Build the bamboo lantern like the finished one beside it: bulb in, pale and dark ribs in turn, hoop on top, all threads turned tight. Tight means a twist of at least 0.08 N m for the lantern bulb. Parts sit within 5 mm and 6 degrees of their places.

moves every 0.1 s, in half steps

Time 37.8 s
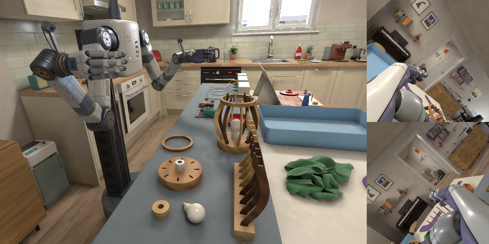C523 R456507399593502538538495408096t515488623i521606624m504606625r487607622l472604602e409575452 L522516528506496400401513493096t515512623i521394624m504394625r487393622l472396602e453572626

hold
R500494500 L500494500
R500480500e500482498 L500480500e500482500
R500464500e500464500 L500464500e500464500
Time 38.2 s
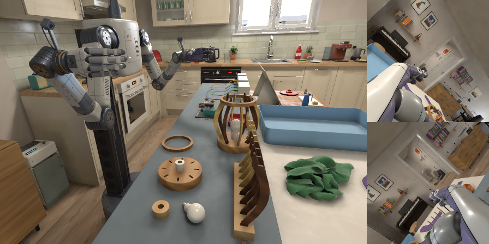C523 R456504399592502538538495408096t515488623i521606624m504606625r487607622l472604602e409574452 L522513528506496400401513493096t515512623i521394624m504394625r487393622l472396602e454571625

R500456500e499454504 L500456500e498454502
R500464500e499460506 L500464500e496458501
R500476500e501474504 L500476500e498472502
hold
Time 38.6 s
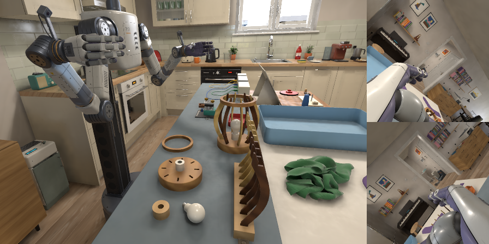C523 R456498399592502538538494408096t515488623i521606624m504606625r487607622l472604602e409566452 L522506528506496400401513493096t515512623i521394624m504394625r487393622l472396602e453563626

hold
hold
hold
hold
B500498501
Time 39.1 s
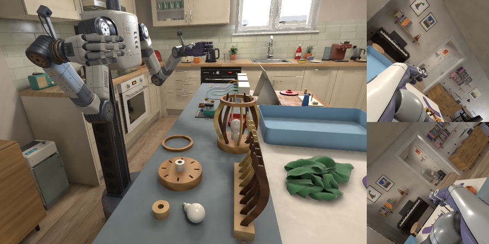C523 R456498399593502538538495408096t515488623i521606624m504606625r487607622l472604602e409566452 L522506528506496400401513493096t515512623i521394624m504394625r487393622l472396602e453563626

B500492502
B500484504
B499474507
B499466509
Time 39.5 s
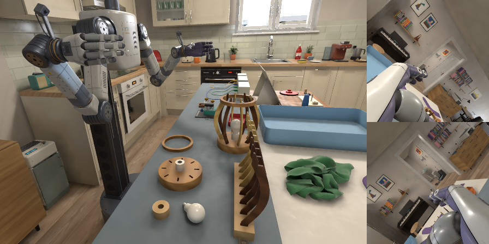C523 R457498394592502539539494408096t515488623i521606624m504606625r487607622l472604602e409566446 L521506525507495400401513492096t515512623i521394624m504394625r487393622l472396602e451563620

B499458512
B498452513
R500502498 B498446515
B497441516
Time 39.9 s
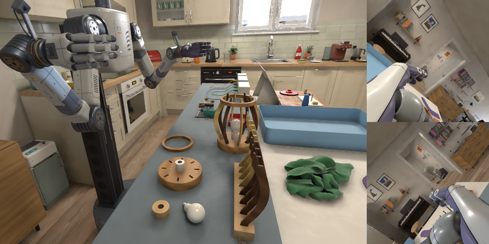C523 R458498376590502543543494410096t515488623i521606624m504606625r487607622l472604602e408566427 L517506509511495401401513488096t515512623i521394624m504394625r487393622l472396602e443563602

B496437518
B495433519
B493431519
B492430519
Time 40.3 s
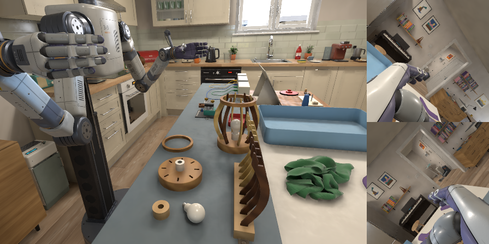C523 R459498351588502548548495412096t515488623i521606624m504606625r487607622l472604602e407566400 L511506487517496402402513483096t515512623i521394624m504394625r487393622l472396602e432563577

B492430519
B491432519
B490435518
B489437518
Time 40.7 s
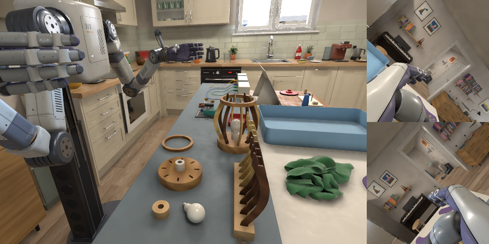C523 R460498326585502553553495415096t515488623i521606624m504606625r487607622l472604602e405566372 L504506465522496403403513477096t515512623i521394624m504394625r487393622l472396602e420563550

B489441517
B490447515
B491453513
B491461511
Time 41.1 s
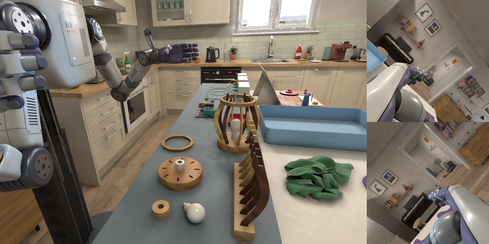C523 R461498306583501556556495418096t515488623i521606624m504606625r487607622l472604602e404566349 L498506446527496404405513473096t515512623i521394624m504394625r487393622l472396602e411563528

B492468509
B495477507
B497485505
B498493502
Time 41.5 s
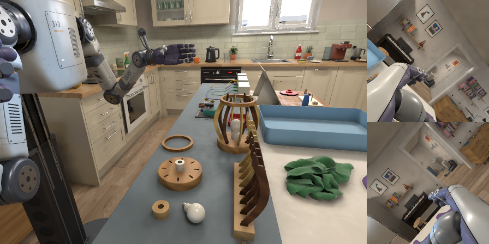C523 R461498297581501558558495419096t515488623i521606624m504606625r487607622l472604602e403566339 L495506438529496404405513471096t515512623i521394624m504394625r487393622l472396602e406563518

hold
hold
hold
hold
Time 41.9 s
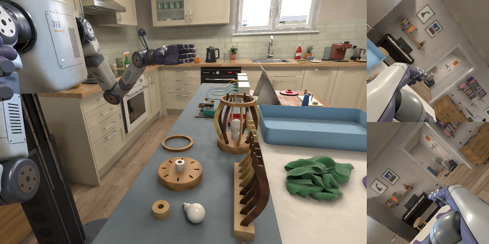C523 R461498298581502558558494419096t515488623i521606624m504606625r487607622l472604602e403566339 L495506439529495404405513471096t515512623i521394624m504394625r487393622l472396602e406563517

hold
hold
Ri501500500r500495501
Rm501500500r500472499l501485506
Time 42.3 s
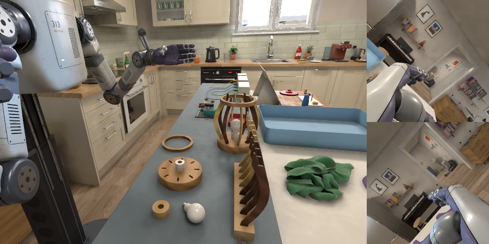C523 R461498297581502558558495419096t515488623i521606624m504606625r487606622l472604602e403566339 L495506438529496404405513471096t515512623i521394624m504394625r487393622l472396602e406563517

Ri502500500m502500500r501440477l505454502
Rr502441452l507437478
Rr505466447l506453454
Rr503492468l504481457
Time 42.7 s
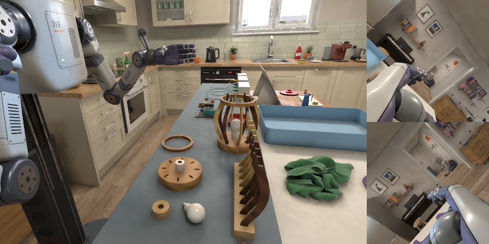C523 R461498297581502558558495419096t515488623i523606624m506606625r490540579l478540583e403566339 L495506438529496404405513471096t515512623i521394624m504394625r487393622l472396602e406563517

Rr500500492l500500479
Rr500500498l500501493
Rr499500498l501500497 Lt502499500i500498499
Rl501500498 Lt527482502i501494497m500494499r500498500
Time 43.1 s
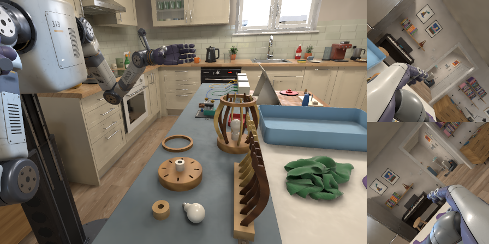C523 R461498297581502558558495419096t515488623i523606624m506606625r490540568l478539560e403566339 L495506439529496404405513471096t516512623i521394624m504394625r487393622l472396602e406563517

Lt554452492i503477487m500480496r499489496l498497498
Lt557424473i505467478m500466488r497476488l495493495
Lt525411455i505467474m500466484r496471483l491486489
Lt489427458i503478480m501478486r497480487l490484486
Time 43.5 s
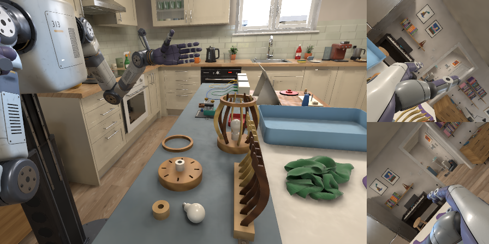C523 R461498297581502558558495419096t515488623i523606624m506606625r490540567l479539560e403566339 L495506438529496404405513471061t580439600i525367608m504361615r485370611l468390599e406563517

Li501491490m501490491r498490492
Lt483483491i501496495m500493493r499493493l497496495
Lt491495498i500498497m500495494r499494493l499500499
R504504503498498502500t500509501i501488501m500491500 L500504500502502500500i500499499
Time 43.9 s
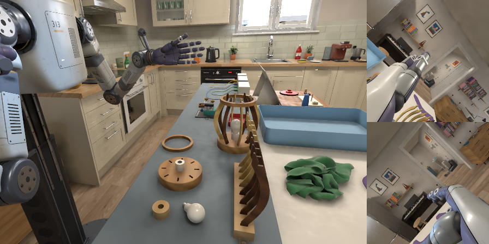C523 R461498297581502558558495419096t515488623i523606624m506606625r490540567l479539560e403566339 L495506438529496404405513471030t557397575i527357597m504348604r483357600l461381590e406563517

R511514508495494503500t500512501i501485501m500488500 L498512498508506499500l499496495
R522530515493486507500t500513501i500487500m500488500 L497526495516512498500m500499499r500499499
R535546523488478510500t500511500i500496500m500489500 L495540495525518495500
R546562531484470514500t500506500i500496500m500495500 L495556493533524495500
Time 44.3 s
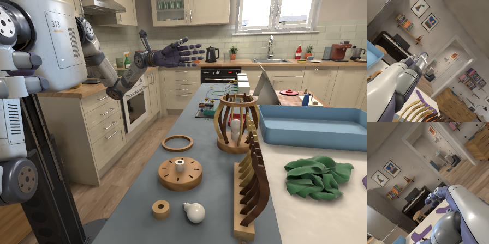C523 R465504300575508565566493425074t515502624i524590625m506592625r490540567l479539560e402566339 L494511437522505403404517480030t555396574i527357597m504347602r482355597l461380589e408557527

R557576538479464519500t500504500m500495500 L493570489543532494500
R565586541475460521500t500506500i500495500r500501499 L492584487551538493500
R570592546473456522500t500501500i500499500e503492480 L490596486560544490500e575368581
R570594546473456520500e511490477 L490606484566548489500e577394543
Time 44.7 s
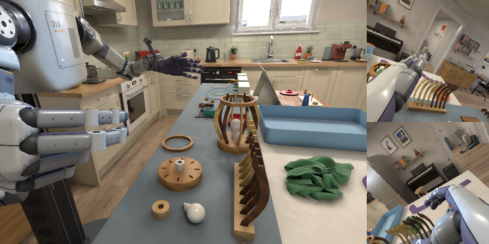C523 R477521309553529580584493447064t515508624i524586625m506588625r490540566l479539560e401565336 L491529435498537407404524511030t555396575i527357597m504347602r483355597l461380589e420534547

R570592548471458518500e516488476 L487610480567548483500
R572592549469458516500e519486476 L483614477562550474500
R570592550468458512500 L479614477556550463500
R570592550467458507500 L477614477549550452500
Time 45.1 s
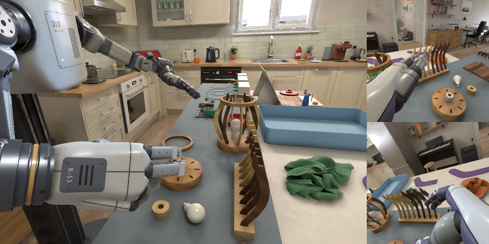C523 R490541319523550584597496476066t515507624i524587625m506588625r490541566l479539560e405563332 L488553432482574435419526552030t555396575i527357597m504347602r483355597l461380588e432526545

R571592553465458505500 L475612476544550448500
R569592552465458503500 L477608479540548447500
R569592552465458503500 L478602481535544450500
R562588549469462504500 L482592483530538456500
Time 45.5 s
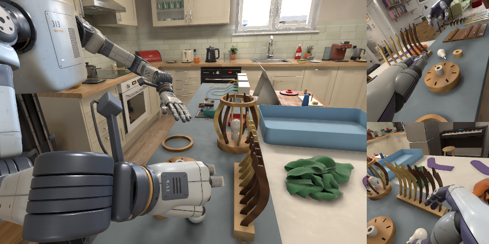C523 R503560329496569572600497508066t515506624i524587625m506588625r490541566l479539560e414558328 L483576429495593463452530582030t555396575i527357597m504347602r483355597l461380588e437530539

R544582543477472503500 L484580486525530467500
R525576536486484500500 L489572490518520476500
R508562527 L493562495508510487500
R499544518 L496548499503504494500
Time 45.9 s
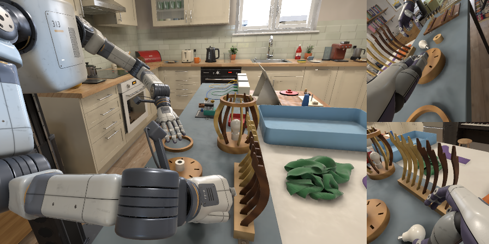C523 R509576336486576563598500522066t515506624i524587625m506588625r490541566l479539560e419558329 L482591427507597475471526592030t555396575i527357597m504347602r483355597l461379588e438535534

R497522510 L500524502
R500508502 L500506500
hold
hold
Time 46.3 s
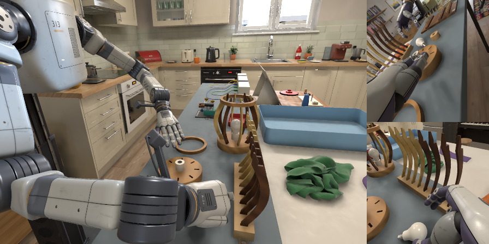C523 R509579338486576563598500521066t515506624i524587625m506588625r490541566l479539560e418559331 L482594427508597475472526592030t555396575i527357597m504347602r483355597l460379588e438536533

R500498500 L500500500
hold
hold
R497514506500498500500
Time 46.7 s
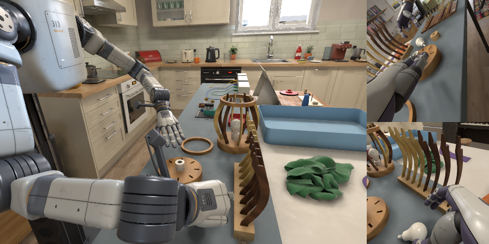C523 R509579338486577563598500521066t515506624i524587625m506588625r490541566l479539560e418559331 L482594427508597475472526592030t555396575i527357597m504347602r483355597l460379588e438536533

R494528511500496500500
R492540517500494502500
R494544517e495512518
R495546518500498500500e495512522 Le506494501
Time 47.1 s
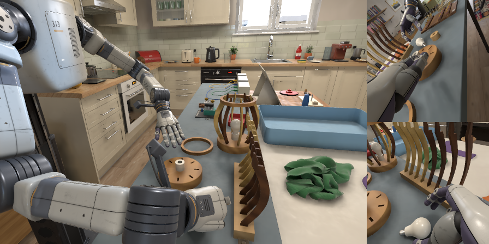C523 R507586340484577562597501524066t515506624i524587625m506588625r490541566l479539560e418560333 L481594427508597475472526592030t555396575i527357597m504347602r483355597l460379588e438536533

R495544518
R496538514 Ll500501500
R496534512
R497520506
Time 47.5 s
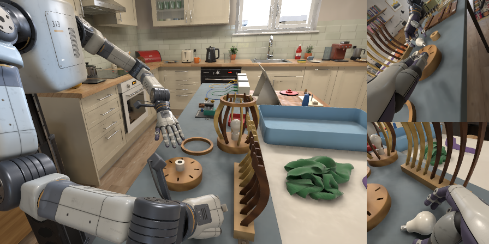C523 R507594343484576562597500525066t515506624i524587625m506588625r490541566l479539560e416562336 L481594427508597475472526592030t555396575i527357597m504347602r483355597l461381590e438535534

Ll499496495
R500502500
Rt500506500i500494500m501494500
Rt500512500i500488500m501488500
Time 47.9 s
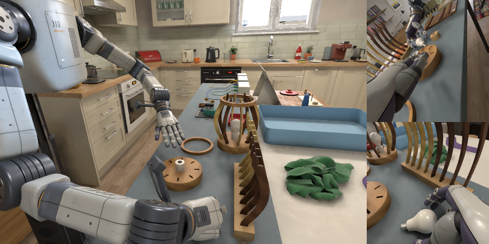C523 R506595344484577562597500525064t515507624i524586625m506586625r490541566l479539560e416562336 L482594427508597475472526592030t555396575i527357597m504347602r483355597l461380589e438535534

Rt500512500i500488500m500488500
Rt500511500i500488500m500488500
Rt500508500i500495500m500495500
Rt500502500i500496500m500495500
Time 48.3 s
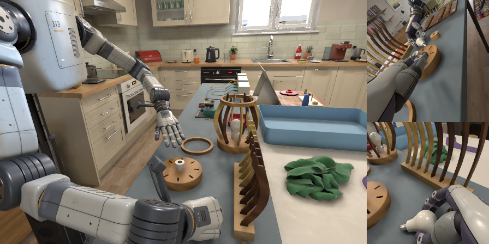C523 R506595344484577562597500525038t515520625i524572626m507573626r490541566l479539560e416562336 L482594427508597475472526592030t555396575i527357597m504347602r483355597l461380588e438535534

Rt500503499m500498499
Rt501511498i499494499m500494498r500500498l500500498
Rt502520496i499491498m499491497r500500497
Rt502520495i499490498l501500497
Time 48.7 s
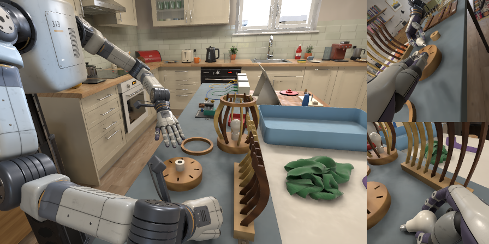C523 R506595344484577562597500525036t515520624i524571626m506572625r490541564l479539558e416562336 L482594427508597475472526592030t555396575i527357597m504347602r483355597l460380588e438535534

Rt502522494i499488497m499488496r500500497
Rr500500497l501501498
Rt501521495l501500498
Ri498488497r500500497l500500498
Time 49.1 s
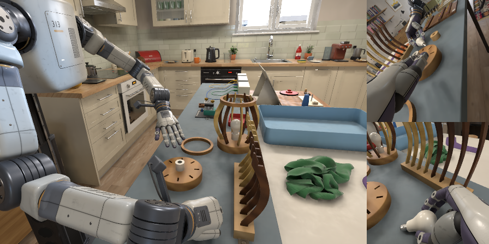C523 R506595344484577562597500525035t515521624i524570625m506571625r490540561l479540555e416562336 L482594427508597475472526592030t555396575i527357597m504347602r483355597l460379588e438535534

hold
Rr500501497l500500498
R500488500 L501506494
R500470500r500501498l500501498 L503518482
R499454506496500497500 L504530474
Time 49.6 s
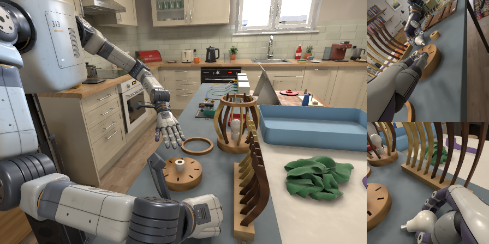C523 R506593344484577562597500525035t515521624i524570625m506571625r490541558l479540553e416562336 L482596426508597475471526592030t555396575i527357597m504347602r483355597l460379588e439536532

R496444514490504497500 L504534474
R490448531479508493500r500501499l500501499 L503530480
R485456552465512487500 L501522492
R478462572454516481500e440528538 L500518500
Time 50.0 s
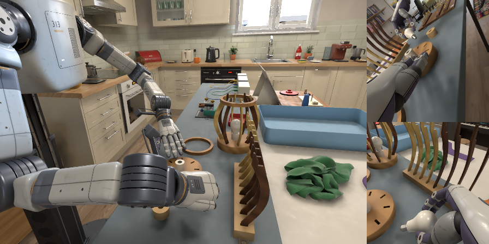C523 R505583349491585551598499520035t515521624i524570625m506571625r490542557l478541551e410564337 L482601421508597475472526592030t555396575i527357597m504347602r483355597l460379588e440540528

R476462583445522476500r499501499e440528550 L499516504
R475460589441524475500e447526559 L497516504
R475460589439524475500e461520561 L499516504
R476462585439522475500e476512539 L500514502
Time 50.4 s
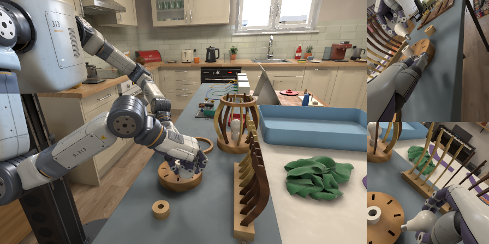C523 R501576365511598514599488507035t515521624i524570625m506571625r490543556l478541551e400569348 L482604422508596475472526592031t555396575i527356597m504345600r483355597l460379588e439540527

R478464584439522475500e495504518 Li500500499
R481466580441522475500e516502512 Lm500503503
R481468578445522476500e533502523 Li500501501m500503504l500501500
R482476572450520479500e545500523 L500506502m500504504
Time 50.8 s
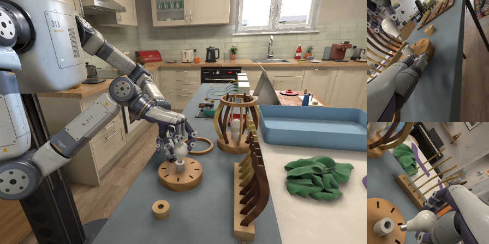C523 R497569380526592471596473499035t515521624i524570625m506571625r490543556l478541551e401570352 L482605422509596474472527592031t555396575i527356595m504344599r483354596l460380588e439540527

R486488559460516484500e546498515 Lr500502502l500501500
R490506539471510490500e533496507 Li500502502m500504505l499496495
R495524520484504496500e510498499
R499530506494502499500t500522495m501489497 Li500502503r499502502
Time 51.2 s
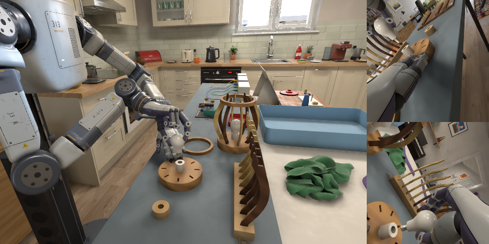C523 R495568388530581450594465498035t515521624i524570625m506571625r490543556l478541551e408570354 L482605422509596474472528592031t555396575i527356596m504345600r483355597l461380589e439540527

Lm500505506
R500506500 Lr499502502
Li501501501r500502503
Lm500505506
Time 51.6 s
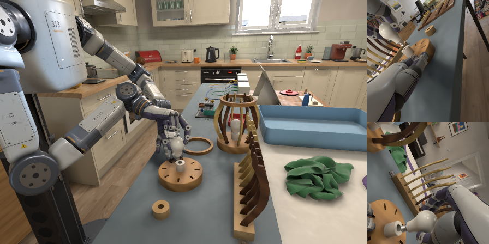C523 R495571388530581449594465498035t514521624i524570625m507571625r490543556l478541551e407570354 L482605422509596474472528592031t555396575i527356597m504345600r482355597l460380589e439540527

Rt502520495i499489498
Li500502502
R504502501 Lm500506507r500501502
R508508499500500498500t503519496i498490498m499490497
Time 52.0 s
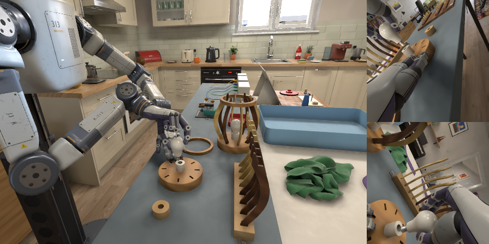C523 R495571388530581450594465498035t514521624i524570626m507571625r490543556l478541551e407570354 L482605422509596474472528592030t555396575i527356597m504345601r482355598l460380588e439540527

R508514497t503518496i498491498 Lm500506506
R507516497498500498500t503517496m499491497 Lm500507506r501503503
R502514498i499492498 Lm500506506r501504504
R502512500t502516497 Lr501503503
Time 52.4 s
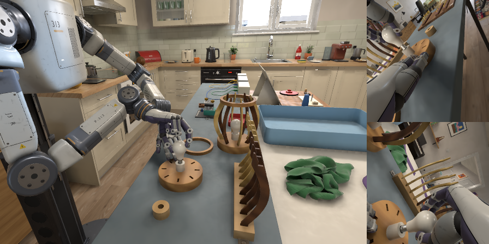C523 R496574388531580449593463498035t515520624i524570626m506571625r490543556l478541551e406570353 L482605422509596473472528592030t555396575i527357597m504346601r482356598l460380588e439540527

R500512500t501518496i499491498 Lm500506507r500501500
R500512500t501520495i499490497m500491497 Lm500506506
R500510500m500490497
Lr500501501
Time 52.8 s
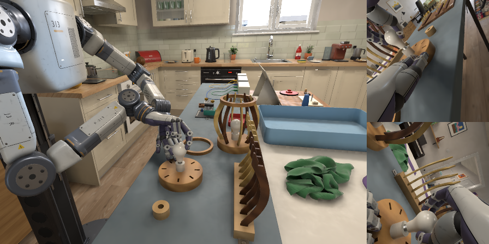C523 R496576388531580449593463498035t514521624i524570625m506571625r490543556l478541551e406570353 L482605422509596473472528592030t555396575i527357597m504346601r482356598l460379588e439540527

Rt503522495i498490498 Lm501507507r500502502
R502504500i498489498m500489497
Lm501507508
Rt502518496i499491498m500491497 Lm500506507r501502502
Rt501507499i500497499m500496499 Lm500507508
Rt500499500i500501500m500501500 Li499501501
Rt500497500i500503500m500503500 Lr500501502
Rt500495500i500505500m500505500
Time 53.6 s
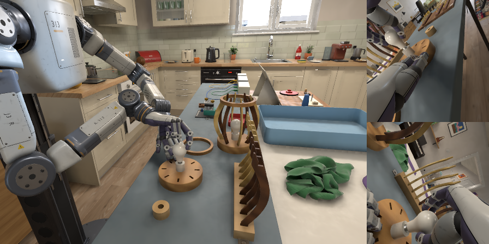C523 R496576388531580449593463498040t514518624i524572626m507574626r490543556l478541551e406570353 L482605422509596473472528592029t555396575i526357597m504346602r483356598l460379588e439540527

Rt501485500i500517500m500516500r500498503l500499503
Rt501488500m500514500r500498506 Lr500499500
Ri499510500m500509500r500499504l501498506 Li500500501
Rt500498500r500500503 Li500499500
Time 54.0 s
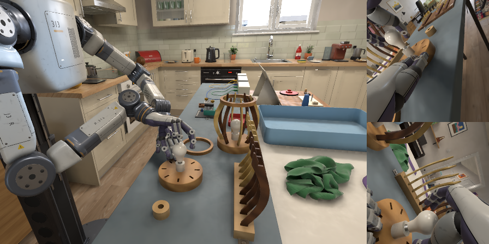C523 R496576388531580449593463498066t515506624i524587626m507588626r490541561l478540556e406570353 L482605422509596473472528592030t555396575i526356597m504346602r483355598l460379588e439540527

Rr500500502l500500503 Ll500501500
R500500500502500502500l500500502 Li500500499r500503503
R503498496518494513500r500500502 Ll500498497
R503496492537486525500r500500502 Lr500502502
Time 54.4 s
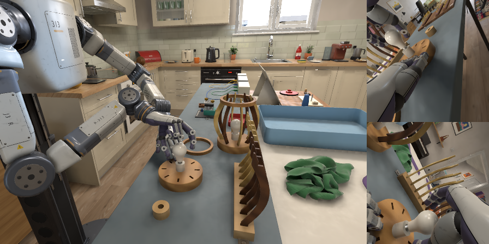C523 R496576388527586456595469498067t515506624i523587626m507588626r490541563l478539558e406570353 L482605422509596473472528592029t555396575i526357598m504347602r483356599l461381590e439540527

R504494488546474535500r500500502l501500501 Lr500500499
R504494488545464539500r500500502l501500501e517484450 Li501499498r499499498
R505494491545456541500e529478439 Lr499499498
R505496493540448542500e537474439 Li501499497
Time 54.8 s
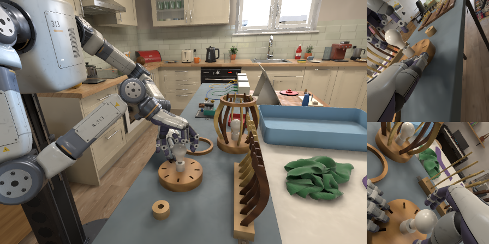C523 R496576387509599490598493517067t515506624i523587626m507588626r490541565l479539559e408567344 L482605422509596473472528592029t555396575i527357598m504347602r482355597l461380589e439540527

R503496496526428532500e536466430 Li501499497
R500498498512408516500 Li501499497r501500501
R500500500503396505500 Li501499496m500507507
R500502500502394502500t500501500e551452443 Li501498495
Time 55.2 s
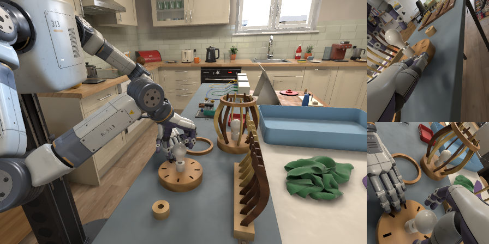C523 R496575387500600499569501572067t515506624i523587626m507588626r490541565l479539560e416559329 L482605422509596473472528592030t555396575i527356597m504346602r483355597l461380589e439540527

R502502500502392502500 Li501497494
R502502500502392500500i500499500m500499500 Li499500500
R502502500500392500500t500505500m500497499e576464503 Li499502504
R500504500500392500500t500501500m500499500 Li499502504
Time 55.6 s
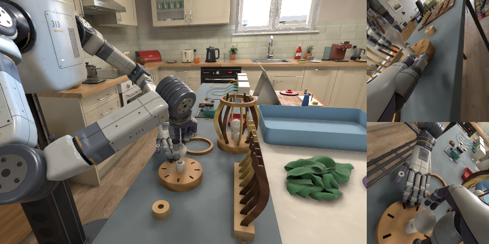C523 R496575387500600499502501600063t515508624i523587626m507586625r490541565l479539560e429550324 L482605422509596473472528592030t555396575i527356596m504346601r483355597l461380589e439540527

R500502502500392502500 Lm500508508r499499499
R502502502500392502500t500499500i500499500m499500500e585452526
R502500502500394502500m500499500e589428513 Lr500501500
R502500500500394500500t500501500i500498500m500498500e590408505
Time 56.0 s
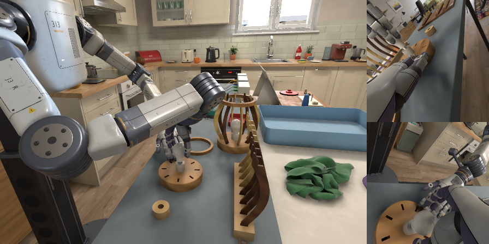C523 R496575387500600500433500574063t515508624i523586626m506586625r490541565l479539560e447540329 L482605422509596473472528592030t555396575i527356596m504346601r482355597l461380588e439540527

R503500496500394500500t500504500i500499500m500498500e585400510
R500502498500392500500t500502500m500498500e581402524
R500502500500392502500t500504500i500499500m500498500e572404534 Lm500508509
R500502500500392502500t500502500m500498500e565404541
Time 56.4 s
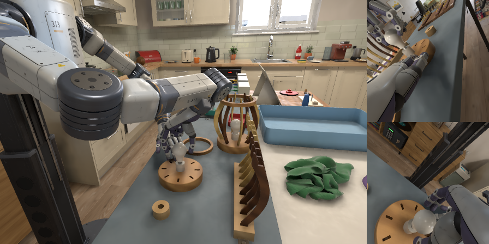C523 R496575387500600500400500508058t515511624i523585626m506583626r490541565l479539560e463521332 L482605422509596473472528592030t555396575i527356596m504346601r482355597l461379588e439540527

R500500500500392500500t500503500e558400545
R500502500500398500500i500499500m500497500e548402545
R500502498500428502500t500511500i500489500m500488500e531430535
R500502498500466502500t500511500m500488500
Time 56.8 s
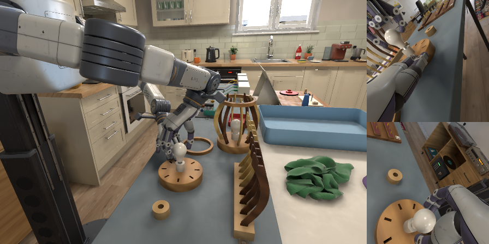C523 R496575387500600500413500451045t515518625i523579626m506576626r490541565l479539560e473502341 L482605422509596473472528592030t555396575i527356596m504346601r483355597l461379588e439540527

Ri500488500m500494500
Rt500498500 Lm500508508
Rt500503499i500498499m500497499
Rt501510498i500497499m500494498r500500498l500500498 Lm500509508
Rt501513498i500497499m500494498r500500497
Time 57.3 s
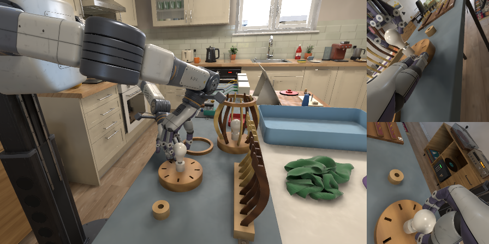C523 R496575387500600500413500450040t515518624i524573625m506572625r490541565l479539559e473502341 L482605422509596473472528592030t555396575i527356596m504346602r483355597l461379588e439541527

R502500500500502500500t501511498i500496499l501500497
R500500500500536500500t501511498i499495499r500500497 Lm500510510
R500502500500578500500m500494498r500500497l501501497
R500502498500606500500t501511498e478514453
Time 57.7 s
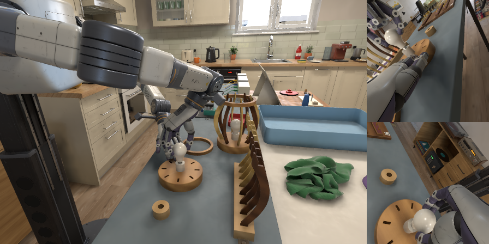C523 R496575387500600500404500472039t515519624i523573625m506572625r490541561l479539556e471504338 L482605422509596473472528592030t555396575i527356596m504347601r483355597l461379588e439541527

R500502498500614500500t502512498i500494499m500493498r500501497l500500498
R500502500500614500500t502514497l500500498 Lm500510510l500501500
R500502498502614500500t502515497i499493499m500492498r500501497l500500498e453510421
R500502498502614500500l500501498 Ll500501500
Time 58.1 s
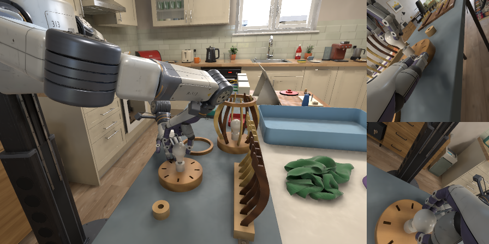C523 R496576387500600499413501549038t514519624i524573625m507572625r490541558l479540553e464506325 L482605422509596473472528592030t555396575i527356597m504347602r483355597l461381590e439540527

R498502498502612500500r500501498l500501498e439496415 Lm500510510l499496495
R498502500500612500500t503515498
R498502500500612500500 Lm500510511
R498502500502606500500e440482437
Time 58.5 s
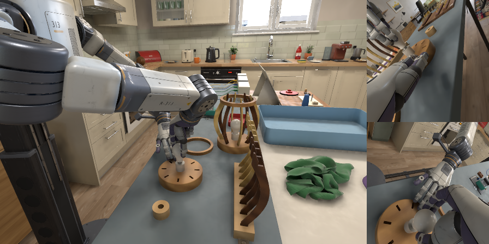C523 R497576387500600499473501596038t514519624i523573625m507572625r490542556l478541551e452505309 L482605422509596473472528592030t555396575i527356597m505347602r483355597l461380589e439541527

R498502500502594498500 Lm500509510
R498502500500584498500
R496502499500578498500 Lm500510510
R496502501500572500500
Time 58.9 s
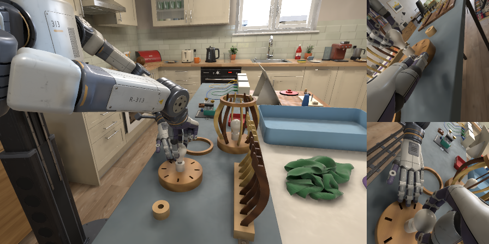C523 R497576386500600499534501594038t515520624i523573625m507572625r490542556l478541551e444500302 L482605422509596473472528592030t555396575i527356597m505347602r483355597l461380588e439540527

R496502501502568500500e480510487
R496504501500570500500
R496502501500572498500 Lm499510509
R497502504500576498500
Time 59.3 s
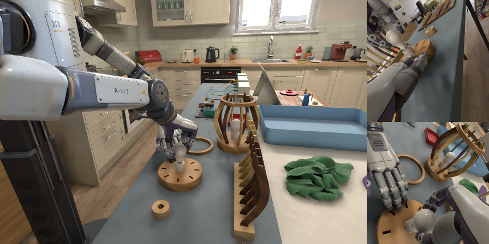C523 R496576386499600500575501566038t514520624i523573625m507572625r490542556l478541551e441504300 L482604422509596473472529592029t555396575i527356597m505347603r483355597l461379588e439540527

R497502504500588498500 Lm499508508
R497502504498602500500
R499502504498612500500e542562558
R499502504498614498500
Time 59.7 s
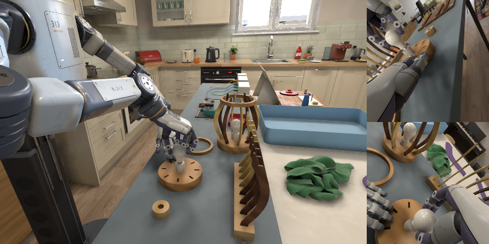C523 R496576386499600500600501505038t515520624i523573625m507572625r490542556l478541551e444515306 L482605422509596473472528592030t555396575i527356597m504347602r483355597l461379588e439540527

R499502504498614498500e554560586
R499502504498614500500 Lm500509508
R501502504498608500500
R501504506498600500500e557504581
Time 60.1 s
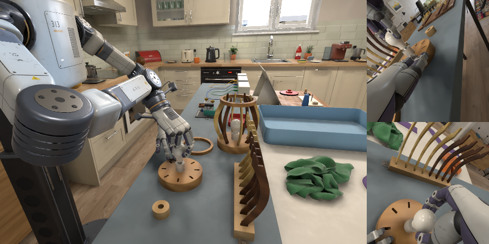C523 R496576386500600501574501433038t515520624i523573625m507572625r490542556l478541551e453527323 L482605422509596473472528592030t555396575i527356597m504347602r483355597l461379588e439540527

R499502504498580500500e567450558 Lm500509509
R502500502496544499500 Lm500510510
hold
hold
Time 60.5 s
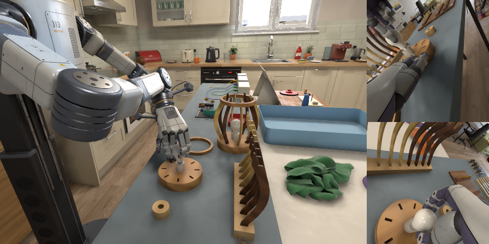C523 R496576387500600500545500411038t515520624i523573625m507572625r490542556l478541551e462521330 L482605422509596473472528592030t555396575i527356597m504347602r483355597l461379588e439540527

R502500500
hold
hold
Ll500501500
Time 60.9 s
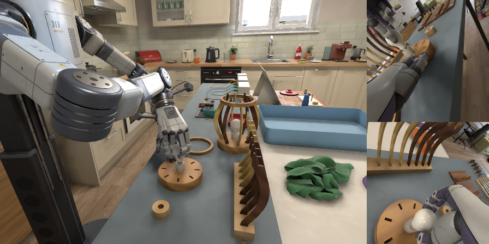C523 R496576387500600500546500411038t515520624i523573625m507572625r490542556l478541551e462521331 L482605422509596473472528592029t555396575i527356597m504347602r483355597l461379588e439540527

R504500503 Lm501509510
Ll499498497
Lm501508509l499496495
R504500503500500500500
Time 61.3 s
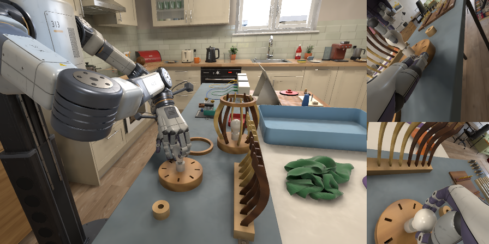C523 R496576387500600500546500411038t515520624i523573625m507572625r490542556l478541551e462521331 L482605422509596473472528592030t555396575i527356597m504347603r483355597l461380589e439540527

Lm501508508
Rt502511498i500494499m499493498r500501499l500501500
Rt501504500i500498500m500497500r500501500
Rt500499500i500501500m500501500r500499500l500499500
Rt500497500i500503500m501503500r500499500l500499500
Rt500495500i500505500m500505500
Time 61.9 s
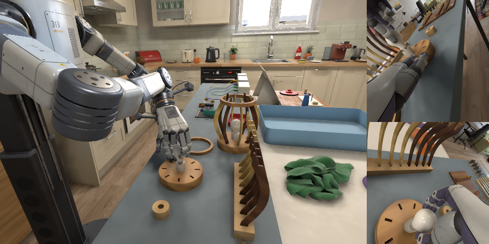C523 R496576387500600500546500411042t515518625i524575626m506574626r490542556l478541551e462521331 L482605422509596473472528592030t555396575i527356597m504347602r483355597l461380588e439540527

R500502500t500492500i500508500m500509500r500499502l501499502
Rt500494500i500506500m500508499r500499506l501499505 Lm500508508
Ri500503500m500504500r500499506
R502500498500496500500e505486497
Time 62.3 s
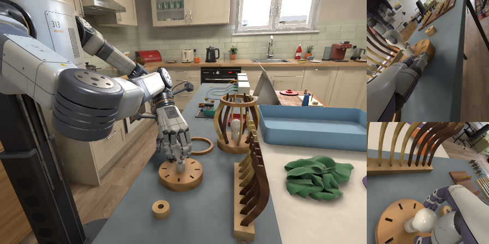C523 R496576387500600500546500411056t515512625i524582626m506583625r490541561l478540555e462521331 L482605422509596473472528592030t555396575i527356597m504347602r483355597l460380588e439540527

R502500500500460500500m500499500r500500502l500500502e506454475
R502500500500418500500r500500502
R500500498500394502500l500500502
R498500498500388502500t500501500r500500502
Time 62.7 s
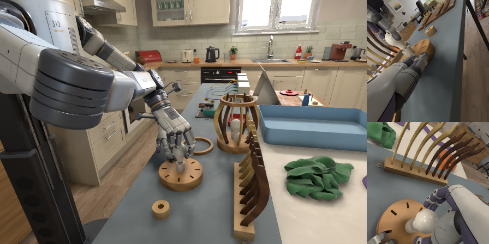C523 R497576387500600500580500440056t515511624i524582626m506582625r490541564l478540557e460512322 L482605422509596473472528592030t555396575i527356597m504347602r483355597l460379588e439540527

R500500498500384500500r500500502l500500502
R500500500502384500500e441450417 Lm501508508
R500498500502386500500l501500501
R500498500502388500500e455442445
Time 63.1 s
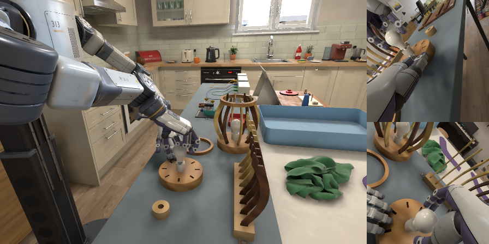C523 R496576387499600499599501515055t515512625i524582626m506582625r490541566l478539559e450502307 L482605422509596473472528592030t555396575i527356597m504347602r483355597l460379588e439540527

R500500500502398500500
R504500499502412500500
R504500501502422500500
R504498501502434500500
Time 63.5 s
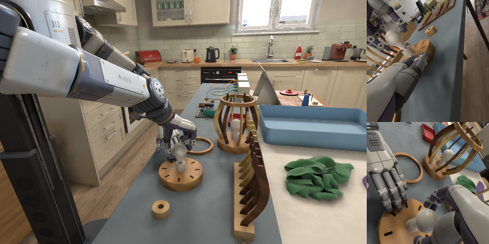C523 R496576387499600499570501572055t515512625i524582626m506582625r490541566l479540559e447492303 L482605422509596473472528592030t555396575i527356597m504347602r483355597l460379588e439540527

R504498501502446500500e527440522 Le503502494
R504500499500454500500
R504500499500456500500e509498507
R502500500500454500500e493540493
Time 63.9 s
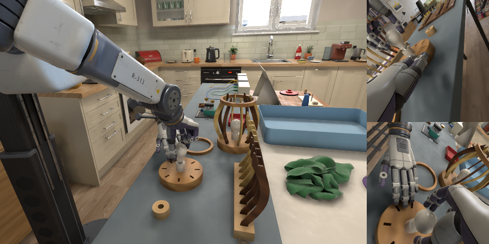C523 R497576387500600499541501591055t515512625i524582626m506582625r490541566l479540559e451484306 L482605422509596473472528592030t555396575i527356597m504347602r483355597l460379588e439540527

R498502498500442500500e487570490
R498502500500428500500e496576501 Ll500501500
R500500500502416500500
R502500502502404502500 Ll500498497
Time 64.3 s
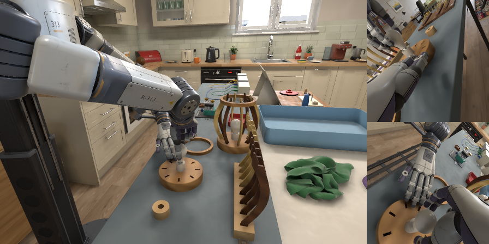C523 R496576387500600499495501600055t515512625i524582626m506582625r490541566l479540559e451497307 L482605422509596473472528592030t555396575i527356597m504347602r483355597l461381590e439540527

R502500502500392500500e557522565 Lm501507508
R502500502500386500500
R502500500500386500500
R500502500500386500500e557500585 Lm501507508l499497496
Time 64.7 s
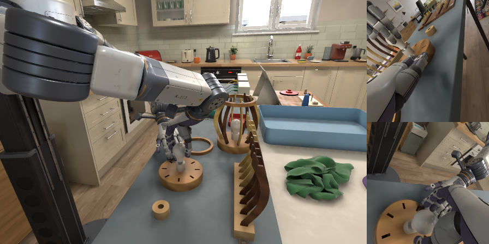C523 R496576387500600500428500569055t515512625i524582626m506582625r490541566l479540559e462502320 L482605422509596473472528592030t555396575i527356597m505346602r483355597l461380589e439541527

R502500498498384500500 Lm501508508
R502500498498384500500e550478588
R502502498498386500500 Lm500509508
R502500498498386498500e531478567 Lm500508508
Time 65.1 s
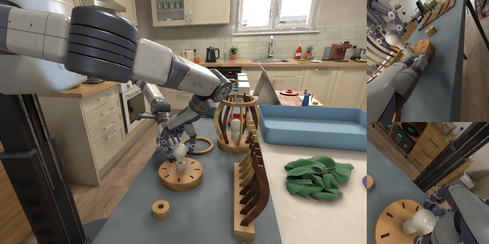C523 R496576387499600501400499497055t515512625i524582626m506582625r490541566l479540559e472499336 L482605422509596473472528592030t555396575i527356597m505346602r483355597l461379588e439541527

R502500498498394498500t500507500i500493500m500493500
R502500498496434497500t500512500i500489500m500488500
R502500498498472500500i500488500m500489500
Rt501504499i500498499m500498499
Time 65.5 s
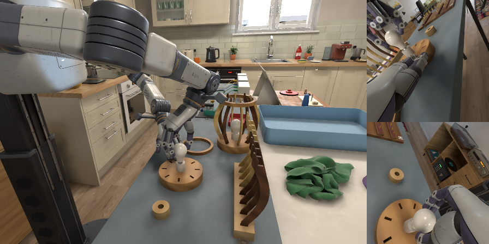C523 R496576387500600500414500450040t515519625i524574626m506573626r490541566l479540559e474497343 L482605422509596473472528592030t555396575i527356597m504346601r483355597l461379588e439541527

Rt501509498i499497498m500498498r500500498l500500498
Rt501514497i499495498m500496498r500500497
R502502498498512500500l500500497
R500502498498550500500t502514497i499492499m500493498r500500497e494504485
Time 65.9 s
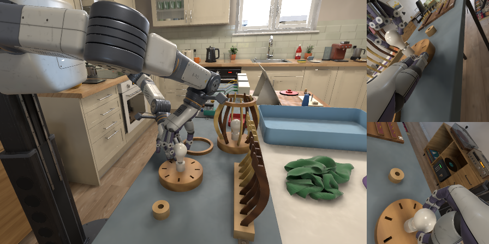C523 R497576387500600500413500451039t514521624i524575625m506574625r490541563l479540557e474497343 L482605422509596473472528592030t555396575i527356597m504346601r483355597l461379588e439541527

R500502498500588500500r500500497l501501498
R500502498500608500500t502513498l501501498
R500502498500614500500r500500497l500501498e468514429
R500502498500616500500
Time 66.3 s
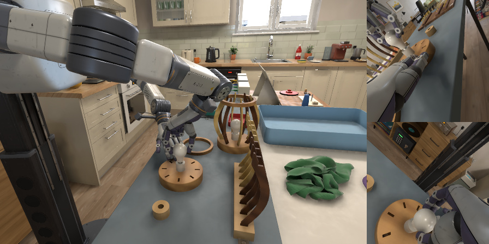C523 R497576387500600499402500517038t514520624i523574625m506573625r491541560l479541555e470500333 L482605422509596473472528592030t555396575i527356597m504346602r483355597l461379588e439540527

R500502500502614500500t502514497m500494499r500501497l500500498e454500415
R500502498502614500500 Lm501508509
R498502498500616500500i500494499r499501498l500501498
R498502500500616500500e437488418
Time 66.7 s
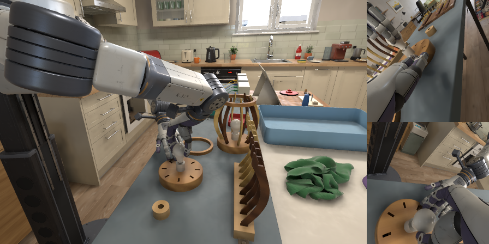C523 R497576387500600499443501582038t514520624i524574625m507573625r490541557l479541553e460500317 L482605422509596473472528592030t555396575i527356597m505346602r483355597l460379588e439540527

R498502500502612498500 Lm500508508l500501501
R498502500502598498500r500501499l500500499e451472445 Lm500507507l500498497
R498502502502584498500e471458466
R500502502500576500500 Lm501508508
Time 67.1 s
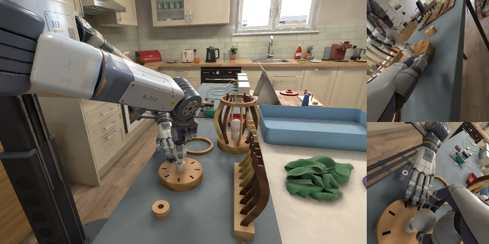C523 R497576387500600499509501600038t514520624i524574625m507573625r490542556l478542551e451494306 L482605422509596473472528592030t555396575i527356597m504346602r483355597l461380589e439541527

R500502502500564500500
R498502502502554500500e502462500
R498502502502548500500 Ll499498497
R497502504500546500500
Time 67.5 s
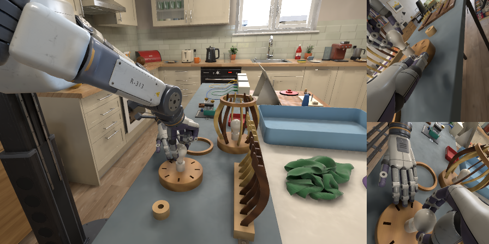C523 R497576387500600500547500588038t514520624i524573625m507573625r490542556l478542551e450486305 L482605422509596473472528592030t555396575i527356597m505347602r483355597l461379588e439540527

R497502504500548500500t504515498r500501500
R497502504500560500500
R498502502500570500500
R500502502500580498500e497556506
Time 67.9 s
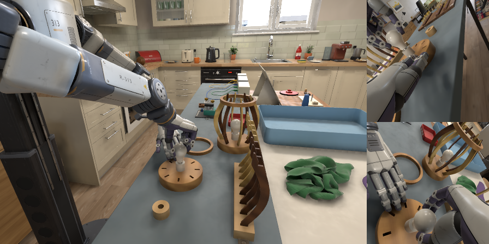C523 R497576387499600500578501563038t514520624i524573625m507573625r490543556l478542551e446494302 L482605422509596473472528592030t555396575i527356597m505347602r483355597l461380588e439540527

R499502504500594498500
R501502504500606498500e535554541
R501502504500614498500
R501502504498614500500e560552577
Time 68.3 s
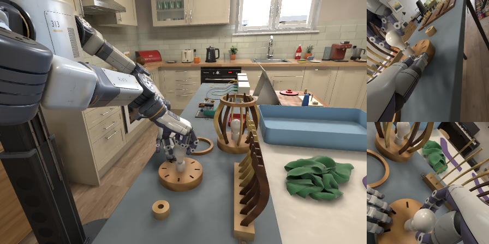C523 R496576386500600501600500497038t514520624i524574625m507573625r490543556l478542551e452505309 L482605422509596473472528592030t555396575i527356597m504347602r483355597l461380588e439540527

R501502504498614500500 Lm500507507
R503502505498614500500e552552590
R503502505498614500500e546540589 Lm501507507
R504502503498602500500e543512579
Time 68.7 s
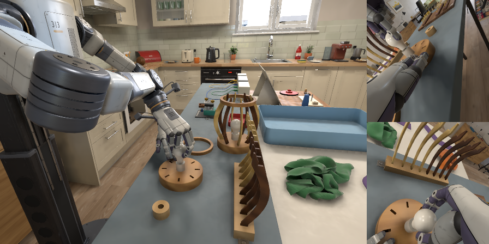C523 R496576387500600501568501427038t514520624i524574625m507573625r490543556l478542551e462514325 L482605422509596473472528592030t555396575i527356597m504347602r483355597l461379588e439541527

R502502502498562500500
hold
Lm501507508
hold
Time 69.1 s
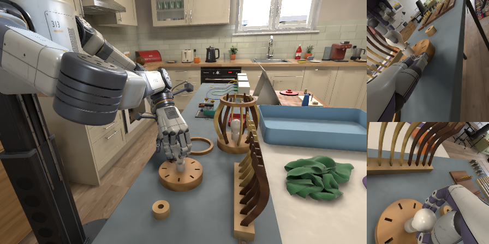C523 R496576387500600500546500411038t514520624i524574625m507573625r490543556l478542551e465514331 L482605422509596473472528592030t555396575i527356597m504346602r483355597l461379588e439541527

Rt504513497i499494499
Rt502506499i499497499m500498499
Rt500499500i500501500m500501500
Rt500497500i500502500m500503500
Rt500496500i500504500m500504500 Lm501507507
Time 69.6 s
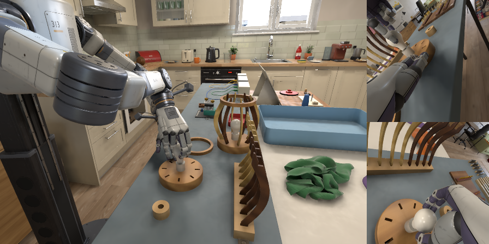C523 R496577387500600500546500411042t514518624i524575625m506575625r490543556l478542551e465514331 L482605422509596473472528592030t555396575i527356597m504346602r483355597l460379588e439540527

Rt500492500i500508500m500508500r500499502l500499501
Rt500494500i500505500m500506500r500500504l500499503
Rr500499504
Rt501499500r500497505l501499506
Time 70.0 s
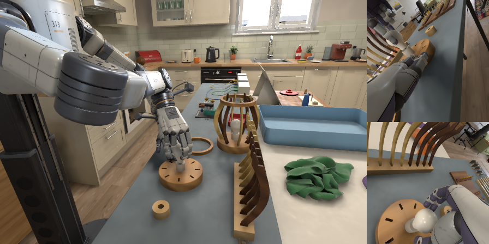C523 R496577387500600500546500411055t514512624i524582625m507582625r490543559l478541554e465514331 L482605422509596473472528592030t555396575i527356597m505346602r483355597l460379588e439540527

R502500500500470500500r500497504l501500503 Lm500508508
R502500500500426500500r500498504l500500503e486464454 Ll500501500
R502500498500396500500l500500502
R498500498500388500500r500500502e463446420 Ll500498497
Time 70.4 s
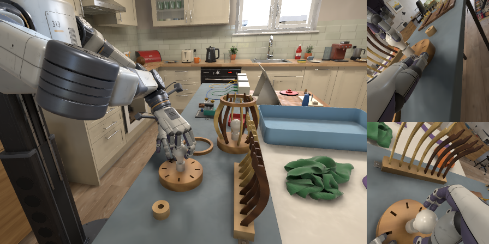C523 R497577387500600500578500437055t515512624i524582625m507582625r490539564l478540558e462509324 L482605422509596473472528592030t555396575i527356597m504347602r483355597l461381590e439540527

R498500498500386500500
R500500500500386500500r500501501e445448417
R500500500502384502500l501499501
R500500500502386502500e452448443 Lm501507508l499497496
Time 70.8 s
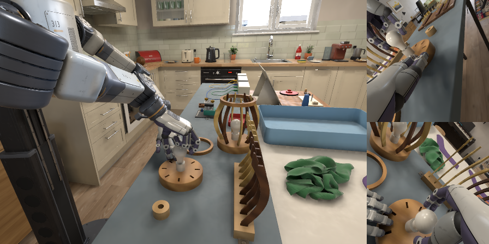C523 R497577387499600499599501512055t515512624i524582625m507582625r490540566l478540559e452499309 L482605422509596473472528592030t555396575i527356597m504347602r483355597l461380589e439540527

R500500498502394500500
R502500500502402500500e494432487
R502500500502414500500
R506498501502440500500 Lm501507507
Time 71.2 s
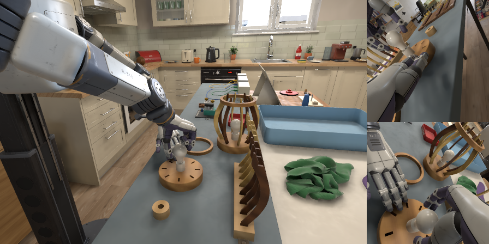C523 R496577387500600499569501573055t515512624i524582625m507582625r490540566l479539560e450486305 L482605422509596473472528592030t555396575i527356597m504347602r483355597l461379588e439540527

R506498499502464500500
R502500498502476500500
R500500500502478500500
R502500498500480500500e527446540
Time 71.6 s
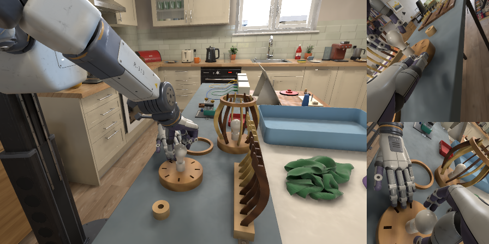C523 R496577387500600500552500586055t515512624i524582625m507582625r490540566l479539560e455476311 L482605422509596473472528592030t555396575i527356597m504346602r483355597l461379588e439540527

R505500497498480500500
R504502499498480500500e503500505
R500502502500478500500e492528485
R500500500502476500500
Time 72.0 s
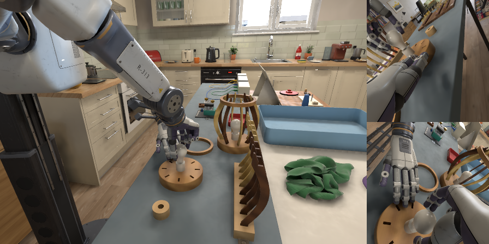C523 R497577387500600499539501592055t515512624i524582625m507582625r490540566l479539560e457474313 L482605422509596473472528592030t555396575i527356597m505346602r483355597l461379588e439541527

R498500500502476500500
R500500498500462500500e485554478 Lm500508508
R502500500500438500500
R502502500500418500500
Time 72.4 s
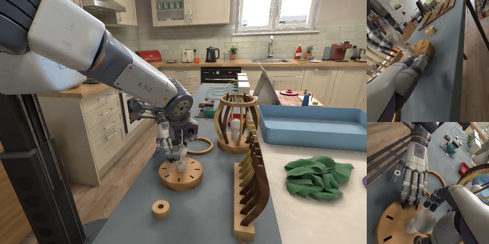C523 R497576387500600499512500599055t515512624i524582625m507582625r490540566l479539560e454486309 L482605422509596473472528592030t555396575i527356597m504347602r483355597l461379588e439541527

R502502500500404500500
R500500500500392500500e548532557
R500500502500388502500
R502500500500384500500e561512585
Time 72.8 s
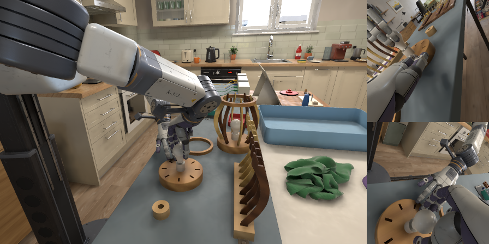C523 R497576387500600500444500583055t515512624i524582625m507582625r490540566l479539560e461494318 L482605422509596473472528592030t555396575i527356597m504347602r483355597l461379588e439541527

R502502500500386500500 Ll500501501
R502500498498384500500e550500590 Ll500498497
R500502500496386499500
R502500500498386500500e535490580
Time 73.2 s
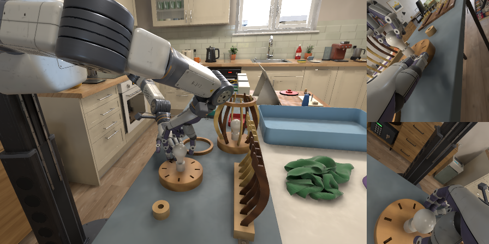C523 R497576387500600501402500519055t515512624i524582625m507582625r490540566l479539560e471495334 L482605422509596473472528592030t555396575i527356597m504347602r483355597l461380589e439540527

R500502498498386500500
R503500496498392498500t500506500i500494500m500494500e520480555 Ll499498497
R503500496496428497500t500512500i500488500m500488500
Rt500512500
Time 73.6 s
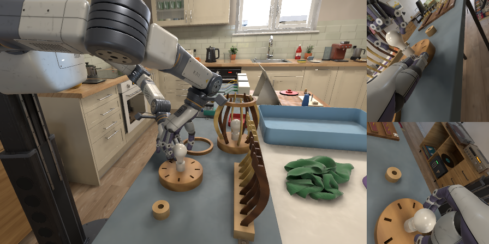C523 R497576387500600501412500452045t515516624i524576625m507576625r490540566l479539560e475492345 L482605422509596473472528592030t555396575i527356597m504347602r483355597l461380588e439540527

Rt500503500i500499500m499500500
R502502498500500500500t501506499i499499500m500500499r500500498l500500498 Lm501507508
Rt501512497i499496499m500498498r500500497l500500497
R502502500500508500500m500496499l501500497
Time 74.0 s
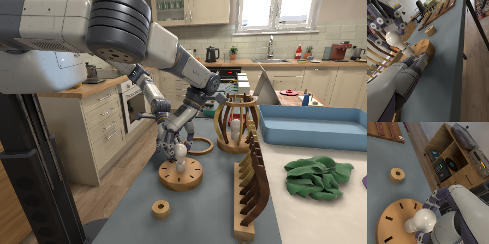C523 R497576387500600500414500449040t515520624i524575625m506575625r490540564l479539558e475492345 L482605422509596473472528592030t555396575i527356597m505346602r483355597l461380588e439540527

R500502500500544500500t501513498i499491499m500493499r500500497l501500497
R500502498500586500500r500500497e487512462
R500502498500608500500l500500498
R500502498500612500500r500500497l500500498e471510431
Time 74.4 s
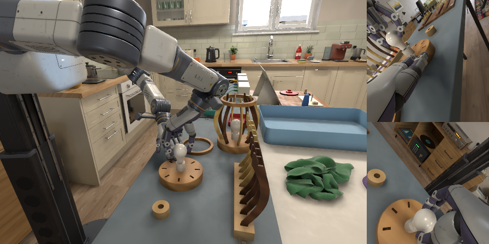C523 R497576387500600499400500495039t515520624i524574626m506573625r491540561l479539555e473494339 L482605422509596473472528592030t555396575i527356597m505346602r483355597l461380588e439540527

R500504500502614500500
R502504500502614500500t502514497r500501497l500501498e455500415 Lm500507507
R500502500502614500500
R500502500500612500500e445490415
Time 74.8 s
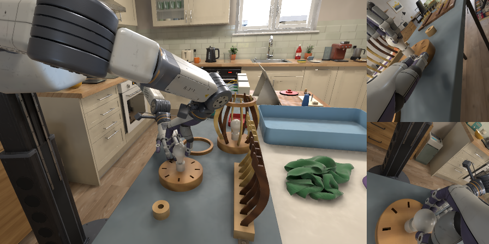C523 R497576387500600499427500568038t515520624i524573626m506573625r491541558l479540553e465495323 L482605422509596473472528592030t555396575i527356597m504347602r483355597l461380588e439540527

R500504500500614500500r499501499l500501499e444484421
R500502500500612498500 Lm500507508
R500502500502600498500e453468445
R500502500502586498500r500501499l500501499
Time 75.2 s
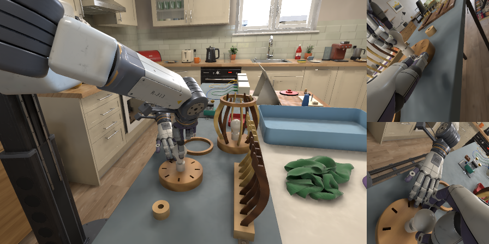C523 R497577387500600499494501600038t515520624i524573626m506573625r490541557l478541552e454490309 L482605422509596473472528592030t555396575i527356597m504346602r483355597l461379588e439541528

R500502502500574500500
R500502502502554500500e505444507
R502502502502536500500 Lm501508507
R502502502500524500500
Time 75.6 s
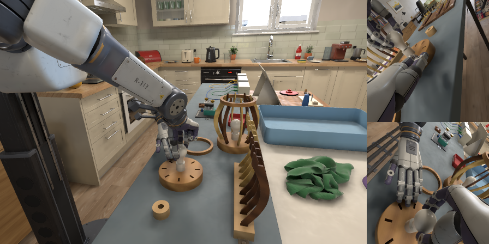C523 R497577387500600500534500594038t514520624i524573626m506573625r490542556l478542551e454480309 L482604422509596473472528592030t555396575i527356597m504347603r483355597l461379588e439539527

R502502502500522500500e520456531 Lm501506506
R502502502500522500500e518456531 Lm501507507
R500502502500522502500e510474518
R500502502500520502500e500502500 Lm501507508
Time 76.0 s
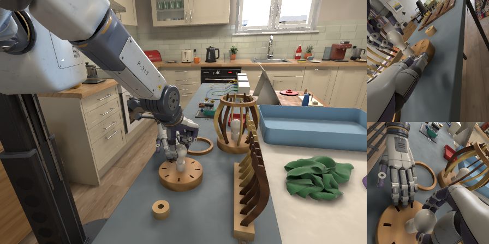C523 R497577387500600500548500588038t514519624i523573626m506573625r490542556l478542551e457472314 L482605422509596473472528592030t555396575i527356596m505347602r483355597l461379588e439540527

R500502502500520500500e484532473 Lm501507508
R500502502500522498500 Lm500507508
R502502502500526500500t505515498r500501500
R502504502498546500500
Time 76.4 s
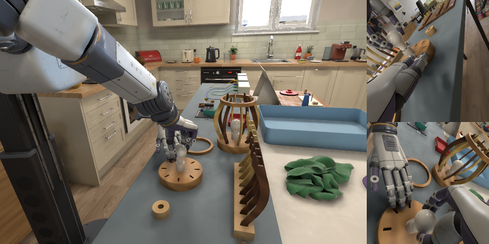C523 R496577387500600500561500579038t513519624i523573626m506573625r490542556l478542551e453480308 L482605422509596473472528592030t555396575i527356597m505347602r483355597l460379588e439540527

R502504502498572500500e472586472 Ll500501500
R502502500498594500500
R504500501500606498500 Ll500498497
R504502501500612498500e535558541 Ll499496495
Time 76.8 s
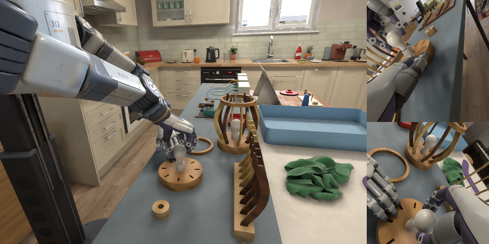C523 R496577387499600500594501533038t514520624i523573626m506573625r490543556l478542551e450496306 L482605422509596473472529592030t555396575i527356597m504347602r483355597l461382591e439540528

R504502501498616498500
R504502501498616500500e559548579 Lm500507507
R504502501498618500500
R504502501498616500500
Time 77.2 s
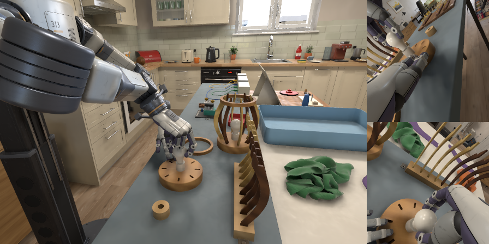C523 R496577387500600501590501456038t514520624i523573626m506573625r490543556l478542551e460506319 L482605422509596473472528592030t555396575i527356597m504347602r483355597l461380589e439541528

R504502501496616499500e539550584
R502500500496596501500e532528571 Lm501507507
R502500500496554501500
R504500501
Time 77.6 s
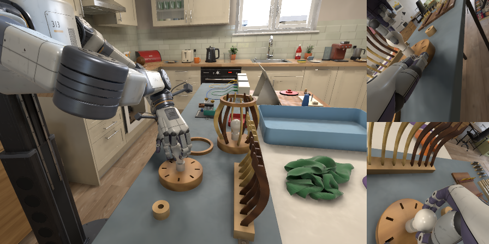C523 R496577387500600500547500412038t515520624i523573626m506573625r490543556l478542551e466512331 L482605422509596473472528592030t555396575i527356597m504346602r483355597l461380588e439541527

hold
hold
Rt504511498i500494499m499496499
Rt501504500i500498500m500498500
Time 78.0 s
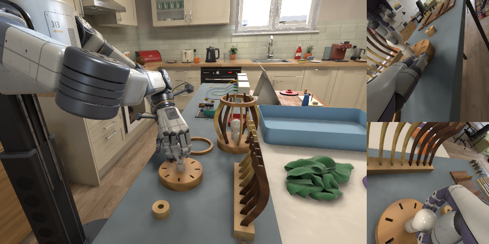C523 R496577387500600500546500411038t515520624i524573626m506573625r490543556l478542551e466512332 L482605422509596473472528592030t555396575i527356597m504347602r483355597l461380588e439541527

Rt500499500i500501500m500501500
Rt500497500i500503500m501503500
Rt500496500i500505500m500505500
Rt500492500i500508500m500509500r500498504l500499501
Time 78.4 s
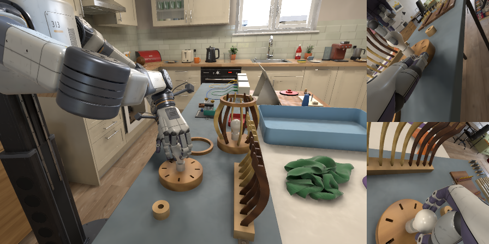C523 R497577387500600500546500411044t515517624i524576626m506576625r490543556l478542551e466512332 L482605422509596473472528592030t555396575i527356597m504347602r483355597l460379588e439541527

Rt500494500i500506500m500506500r500499503l501498505 Lm501507508
Rm500503500r500497504l500498504
R500502500500496500500r500499505l501498504
R500502500502460500500l500499504
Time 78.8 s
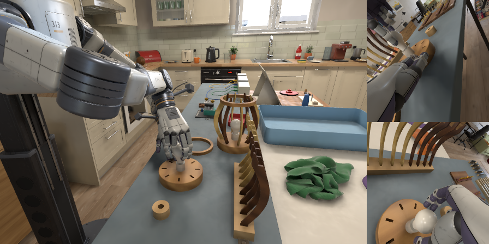C523 R497577387500600499547500412056t514511624i524582626m506582625r490540561l478539555e466512332 L482605422509596473472528592030t555396575i527356597m505346602r483355597l460379588e439541527

R500500498502418500500r500500504e481462447
R501498496500392500500l500500503
R501500496500384500500r500500502e461446422
R500502498500384500500 Lm500507507
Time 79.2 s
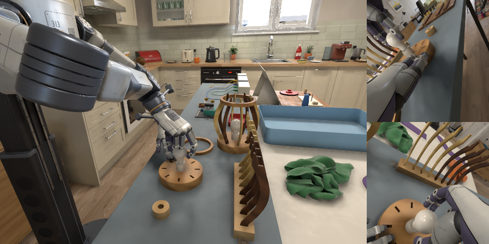C523 R497577387500600500591500459056t514511624i524582626m506582625r490540565l478539559e461504319 L482605422509596473472528592030t555396575i527356597m505346602r483355597l460379588e439540527

R500500500502386500500e444454423
R500500500502384500500
R500500498502386500500e458444452
R500500498502394500500 Ll500501500
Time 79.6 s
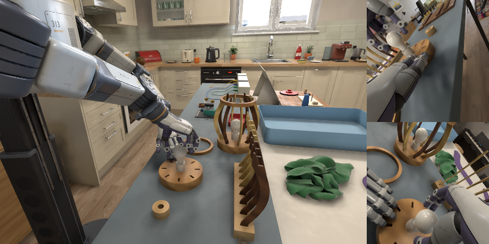C523 R496577387499600499593501537056t514511624i524582626m506582625r490540566l478539560e451494306 L482605422509596473472528592030t555396575i527356597m504347602r483355597l460379588e439540527

R502498500502402500500
R504498501502418500500 Ll500498497
R506498501502448500500e535420541 Ll499496495
R506498499502470500500
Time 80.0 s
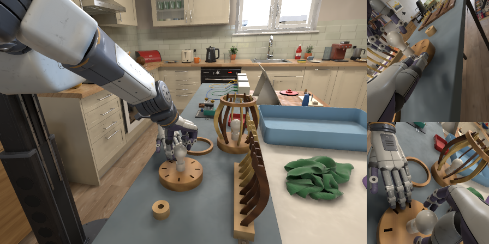C523 R496577388500600500559500581056t514511624i524582626m506582625r490540566l478539560e454479309 L482605422509596473472528592030t555396575i527356597m504346602r483355597l461380589e439541527

R502500498500480500500e525452538
R503500496500482500500e516468527
R503502496500482500500e505492507
R504500499500482500500 Lm500508508
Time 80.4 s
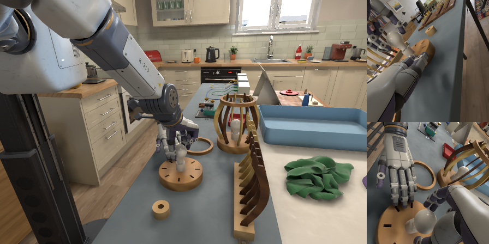C523 R497577387500600500547500588056t514511624i524582626m506582625r490540566l478539560e457472314 L482605422509596473472528592030t555396575i527356597m504346602r483355597l460380589e439540527

R500502502500480500500
R500500502500480500500
R500500500500480500500
R500500498500480500500
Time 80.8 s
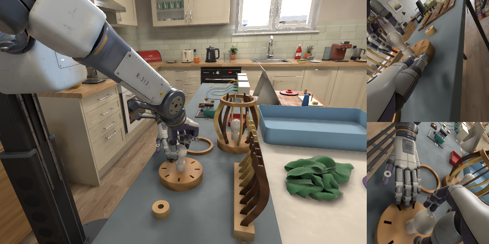C523 R497577387500600500535500594056t514511624i524582626m506582625r490540566l478539560e455480310 L482605422509596473472528592030t555396575i527356597m504347602r483355597l460380588e439540527

R500502498500480500500
R500502500500468500500e488554486 Le503502496
R502502500500444500500e491578493 Lm501507508
R502502498500422502500
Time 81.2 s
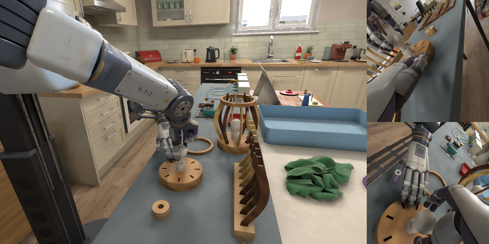C523 R497577387500600499511501599056t514511624i524582626m506582625r490540566l478539560e452490307 L482605422509596473472528592030t555396575i527356597m504347602r483355597l460380588e439540527

R502500498500404502500 Lm501507508
R502498502502390500500e550528560
R502500502502386500500 Lm501506507
R502500502500384500500e559508583 Lm501506506
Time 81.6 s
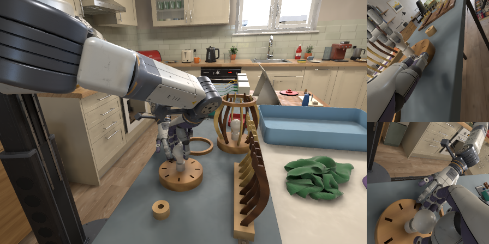C523 R497577387500600500443500582056t514511624i524582626m506582625r490540566l478539560e460498317 L482605422509596473472528592030t555396575i527356597m505346602r483355597l460379588e439540527

R500502500498384500500 Lm500508508
R500500498498384500500e550494588 Lm500509508
R502500498498384500500 Lm500507507
R502500498498384500500e539478582
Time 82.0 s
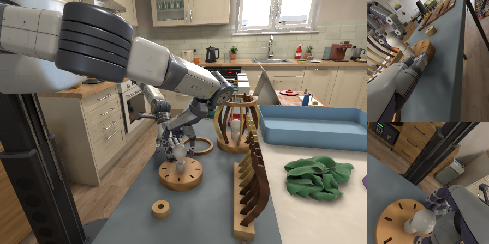C523 R497577387500600501401500517056t514511624i524582626m506582625r490540566l478539560e470498334 L482605422509596473472528592030t555396575i527356597m504347602r483355597l460379588e439540527

R502502500498382500500
R502500498496386497500t501503500i500497500m500496500e522472558
R502500498498420498500t501512500i500489500m500488500
R503500496498462500500i500488500m500488500
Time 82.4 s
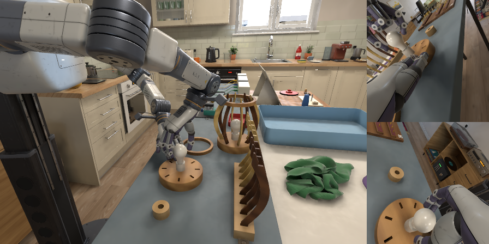C523 R497577388500600500416500447048t515515625i524578626m506578626r490540566l478539560e475494345 L482605422509596473472528592030t555396575i527356597m504346601r483355597l460379588e439540527

Rt500501500i500499500m500499500
Rt500503499i499499499m500500499r500500499l501500499 Lm501507508
Rt501509498i499496499m500497498r500500497l501500497
R502500500500504500500t501513498i499494499m500494498
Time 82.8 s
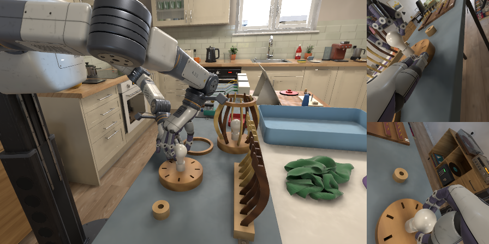C523 R497577387500600500417500443040t515520624i523575626m506575625r490540565l479539558e475494346 L482605422509596473472528592030t555396575i527356597m505346602r483355597l460379588e439540527

R502500500500536498500t501511498i500494499r500500497l501500497 Ll500501500
R502502500500580498500t501513498i500491498m500491498r500500497l501501497e490510470
R500502498500608500500 Lm500507507l500498497
R500502498502614500500r500500497l500500498
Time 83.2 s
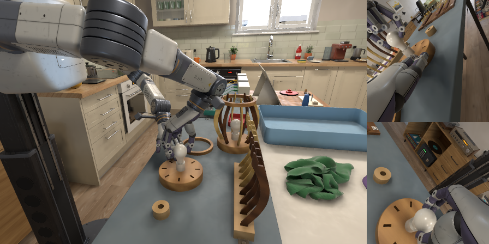C523 R497577387500600499401500486038t515520624i524574625m506573625r491540561l480540555e473496340 L482605422509596473472528592030t555396575i527356597m505346602r483355597l461382591e439540527

R500502498502614500500r500500497l500500498e468510425
R502502500500614500500 Lm500507507
R502502500500614500500e457498419 Ll499497496
R500502500502616500500t501514497m500494498r499501498l500501499
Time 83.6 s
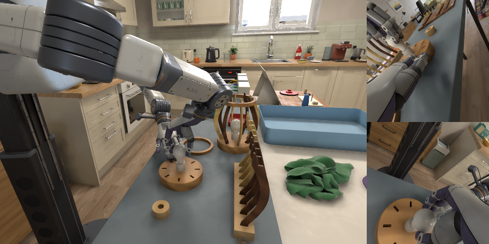C523 R497577387500600499421501561038t515520624i524574625m506572625r491540558l479540553e466497325 L482605422509596473472528592030t555396575i527356597m504347602r483355597l461380589e439540527

R500502498502616500500e441488415
R500502500502614500500
R500502500502606500500r500501499l500501499 Lm501507508
R500502502502592500500e462466456
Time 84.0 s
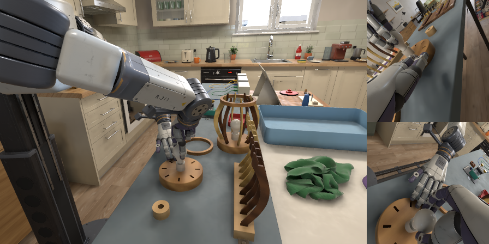C523 R497577387500600499486501599038t515520624i524573625m506573625r490541557l479541552e455494310 L482605422509596473472528592030t555396575i527356597m504347602r483355597l461379588e439540527

R500502502500582500500
R500502502500566500500m500494499r500502499
R500502502500552500500 Lm501507507
R500502500500544500500e505464507
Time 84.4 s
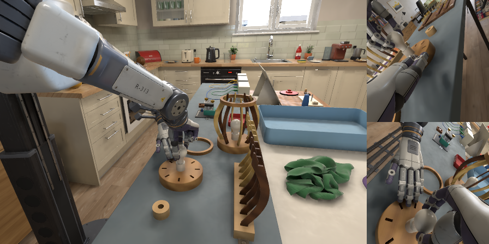C523 R497577387500600499534501594038t514520624i524573625m506572625r490543556l478541551e452485307 L482605422509596473472528592030t555396575i527356597m504347602r483355597l461379588e439540527

R500502502500540500500t504515498
R500502502500540500500
R499502504500546500500
R500502502498558500500
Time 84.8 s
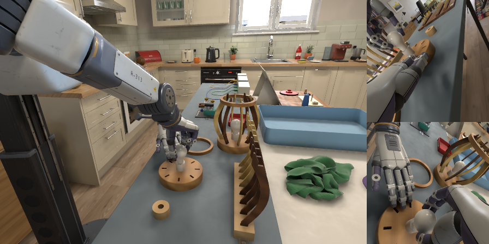C523 R497577387499600500560501580038t513519624i524572625m506572625r490543556l478541551e451485306 L482605422509596473472528592030t555396575i527356597m505347602r483355597l460379588e439541528

R500502500498570498500t505515497i499495499 Lm500507507
R502502500498584498500e492564499
R504502503500600498500
R504502503500610498500i499493499
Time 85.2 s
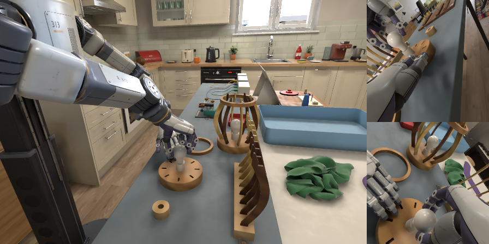C523 R496577387499600500593501536038t515520624i524573625m506573625r490543556l478541551e448498305 L482605422509596473472528592030t555396575i527356597m505347602r483355597l460379588e439540528

R504502503498616498500e550558564
R504502503498616500500 Ll500501501
R506502503496616499500e558550587 Ll500498497
R504502503496608499500
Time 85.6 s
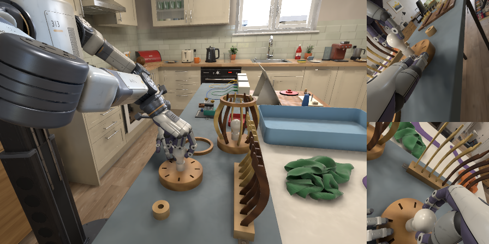C523 R496578387499600501590501457038t515520624i524573625m506572625r490543556l478541551e458509318 L482605422509596473472528592030t555396575i527356597m504347602r483355597l461380589e439540527

R504500503496590499500
R504502503498574500500e524534558
R504502501498562500500e523512550
R504500501496546499500t506514498e523496538
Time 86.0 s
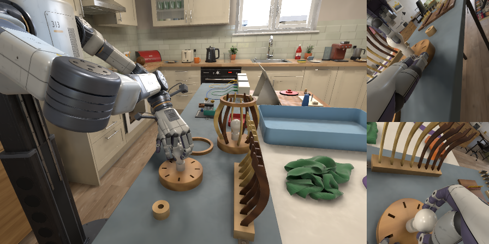C523 R496578387500600501556501417038t513520624i524573625m506573625r490543556l478541551e463516329 L482605422509596473472528592030t555396575i527356597m504347602r483355597l461379588e439540527

R504500501496526501500
R502500500498510502500
Rt507514497i498494499
Lm500507508
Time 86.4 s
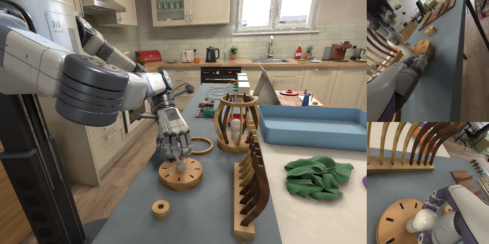C523 R497578387500600500546500411038t514520624i524573625m507573625r490543556l478541551e465515332 L482605422509596473472528592030t555396575i527356597m504347602r483355597l461379588e439541527

hold
hold
R502500500500516500500e508492511
R502500500500526500500e514486518
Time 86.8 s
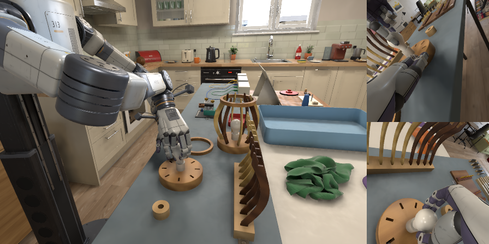C523 R496578387500600500543500410037t514521624i524573625m507573625r490543556l478541551e466515332 L482605422509596473472528592030t555396575i527356597m504347602r483355597l461379588e439541528

R502498500500522500500t507514498m499492498
R502498498
Lm500507507
hold
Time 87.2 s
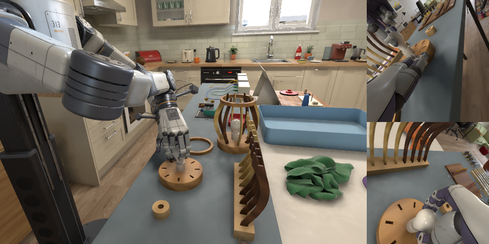C523 R497578387500600500535500406037t515521624i523572625m506573626r490543556l478541551e467513334 L482605422509596473472529592030t555396575i527356597m504347602r483355597l461379588e439540528

hold
hold
Ll500501501
R500496498 Lm501507507l499498497
hold
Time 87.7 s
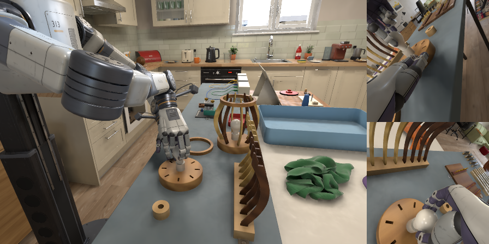C523 R497578387500600500535500406037t515521624i523572625m506573626r490543556l478541551e467513334 L482605422509596473472528592030t555396575i527356597m504347602r483355597l461380589e439540527

hold
hold
hold
Lm502507508
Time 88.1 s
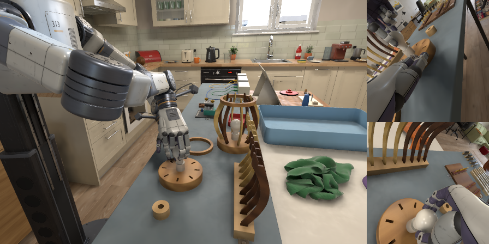C523 R497578387500600500535500406037t516521624i523573625m506573625r490543556l478541551e467513334 L483605422509596473471528592030t555396575i527356597m503346601r483355597l460379588e439540527

Rt503507499i500497500m500496499
Rt499500500i500499500m500499500
Rt500498500i500502500m500502500
Rt500496500i500504500m500504500
Rt501490500i500511500m500510500r500499502l500499501
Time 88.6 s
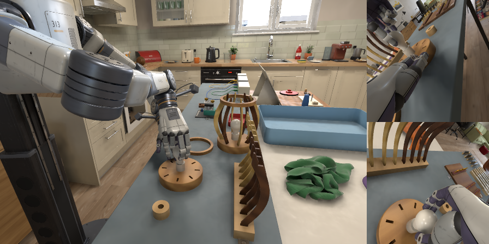C523 R497577387500600500535500406042t515518625i523575625m506575626r490543556l478541551e467513334 L483605422509596473471528592030t555396575i527356597m503346602r483355597l460379588e439540527

Rt500490500i500509500m500510499r500496503l501497503 Lm503507508
Rt500494500i500505500m500506499r500499505l500498505
Rt499499500r500499504 Lm503507507
R500490500r500501505l500500502e506484501
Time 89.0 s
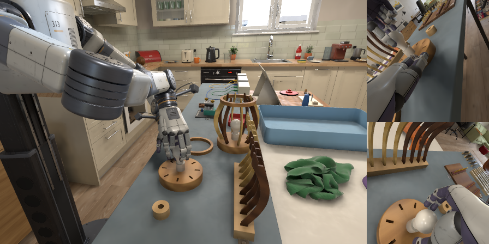C523 R497577387500600500534500406059t515509625i523583625m506584625r490541560l478539555e467513334 L483605422509596473471528592030t555396575i527356597m504346602r483355597l460379588e439540527

R500468500l501500502e512462500 Lm503506506
R504446501498496500500t500512500i500488500m501488500r500499504l501500504e516442498 L495498505m503508508l500501501
R508434501498488502500r500499503e513438494 L494478511l500498497
R520436501495474505500t500511500i500488500m500488500e509444493 L495458522m503508508
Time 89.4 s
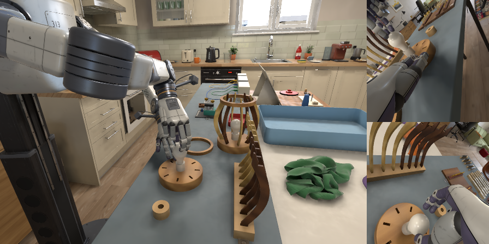C523 R498568387500600499538499407042t515518625i524574626m507575625r490540565l479539559e469504333 L482603423508596474471527592028t555396575i527356597m506350605r483355597l461380589e439540529

R532454503493454509500t500511500i500487500m500488500e505452493 L498446530500502500500
R544468504488434510500t500511500m500488500e502452488 L506438543492502499500m499496497
R552470505486422512500t500510500i500494500m500495500e498448484 L516436559484502496500m498493493
R558466506484414514500t500505500i500497500m500496500e495448481 L524436574480500495500m497494494e489460537
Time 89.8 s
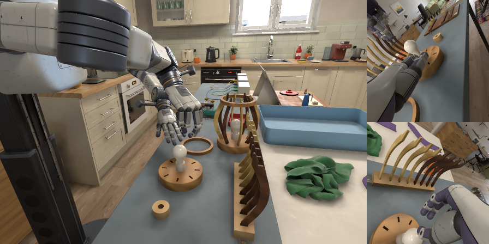C523 R505560388494599491572498431017t515530625i524562626m507562625r490540566l479539560e470493331 L483591431509595469473532591028t555396574i527356597m506350606r483355597l461379588e437531538

R560466506484410512500t500502499i500497500e491450479 L525438578478500495500m498497496e454466556
R558464506482408510500i500499500 L525438580477502495500
R556464506479408503500 L525436578477502493500
R556464506478408499500e482462471 L525438578477502493500
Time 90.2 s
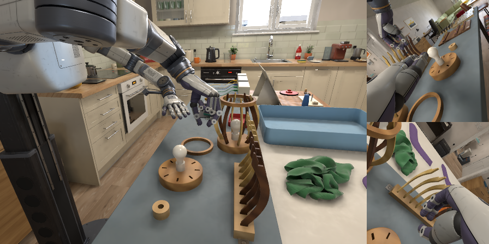C523 R517553388498597475599499486013t515532624i524560626m506561625r490540566l479539560e468484327 L489578446513589455475547585030t555396574i527356597m504347602r483355597l461379588e426527548

R556466506478406499500e478466467 L527438579477502493500
R554466504480408495500e475470464 L527440579477502495500
R554466504483408492500e475474466 L526440576478502495500
R554466502484408488500 L523448568480502495500
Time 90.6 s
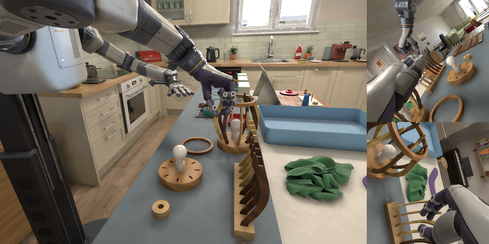C523 R529546389520592467587499549014t515532624i524561626m506561625r490540566l479539560e463478321 L494565462516580442478561577030t555396574i527356597m504347602r483355597l461379588e417527552

R553468499486410486500 L519458553484502496500
R547472499490416486500 L513474536490500497500
R541476498492428487500 L506486517
R538480499493440489500 L501498504498500500500
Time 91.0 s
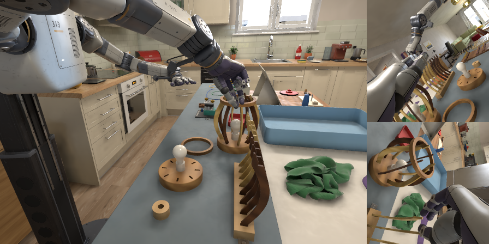C523 R540539389545587478546499589014t515532624i524561626m506561625r490540566l479539560e459474316 L497559470518574436481567572030t555396575i527356597m504347602r483355597l461379588e415526553

R538494499493454491500e505490509 Ll500501501
R542506500497466492500e514506516 Ll499498497
R542524500499482496500
R536530501
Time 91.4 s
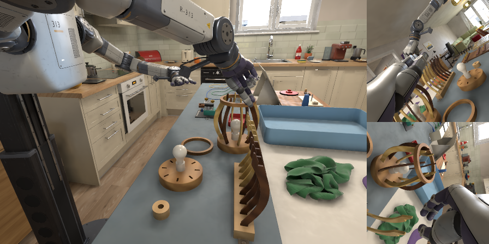C523 R548540389554583487523500597014t515532624i524561626m506561625r490540566l479539560e461475319 L497559470518574435481567571030t555396575i527356597m504347602r483355597l461380589e415526553

R520520503498498500500
hold
hold
hold
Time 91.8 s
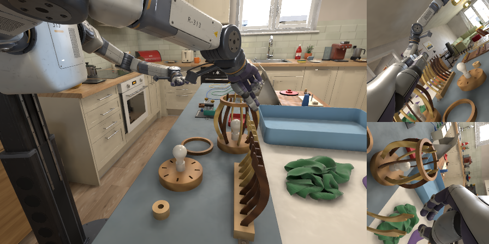C523 R551542390554583487522500597014t515532624i524561626m506561625r490540566l479539560e463477321 L497559470518574435481567571030t555396575i527356597m504347602r483355597l460379588e415526553

hold
hold
hold
R500502500
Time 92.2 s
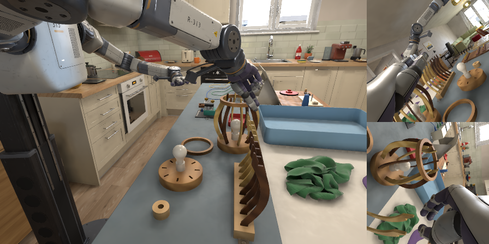C523 R551542390554583487522500597014t515532624i524561626m506561625r490540566l479539560e463477320 L497559470518574435481567571030t555396575i527356597m504347602r483355597l460379588e415526553

L500500500
hold
hold
R498518500
R496534501
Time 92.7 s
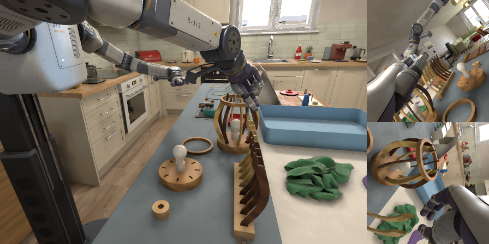C523 R551544390554583487522500597014t515532624i524561626m506561625r490540566l479539560e463477321 L497559470518574435481567571030t555396575i527356597m504347602r483355597l460379588e415526553

R496546501
R498546502
R498546500 Ll500501501
R498542502e505512507 Ll500498497
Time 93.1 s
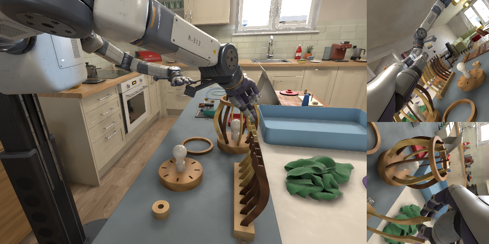C523 R550553390554583487522501597014t515532624i524561626m506561625r490540566l479539560e464481321 L497559470518574435481567571030t555396575i527356597m504347602r483355597l460379588e415526553

R498526500
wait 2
R500500500
hold
Rt500503501i500494500m500495500
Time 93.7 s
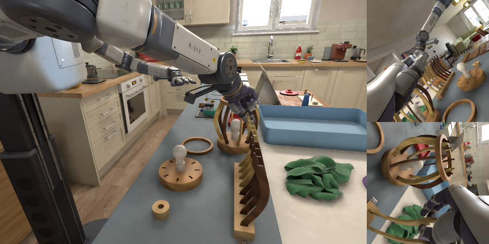C523 R550556390554583487522500597014t515532624i524561626m506561625r490540566l479539560e465482322 L497559470518574435481567571030t555396575i527356597m504347602r483355597l461379588e415526553

hold
Rt500504500i500493499m500495500
Rt500506500i500493500m500495500
Rt500506500m500495500
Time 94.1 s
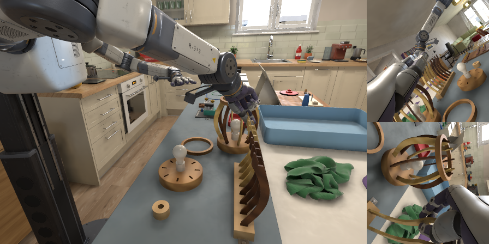C523 R550556390554583487522500597004t515536625i524554626m507555626r490540566l479539560e465482322 L497559470518574435481567571030t555396575i527356597m504347602r483355597l461379588e415526553

Rt500503499i499498499m500499499
Rt501509496i498496497m499497497r500500498l500500498
Rt502516493i498493496m499495496r500500497
R500490500t502517493i498492496m499493496l501500497
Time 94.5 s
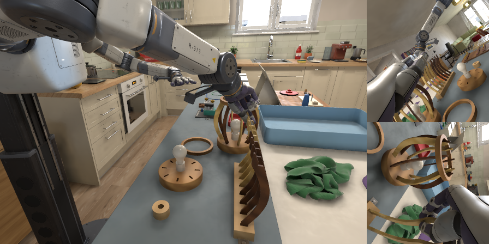C523 R550556390554583487522501597001t515538624i524553625m506554624r490540564l479539558e465482322 L497559470518574435481567571030t555396575i527356597m504347602r483355597l461379588e415526553

R500470500i498491497r500500497l501501497
R496456499500504500500m500493497r500500497
R484456498500512500500r500500497l500500498
R471470504500524500500i498491496r500500497l500500498 Ll500501501
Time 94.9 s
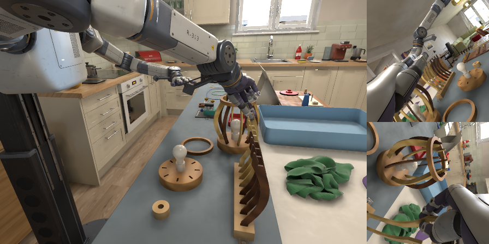C523 R549549390553583485526500597000t515538624i524553626m507554625r491540561l479540555e463478321 L497559470518574435481567571030t555396575i527356597m504347602r483355597l461379588e415526553

R462482513500532500500 Ll499498497
R457490520500538498500r500501497l500501498
R449496535500550498500
R436498554500566498500
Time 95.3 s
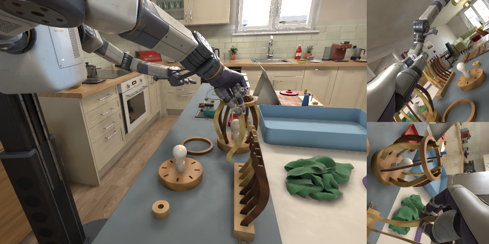C523 R540547393548583472550501587000t515538624i524553625m507554625r491541558l479540553e463479320 L497559470518574435481567571030t555396575i527356597m504347602r483355597l460379588e415526553

R424496568501578496500r499501499l500501498
R417496575501584496500e559512613
R412498578498586498500
R410498576496588497500r500501499
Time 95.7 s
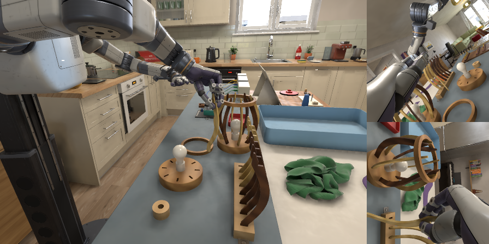C523 R523546406528583451588498547000t515538624i524553625m507554625r490541557l478541551e474483340 L497559470518574435481567572030t555396575i527356597m504347602r483355597l460379588e415527553

R410500568496588499500e537526655
R405502559498588500500e521506652 Le500500498
R397502540496588501500e507476634
R394500519496588501500e496442615 Le502494502
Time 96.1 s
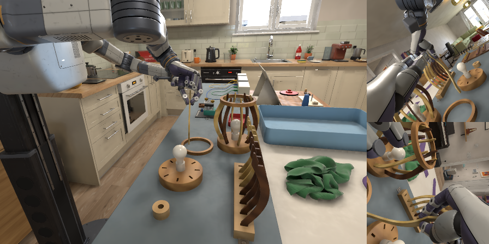C523 R503546418496582443599497489000t515538624i524553625m507554625r490542556l478541551e479484368 L497559470518574435481567571030t555396574i527356597m504347602r483355597l460379588e415527553

R394500495496590501500e488424585
R399498472496590501500e487430549
R404502448496588501500e491450509
R411500433497590504500e490442482
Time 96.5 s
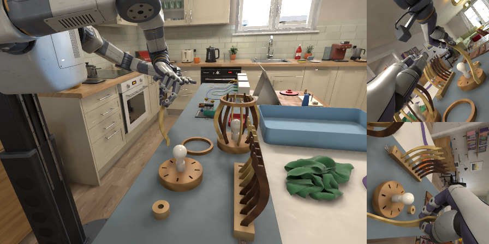C523 R481546414464581454575496434000t515538624i524553625m507554625r490542556l478541551e477471379 L497559470518574435481567571030t555396575i527356597m504347602r483355597l460379588e415526553

R431498416497590504500e491440452
R451498402499590504500e494460414 Ll500501501
R483500407499582504500 Ll500498497
R513500423499574504500
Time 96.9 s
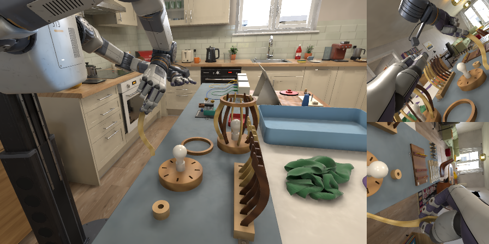C523 R470546397444581481527495404000t515538624i524553625m507554625r490542556l478541551e476463364 L497559470518574435481567571030t555396575i527356597m504347602r483355597l461380589e415526553

R538502447499564504500
R551502467500550502500
R551508483500534502500
R542514490500518500500
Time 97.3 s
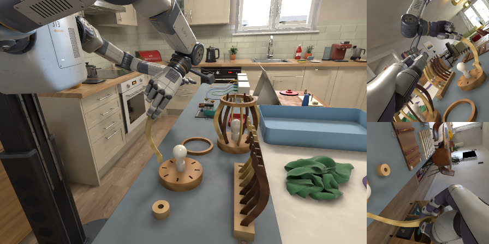C523 R479547390439580502490495401000t515538624i524553625m507554625r490542556l478541551e475467354 L497559470518574435481567571030t555396575i527356597m504347602r483355597l461379588e415526553

R527514496
hold
R502502500500500500500
hold
hold
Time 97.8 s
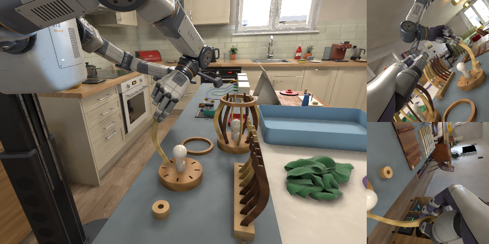C523 R482548389439580504487495401000t515538624i524553625m507554625r490542556l478541551e476469354 L497559470518574435481567571030t555396575i527356597m504347602r483355597l461379588e415526553

hold
R498504500498498502500
R496508499495496503500
R496508499
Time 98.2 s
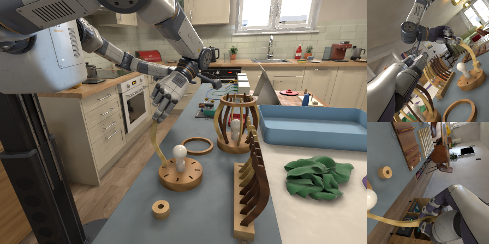C523 R482549389438579501489493401000t515538624i524553625m507554625r490542556l478541551e476470355 L497559470518574435481567571030t555396575i527356597m504347602r483355597l461379588e415526553

hold
R500500500498500500500
hold
hold
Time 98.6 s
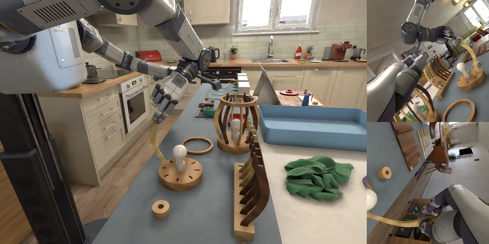C523 R482550389438579501489492401000t515538624i524553625m507554625r490542556l478541551e476470356 L497559470518574435481567571030t555396575i527356597m504347602r483355597l461379588e415526553

R502500498 Ll500501501
R503502496 Ll499498497
hold
hold
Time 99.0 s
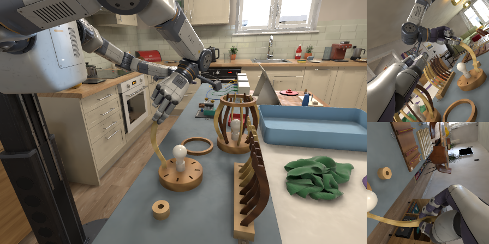C523 R482550388438579501489492401000t515538624i524553625m507554625r490542556l478541551e476470356 L497559470518574435481567571030t555396575i527356597m504347602r483355597l460379588e415526553

hold
R500498502
Rt502514495i498491496r500501499 Ll500498497
hold
R500500502
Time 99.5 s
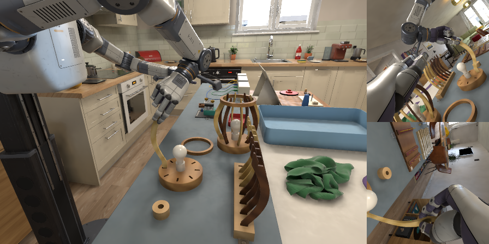C523 R482550389438579501489492401000t515538624i524553625m507554625r490543556l478541551e476470356 L497559470518574435481567571030t555396575i527356597m504347602r483355597l461380588e415526553

hold
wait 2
R498500502
R496500501
R496500501
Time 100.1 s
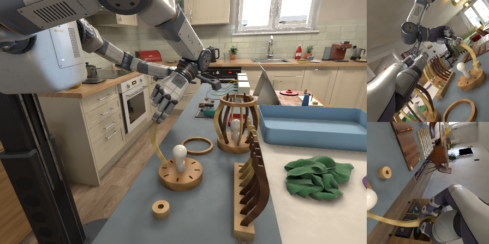C523 R481550389438579500489492401000t515538624i524553625m507554625r490543556l478541551e476470356 L497559470518574435481567571030t555396575i527356597m504347602r483355597l461380588e415526553

hold
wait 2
R500502500
R500506498
hold
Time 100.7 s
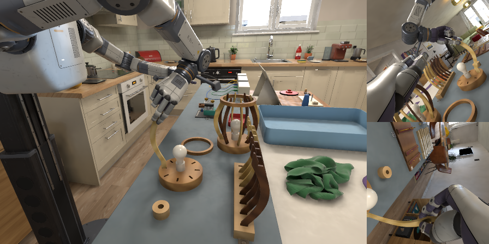C523 R481550389438579501489492401000t515538624i524553625m507554625r490543556l478541551e476470356 L497559470518574435481567571030t555396574i527356597m504347602r483355597l461379588e415526553

R500506500
R500504500
hold
hold
R500512500
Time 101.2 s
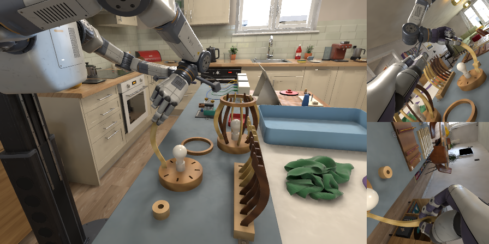C523 R481551389438579501489492401000t515538624i524553625m507554625r490543556l478541551e476471356 L497559470518574435481567571030t555396575i527356597m504347602r483355597l461379588e415526553

R500522500
R500528500
R500526500t502511497i498493498m499495498
R500518500t501504499i499498499m500498499
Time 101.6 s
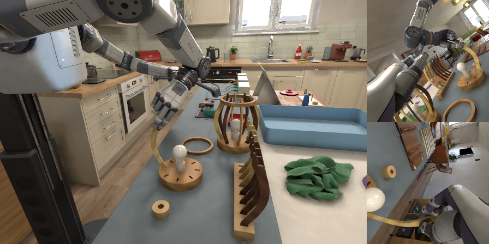C523 R481556389438579501489492401000t515538624i524553625m507554625r490543556l478541551e477474357 L497559470518574435481567571030t555396575i527356597m504347602r483355597l461379588e415526553

Rt500499500i500501500m500501500e501498508
Rt500497500i500503500m500503500
Rt500496500i500505500m500505500
hold
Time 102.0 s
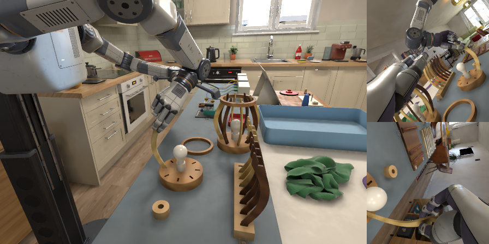C523 R481557389438579501489492401006t515535624i524556625m507557625r490543556l478541551e477474358 L497559470518574435481567571030t555396575i527356597m504347602r483355597l461379588e415526553

Rt500499500i500504500m500504500r500499502l500499501
Ri500503500r500498506l500498505 Ll500501500
Rt500499500r500499504l500499504
Rt500499500r500497504l500499503 Ll499498497
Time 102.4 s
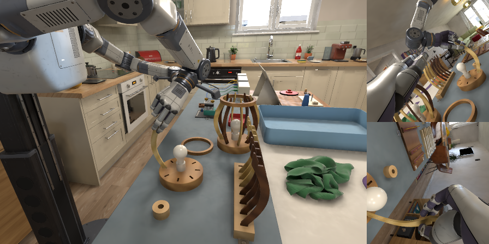C523 R481557389438579501489492401012t515534624i524560625m507560625r490541560l478540555e477474358 L497559470518574435481567571030t555396575i527356597m504347602r483355597l461381590e415526553

Rr500499505l500500502 Ll499496495
hold
Rl501500502
Rr500500502
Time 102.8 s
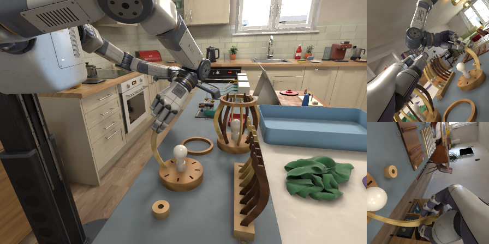C523 R481557389438579501489492401013t515533624i524560625m507560625r490540565l478540557e477474358 L497559470518574435481567571030t555396575i527356597m504347602r483355597l461380589e415526553

R500488500l500500502
R500466500l500500502
R502448500500498500500
R506438501500492500500
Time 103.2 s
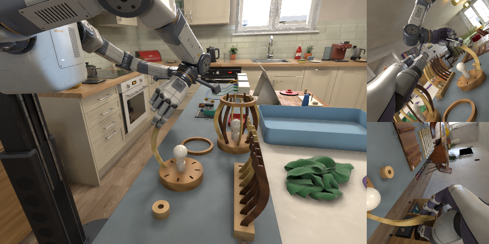C523 R482551389438579500489492401013t515533624i524560625m507560625r490540566l478539559e476470357 L497559470518574435481567571030t555396575i527356597m504347602r483355597l461380589e415526553

R514446502500478502500
R528468502499460504500
R542488502501442504500
R550494501501426504500
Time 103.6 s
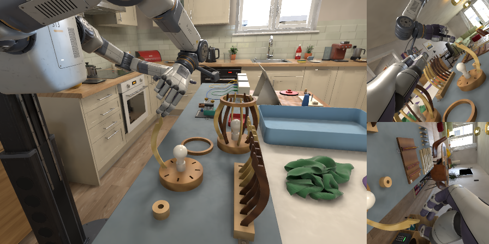C523 R487544388439578485515493401013t515533624i524560625m507561625r490540566l478539559e476466360 L497559470518574435481567571030t555396575i527356597m504347602r483355597l461380588e415526553

R554494502499416504500e497478536
R556494502499410504500e494472529
R559492500499408504500e490466513
R559492498499406504500e486462496
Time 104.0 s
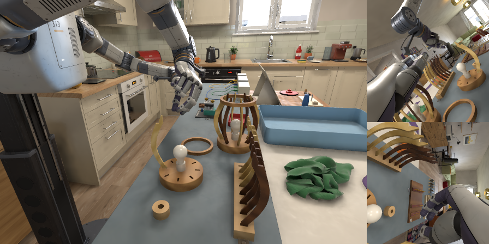C523 R498542387455576452568494427013t515533624i524560625m507561625r490540566l478539559e475461365 L497559470518574435481567571030t555396575i527356597m504347602r483355597l461379588e415526553

R559492496497406504500e490476470
R557494494497406504500e495502435
R558494492497406504500e491502420
R554494491498408502500e482496413
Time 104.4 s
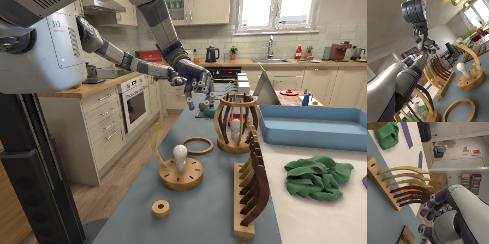C523 R512541386491573433598496483013t515533624i524560625m507561625r490540566l478539559e473459356 L497559470518574435481567571030t555396575i527356597m504347602r483355597l461379588e415526553

R554492491496406501500e477514390
R556494490496404501500e468534366
R559494486496406499500e455538360
R557494484498406500500e442542365 L500502498
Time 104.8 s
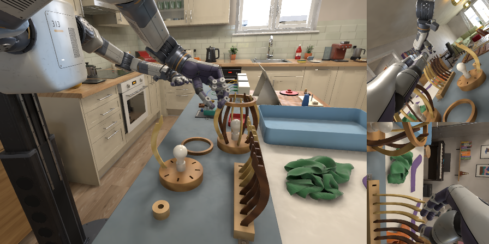C523 R525539384534571438589498546013t515533624i524560625m507561625r490540566l478539559e467463333 L497559470518574435481567571030t555396575i527356597m504347602r483355597l460379588e415526553

R555492484498408498500e435534378
R553492483496412497500e436536396
R549496485496420497500
R544496488498432500500e467498463
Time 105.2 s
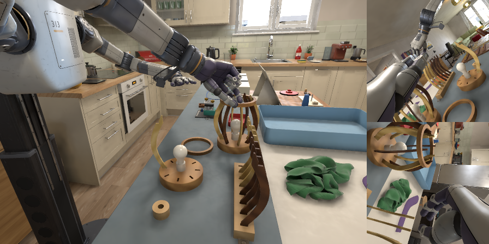C523 R537537382564569466547500588013t515533624i524560625m507561625r490540566l478539559e455469313 L497559470518574435481567571030t555396575i527356597m504347602r483355597l460379588e415526553

R546502488500448500500e487488490
R552514489502468498500e510494514
R548532493502484498500e521508521 Ll500501500
R531552498e522536513
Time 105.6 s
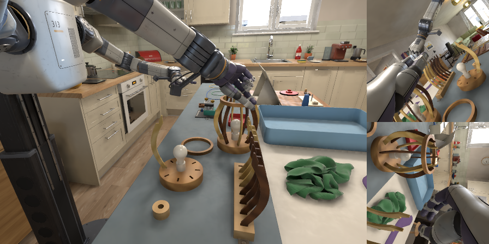C523 R546540381571569484523500597013t515533624i524560625m507561625r490540566l478539559e456467314 L497559470518574435481567571030t555396575i527356597m504347602r483355597l461380588e415526553

R512560502e514556500 Ll500498497
R501558504500500500500e509562495 Ll499496495
R497552504
R497548506
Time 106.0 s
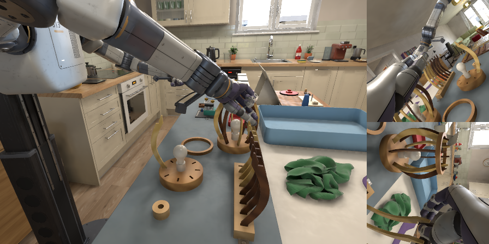C523 R548552381571569484522500598013t515533624i524560625m507561625r490540566l478539559e458479314 L497559470518574435481567571030t555396575i527356597m504347602r483355597l461380589e415526553

R499536506
R500518502
R500504500
hold
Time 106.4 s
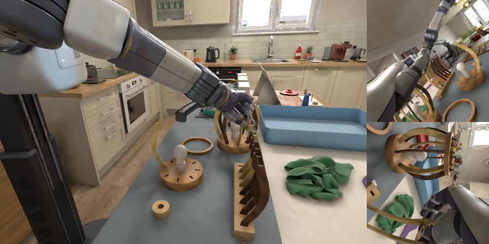C523 R548556382571569484522500598013t515533624i524560625m507561625r490540566l478539559e459483314 L497559470518574435481567571030t555396575i527356597m504347602r483355597l461380588e415526553

hold
hold
hold
Rt500504500i500496500m500496500
hold
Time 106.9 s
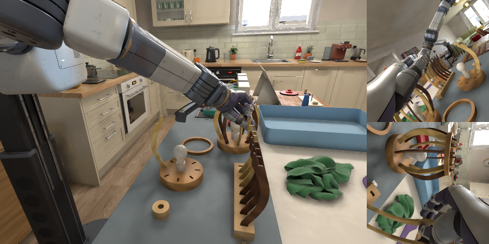C523 R548556382571569484522500598009t515534624i524559625m507559625r490540566l478539559e459484314 L497559470518574435481567571030t555396575i527356597m504347602r483355597l460380588e415526553

Rt500504500i500496500m500496500
Rt500504500i500495500m500495500
Rt500504500
Rt500501500i500495500m499495500
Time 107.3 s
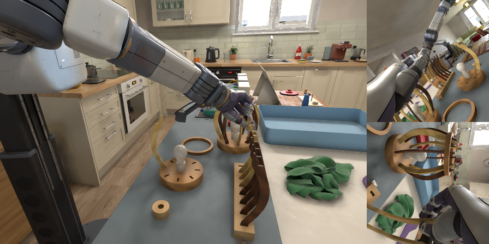C523 R548556382571569484522500598003t515537625i524554626m507554626r490540566l478539559e459484314 L497559470518574435481567571030t555396575i527356597m504347602r483355597l460379588e415526553

Rt500504498i499499499m499499499
Rt501511496i499496498m499496498r500501498l501500499
Rt502518493i498494497m500494496r500500497l501500497
Rt502517494i498493497
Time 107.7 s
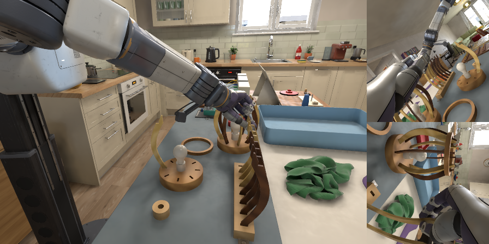C523 R548556382571569484522500598000t515539624i524554625m507554625r490540564l479540557e459484314 L497559470518574435481567571030t555396575i527356597m504347602r483355597l460379588e415526553

R500490500i498492497m499493496r500500497
R502470498r500500497l500500498
R502450498500496500500l500500498
R500440498500486500500r500500497l500501498
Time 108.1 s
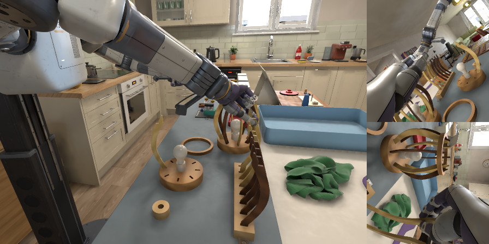C523 R548550382571569485520500598000t515539624i523554625m506554625r491540561l479540555e458478314 L497559470518574435481567571030t555396575i527356597m504347602r483355597l460379588e415526553

R496440499500478500500
R494442499500472498500r500501497l500501498
R492446499502468498500e492418527
R479442503502460498500e484438512 Ll500501501
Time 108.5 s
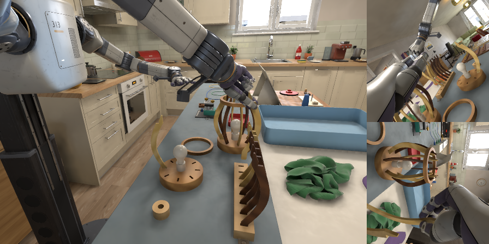C523 R547538382574567501500499600000t515539624i523554625m506554625r491541558l479541553e457461319 L497559470518574435481567571030t555396575i527356597m504347602r483355597l460379588e415526553

R448438513502446500500r499501498l500501498e471456490 Ll500498497
R418434523500432500500e463474473
R401438528502424498500e465496463
R394450534502422498500r500502499e473520460
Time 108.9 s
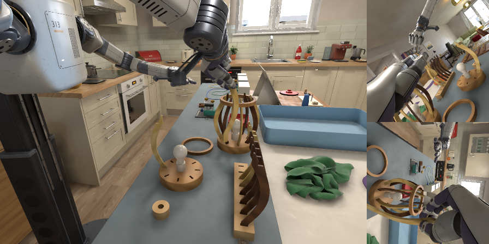C523 R530525389566566535454498589000t515539624i523554625m506554625r490541556l478542551e451455314 L497559470518574435481567571030t555396575i527356597m504347602r483355597l461379588e415526553

R389472539504422501500e485546462
R387490541504422501500e498562469
R389502541504424501500e510564483
R404514537504426501500e525548506
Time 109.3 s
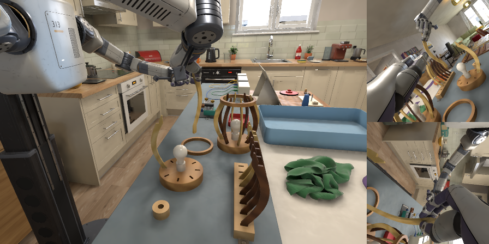C523 R507523398539566565416497554000t515539624i523554625m506554625r490543556l478542551e449465308 L497559470518574435481567571030t555396575i527356597m504347602r483355597l461379588e415526553

R432540527504430501500e544540530
R465562517504440501500t501515495
R491574509504454503500
R501572504502468502500
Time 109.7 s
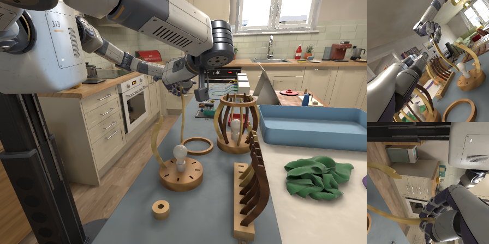C523 R499535401511564576402495519000t515539624i523554625m506554625r490543556l478542551e458473316 L497559470518574435481567571030t555396575i527356597m504347602r483355597l461379588e415526553

R502566500502482500500
R500558500500490500500
R498554500500496500500
R500544500
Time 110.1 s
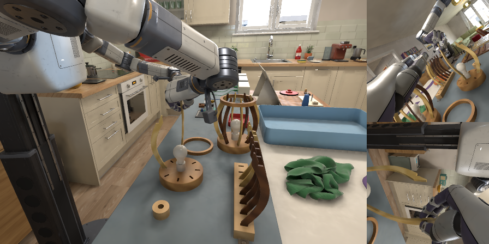C523 R499547401506564577401495512000t515539624i523554625m506554625r490543556l478542551e463480320 L497559470518574435481567572030t555396575i527356597m504347602r483355597l461379588e415526553

R500524500
R500506500
hold
hold
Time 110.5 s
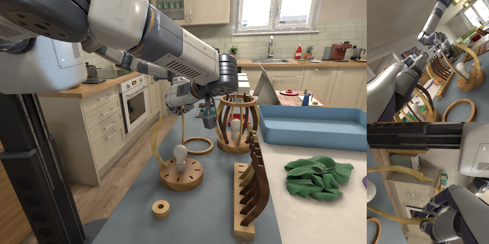C523 R499549401506564577401495512000t515539624i523554625m506554625r490543556l478542551e464482320 L497559470518574435481567571030t555396575i527356597m504347602r483355597l461379588e415526553

R500500500 Ll500501501
Ll499498497
R500504500498498498500e501490504
R498506500497498493500
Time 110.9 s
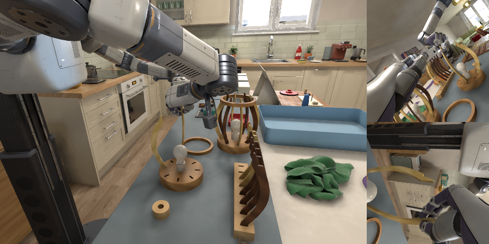C523 R499549401506564576401497511000t515539624i523554625m506554625r490543556l478542551e464481321 L497559470518574435481567571030t555396574i527356597m504347602r483355597l460380588e415526553

Rt500515494
R498502500498500498500
hold
hold
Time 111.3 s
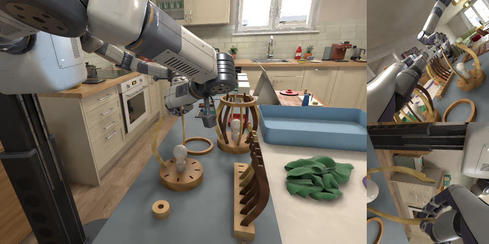C523 R499550401507565575401499511000t514539624i523554625m506554625r490543556l478542551e464480321 L497559470518574435481567571030t555396575i527356597m504347602r483355597l460379588e415526553

hold
R502500500500500502500
R502502498499500504500
hold
hold
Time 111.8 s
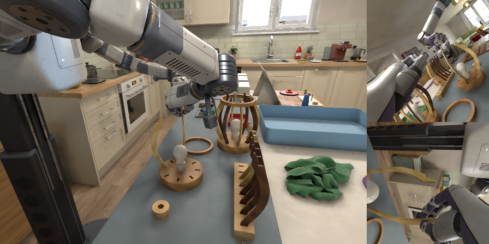C523 R499550401506565575401497511000t514539624i523554625m506554625r490543556l478542551e464481321 L497559470518574435481567571030t555396575i527356597m504347602r483355597l460379588e415526553

hold
R498500502
R495500503
hold
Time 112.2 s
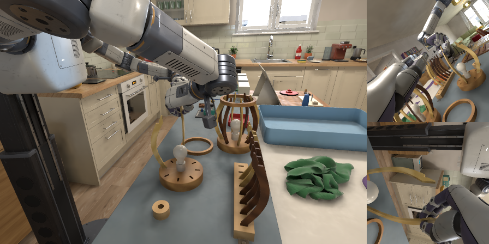C523 R498550401506565575401497511000t514539624i523554625m506554625r490543556l478542551e464481321 L497559470518574435481567571030t555396575i527356597m504347602r483355597l460379588e415526553

Ll500501501
Ll500498497
Ri498491496
hold
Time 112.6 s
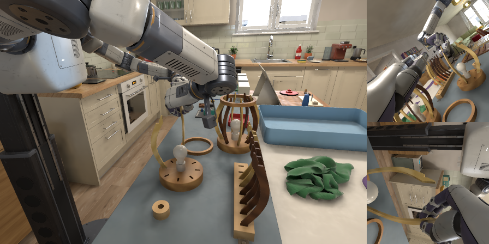C523 R498550401506565575401497511000t514539624i523553625m506554625r490543556l478542551e464480321 L497559470518574435481567571030t555396575i527356597m504347602r483355597l461380589e415526553

hold
R500502500
R500504500
R500506500
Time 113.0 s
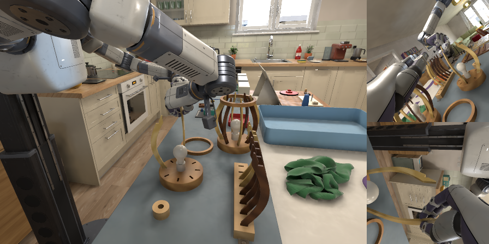C523 R498550401506565575401497511000t514539624i523553625m506554625r490543556l478542551e464481321 L497559470518574435481567571030t555396575i527356597m504347602r483355597l461379588e415526553

hold
hold
R500500500
R500496500
hold
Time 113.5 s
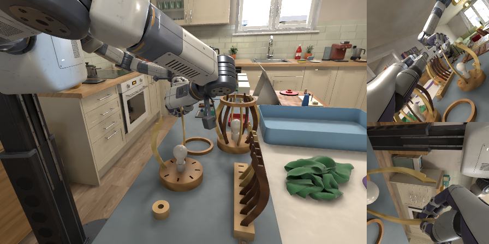C523 R498550401506566575401497511000t513539624i523553625m505554625r490543556l478542551e464481321 L497559470518574435481567571030t555396575i527356597m504347602r483355597l461379588e415526553

hold
hold
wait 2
R502500500502504502500
R502498498503506505500
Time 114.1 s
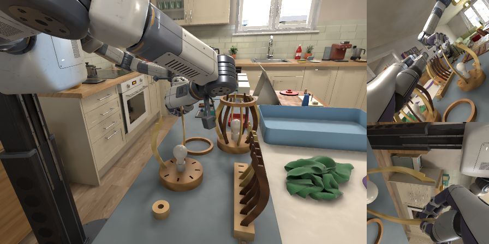C523 R499550401507565576401496513000t513539624i523553625m505554625r490543556l478542551e464481321 L497559470518574435481567571030t555396575i527356597m504347602r483355597l461379588e415526553

R500498498503506505500
R500500498503506505500 Ll500501501
Rt502516494m500492496 Ll499498497
hold
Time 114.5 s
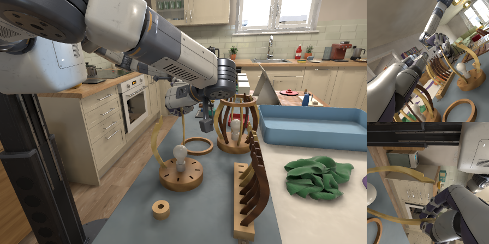C523 R499550401508564577401493516000t514539624i523553625m506554625r490543556l478542551e463482320 L497559470518574435481567571030t555396575i527356597m504347602r483355597l461380589e415526553

hold
hold
hold
R498498500 Ll500498497
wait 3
R500502500
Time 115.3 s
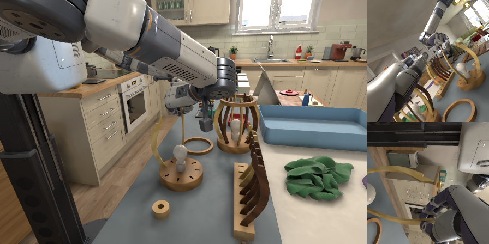C523 R499550401508564577401493516000t514539624i523553625m506554625r490543556l478542551e463482320 L497559470518574435481567571030t555396575i527356597m504347602r483355597l461380588e415526553

R502504500
R502506500
R500506502
hold
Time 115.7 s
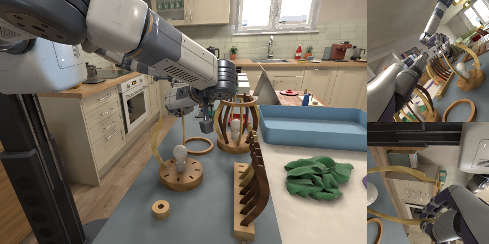C523 R499551401508564577401493516000t514539624i523553625m506554625r490543556l478542551e463482320 L497559470518574435481567571030t555396575i527356597m504347602r483355597l461380588e415526553

R500502500
hold
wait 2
R500512500
R498522500
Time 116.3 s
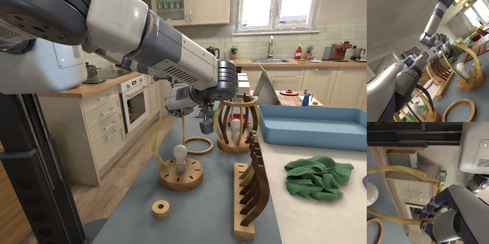C523 R499552401508564577401493516000t514539624i523553625m506554625r490543556l478542551e463483320 L497559470518574435481567571030t555396575i527356597m504347602r483355597l461380588e415526553

R498530500
R500526500t502512496i499494498m500494497
R502518500t501504499i500498499m500498499
Rt500499500i500501500m500501500
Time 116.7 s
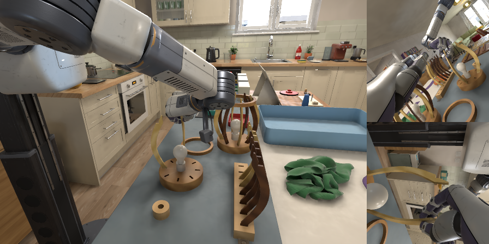C523 R499557401508564577401493516001t514538624i523553625m506554625r490543556l478542551e464486321 L497559470518574435481567571030t555396575i527356597m504347602r483355597l461379588e415526553

Rt500497500i500503500m500503500
Rt500496500i500504500m500504500
hold
R500500500i500503500m500503500r500499502l500499501
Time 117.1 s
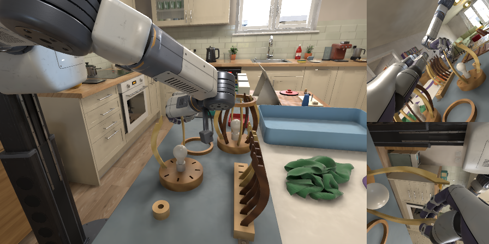C523 R499557401508564577401493516008t514534624i523557625m506558625r490543556l478542551e464486321 L497559470518574435481567571030t555396575i527356597m504347602r483355597l461379588e415526553

Rt501499500i500503500m500502500r500497503l501497503
Rt501499500r500498506l501498505
Rm500501500r500499504
Rr500500503l500500502
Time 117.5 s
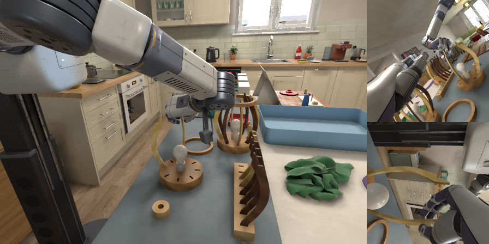C523 R499557401508564577401493516012t515533624i523560625m506560625r490541561l479539555e464486321 L497559470518574435481567571030t555396575i527356597m504347602r483355597l461379588e415526553

Rr500500502l500500502
Rr500500502
Rr500500502l500500502
R500488500r500500502l500500502 Ll500501500
R500468500r500500502
R502446498500502500500r500500502l501500502 Ll499498497
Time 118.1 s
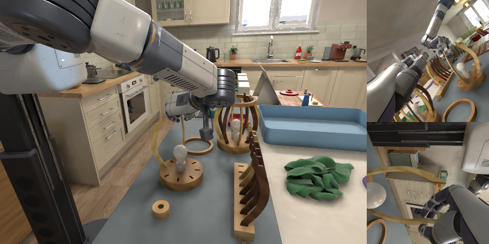C523 R499554401508564577401493516012t515533624i523560625m506561625r490540564l478539559e464484321 L497559470518574435481567571030t555396575i527356597m504347602r483355597l461381590e415526553

R505434497500506500500e486462484 Ll499496495
R511432492500520500500e476458472
R522444485498538500500
R536454477498556500500
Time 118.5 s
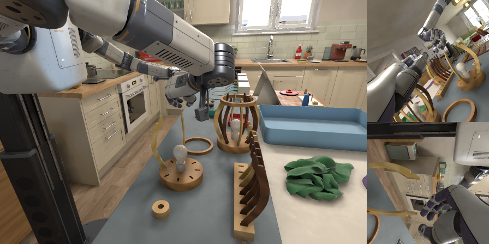C523 R502542399518564574405494529012t515533624i523560625m506561625r490541566l479539560e459477315 L497559470518574435481567571030t555396575i527356597m504347602r483355597l461380589e415526553

R547456470496568497500
R558462464496580497500
R568476459496586499500
R575490458496588501500e458486468
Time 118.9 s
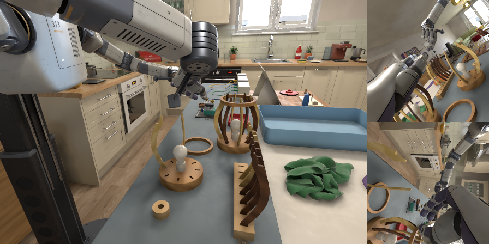C523 R514534391553566553432496573012t515533624i523560625m506561625r490541566l479539560e447472304 L497559470518574435481567571030t555396575i527356597m504347602r483355597l461380589e415526553

R581496457494590501500
R583502459494588501500
R578506463496582501500
R565508469496568501500
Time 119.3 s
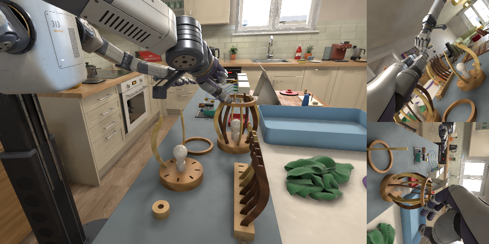C523 R531534381572568512486498599012t515533624i523560625m506561625r490541566l479539560e446464305 L497559470518574435481567571030t555396575i527356597m504347602r483355597l461380588e415526553

R547508478496550499500
R536508485496536499500
R531508484498530500500e520486527
R538518477498522502500e520512515
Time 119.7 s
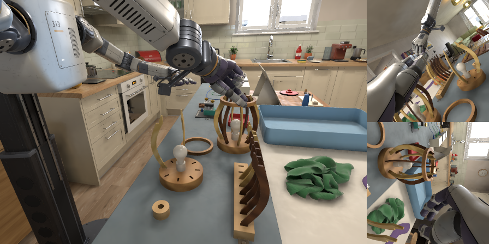C523 R539536377572568490515499599012t515533624i523560625m506561625r490541566l479539560e450456313 L497559470518574435481567571030t555396575i527356597m504347602r483355597l461379588e415526553

R546532472498516502500e523532507
R537548481e524546503
R519558495e519554497
R504560503
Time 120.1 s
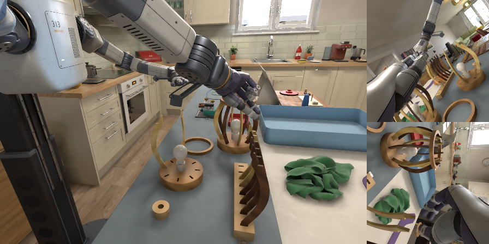C523 R546544373571569484522500598012t515533624i523560625m506561625r490541566l479539560e455464314 L497559470518574435481567571030t555396575i527356597m504347602r483355597l461379588e415526553

R499554506
R497548508
R497544508
R499530504
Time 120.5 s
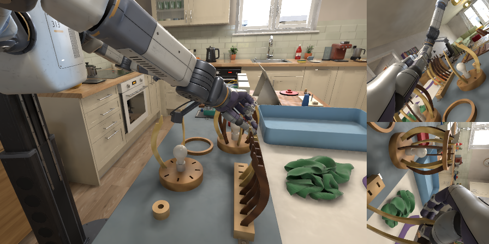C523 R546555374571569484522500598012t515533624i523560625m506561625r490541566l479539560e457474313 L497559470518574435481567571030t555396575i527356597m504347602r483355597l460379588e415526553

hold
hold
R500498502
hold
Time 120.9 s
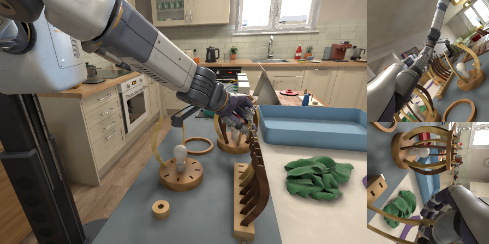C523 R546556374571569484522500598012t515533624i523560625m506561625r490541566l479539560e457475313 L497559470518574435481567571030t555396575i527356597m504347602r483355597l460379588e415526553

hold
Ll500501500
Rt500504500i500497500m500495500
R500498500 Ll500498497
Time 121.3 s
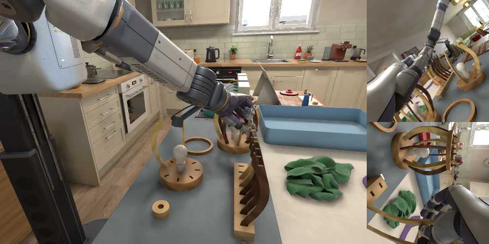C523 R546556374571569484522500598009t515535624i523559625m506558625r490541566l479539560e457475313 L497559470518574435481567571030t555396575i527356597m504347602r483355597l461382591e415526553

Rt500504500i500496500m500495500 Ll499496495
Rt500504500i500496500m500495500
Rt500504500i500496500m500495500
Rt500499500i500496500m500500499
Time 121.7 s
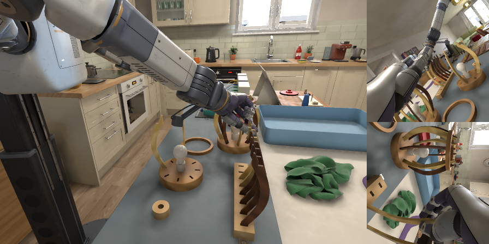C523 R546556374571569484522500598003t515537625i524555625m507554626r490541566l479539560e457475313 L497559470518574435481567571030t555396575i527356597m504347602r483355597l461380589e415526553

Ri500496500m500501499
Rt501506498i500499499m500497498
Rt502514496i499497498m499493498r500500498l500500498
Rt502520493i498495497m499491497r500500497l500500497
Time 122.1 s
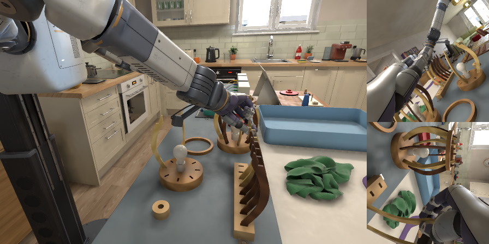C523 R546556374571569484522500598001t515538624i524554625m506554625r490541565l479539559e457475313 L497559470518574435481567571030t555396575i527356597m504347602r483355597l461380588e415526553

R500498500i498493497m499491496
R500480498r500500497l501500497
R502458498r500500497
R502436498500500498500l501501498
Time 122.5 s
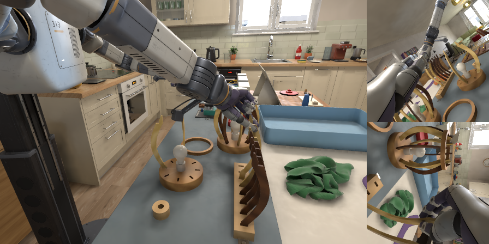C523 R546551374571569484522500598000t515539624i523554625m506553625r490540561l479539555e456472313 L497559470518574435481567571030t555396575i527356597m504347602r483355597l460380588e415526553

R498426500500498498500r500500497l500500498
R479410505500496498500
R458400510502496498500r500501497l500500498
R428404520503494496500e442426480
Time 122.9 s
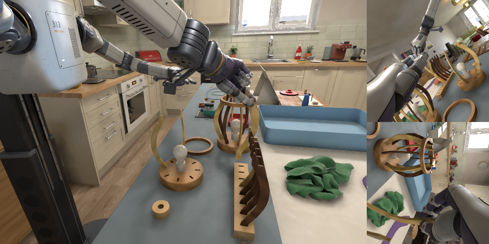C523 R541532376573567487519498598000t515539624i523554625m506553625r491541558l479540553e451457314 L497559470518574435481567571030t555396575i527356597m504347602r483355597l460379588e415526553

R407420527503494496500e434454464
R388448533501494496500m499490495r499501498l500501499e434486452
R382478534501494496500e443526444
R397518530503494496500e464572440
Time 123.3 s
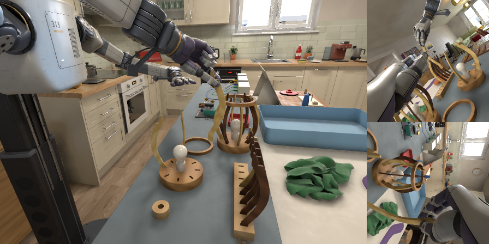C523 R518523383575565491515497599000t515539624i523554625m506553625r490542556l479541552e438454305 L497559470518574435481567571030t555396575i527356597m504347602r483355597l460379588e415526553

R422548523502494498500t501517494r500501499l500501499e482604445
R458572510502494498500e497608465
R486580502
R500574500500498498500
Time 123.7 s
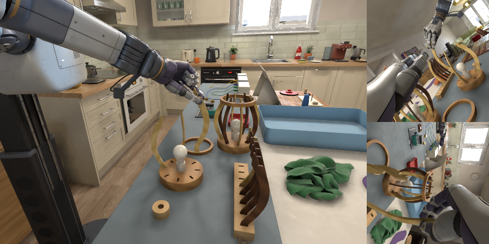C523 R511537385576564494512496599000t515539624i523554625m506553625r490543556l478542551e436473297 L497559470518574435481567572030t555396575i527356597m504347602r483355597l460379588e415526553

R502564502
R500554502
R498548500
R500530500
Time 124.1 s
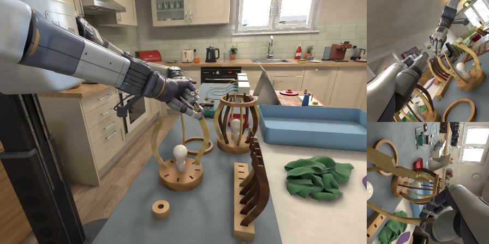C523 R511548385577564494512496599000t515539624i523554625m506553625r490543556l478542551e438482297 L497559470518574435481567571030t555396575i527356597m504347602r483355597l460379588e415526553

R500514500 Ll500501501
Ll500498497
hold
hold
R498500500498498500500
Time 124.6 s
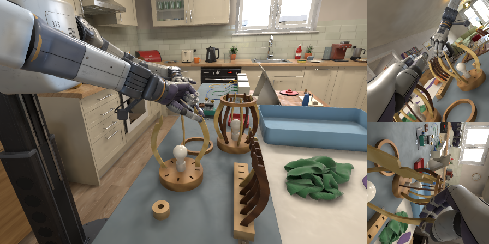C523 R511549385577564494511496599000t515539624i523554625m506553625r490543556l478542551e439484297 L497559470518574435481567571030t555396575i527356597m504347602r483355597l461379588e415526553

R498502498494494499500
R498504500492494499500
R500504500492494499500
R500504500494496501500
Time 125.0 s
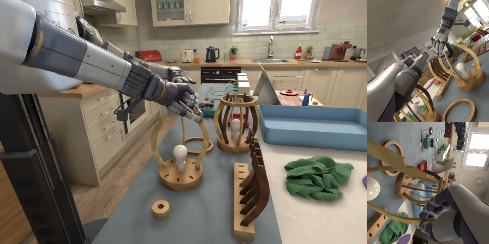C523 R510549385577563494507501600000t515539624i523554625m506553625r490543556l478542551e439482297 L497559470518574435481567571030t555396575i527356597m504347602r483355597l461379588e415526553

hold
R500500500
Rt500516494
hold
hold
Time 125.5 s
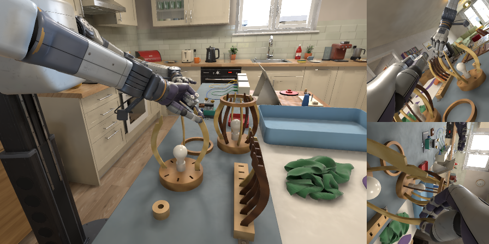C523 R510549385577563494507502600000t514539624i523554625m506553625r490543556l478542551e440481298 L497559470518574435481567571030t555396575i527356597m504347602r483355597l461379588e415526553

R500502502
R502504500
R502506500
R500506500
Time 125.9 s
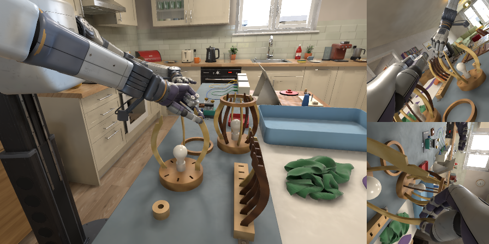C523 R511550385577563494507502600000t514539624i523554625m506553625r490543556l478542551e440481298 L497559470518574435481567571030t555396575i527356597m504347602r483355597l461379588e415526553

hold
hold
hold
R500512500
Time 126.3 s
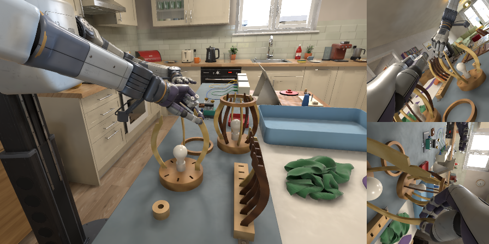C523 R511551385577563494507502600000t514539624i523554625m506553625r490543556l478542551e440482298 L497559470518574435481567571030t555396575i527356597m504347602r483355597l461379588e415526553

R500524500 Ll500501501
R500530500 Ll499498497
R500526500t500512496i499495498m500492496
R500518500t500504499i500498500m500497499
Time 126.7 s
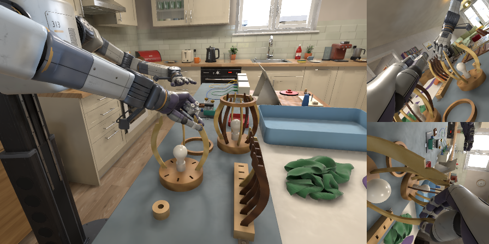C523 R511556385577563494507502600000t514538624i523554625m506553625r490543556l478542551e441486298 L497559470518574435481567571030t555396575i527356597m504347602r483355597l460380588e415526553

Rt500499500i500501500m500501500
Rt500497500i500503500m500503500
Rt500496500i500505500m500505500
hold
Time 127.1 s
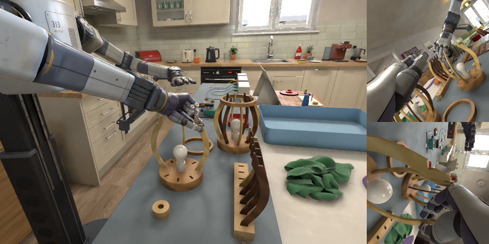C523 R511557385577563494507502600008t514534625i523558625m506557625r490543556l478542551e441487298 L497559470518574435481567571030t555396575i527356597m504347602r483355597l460379588e415526553

Rt501498500m500504500r500499502l500499501
Rt501499500m500503500r500498506l501497503
Ri500501500r500499505l501498505
Rr500499503
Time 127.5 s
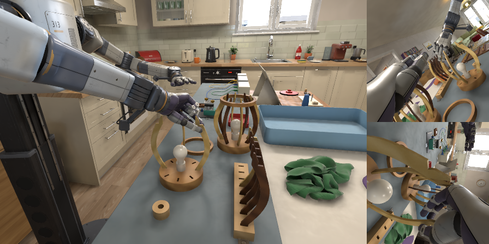C523 R511557385577563494507502600012t515533625i523560625m506560625r490541561l479539555e441487298 L497559470518574435481567571030t555396575i527356597m504347602r483355597l460379588e415526553

Rr500500502l500500502
Ri500501500r500500502l500500502
Rr500500502
Rr500500502l500500502
Rr500500502 Ll500501501
Rr500500502l501500502 Ll500498497
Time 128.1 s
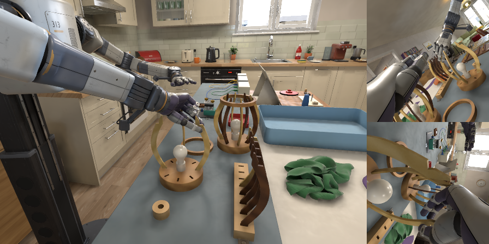C523 R511556385577563494507502600013t515533625i523561625m506560625r490541564l478539558e441487298 L497559470518574435481567571030t555396575i527356597m504347602r483355597l461380589e415526553

R500488498r500500502
R500468498
R509446495500502500500
R522432489501504504500
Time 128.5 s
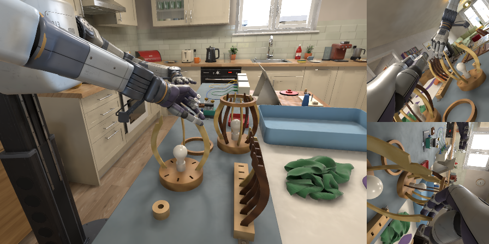C523 R512549384577564493508501600013t515533625i523561625m506560625r490541566l479539559e440482298 L497559470518574435481567571030t555396575i527356597m504347602r483355597l461379588e415526553

R546436472502506514500
R579452455505510525500
R588468448504514527500e530384557
R568478459503512519500e524420548
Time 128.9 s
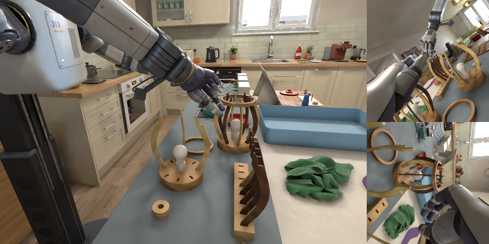C523 R525541375566575490514500599013t515533625i523561625m506560625r490541566l479539559e443462304 L497559470518574435481567571030t555396575i527356597m504347602r483355597l461379588e415526553

R540486475503508510500e512462526
R525492483501504506500e508488513
R523492483501504506500e507498507
R524494485501504506500e506508501
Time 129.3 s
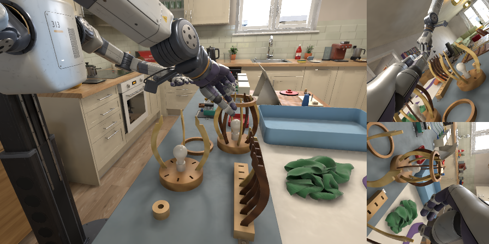C523 R531539372562578489518500598013t515533625i523561625m506560625r490541566l479539559e445457308 L497559470518574435481567571030t555396575i527356597m504347602r483355597l461379588e415526553

R526494488501504508500e503520492
R524494487501504508500e500536484
R522492485501504506500e500540484
R527496480503504507500e504540488
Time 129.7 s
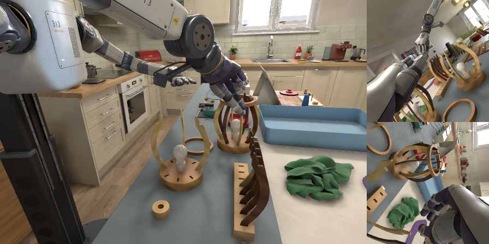C523 R536537369558581488520500598013t515533625i523561625m506560625r490541566l479539559e446463306 L497559470518574435481567571030t555396575i527356597m504347602r483355597l461379588e415526553

R545506470503504508500e513554494
R555522467
R544544478499502504500
R523558495 Ll500501501
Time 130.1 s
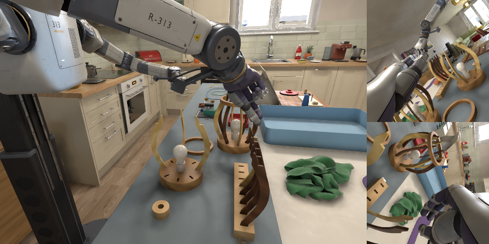C523 R544544364554583488522500598013t515533625i523561625m506560625r490541566l479539559e449473306 L497559470518574435481567572030t555396575i527356597m504347602r483355597l461379588e415526553

R505558507 Ll499498497
R498552512
R498548512
R499542510
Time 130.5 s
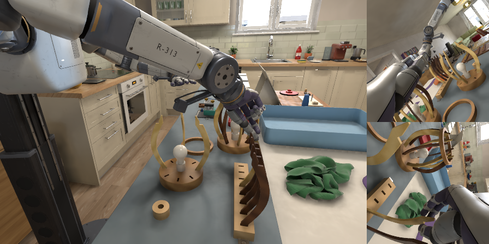C523 R544554366554583487522500598013t515533625i523561625m506560625r490541566l479539559e452478308 L497559470518574435481567571030t555396575i527356597m504347602r483355597l460379588e415526553

R501524506
Ll500498497
hold
hold
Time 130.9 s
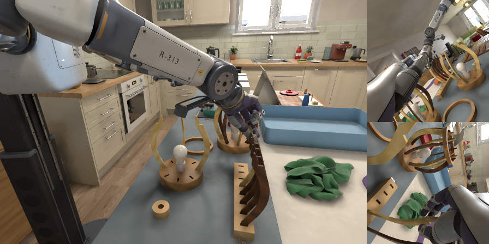C523 R544556366554583487522500598013t515533625i523561625m506560625r490541566l479539559e453480309 L497559470518574435481567571030t555396575i527356597m504347602r483355597l461380588e415526553

Rt500503500i500498500m500498500
Rt500506500i500495500m500495500
hold
Rt500505500i500495500m500495500
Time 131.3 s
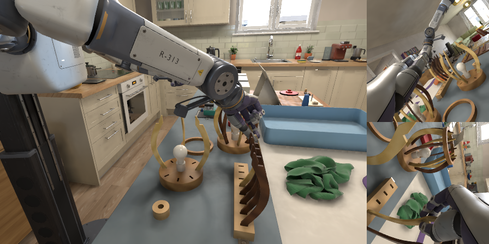C523 R544556366554583487522500598004t515538625i523557625m506556626r490541566l479539559e453480308 L497559470518574435481567571030t555396575i527356597m504347602r483355597l461380588e415526553

Rt500505500i500495500m500495500
Rt500501500i500495500m501500500
Rt501507498i500498499m500498498
Rt502514495i499496498m500495497r500500498l500500498
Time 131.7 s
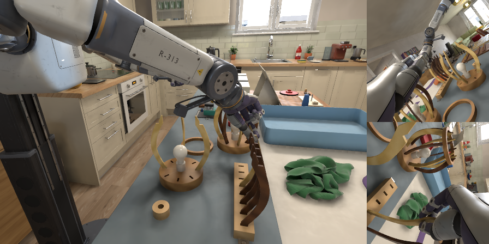C523 R544556366554583487522500598002t515538625i524555626m506555625r490541566l479539559e453480308 L497559470518574435481567571030t555396575i527356597m504347602r483355597l461380588e415526553

Rt502520492i498493496m499492496r500500497
R500486500i498492496l501500497e498488500
R500468500t502518493i498491496m499491496r500500497e498482500
R495456505500506500500r500500497l501501497
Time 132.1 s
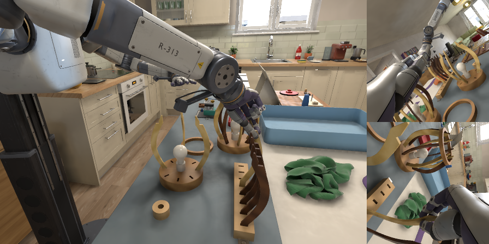C523 R545552366554583487523500597000t515540624i524555625m506555625r490541562l480539556e453478308 L497559470518574435481567571030t555396575i527356597m504347602r483355597l461379588e415526553

R487462508500514500500e495444507
R482472510500520498500r500500497l500500498e500436516
R479486509500520498500l500500498e501434522
R475496509502518502500r500501497l500500498e498460512
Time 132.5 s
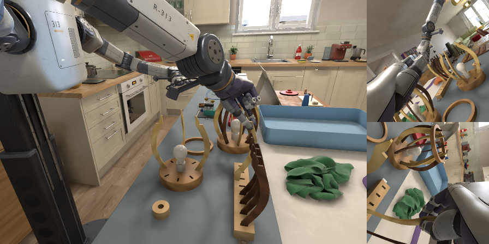C523 R541547368553582480534500594000t515540624i524555625m506555625r491541559l479540553e452466311 L497559470518574435481567571030t555396575i527356597m504347602r483355597l461379588e415526553

R477498507502518502500e493500493
R479498505500518500500e487524478
R475498505500524498500r499501498l500501499
R451498505500542498500
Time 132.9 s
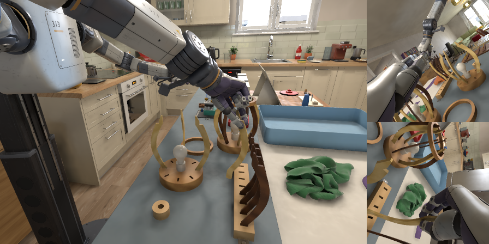C523 R535547369549583473548500587000t515540624i524555625m506555625r490542557l479540552e450469308 L497559470518574435481567571030t555396575i527356597m504347602r483355597l461379588e415526553

R428498506499564496500
R412496506499578494500e507536497
R406496507499584492500r500501499l500501499e531518525
R404498507499584494500e548508545
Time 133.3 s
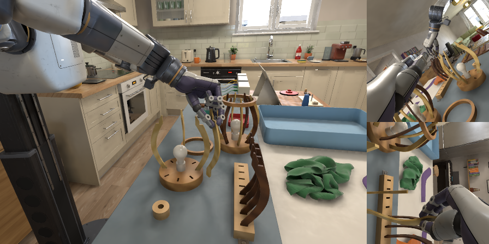C523 R517546369532581451586497551000t515540624i524555625m506555625r490543556l478541551e451477306 L497559470518574435481567571030t555396575i527356597m504347602r483355597l461379588e415526553

R410500505496582497500e560510561
R419500505496576499500e561500567
R427502504496566499500e555500570 Ll500501501
R439502503494554499500e544498559
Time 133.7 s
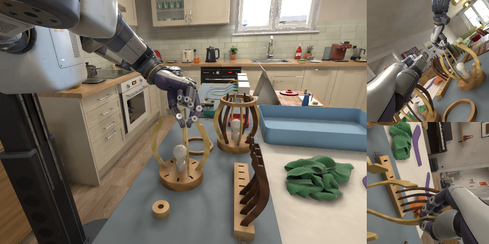C523 R500546370507580441600495504000t515540624i524555625m506555625r490543555l478542551e461478318 L497559470518574435481567571030t555396575i527356597m504347602r483355597l461380589e415526553

R453506505496542501500e535498553 Ll499498497
R470512514498528502500e531490555
R487516520498514502500e526484548 Ll499496495
R498512516e516488531
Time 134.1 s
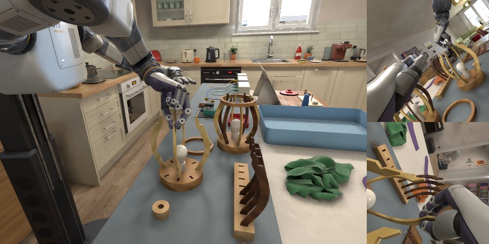C523 R495548373497580440599495488000t515540624i524555625m506555625r490543555l478542551e468477328 L497559470518574435481567571030t555396575i527356597m504347602r483355597l460380589e415526553

hold
hold
hold
hold
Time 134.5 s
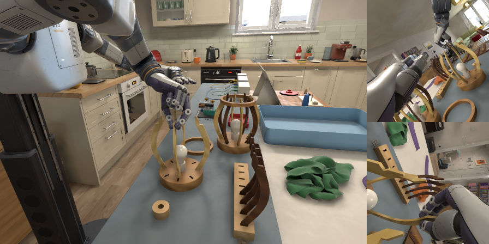C523 R495548373496579439599495488000t515540624i524555625m506555625r490543555l478542551e468476329 L497559470518574435481567571030t555396575i527356597m504347602r483355597l460379588e415526553

hold
R500504500498498502500
R500508498495498505500
hold
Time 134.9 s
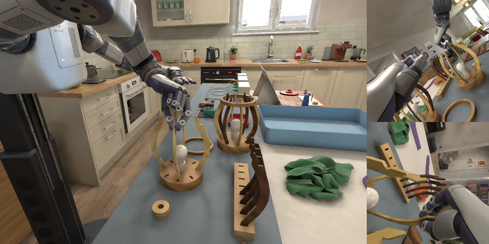C523 R495549373495578438599497489000t515540624i524555625m506555625r490543555l478542551e469476330 L497559470518574435481567571030t555396575i527356597m504347602r483355597l460379588e415526553

hold
hold
R498502500
R498504498
R498506498
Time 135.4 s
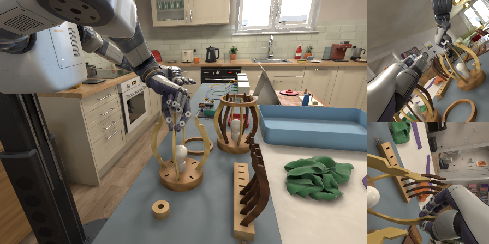C523 R494550372495578438599497489000t515540624i524555625m506555625r490543555l478542551e469477330 L497559470518574435481567571030t555396575i527356597m504347602r483355597l460379588e415526553

R498506498
R500506500
hold
hold
hold
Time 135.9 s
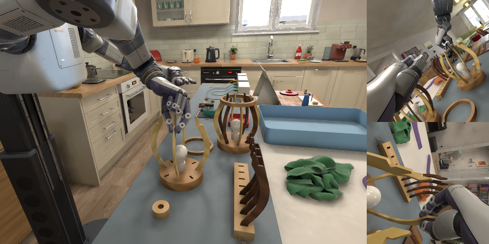C523 R494551372495578438599497489000t515540624i524555625m506555625r490543555l478542551e469477330 L497559470518574435481567571030t555396575i527356597m504347602r483355597l460379588e415526553

R500510500 Ll500501501
R500520500 Ll500498497
R498528500
R500526500t501513496i498493498m500493497
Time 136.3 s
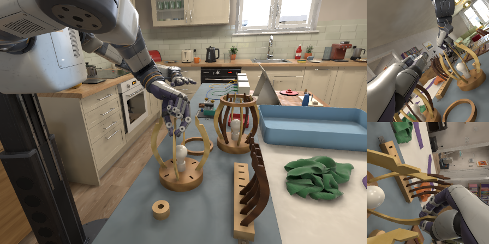C523 R494554372495578438599497488000t515540624i524555625m506555625r490543555l478542551e469480331 L497559470518574435481567571030t555396575i527356597m504347602r483355597l461380589e415526553

R500516500t500505499i499498499m500498499
R500506500t500499500i500501500m500501500
Rt500497500i501504500m500503500
Rt500495500i501505500m500505500
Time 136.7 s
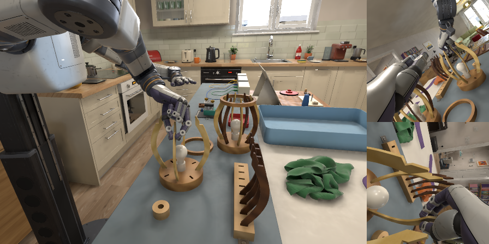C523 R494556372495578438599497489004t515538625i524557625m506557626r490543555l478542551e470481331 L497559470518574435481567571030t555396575i527356597m504347602r483355597l461379588e415526553

Rt501494499i500506500m500506500r500498504l500499504
Ri500502500m500503500r500499503l500499503
Rt500498500r500498507l501498506
Rr500499504l500500503
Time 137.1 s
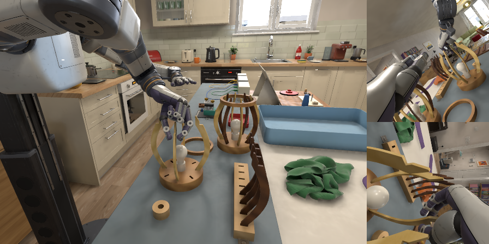C523 R494556372495578438599497489014t515533624i524561625m506561626r490541560l478540554e470481331 L497559470518574435481567571030t555396575i527356597m504347602r483355597l461379588e415526553

Rl500500503
Ri499500500r500500502l500500502
Rr500500502
Rr500500502
Rr500500502l501500501
R500488500r500500502
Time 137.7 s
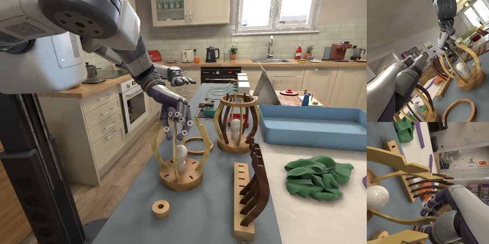C523 R494556372495578438599497489013t515533625i523561625m506561625r490540565l478540558e470481331 L497559470518574435481567571030t555396575i527356597m504347602r483355597l461379588e415526553

R500468500
R502450500500498500500l500499501e492464489
R506438499504494501500e483454479 Ll500501501
R517444492510484503500 Ll499498497
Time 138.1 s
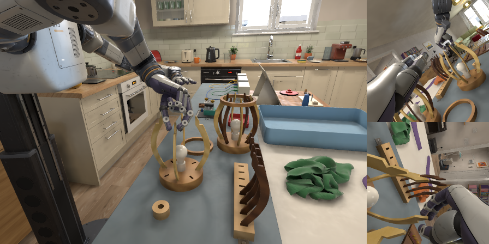C523 R495547372496579438600497490013t515533625i523561625m506561625r490540566l479539559e468475329 L497559470518574435481567571030t555396575i527356597m504347602r483355597l461379588e415526553

R530466486517468506500
R546484478527452508500
R559488472535440511500
R565488469538434514500e392510390
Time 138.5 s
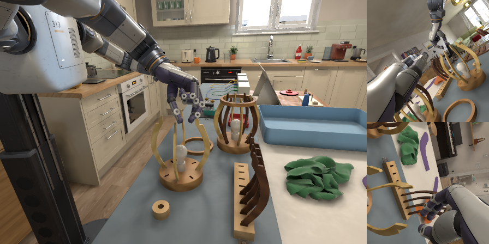C523 R504543369507588453598503520013t515533625i523561625m506561625r490540566l478539560e454472311 L497559470518574435481567571030t555396575i527356597m504347602r483355597l460379588e415526553

R571488468540428514500e397508411 Ll500498497
R571486470538432516500e427504443
R564486475530442516500e467498477
R558490478522450517500
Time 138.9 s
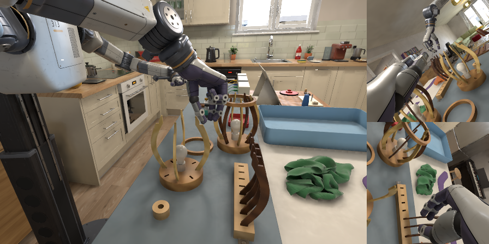C523 R517540364511597480579503562013t515533625i523561625m506561625r490540566l478539560e439472299 L497559470518574435481567571030t555396575i527356597m504347602r483355597l461380588e415526553

R557492480520454519500e517518508
R559490480519450523500e538544519
R559492480518446527500e561554539
R557494482516446527500e571542556
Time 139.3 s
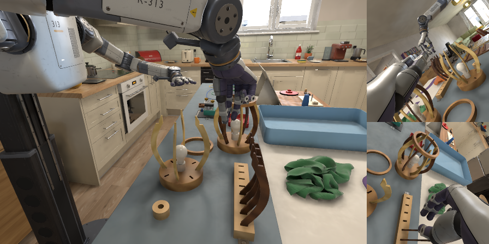C523 R528539360500600495553505585013t515533625i523561625m506561625r490540566l478539560e447479303 L497559470518574435481567572030t555396574i527356597m504347602r483355597l461380588e415526553

R555494484517450523500e582530574
R553496485514458518500
R555506484510470514500
R551520485505482509500
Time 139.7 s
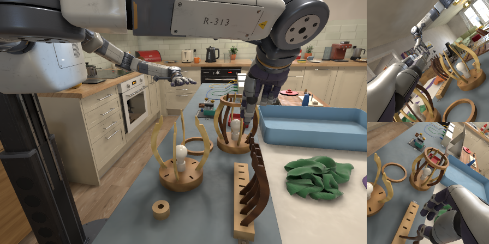C523 R538538357486599503525500597013t515533625i523561625m506561625r490540566l478539560e463485319 L497559470518574435481567572030t555396575i527356597m504347602r483355597l461380588e415526553

R538540489
R523554495
R508558501
R501554504
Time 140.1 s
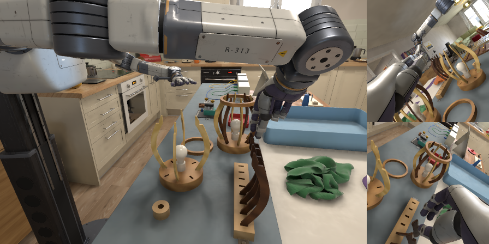C523 R544548357484599504522500598013t515533625i523561625m506561625r490540566l478539560e469492330 L497559470518574435481567571030t555396575i527356597m504347602r483355597l461379588e415526553

R499548508
R501538508500500500500
R501522504
hold
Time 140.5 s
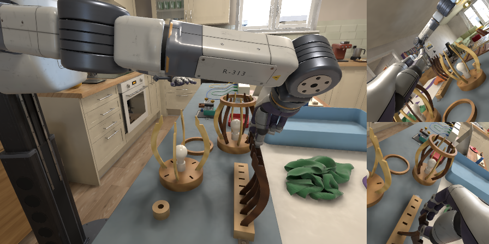C523 R544556358484599504522500598013t515533625i523561625m506561625r490540566l478539560e470496332 L497559470518574435481567571030t555396575i527356597m504347602r483355597l461379588e415526553

R500500500
hold
Rt500504500i500498500m500497500
Rt500506500i500495500m500495500
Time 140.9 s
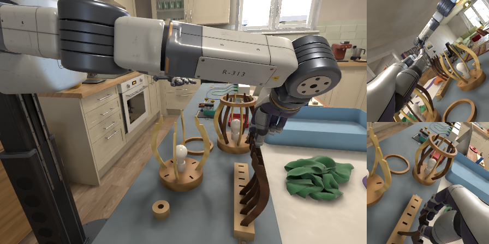C523 R544556358484599504522500598012t515533625i523560625m506561625r490540566l478539560e470496332 L497559470518574435481567571030t555396575i527356597m504347602r483355597l461379588e415526553

Rt500506500m500495500
Rt500506500i500495500m500494500
Rt500506500i500495500m500494500
R500486500t500504499i500499500m500499499
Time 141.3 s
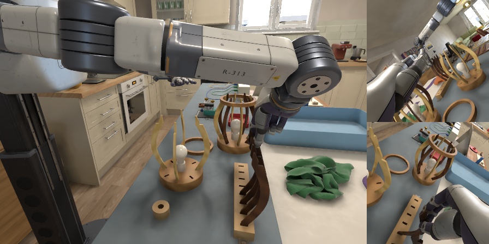C523 R544556358484599504522500598002t515538626i524555626m507555626r490540566l478539560e470496332 L497559470518574435481567571030t555396575i527356597m504347602r483355597l461379588e415526553

R500468498t501510496i499497498m500497497r500500499l500500499 Ll500501501
R493456503500494500500t502517493i499494497m499494496r500500497l501500497e496472487 Ll499498497
R480458513500482500500t502519492i498491496m499491495e494470487
R467470536500468500500r500500497l501501497e501478496
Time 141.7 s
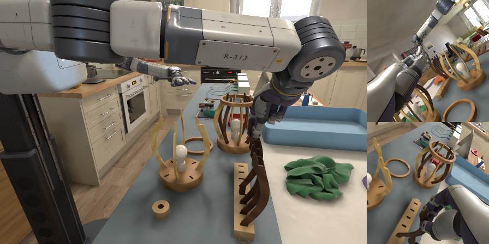C523 R542548359484599503517500599000t515541624i524556625m506556625r490540564l479539557e469491330 L497559470518574435481567571030t555396575i527356597m504347602r483355597l460380589e415526553

R463482561502454500500r500500497l501501497e509490520
R461492589502440498500e524496544
R460498610502428498500r500500497l500500498e529500569 Ll500498497
R459500621502422498500e532502587
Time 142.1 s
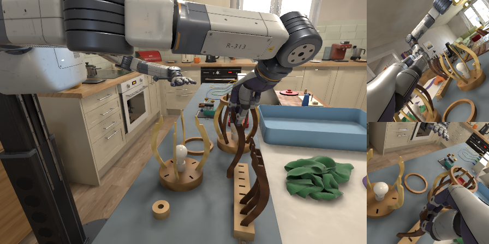C523 R534546375485599498478499597000t515541624i523555625m506555625r490540560l479540554e473490337 L497559470518574435481567572030t555396575i527356597m504347602r483355597l460379588e415526553

R456500625502420500500r500501497l500500498e528502601
R448500622502420500500e524498600
R443498619502420500500
R430498609502420500500t502517494r499501498l500501499
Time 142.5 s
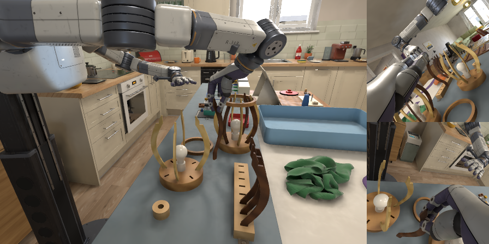C523 R525546400489599492429498570000t515541624i523555625m506555625r490541558l479540552e478490357 L497559470518574435481567571030t555396575i527356597m504347602r483355597l461380588e415525553

R415502599502420500500
R400500579502418500500e504488531
R386500561504418503500t502517493r500502499l500501499e502482512
R377500525502418502500
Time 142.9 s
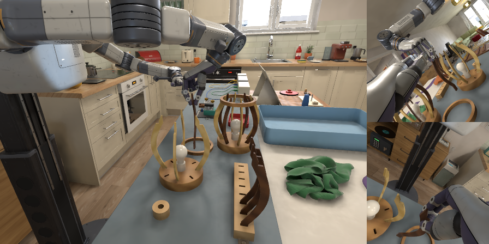C523 R506546417495599488402498520000t515540625i523555625m506555625r490542556l478541551e479488364 L497559470518574435481567571030t555396575i527356597m504347602r483355597l461380588e415526553

R374500490501418504500
R396498461501424504500e496478459
R425498445503430505500e495450467
R464498438502440502500e492434473
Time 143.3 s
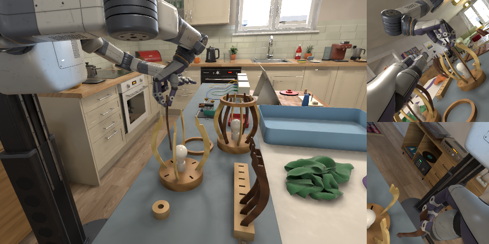C523 R485546412500599488406496466000t515541624i523555625m506555625r490543556l478542551e478482358 L497559470518574435481567571030t555396575i527356597m504347602r483355597l461380588e415526553

R501500437500452502500e490434482
R522506445500468502500e493458489
R526514457500482502500e496488485
R518514472500492502500e499504490
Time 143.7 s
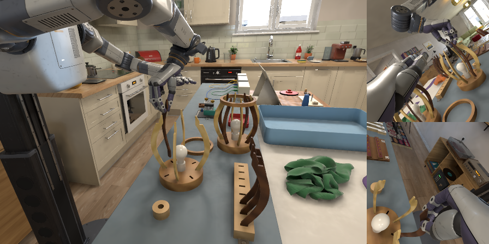C523 R487547401502599489418496443000t515541624i523555625m506555625r490543556l478542551e477474354 L497559470518574435481567571030t555396575i527356597m504347602r483355597l461379588e415526553

R508508487
hold
hold
hold
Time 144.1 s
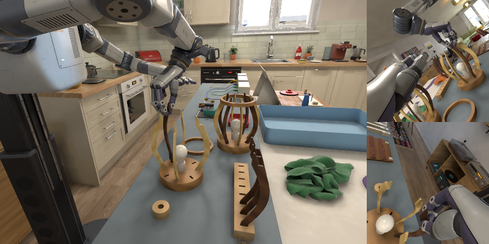C523 R487548399502599489419495442000t515541624i523555625m506555625r490543556l478542551e477474354 L497559470518574435481567571030t555396575i527356597m504347602r483355597l461379588e415526553

R500504502498500498500
R502508500496498497500
hold
R500502502
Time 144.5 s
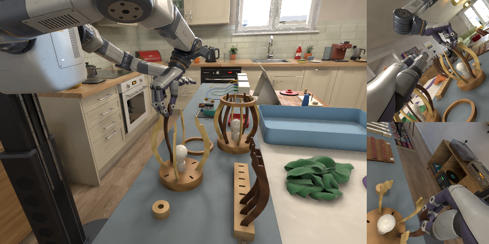C523 R488549399503599487419495441000t515541624i523555625m506555625r490543556l478542551e477474355 L497559470518574435481567571030t555396575i527356597m504347602r483355597l461379588e415526553

hold
hold
hold
R500502498
R500504498 Ll500501500
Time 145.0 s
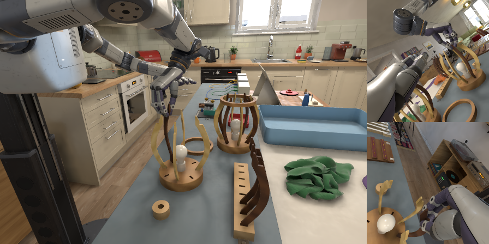C523 R488549400503599487419495441000t515541624i523555625m506555625r490543556l478542551e477475355 L497559470518574435481567571030t555396575i527356597m504347602r483355597l461379588e415526553

R498506500
R498506500 Ll499498497
R500504500 Ll499496495
hold
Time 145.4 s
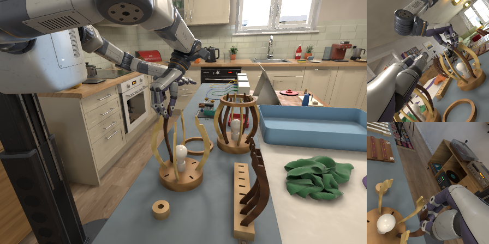C523 R488550399503599487419495441000t515541624i523555625m506555625r490543556l478542551e477475355 L497559470518574435481567571030t555396575i527356597m504347602r483355597l461380589e415526553

hold
hold
R500512500
R500522500
R500530500
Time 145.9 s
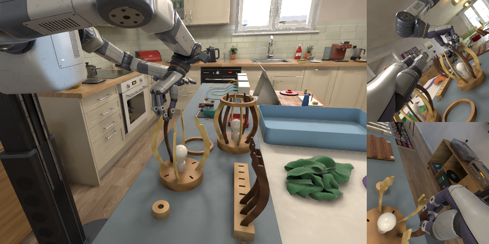C523 R488553400503599487419495441000t515541624i523555625m506555625r490543556l478542551e477477355 L497559470518574435481567571030t555396575i527356597m504347602r483355597l461380589e415526553

R500526500t501513495i499493497m499494497
R500516500t500504499i500498499m500498499
Rt500499500i500501500m500501500
R500502500t500497500i500503500m500503500
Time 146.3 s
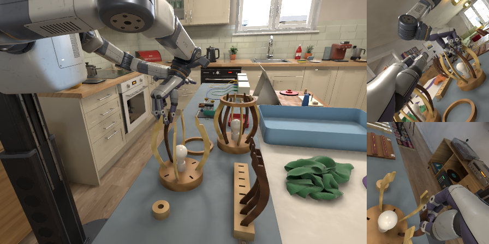C523 R487556400503599487419495441003t515539625i524556625m506557625r490543556l478542551e477479355 L497559470518574435481567571030t555396575i527356597m504347602r483355597l461380588e415526553

Rt500495500i500505500m500505500
Rt500493500i500506500m500506500r500498504l500498504
Rt500495500i500503500m500503500r500499503l500499503
Rr500498507l501498506
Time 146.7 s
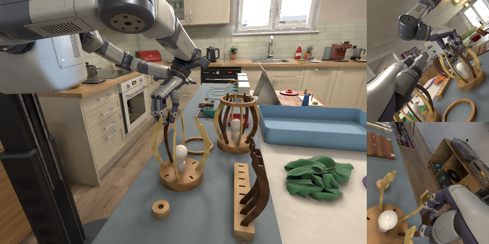C523 R488556400503599487419495441014t514533625i524562625m506562625r490542559l478540554e477479355 L497559470518574435481567571030t555396575i527356597m504347602r483355597l461380588e415526553

Ri500499500m500499500r500500504
Rr500500504l500500503
Rr500500502l500500502
Rr500500502
hold
Rr500499501l501500501
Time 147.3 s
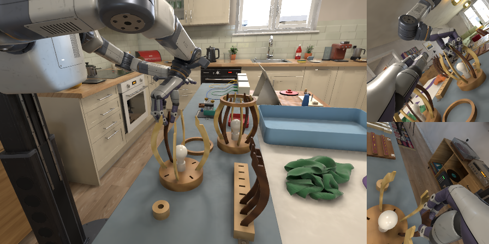C523 R488556400503599487419495441014t515532624i524561625m506561625r490541565l478539559e477479355 L497559470518574435481567571030t555396575i527356597m504347602r483355597l460379588e415526553

R500488500r500499501
R500468500e496474497
R502448498500502500500r500500501
R505436495500508500500
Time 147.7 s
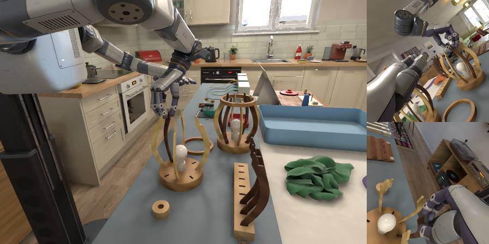C523 R488549399503599487419495442014t515532624i524561625m506561625r490540566l479539559e477475355 L497559470518574435481567571030t555396575i527356597m504347602r483355597l460379588e415526553

R514444486500522500500
R530464474500540500500e492484473
R544478462500558498500
R555482453498572498500
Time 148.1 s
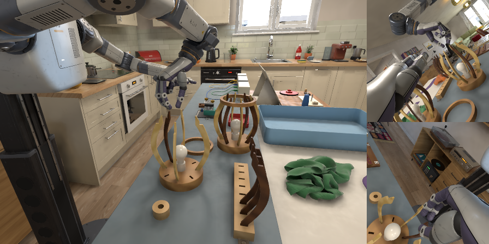C523 R494541394500599487405496470014t515532624i524561625m506561625r490541566l479539559e475472349 L497559470518574435481567571030t555396575i527356597m504347602r483355597l460379588e415526553

R560480448498580498500e488506454
R563478442498588498500e487506452 Ll500501500
R565478441498590498500e484502453
R567480441498592498500e484506455 Ll500498497
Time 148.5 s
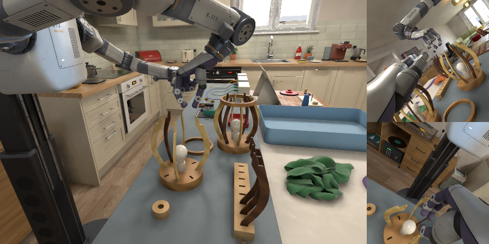C523 R506537382493599488405497530014t515532624i524561625m506561625r490541566l479539559e472473340 L497559470518574435481567571030t555396575i527356597m504347602r483355597l461382591e415526553

R569484441498592498500e484508457 Ll499496495
R567492439498590500500e484514459
R567498439498590500500e485516462
R568504437496592499500e484522459
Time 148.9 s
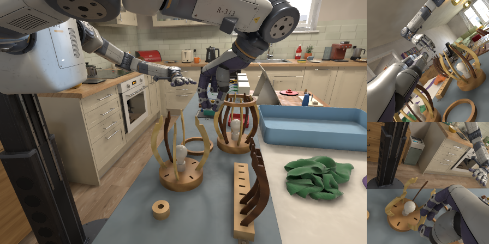C523 R520535370486599493442498582014t515532624i524561625m506561625r490541566l479539559e470475332 L497559470518574435481567571030t555396575i527356597m504347602r483355597l460380589e415526553

R567506439496590497500e480528455
R563506442498586498500e480530455
R558506446498578500500
R553506451498570500500
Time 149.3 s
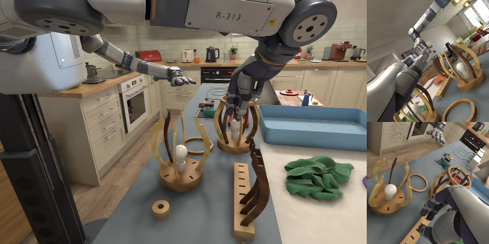C523 R532537358484599500497499600014t515532624i524561625m506561625r490541566l479539559e466481324 L497559470518574435481567571030t555396575i527356597m504347602r483355597l460380588e415526553

R546508458498554500500
R546514460498540498500
R539530467498522498500
R530548476500510500500
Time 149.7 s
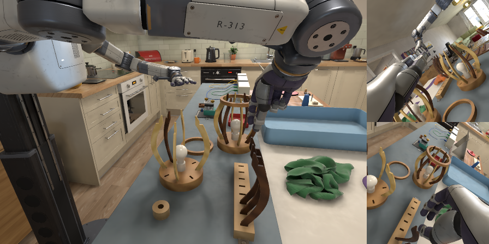C523 R541541351484599504522500598014t515532624i524561625m506561625r490541566l479539559e466484324 L497559470518574435481567571030t555396574i527356597m504347602r483355597l460380588e415526553

R516558486500502500500
R507558497
R500554502
R496548501
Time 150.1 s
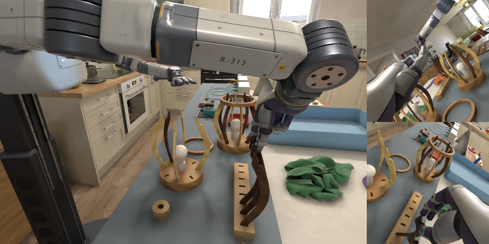C523 R542552350484599504522500598014t515532624i524561625m506561625r490541566l479539559e468491328 L497559470518574435481567571030t555396575i527356597m504347602r483355597l460379588e415526553

R496536499
R500518500
hold
hold
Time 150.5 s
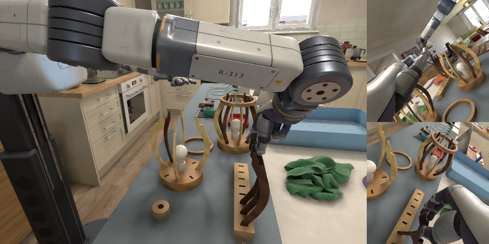C523 R542556350485599504522500598014t515532624i524561625m506561625r490541566l479539559e469494329 L497559470518574435481567571030t555396575i527356597m504347602r483355597l460379588e415526553

hold
Rt500505500i500496500m500495500
hold
R500500500t500505500i500496500m500495500
Rt500505500i500495500m500495500
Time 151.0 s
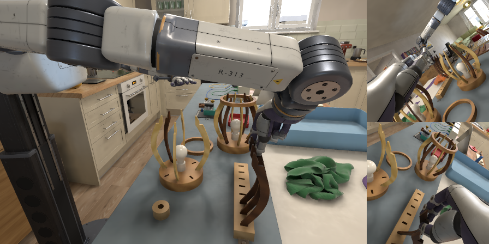C523 R542556350485599504522500598005t515537624i524557625m506556625r490541566l479539559e469494329 L497559470518574435481567571030t555396575i527356597m504347602r483355597l460379588e415526553

Rt500505500m500495500
Rt501500500i500495500m500500499
Rt501505498i499499499m500498498 Ll500501501
Rt501512495i499496498m500495497r500500498l500500498 Ll500498497
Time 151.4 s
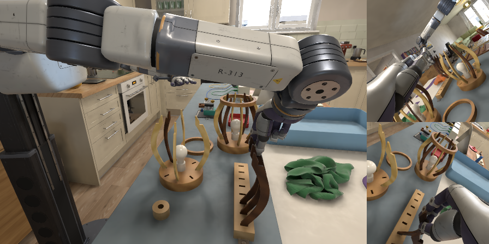C523 R542556350485599504522500598003t515537625i524554626m506555625r490541566l479539559e469494329 L497559470518574435481567571030t555396575i527356597m504347602r483355597l460380588e415526553

Rt502519493i498494497m499492497r500500497
Rt502518493i498492497l501500497
R500496500r500500497
R500480500m500492496r500500497l501501498
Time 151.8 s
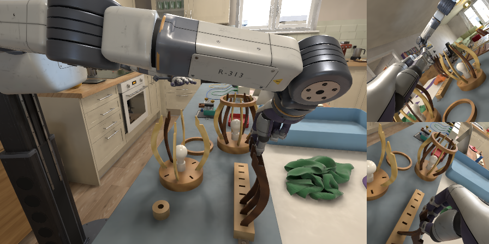C523 R542556350485599504522500598000t515539624i523555625m506554625r490540563l479539556e468494329 L497559470518574435481567571030t555396575i527356597m504347602r483355597l461379588e415526553

R502460498500502500500l500500498
R502444498500508500500r500500497l500500498
R500436498500518500500
R498420500500534500500t501517494r500501497l500501498
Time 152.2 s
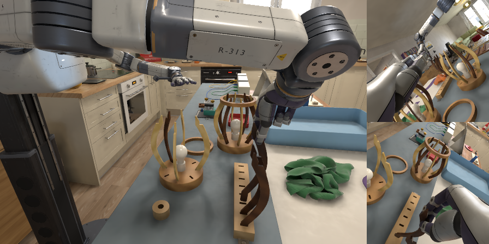C523 R542546350485599504528500596000t515539624i523555625m507554625r490540560l479540554e466488324 L497559470518574435481567571030t555396575i527356597m504347602r483355597l461379588e415526553

R496404499500548500500e449434430
R488388502500560498500e432422422
R474382510500566498500r499501498l500501498e420420424
R451386521501570496500e406424424
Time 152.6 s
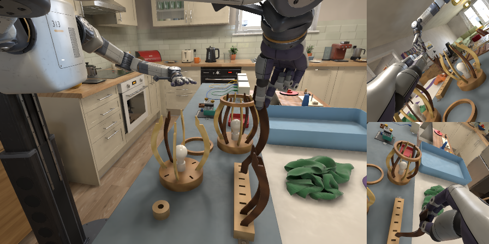C523 R540524350489599509562500578000t515539624i523555625m507554625r490541557l479541552e453474310 L497559470518574435481567571030t555396575i527356597m504347602r483355597l461379588e415526553

R428398534501570496500e400428435
R415402541502570498500r500502499
R413410544502568500500
R411426546500566500500
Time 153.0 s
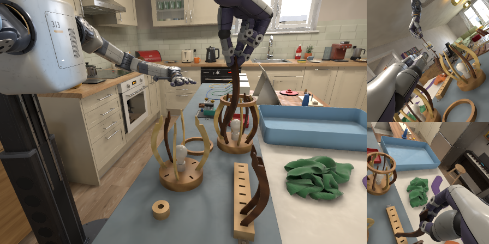C523 R525504358496599513591498540000t515539624i523555625m507554625r490543556l478541551e434460299 L497559470518574435481567571030t555396575i527356597m504347602r483355597l461379588e415526553

R404448549500566500500
R394472552498568500500e462468495
R387488557498570500500
R382498560498570500500
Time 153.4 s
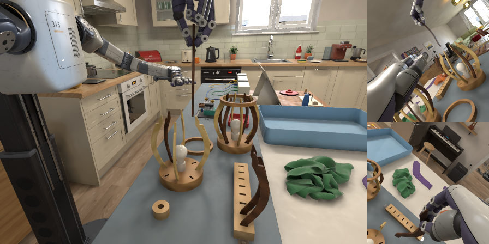C523 R505497368504599512600497495000t515539624i523555625m507554625r490543556l478541551e426453298 L497559470518574435481567571030t555396575i527356597m504347602r483355597l461379588e415526553

R384506560498570500500 Ll500501501
R406536547498572502500e534418572 Ll499498497
R437570531498574502500
R467598516497570504500
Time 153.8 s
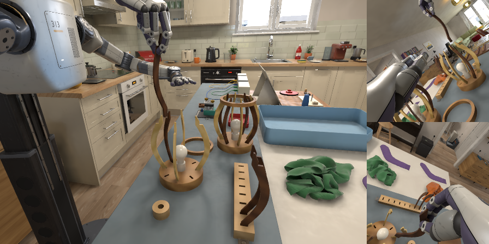C523 R486504377510599508585495448000t515539624i523555625m507554625r490543556l478541551e432438310 L497559470518574435481567571030t555396575i527356597m504347602r483355597l461380589e415526553

R489606507497562504500
R500598502498548502500
R500582500498532500500e572534545
R498568500500518500500e555544524
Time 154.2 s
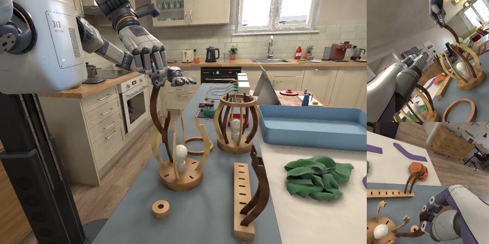C523 R485523378511599502563495422000t515539624i523555625m507554625r490543556l478541551e449440324 L497559470518574435481567571030t555396574i527356597m504347602r483355597l460379588e415526553

R498562500500512502500e544542516 Ll500498497
R500560500e539544512
R502558500500502500500e536554501
R500558500e532552501
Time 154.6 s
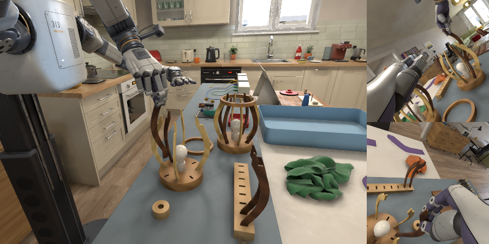C523 R484535378511599502558495419000t515539624i523555625m507554625r490543556l478541551e457449327 L497559470518574435481567571030t555396575i527356597m504347602r483355597l461379588e415526553

R500558500e529552498
R498554500e526560500
R500550500e522556499
R500534500
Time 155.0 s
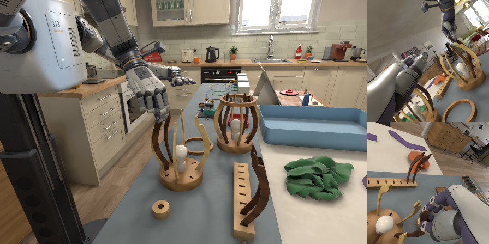C523 R484546378511599502558495419000t515539624i523555625m507554625r490543556l478541551e463460326 L497559470518574435481567571030t555396575i527356597m504347602r483355597l461379588e415526553

R500516500
hold
hold
R500502498500496500500
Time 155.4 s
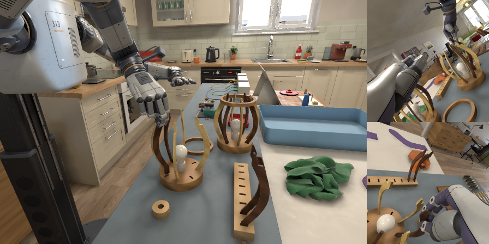C523 R484548378511599502558495419000t515539624i523555625m507554625r490543556l478541551e463462327 L497559470518574435481567571030t555396575i527356597m504347602r483355597l461379588e415526553

R501506496498492502500e498514488
R501506496498492502500
R500504498500496500500
R500500500
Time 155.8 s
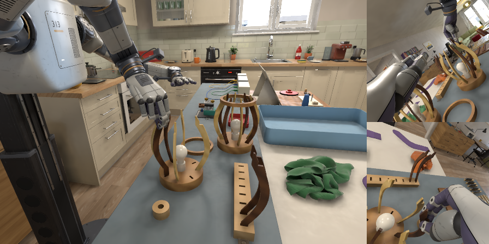C523 R484549377510599501562495422000t515539624i523555625m507554625r490543556l478541551e463464325 L497559470518574435481567571030t555396575i527356597m504347602r483355597l461379588e415526553

hold
Rt500516494
R500502500
R502506500
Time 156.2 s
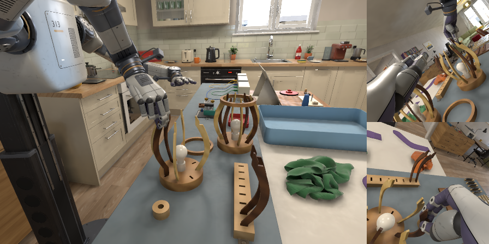C523 R484549378511599502562495422000t515539624i523555625m507554625r490543556l478541551e463464325 L497559470518574435481567571030t555396575i527356597m504347602r483355597l461379588e415526553

hold
hold
hold
R500512500
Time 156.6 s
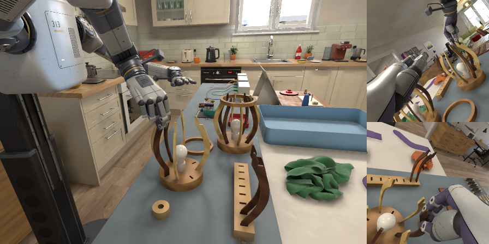C523 R485550378511599502562495422000t515539624i523555625m507554625r490543556l478541551e463464325 L497559470518574435481567571030t555396575i527356597m504347602r483355597l461379588e415526553

R500524500e507528497
R500530500e508540497
R500528498t500512496i499494498m499494498e505538493 Ll500501501
R500518498t500504498i500498499m500498499e503522494 Ll499498497
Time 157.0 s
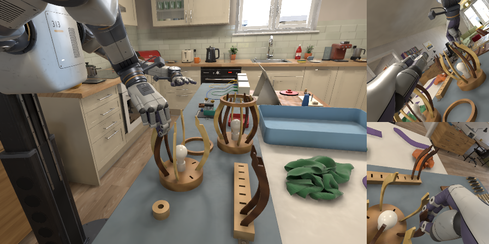C523 R485556377511599501562495422000t515539624i523555625m507554625r490543556l478541551e465470325 L497559470518574435481567571030t555396575i527356597m504347602r483355597l461380589e415526553

Rt500499500i500501500m500501500
R498502502t500497500i500503500m500503500
Rt500495500i500505500m500505500
Rt500495500i500506500m500506500r500498503l500500503
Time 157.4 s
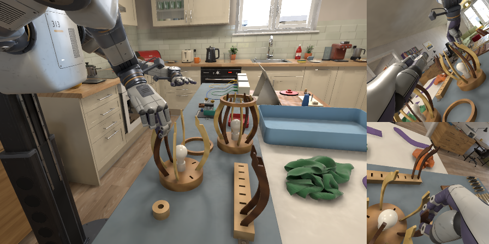C523 R484556378511599502562495422008t515535624i523558625m507558625r490543556l478541551e465472324 L497559470518574435481567571030t555396575i527356597m504347602r483355597l460379588e415526553

Ri500503500m500504500r500499503l500499503 Ll500498497
Rr500498506l501498506
Rr500499503l500499504
Rm499500500l500500503
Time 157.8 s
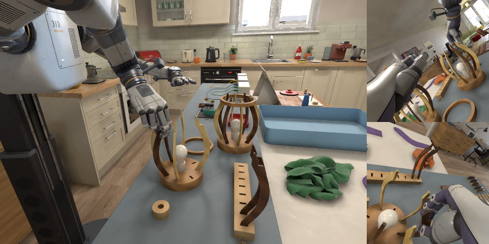C523 R484556378511599502562495422013t515533624i523561625m507561625r490541561l478540557e465472324 L497559470518574435481567571030t555396575i527356597m504347602r483355597l461380588e415526553

Rr500498503l500500502
hold
Rr500499503
Rr500500502l501500501
R500490500
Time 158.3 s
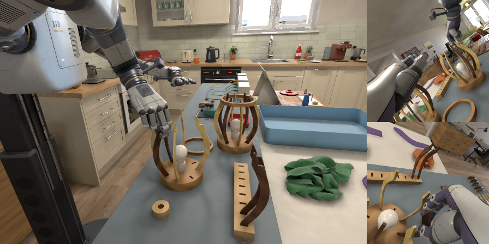C523 R484556378511599502562495422013t515532624i523561625m506561625r490539565l479540559e465472324 L497559470518574435481567571030t555396575i527356597m504347602r483355597l461380588e415526553

R500470500r500501501
R502450498500498500500r500501501l500499501
R505436497500494500500
R514444490500482500500
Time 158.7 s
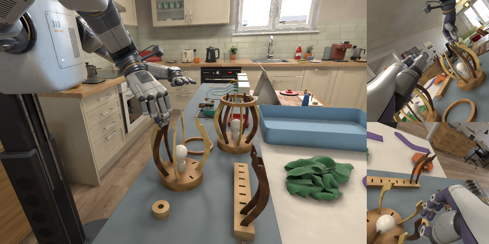C523 R485546377511599502564495424013t515532624i523561625m506561625r490540566l479539560e462467322 L497559470518574435481567571030t555396575i527356597m504347602r483355597l461380588e415526553

R529468482500464500500e451476445
R542488472502448500500
R553494465504434501500e411528401
R560494458504424501500
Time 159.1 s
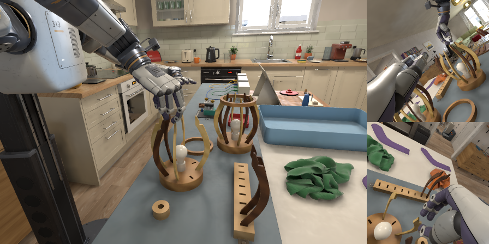C523 R494543372508599507588496453013t515532624i523561625m506561625r490540566l479539560e449466308 L497559470518574435481567571030t555396575i527356597m504347602r483355597l461379588e415526553

R565492453504416501500
R565492455504418501500
R560492462504424501500
R557494466502430500500
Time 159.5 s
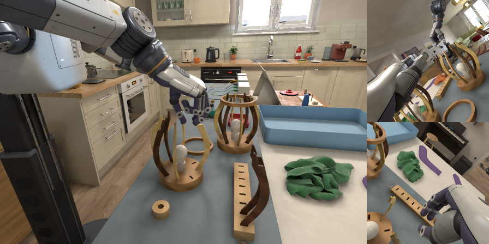C523 R506541364501599512600498506013t515532624i523561625m506561625r490540566l479539560e431472294 L497559470518574435481567571030t555396575i527356597m504347602r483355597l461379588e415526553

R553494469502436500500e488494496
R549494471502442500500e500498500
R547492470502446500500e510516501
R547494470502444500500e523538505
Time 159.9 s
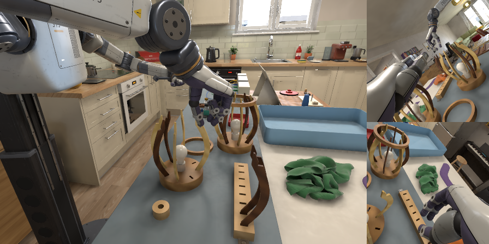C523 R515540357495599512590499544013t515532624i523561625m506561625r490540566l479539560e430473293 L497559470518574435481567571030t555396575i527356597m504347602r483355597l461379588e415526553

R549494471502442500500e533544511
R548494473502440502500e546544521
R553494469500434502500e564540535
R557494468500426502500
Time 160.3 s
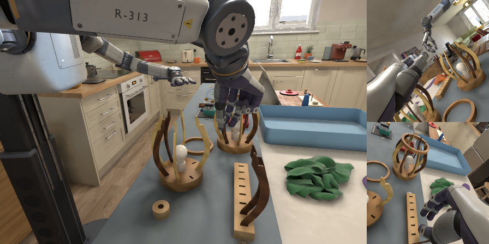C523 R525539351489599509563500578013t515532624i523561625m506561625r490540566l479539560e440482298 L497559470518574435481567572030t555396575i527356597m504347602r483355597l461379588e415526553

R557494470500428502500
R553494471500436502500
R549500471500452500500 Ll500501500
R547510468500468500500
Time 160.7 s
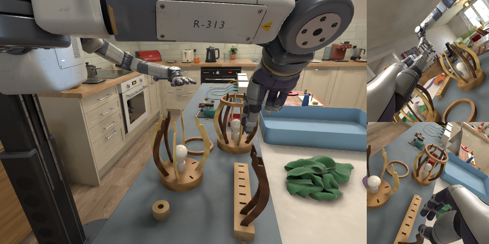C523 R536538345485599505527499596013t515532624i523561625m506561625r490540566l479539560e458486313 L497559470518574435481567572030t555396574i527356597m504347602r483355597l461380589e415526553

R538530473498484500500 Ll499498497
R527548482498494500500 Ll499496495
R514558490
R503556494
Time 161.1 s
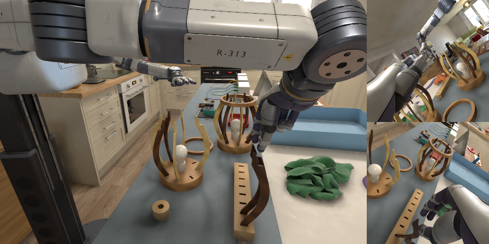C523 R540548342484599504522500598013t515532624i523561625m506561625r490540566l479539560e466492325 L497559470518574435481567571030t555396575i527356597m504347602r483355597l461380589e415526553

R498550498
R498546500
R500534500
R500516500
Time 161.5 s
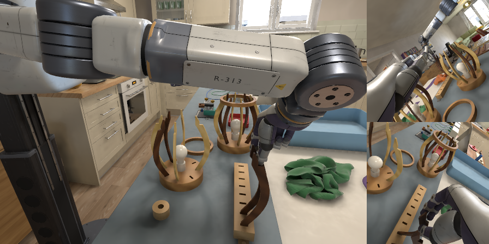C523 R540556342485599503522500598013t515532624i523561625m506561625r490540566l479539560e467496326 L497559470518574435481567571030t555396575i527356597m504347602r483355597l461380589e415526553

hold
hold
hold
hold
Rt500505500i500495500m500495500
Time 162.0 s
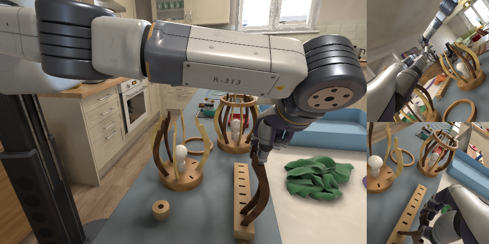C523 R540556342485599503522500597013t515532624i523561625m506561625r490540566l479539560e467497326 L497559470518574435481567571030t555396575i527356597m504347602r483355597l461380588e415526553

hold
Rt500505500i500495500m500495500
Rt500505500i500495500m500495500
Rt500505500i500495500m500495500
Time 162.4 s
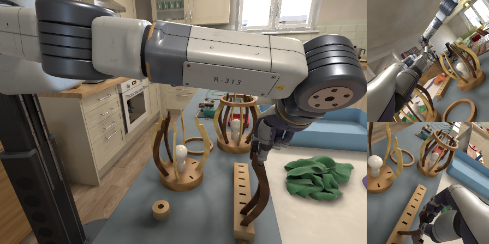C523 R540556342485599503522500597003t515537625i524555626m506556626r490540566l479539560e467496326 L497559470518574435481567571030t555396575i527356597m504347602r483355597l461379588e415526553

Rt500502499i500499499m500499499
Rt501508497i499497498m500497498r500500499l500501499
Rt502515494i498494497m500495496r500500497l501500497
R500496500t502518493i498492497m500492496
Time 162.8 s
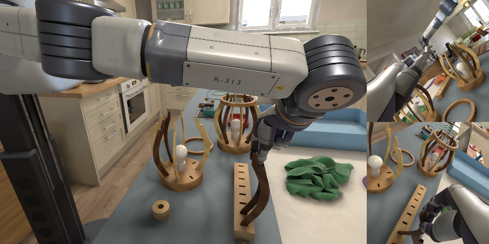C523 R540556342485599503522500597001t515539624i524554625m506555625r490540565l479539559e467496326 L497559470518574435481567571030t555396575i527356597m504347602r483355597l460379588e415526553

R502480500r500500497l501501497e502484500
R500464502500498500500i498491497m499492496r500500497l501500497e501474496
R488456514500492500500r500500497
R475458535500486500500r500500497l500500498
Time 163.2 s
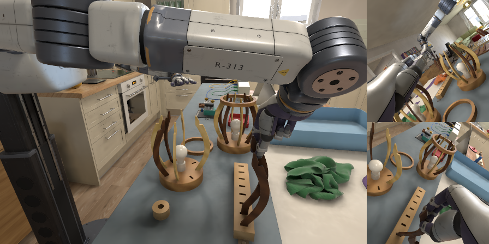C523 R539550343484599503520500598000t515539624i523554626m506554625r490540561l479539555e466492324 L497559470518574435481567571030t555396575i527356597m504347602r483355597l460379588e415526553

R468472568502476498500
R464486596502468498500r500501497l500500498
R464496614502464498500e503492507
R467498617502464498500l500501498e515490522 Ll500501501
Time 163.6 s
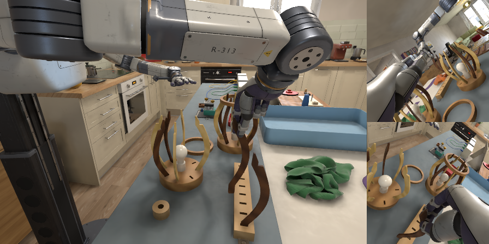C523 R532546360485599501500499600000t515539624i523554626m506554625r491541558l479539553e464490322 L497559470518574435481567571030t555396575i527356597m504347602r483355597l460379588e415526553

R471500619504462499500r499501498e521498537 Ll500498497
R479498618504462499500e529504555
R485502619502462498500e534502572
R487500617502462498500r500502499l500501499
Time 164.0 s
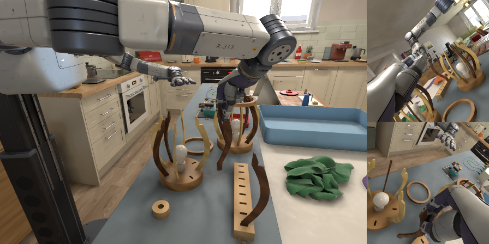C523 R528546384487599499474498596000t515539624i523554626m506554625r490541556l478541552e470490332 L497559470518574435481567572030t555396575i527356597m504347602r483355597l461380588e415526553

R469500607504462499500
R444502583504462499500
R424500536504466499500e495498481
R422502493504470499500e484494455
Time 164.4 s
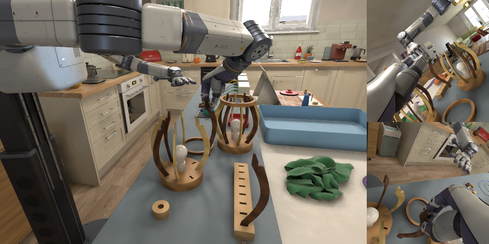C523 R519546401488599498450496586000t515539624i523554626m506554625r490543556l478541551e473490338 L497559470518574435481567571030t555396575i527356597m504347602r483355597l461379588e415526553

R437508471504482499500
R459514474502492500500
R482512487
R494506497500498502500
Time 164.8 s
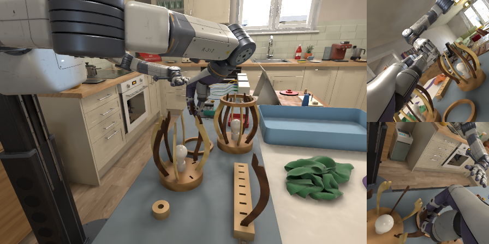C523 R509548396489599498442495581000t515539624i523554626m506554625r490543556l478541551e469490330 L497559469518574435481567572030t555396575i527356597m504347602r483355597l461379588e415526553

hold
hold
hold
hold
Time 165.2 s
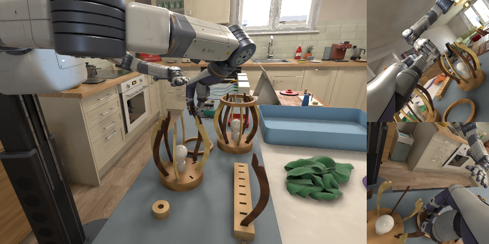C523 R509548396489599498442495581000t515539624i523554626m506554625r490543556l478541551e470491330 L497559470518574435481567571030t555396575i527356597m504347602r483355597l461379588e415526553

hold
R502500500
hold
R500500498
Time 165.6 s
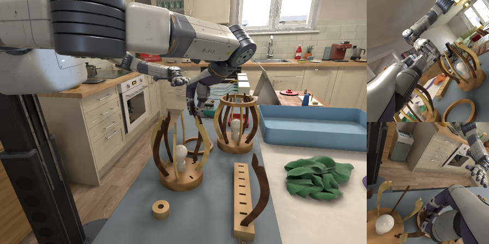C523 R509548396489599498442495581000t515539624i523554626m506554625r490543556l478541551e470491330 L497559470518574435481567571030t555396575i527356597m504347602r483355597l461379588e415526553

hold
Ll500501501
Ll499498497
R500502500498500502500
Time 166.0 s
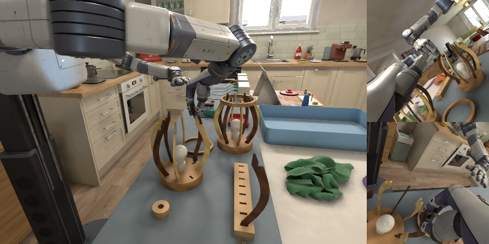C523 R509548396489599498442495581000t515539624i523554626m506554625r490543556l478541551e470491330 L497559470518574435481567571030t555396575i527356597m504347602r483355597l461380589e415526553

R500504500497500504500
R500506500
R500504500500500502500
hold
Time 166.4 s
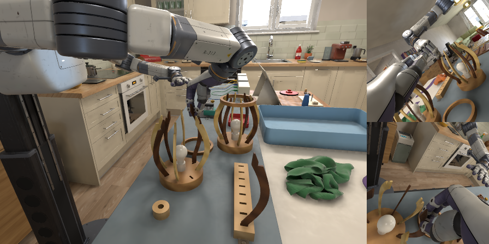C523 R509549396487599497442495581000t515539624i523554626m506554625r490543556l478541551e470491331 L497559470518574435481567571030t555396575i527356597m504347602r483355597l460379588e415526553

hold
R498500500
R496500499
hold
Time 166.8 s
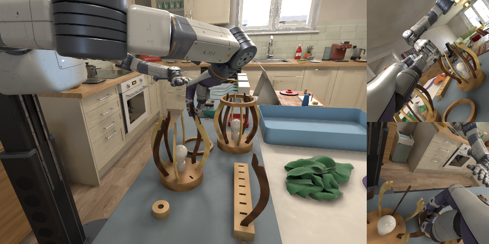C523 R509549396487599497442495581000t515539624i523554626m506554625r490543556l478541551e470491331 L497559470518574435481567571030t555396575i527356597m504347602r483355597l460379588e415526553

hold
hold
R502502502
hold
R500504502
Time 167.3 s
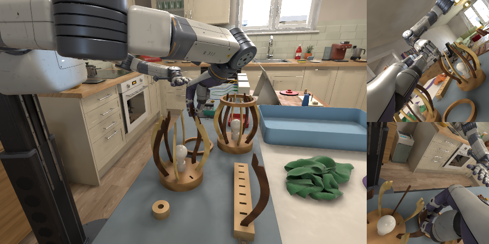C523 R509550396487599497442495581000t515539624i523554626m506554625r490543556l478541551e470491331 L497559470518574435481567571030t555396575i527356597m504347602r483355597l460379588e415526553

R500506500 Ll500501501
Ll500498497
hold
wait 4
R500500502
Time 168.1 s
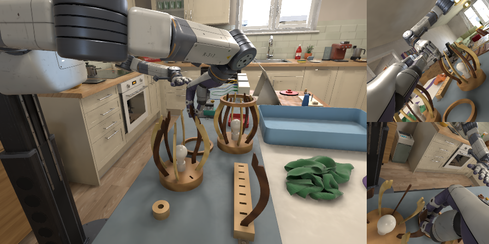C523 R509550396487599497442495581000t515539624i523554626m506554625r490543556l478541551e470492331 L497559470518574435481567571030t555396575i527356597m504347602r483355597l461379588e415526553

hold
hold
hold
R498510500
R498522500
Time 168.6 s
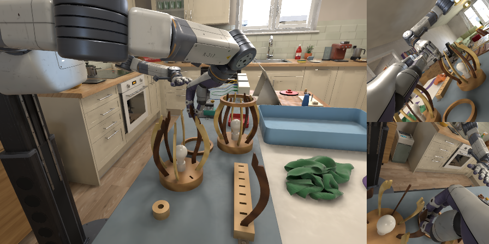C523 R509551396487599497442495581000t515539624i523554626m506554625r490543556l478541551e470492331 L497559470518574435481567571030t555396575i527356597m504347602r483355597l461379588e415526553

R500528498
R502526500t501512496i499493497m499494497
R502516500t500504499i500498499m500498499
Rt500499500i500501500m500501500
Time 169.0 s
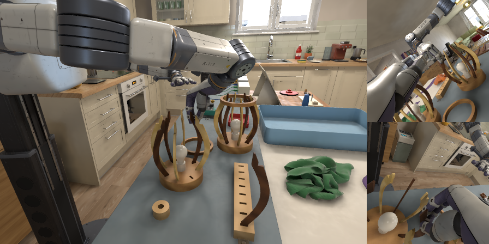C523 R509556396487599497442495581001t515539624i523554625m506555625r490543556l478541551e470495332 L497559470518574435481567571030t555396575i527356597m504347602r483355597l461379588e415526553

R498502500t500497500i500503500m500503500
R498502500t500495500i500505500m500505500
hold
Ri500504500r500499502l500499501 Ll500501501
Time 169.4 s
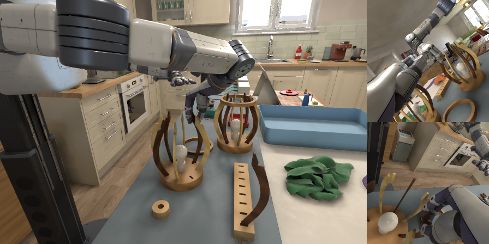C523 R509556396487599497442495581010t514534624i524559625m506559625r490543556l478541551e470495332 L497559470518574435481567571030t555396575i527356597m504347602r483355597l461379588e415526553

Rr500496503l501498505 Ll499498497
Rm500501500r500499505l500499504
Rr500499503l500499503
Rr500501505l501499504
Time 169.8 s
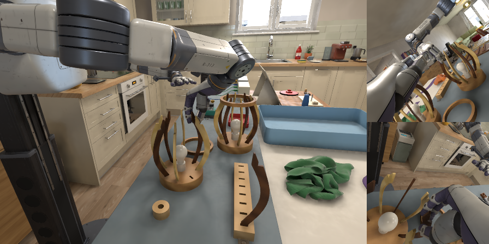C523 R509556396487599497442495581012t515533624i523561625m506561625r490541560l478540555e470495332 L497559470518574435481567571030t555396575i527356597m504347602r483355597l460380588e415526553

Rl501499504
Rl501500504
Rr500500502
R500488500e504488503
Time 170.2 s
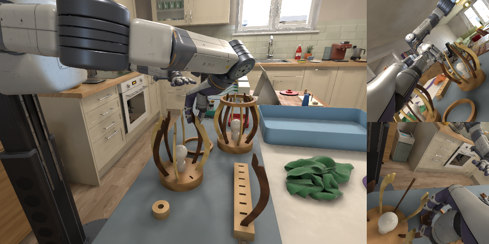C523 R509556396487599497442495581013t515533624i523561625m506561625r490541564l479539559e470495332 L497559470518574435481567571030t555396575i527356597m504347602r483355597l460379588e415526553

R500468500e504478501
R503446492500502500500r500499501e499472492
R509436479500508500500e494470483
R525442451498520502500e484472469
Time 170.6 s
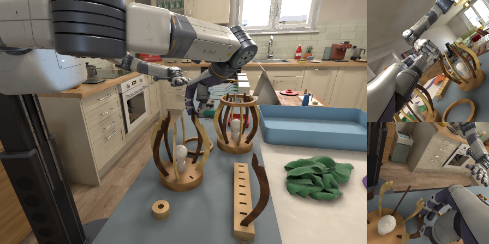C523 R509547395487599497443495582013t515533624i523561625m506561625r490540566l479539560e469490330 L497559470518574435481567571030t555396575i527356597m504347602r483355597l460379588e415526553

R543464413498536502500e478480456
R555482385496548501500e469490447
R560486375496552501500e467494449
R560488375496552501500e475496462
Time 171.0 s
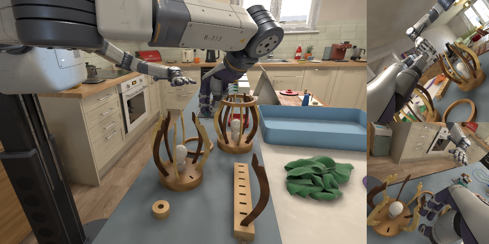C523 R519541375485599499470496595013t515533624i523561625m506561625r490540566l479539560e464487321 L497559470518574435481567571030t555396575i527356597m504347602r483355597l460379588e415526553

R560486377496552501500e478494471
R557486381496552501500e487494480 Ll500501501
R557486381496552501500e490496488 Ll500498497
R554494390496544499500e504502503
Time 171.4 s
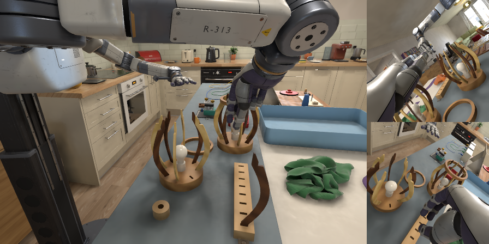C523 R531538350484599503507498600013t515533624i523561625m506561625r490540566l479539560e461486317 L497559470518574435481567571030t555396575i527356597m504347602r483355597l461381589e415526553

R548504404496532499500e517506525
R534522430498518500500
R522542457
R511558479498500500500
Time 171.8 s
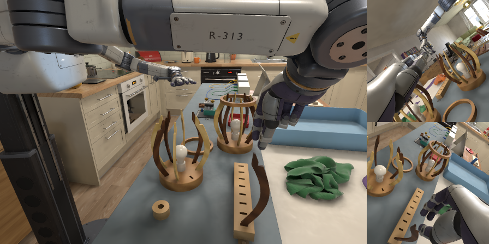C523 R538542334484599505523499597013t515533624i523561625m506561625r490540566l479539560e465489322 L497559470518574435481567571030t555396575i527356597m504347602r483355597l461379588e415526553

R505560493
R500554500
R498550502
R496538501
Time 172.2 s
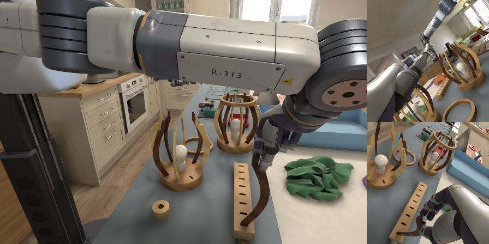C523 R538553333484599504522500598013t515533624i523561625m506561625r490540566l479539560e467495327 L497559470518574435481567571030t555396575i527356597m504347602r483355597l461379588e415526553

hold
hold
hold
Rt500505500i500495500m500495500
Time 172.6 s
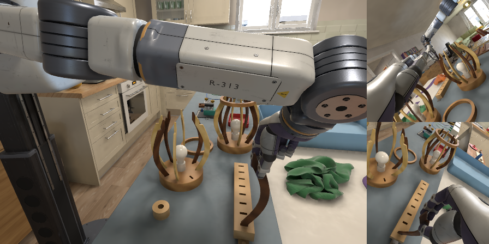C523 R538556334484599504522500598013t515533624i523561625m506561625r490540566l479539560e467497327 L497559470518574435481567571030t555396575i527356597m504347602r483355597l461379588e415526553

hold
Rt500505500i500495500m500495500
Rt500505500i500494500m500495500
Rt500501500i500494500m500495500
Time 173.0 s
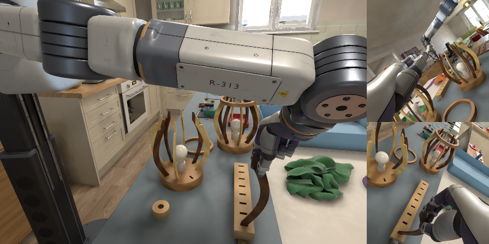C523 R538556334484599504522500598002t515538625i524555626m506555626r490540566l479539560e467497326 L497559470518574435481567571030t555396575i527356597m504347602r483355597l461379588e415526553

Rt501503499i500498499m500499499
R500502500t501511496i499497498m500497498r500500498l500500498 Ll500501501
Rt502518493i498495497m499495496r500500497 Ll499498497
R502498500t502518493i498493497m499493496l501500497
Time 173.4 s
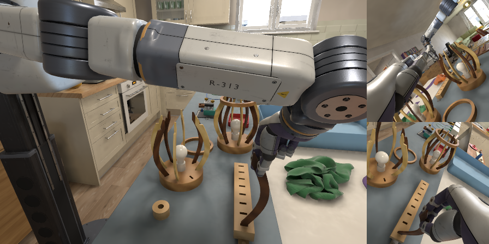C523 R538556334484599504522500598000t515539624i524555626m506555625r490540564l479539558e467497327 L497559470518574435481567571030t555396575i527356597m504347602r483355597l461380589e415526553

R502482500i498491497m499492496r500500497
R500464502500502500500r500500497l501501497
R493456509500508500500
R481458522500514498500r500500497l500500498e451464420
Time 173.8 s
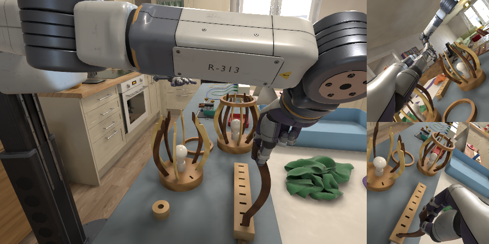C523 R537549335484599504525500597000t515540624i524554626m506555625r490540561l479540555e465494322 L497559470518574435481567571030t555396575i527356597m504347602r483355597l460379588e415526553

R469472536501522496500l500500498e434466408 Ll500498497
R457486548501526496500r500501497l500500498
R454494556501530496500
R446496567501536496500i498491496l500501498
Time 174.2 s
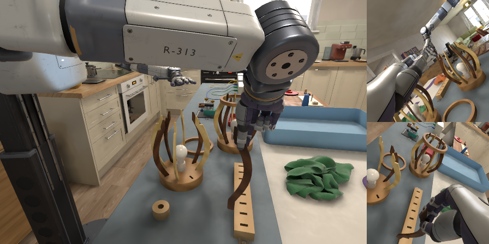C523 R530546345488599506543500590000t515540624i524554626m506555625r491541558l479540553e451488306 L497559470518574435481567571030t555396575i527356597m504347602r483355597l461380588e415526553

R436498578503542496500
R427500587503546496500r499501499e432476452
R427498591503546494500e443468464
R429498589503544494500e459474476
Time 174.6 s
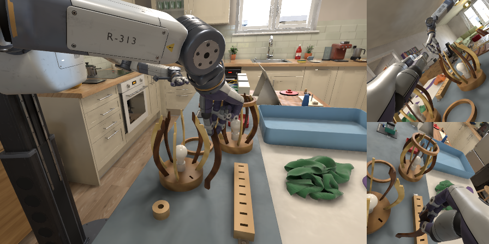C523 R516546362494599509569497572000t515540624i524554625m506555625r490542557l479541551e437483296 L497559470518574435481567571030t555396575i527356597m504347602r483355597l461380588e415526553

R436500582503540496500r500501499l500501499e476482486
R448504565502530498500e492486497
R463512547502518498500
R478514527
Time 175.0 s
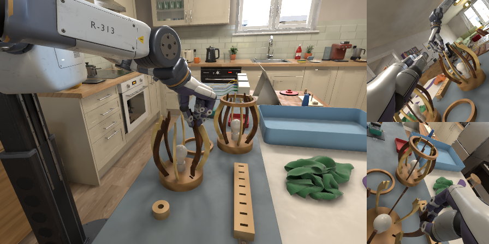C523 R507548374498599511581495559000t515540624i524554625m506555625r490542556l478542551e434480295 L497559470518574435481567571030t555396575i527356597m504347602r483355597l461380588e415526553

R490510513
R500502502500502500500
hold
R500500500
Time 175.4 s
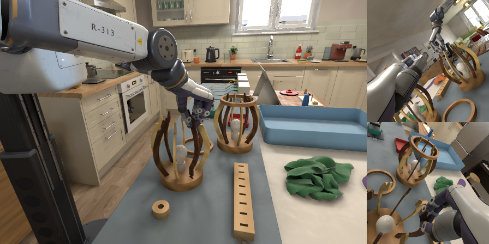C523 R506548375498599511581495558000t515540624i524554625m506555625r490542556l478542551e435481295 L497559470518574435481567571030t555396575i527356597m504347602r483355597l461379588e415526553

hold
hold
R500504498
R500506498
R500506498
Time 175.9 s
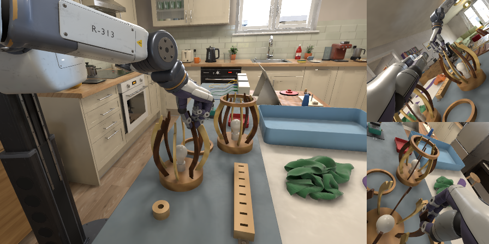C523 R506549375498599511581495558000t515540624i524554625m506555625r490542556l478542551e435481295 L497559470518574435481567571030t555396575i527356597m504347602r483355597l461379588e415526553

hold
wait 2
R502502502
R502504502
R502506500
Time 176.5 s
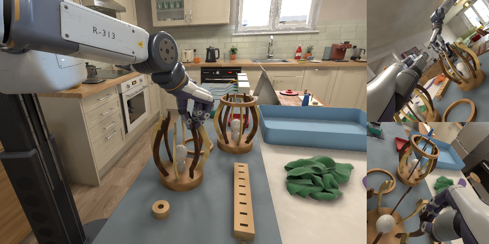C523 R506550375498599511581495558000t515540624i524554625m506555625r490542556l478542551e435481295 L497559470518574435481567571030t555396575i527356597m504347602r483355597l461379588e415526553

R500506500
hold
Ll500501501
Ll499498497
hold
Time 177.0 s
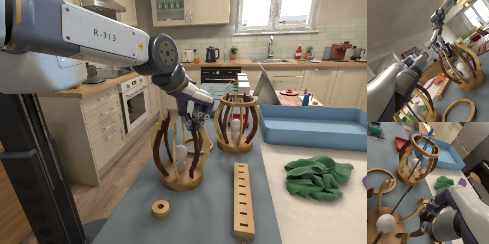C523 R506550375498599511581495558000t515540624i524554625m506555625r490542556l478542551e435482295 L497559470518574435481567571030t555396575i527356597m504347602r483355597l460380589e415526553

hold
R500510500
R500522500
R500528500 Ll500498497
R500526500t501512496i499493497m500494497
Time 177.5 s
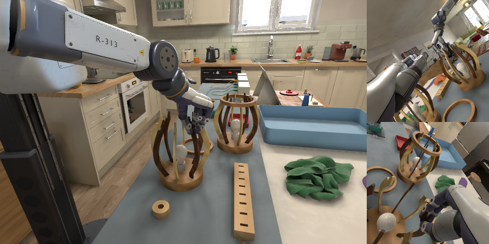C523 R506554375498599511581495558000t515540624i524554625m506555625r490542556l478542551e436483295 L497559470518574435481567571030t555396575i527356597m504347602r483355597l460379588e415526553

R500516500t500504499i500498499m500498499
Rt500499500i500501500m500501500
Rt500497500i500503500m500503500
Rt500495500i500505500m500505500
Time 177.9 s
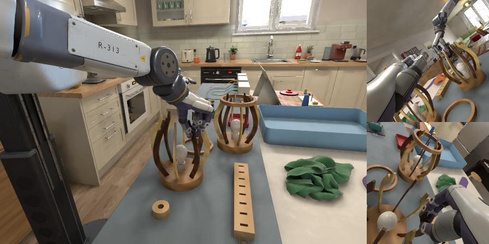C523 R506556375498599511581495558004t514537624i524556625m506556625r490542556l478542551e436483295 L497559470518574435481567571030t555396575i527356597m504347602r483355597l461380588e415526553

Ri500504500
Ri500504500r500499502l500499501
Rr500497503l501497503
Rr500498506l500499504
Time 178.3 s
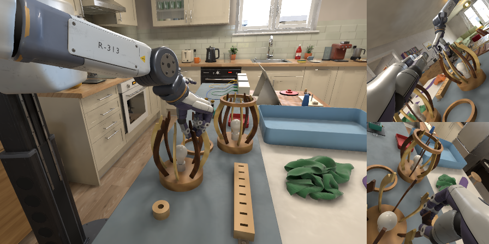C523 R506556375498599511581495558012t514534624i524561625m506560625r490541558l478541552e436483295 L497559470518574435481567571030t555396575i527356597m504347602r483355597l461380588e415526553

Rr500499504l500499503
Rr500500503l500499506
Rr500500502
Rr500500502
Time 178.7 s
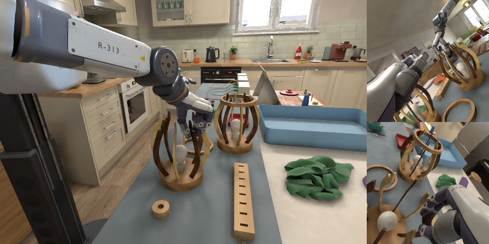C523 R506556375498599511581495558012t514534624i524561625m506561625r490540562l478539558e436483295 L497559470518574435481567571030t555396575i527356597m504347602r483355597l461380588e415526553

Rr500500502
Rr500500502 Lt504502500i500501501
Rr500500502 Lt524521509i498504504m500503503r500501501l500501500
Lt530553525i496508506m500509505r502504504l502499499
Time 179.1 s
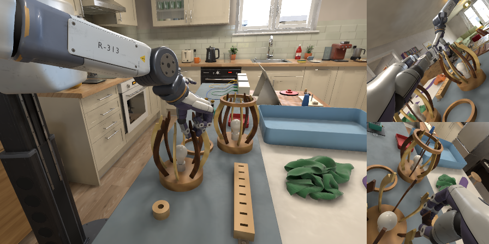C523 R506556375498599511581495558012t514534624i524561625m506561625r490540565l478539559e436483295 L497559470518574435481567571038t569406579i525359599m504348603r483356598l461381590e415526553

Rt501499500r500500501 Lt509586538i495508507m500515506r503506504l505497497
Lt466602532i496509506m500518503r504511506l507496496
Lt436588512i498506504r503507503l506495494
Lt446553497
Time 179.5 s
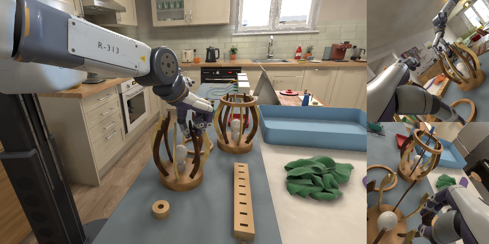C523 R506556375498599511581495558013t515533624i524561625m506561625r490540566l478539559e436483295 L497559470518574435481567571096t537518617i521369606m504368608r487366604l468377585e415526553

Lt468527490m500502500r501503501
Lt488512492m500501500
Lt495506494i500501500
hold
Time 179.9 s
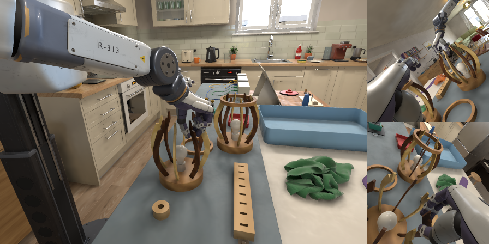C523 R506556375498599511581495558013t515533624i524561625m506561625r490540566l478539559e436483295 L497559470518574435481567571096t516536607i521370607m504369608r487369605l470377585e415526553

R500492500 L503502494504502501500t499501498
R500474500 L508508483510502503500
R498452498 L515516466520504505500
R497438492498498498500e481476491 L522524447529506506500
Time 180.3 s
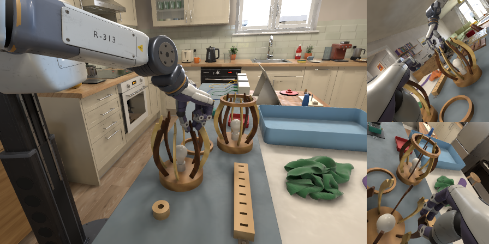C523 R506549375498599511581495558013t515533624i524561625m506561625r490540566l478539559e435482295 L499562465515580442481560578096t516536606i521371607m504369608r487369605l470377585e419525552

R487444476493490491500 L529532425539508508500
R471468451485480480500 L535542408549508511500
R454490427476472468500 L541548395557510512500
R440500407471464460500 L544550389561512511500
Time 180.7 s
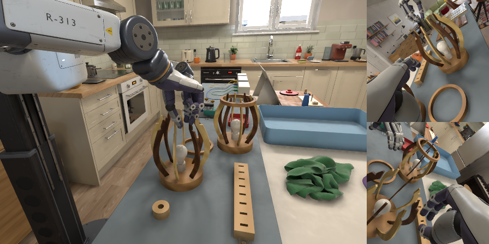C523 R500543364514599499570490571013t515533624i524561625m506561625r490540566l478539559e423482289 L506571448505596472484528595096t516536606i521371607m504369608r487369605l470377585e440522542

R436502396468460455500 L540550403555510508500e622468392
R432502393466458453500 L531554426544506506500
R432502397464458453500t500489500i500511500m500511500 L519556454530504504500
R437502404466460457500t500477500i499521500m500523500e341548508 L507556479
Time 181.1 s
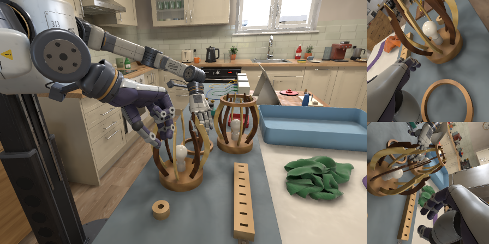C523 R487543342547587486544491589024t515527624i524567625m506566625r490540566l478539559e391491284 L511582435500600500488500599096t516536606i521371607m504369608r487369605l470377585e459519522

R447500416471466464500t500474500i499524500m500522500e366542519 L503542496
R457502429476472468500i500518500m500519500e391534525 L500524502
R470504443481478477500e422528523
R478504456486482484500m500505500e447522519 L500502500
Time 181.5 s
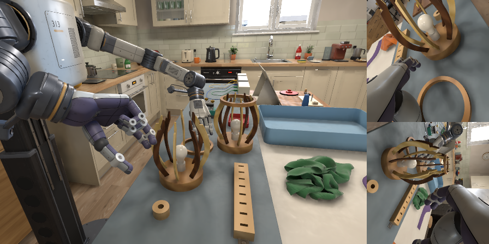C523 R480543328566573484526498597068t515505624i524588626m506589626r490540566l478539559e368498289 L511587435500600500488500599096t516536606i521371607m504369608r487369605l470377585e459521519

R486502474492488489500
R494500487t500499500
hold
hold
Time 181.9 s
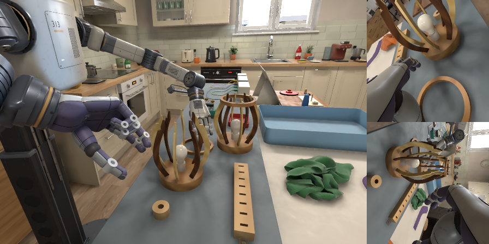C523 R479543326569571485522500598070t515504624i524589626m506589626r490540566l478539559e364500291 L511587435500600500488500599096t516536606i521371607m504369608r487369605l470377585e459521519

hold
L500518498
L500536498
L498548500
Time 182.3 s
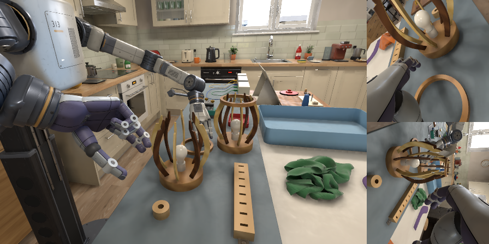C523 R479543326569571484522500598070t515504624i524589626m506589626r490540566l478539559e364500290 L511591434500600500488500599096t516536606i521371607m504369608r487369605l470377585e459523518

L500548502
L498546500
L500540498
L500524500
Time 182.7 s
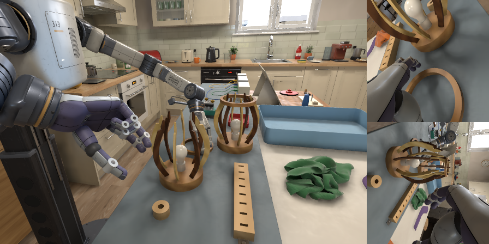C523 R479543326569571484522500598070t515504624i524589626m506589626r490540566l478539559e364500290 L511600435500600500488500599096t516536606i521371607m504369608r487369605l470377585e458528516

hold
L500500500
Lt500496504i500506505m500507505r500507506l502506507
Lt500488510i500512510m500513510r500513510l502511511
Lm500512510r500513510l502511511
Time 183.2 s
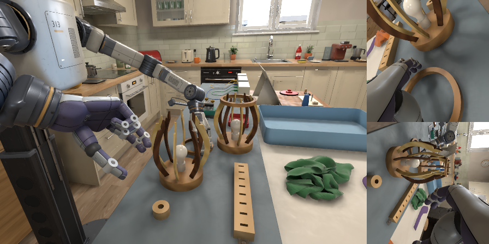C523 R479543326569571484522500598070t515504624i524589626m506589626r490540566l478539559e364500290 L511600435500600500488500599096t515532610i521376611m504375613r488375610l471383592e458528515

Lt500490507i500510508m500511508r500511508l500505505
Lt500499502i500499499m500500499r500504503
Lt500494502i500504501m500502499l500499499
Lt500482508i500510503m500505500
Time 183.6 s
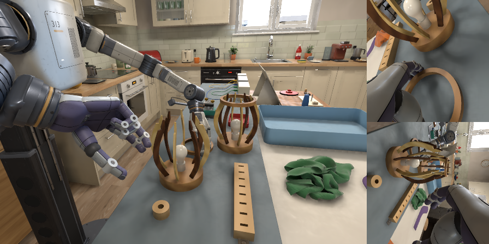C523 R479543326569571484522500598070t515504624i524589626m506589626r490540566l478539559e364500290 L511600434500600500488500599096t516528615i521381615m504380617r487384616l472389597e458528515

Lt501472510i499515506m500509502r500502501
Lt500475509i499515505r500505501
L500502500t500469509i499520508m500515505r500507503l500502502
hold
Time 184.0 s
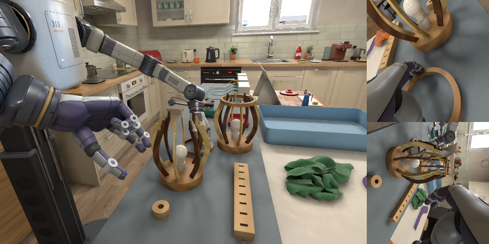C523 R479543326569571484522500598070t515504624i524589626m506589626r490540566l478539559e364500290 L511600435500600500488500599096t516525616i521382616m504381617r487384616l472390598e458528515

Lr501505502
Lt499470508r501507502
hold
L500494502t497471508
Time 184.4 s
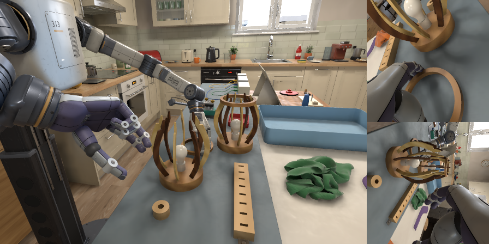C523 R479543326569571484522500598070t515504624i524589626m506589626r490540566l478539559e364500290 L511600434500600499488501599096t518524617i521382617m504382618r487385617l472391599e458528515

L496478501
L492458499e508472517
L486442496t496471508m501514504r502506502
L485426492
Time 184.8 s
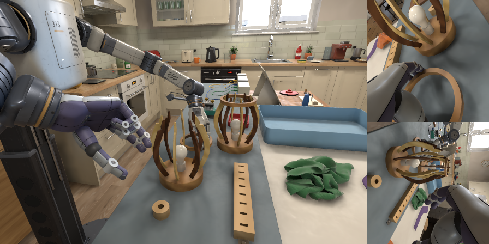C523 R479543326569571484522500598070t515504624i524589626m506589626r490540566l478539559e364500290 L510593434500600500488500599096t516524617i521382617m504382619r487385617l472391599e458524519

L486412486
L491396479
L493386475e522444505
L494380473t496472507m501514503r501507503
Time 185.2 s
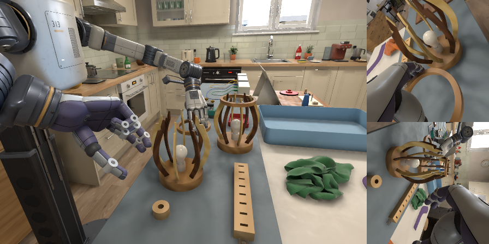C523 R479543326569571484522500598070t515504624i524589626m506589626r490540566l478539559e364500290 L507573431500600500488500599096t516524617i521382617m504382619r487385617l472391599e461515522

L492376471
L491378466
L491380462r502509503
L487398446e529446466
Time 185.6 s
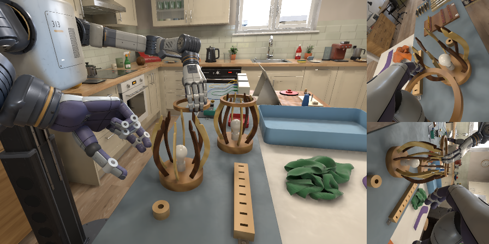C523 R479543326569571484522500598070t515504624i524589626m506589626r490540566l478539559e364500290 L506549424500600500488500599096t515524617i521382617m504381619r487384617l472391599e465504520

L480424416e537452441
L473456393
L470484381t497473507r501510503
L470502383
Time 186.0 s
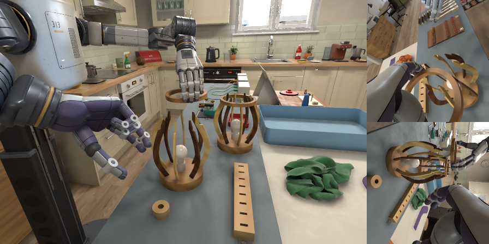C523 R479543326569571484522500597070t515504624i524589626m506589626r490540566l478539559e364500290 L501538405500600500488500599096t515524617i522382617m504381619r488385617l472391599e472497506

L473514389
L478522416e512504431
L487530450500500500500
L495526481
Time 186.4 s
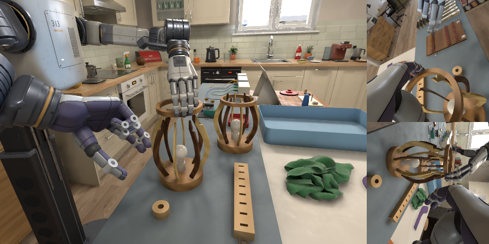C523 R479543326569571484522500598070t515504624i524589626m506589626r490540566l478539559e364500290 L496542387500600500488500599096t515524617i521382617m504381619r487385617l472391599e475498491

L499516496
Lt497474507i498520506
R500500500
hold
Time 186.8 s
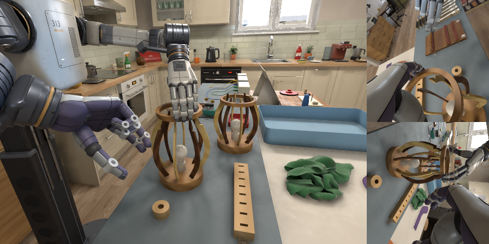C523 R479543326569571484522500598070t515504624i524589626m506589626r490540566l478539559e364500290 L496544387500600500488500599096t515524617i521382617m504381619r487385617l472391599e475499490

hold
Lt497475507r502511504
hold
L500498502
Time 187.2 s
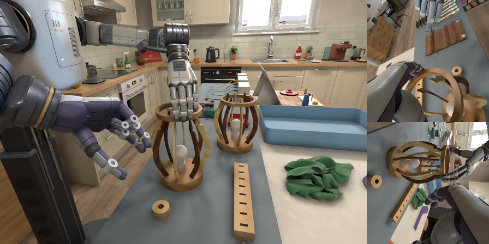C523 R479543326569571484522500598070t515504624i524589626m506589626r490540566l478539559e364500290 L496544387500600500488500599096t516524617i521382617m504382619r487385617l472391599e475499490

hold
hold
hold
L498510498t495475507m501514503r502512504
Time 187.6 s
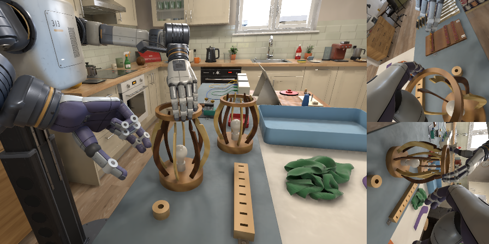C523 R479543326569571484522500598070t515504624i524589626m506589626r490540566l478539559e364500290 L496543387500600500488500599096t516524617i521382617m504382619r487385618l472391599e475499490

L498520498500500502500
L498526498
L500524500
L500522500
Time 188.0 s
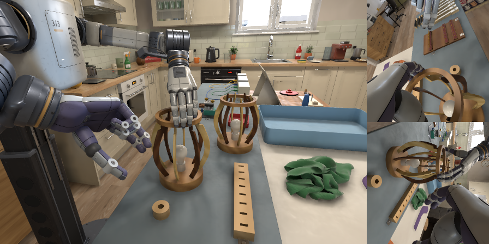C523 R479543326569571484522500598070t515504624i524589626m506589626r490540566l478539559e364500290 L495548387499600500488500599096t516524617i521383617m504382619r487385618l472391599e474502490

L500522500
L500522500
L498520500
L498514500t496476507r502513504
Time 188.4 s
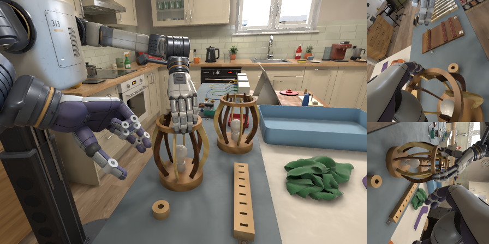C523 R479543326569571484522500598070t515504624i524589626m506589626r490540566l478539559e364500290 L495552387499600500488500599096t515524617i521383617m504382619r487385618l472391599e474504490

hold
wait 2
Lt498480507i498514505m501510503r502509503
Lt498494502i499505502m500503501r501503501
Lt497501499i500499499m500499499r500499499l500499499
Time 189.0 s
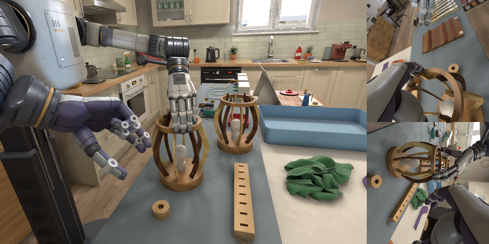C523 R479543326569571484522500598070t515504624i524589626m506589626r490540566l478539559e364500290 L495552386499600499488501599096t516525617i521382616m504381619r487385617l472391599e474505490

Lt505504498i500497498m500497498r500497498l500497498
Lt499505496i500496496m500496496r500496497l500495496
Lt500510490i500490491m500494493r501488490l498485486
Lt496507492m500492493r500491492
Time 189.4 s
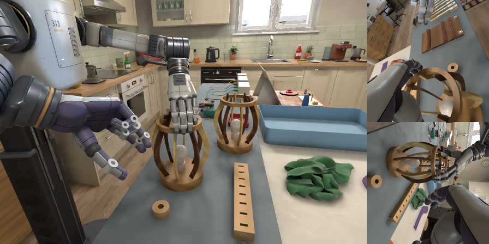C523 R479543326569571484522500598070t515504624i524589626m506589626r490540566l478539559e364500290 L495553387499600500488500599096t516534610i521374610m504375613r488376611l472382592e474505490

Lt499503496i500496497m500495496r500493494l498490490
L500496500r500497497
L500478500
L502458502
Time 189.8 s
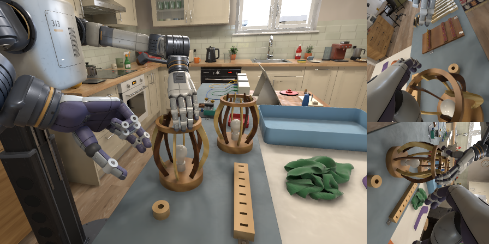C523 R479543326569571484522500598070t515504624i524589626m506589626r490540566l478539559e364500290 L495550387499600500488500599096t515534608i521372609m504372610r488371606l470376585e474504490

L501440508498498500500e504468517
L501438522492498499500e501470533
L503468561482496495500
L504506602471496494500
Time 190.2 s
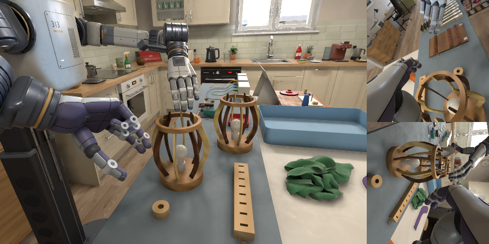C523 R479543325569571485522500598070t515504624i524589626m506589626r490540566l478539559e364500290 L496542394501600492486508599096t515534608i521372609m504372610r488371606l470376585e474500498

L506530632465494493500
L505538638463492493500
L503538634463492493500e395558641
L502540630463494493500e386554621
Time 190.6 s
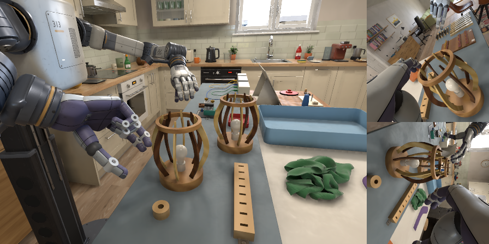C523 R479543326569571484522500598070t515504624i524589626m506589626r490540566l478539559e364500291 L497548420508594466483535592096t515534608i521372609m504372610r488371606l470376585e457513528

L504540630463494493500e377556602
L506542630463492493500
L506540626465492493500
L506538616467494493500
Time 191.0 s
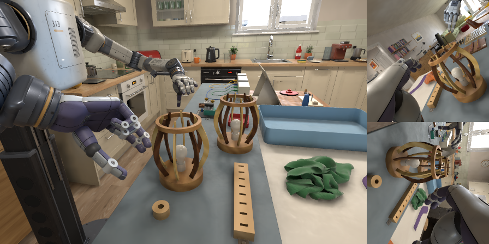C523 R479543326569571485522500598070t515504624i524589626m506589626r490540566l478539559e364500290 L498556445514582444480558579096t515534608i521372609m504372610r488371606l470376585e432525546

L504528589475496494500
L503520563482496495500
L502510531490498499500
L503506510496500499500
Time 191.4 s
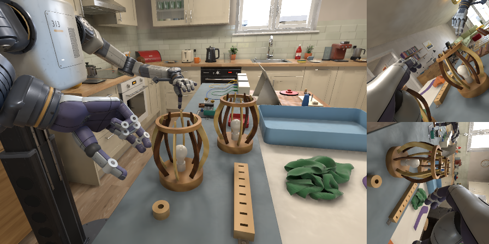C523 R479543326569571484522500598070t515504624i524589626m506589626r490540566l478539559e364500290 L499559456518574435480567571096t515534608i521372609m504372610r488371606l470376585e420532548

hold
L500500498
hold
hold
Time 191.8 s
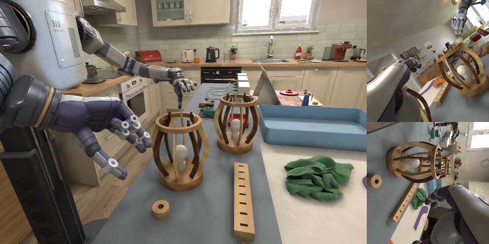C523 R479543326569571484522500598070t515504624i524589626m506589626r490540566l478539559e364500290 L499559456518574435481567572096t515534608i521372609m504372610r488371606l470376585e420532548

hold
hold
hold
hold
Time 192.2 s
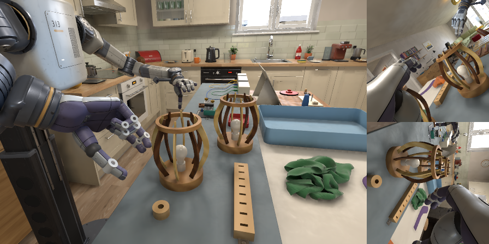C523 R479543326569571484522500598070t515504624i524589626m506589626r490540566l478539559e364500290 L499559456518574435481567572096t515534608i521372609m504372610r488371606l470376585e420532548

done
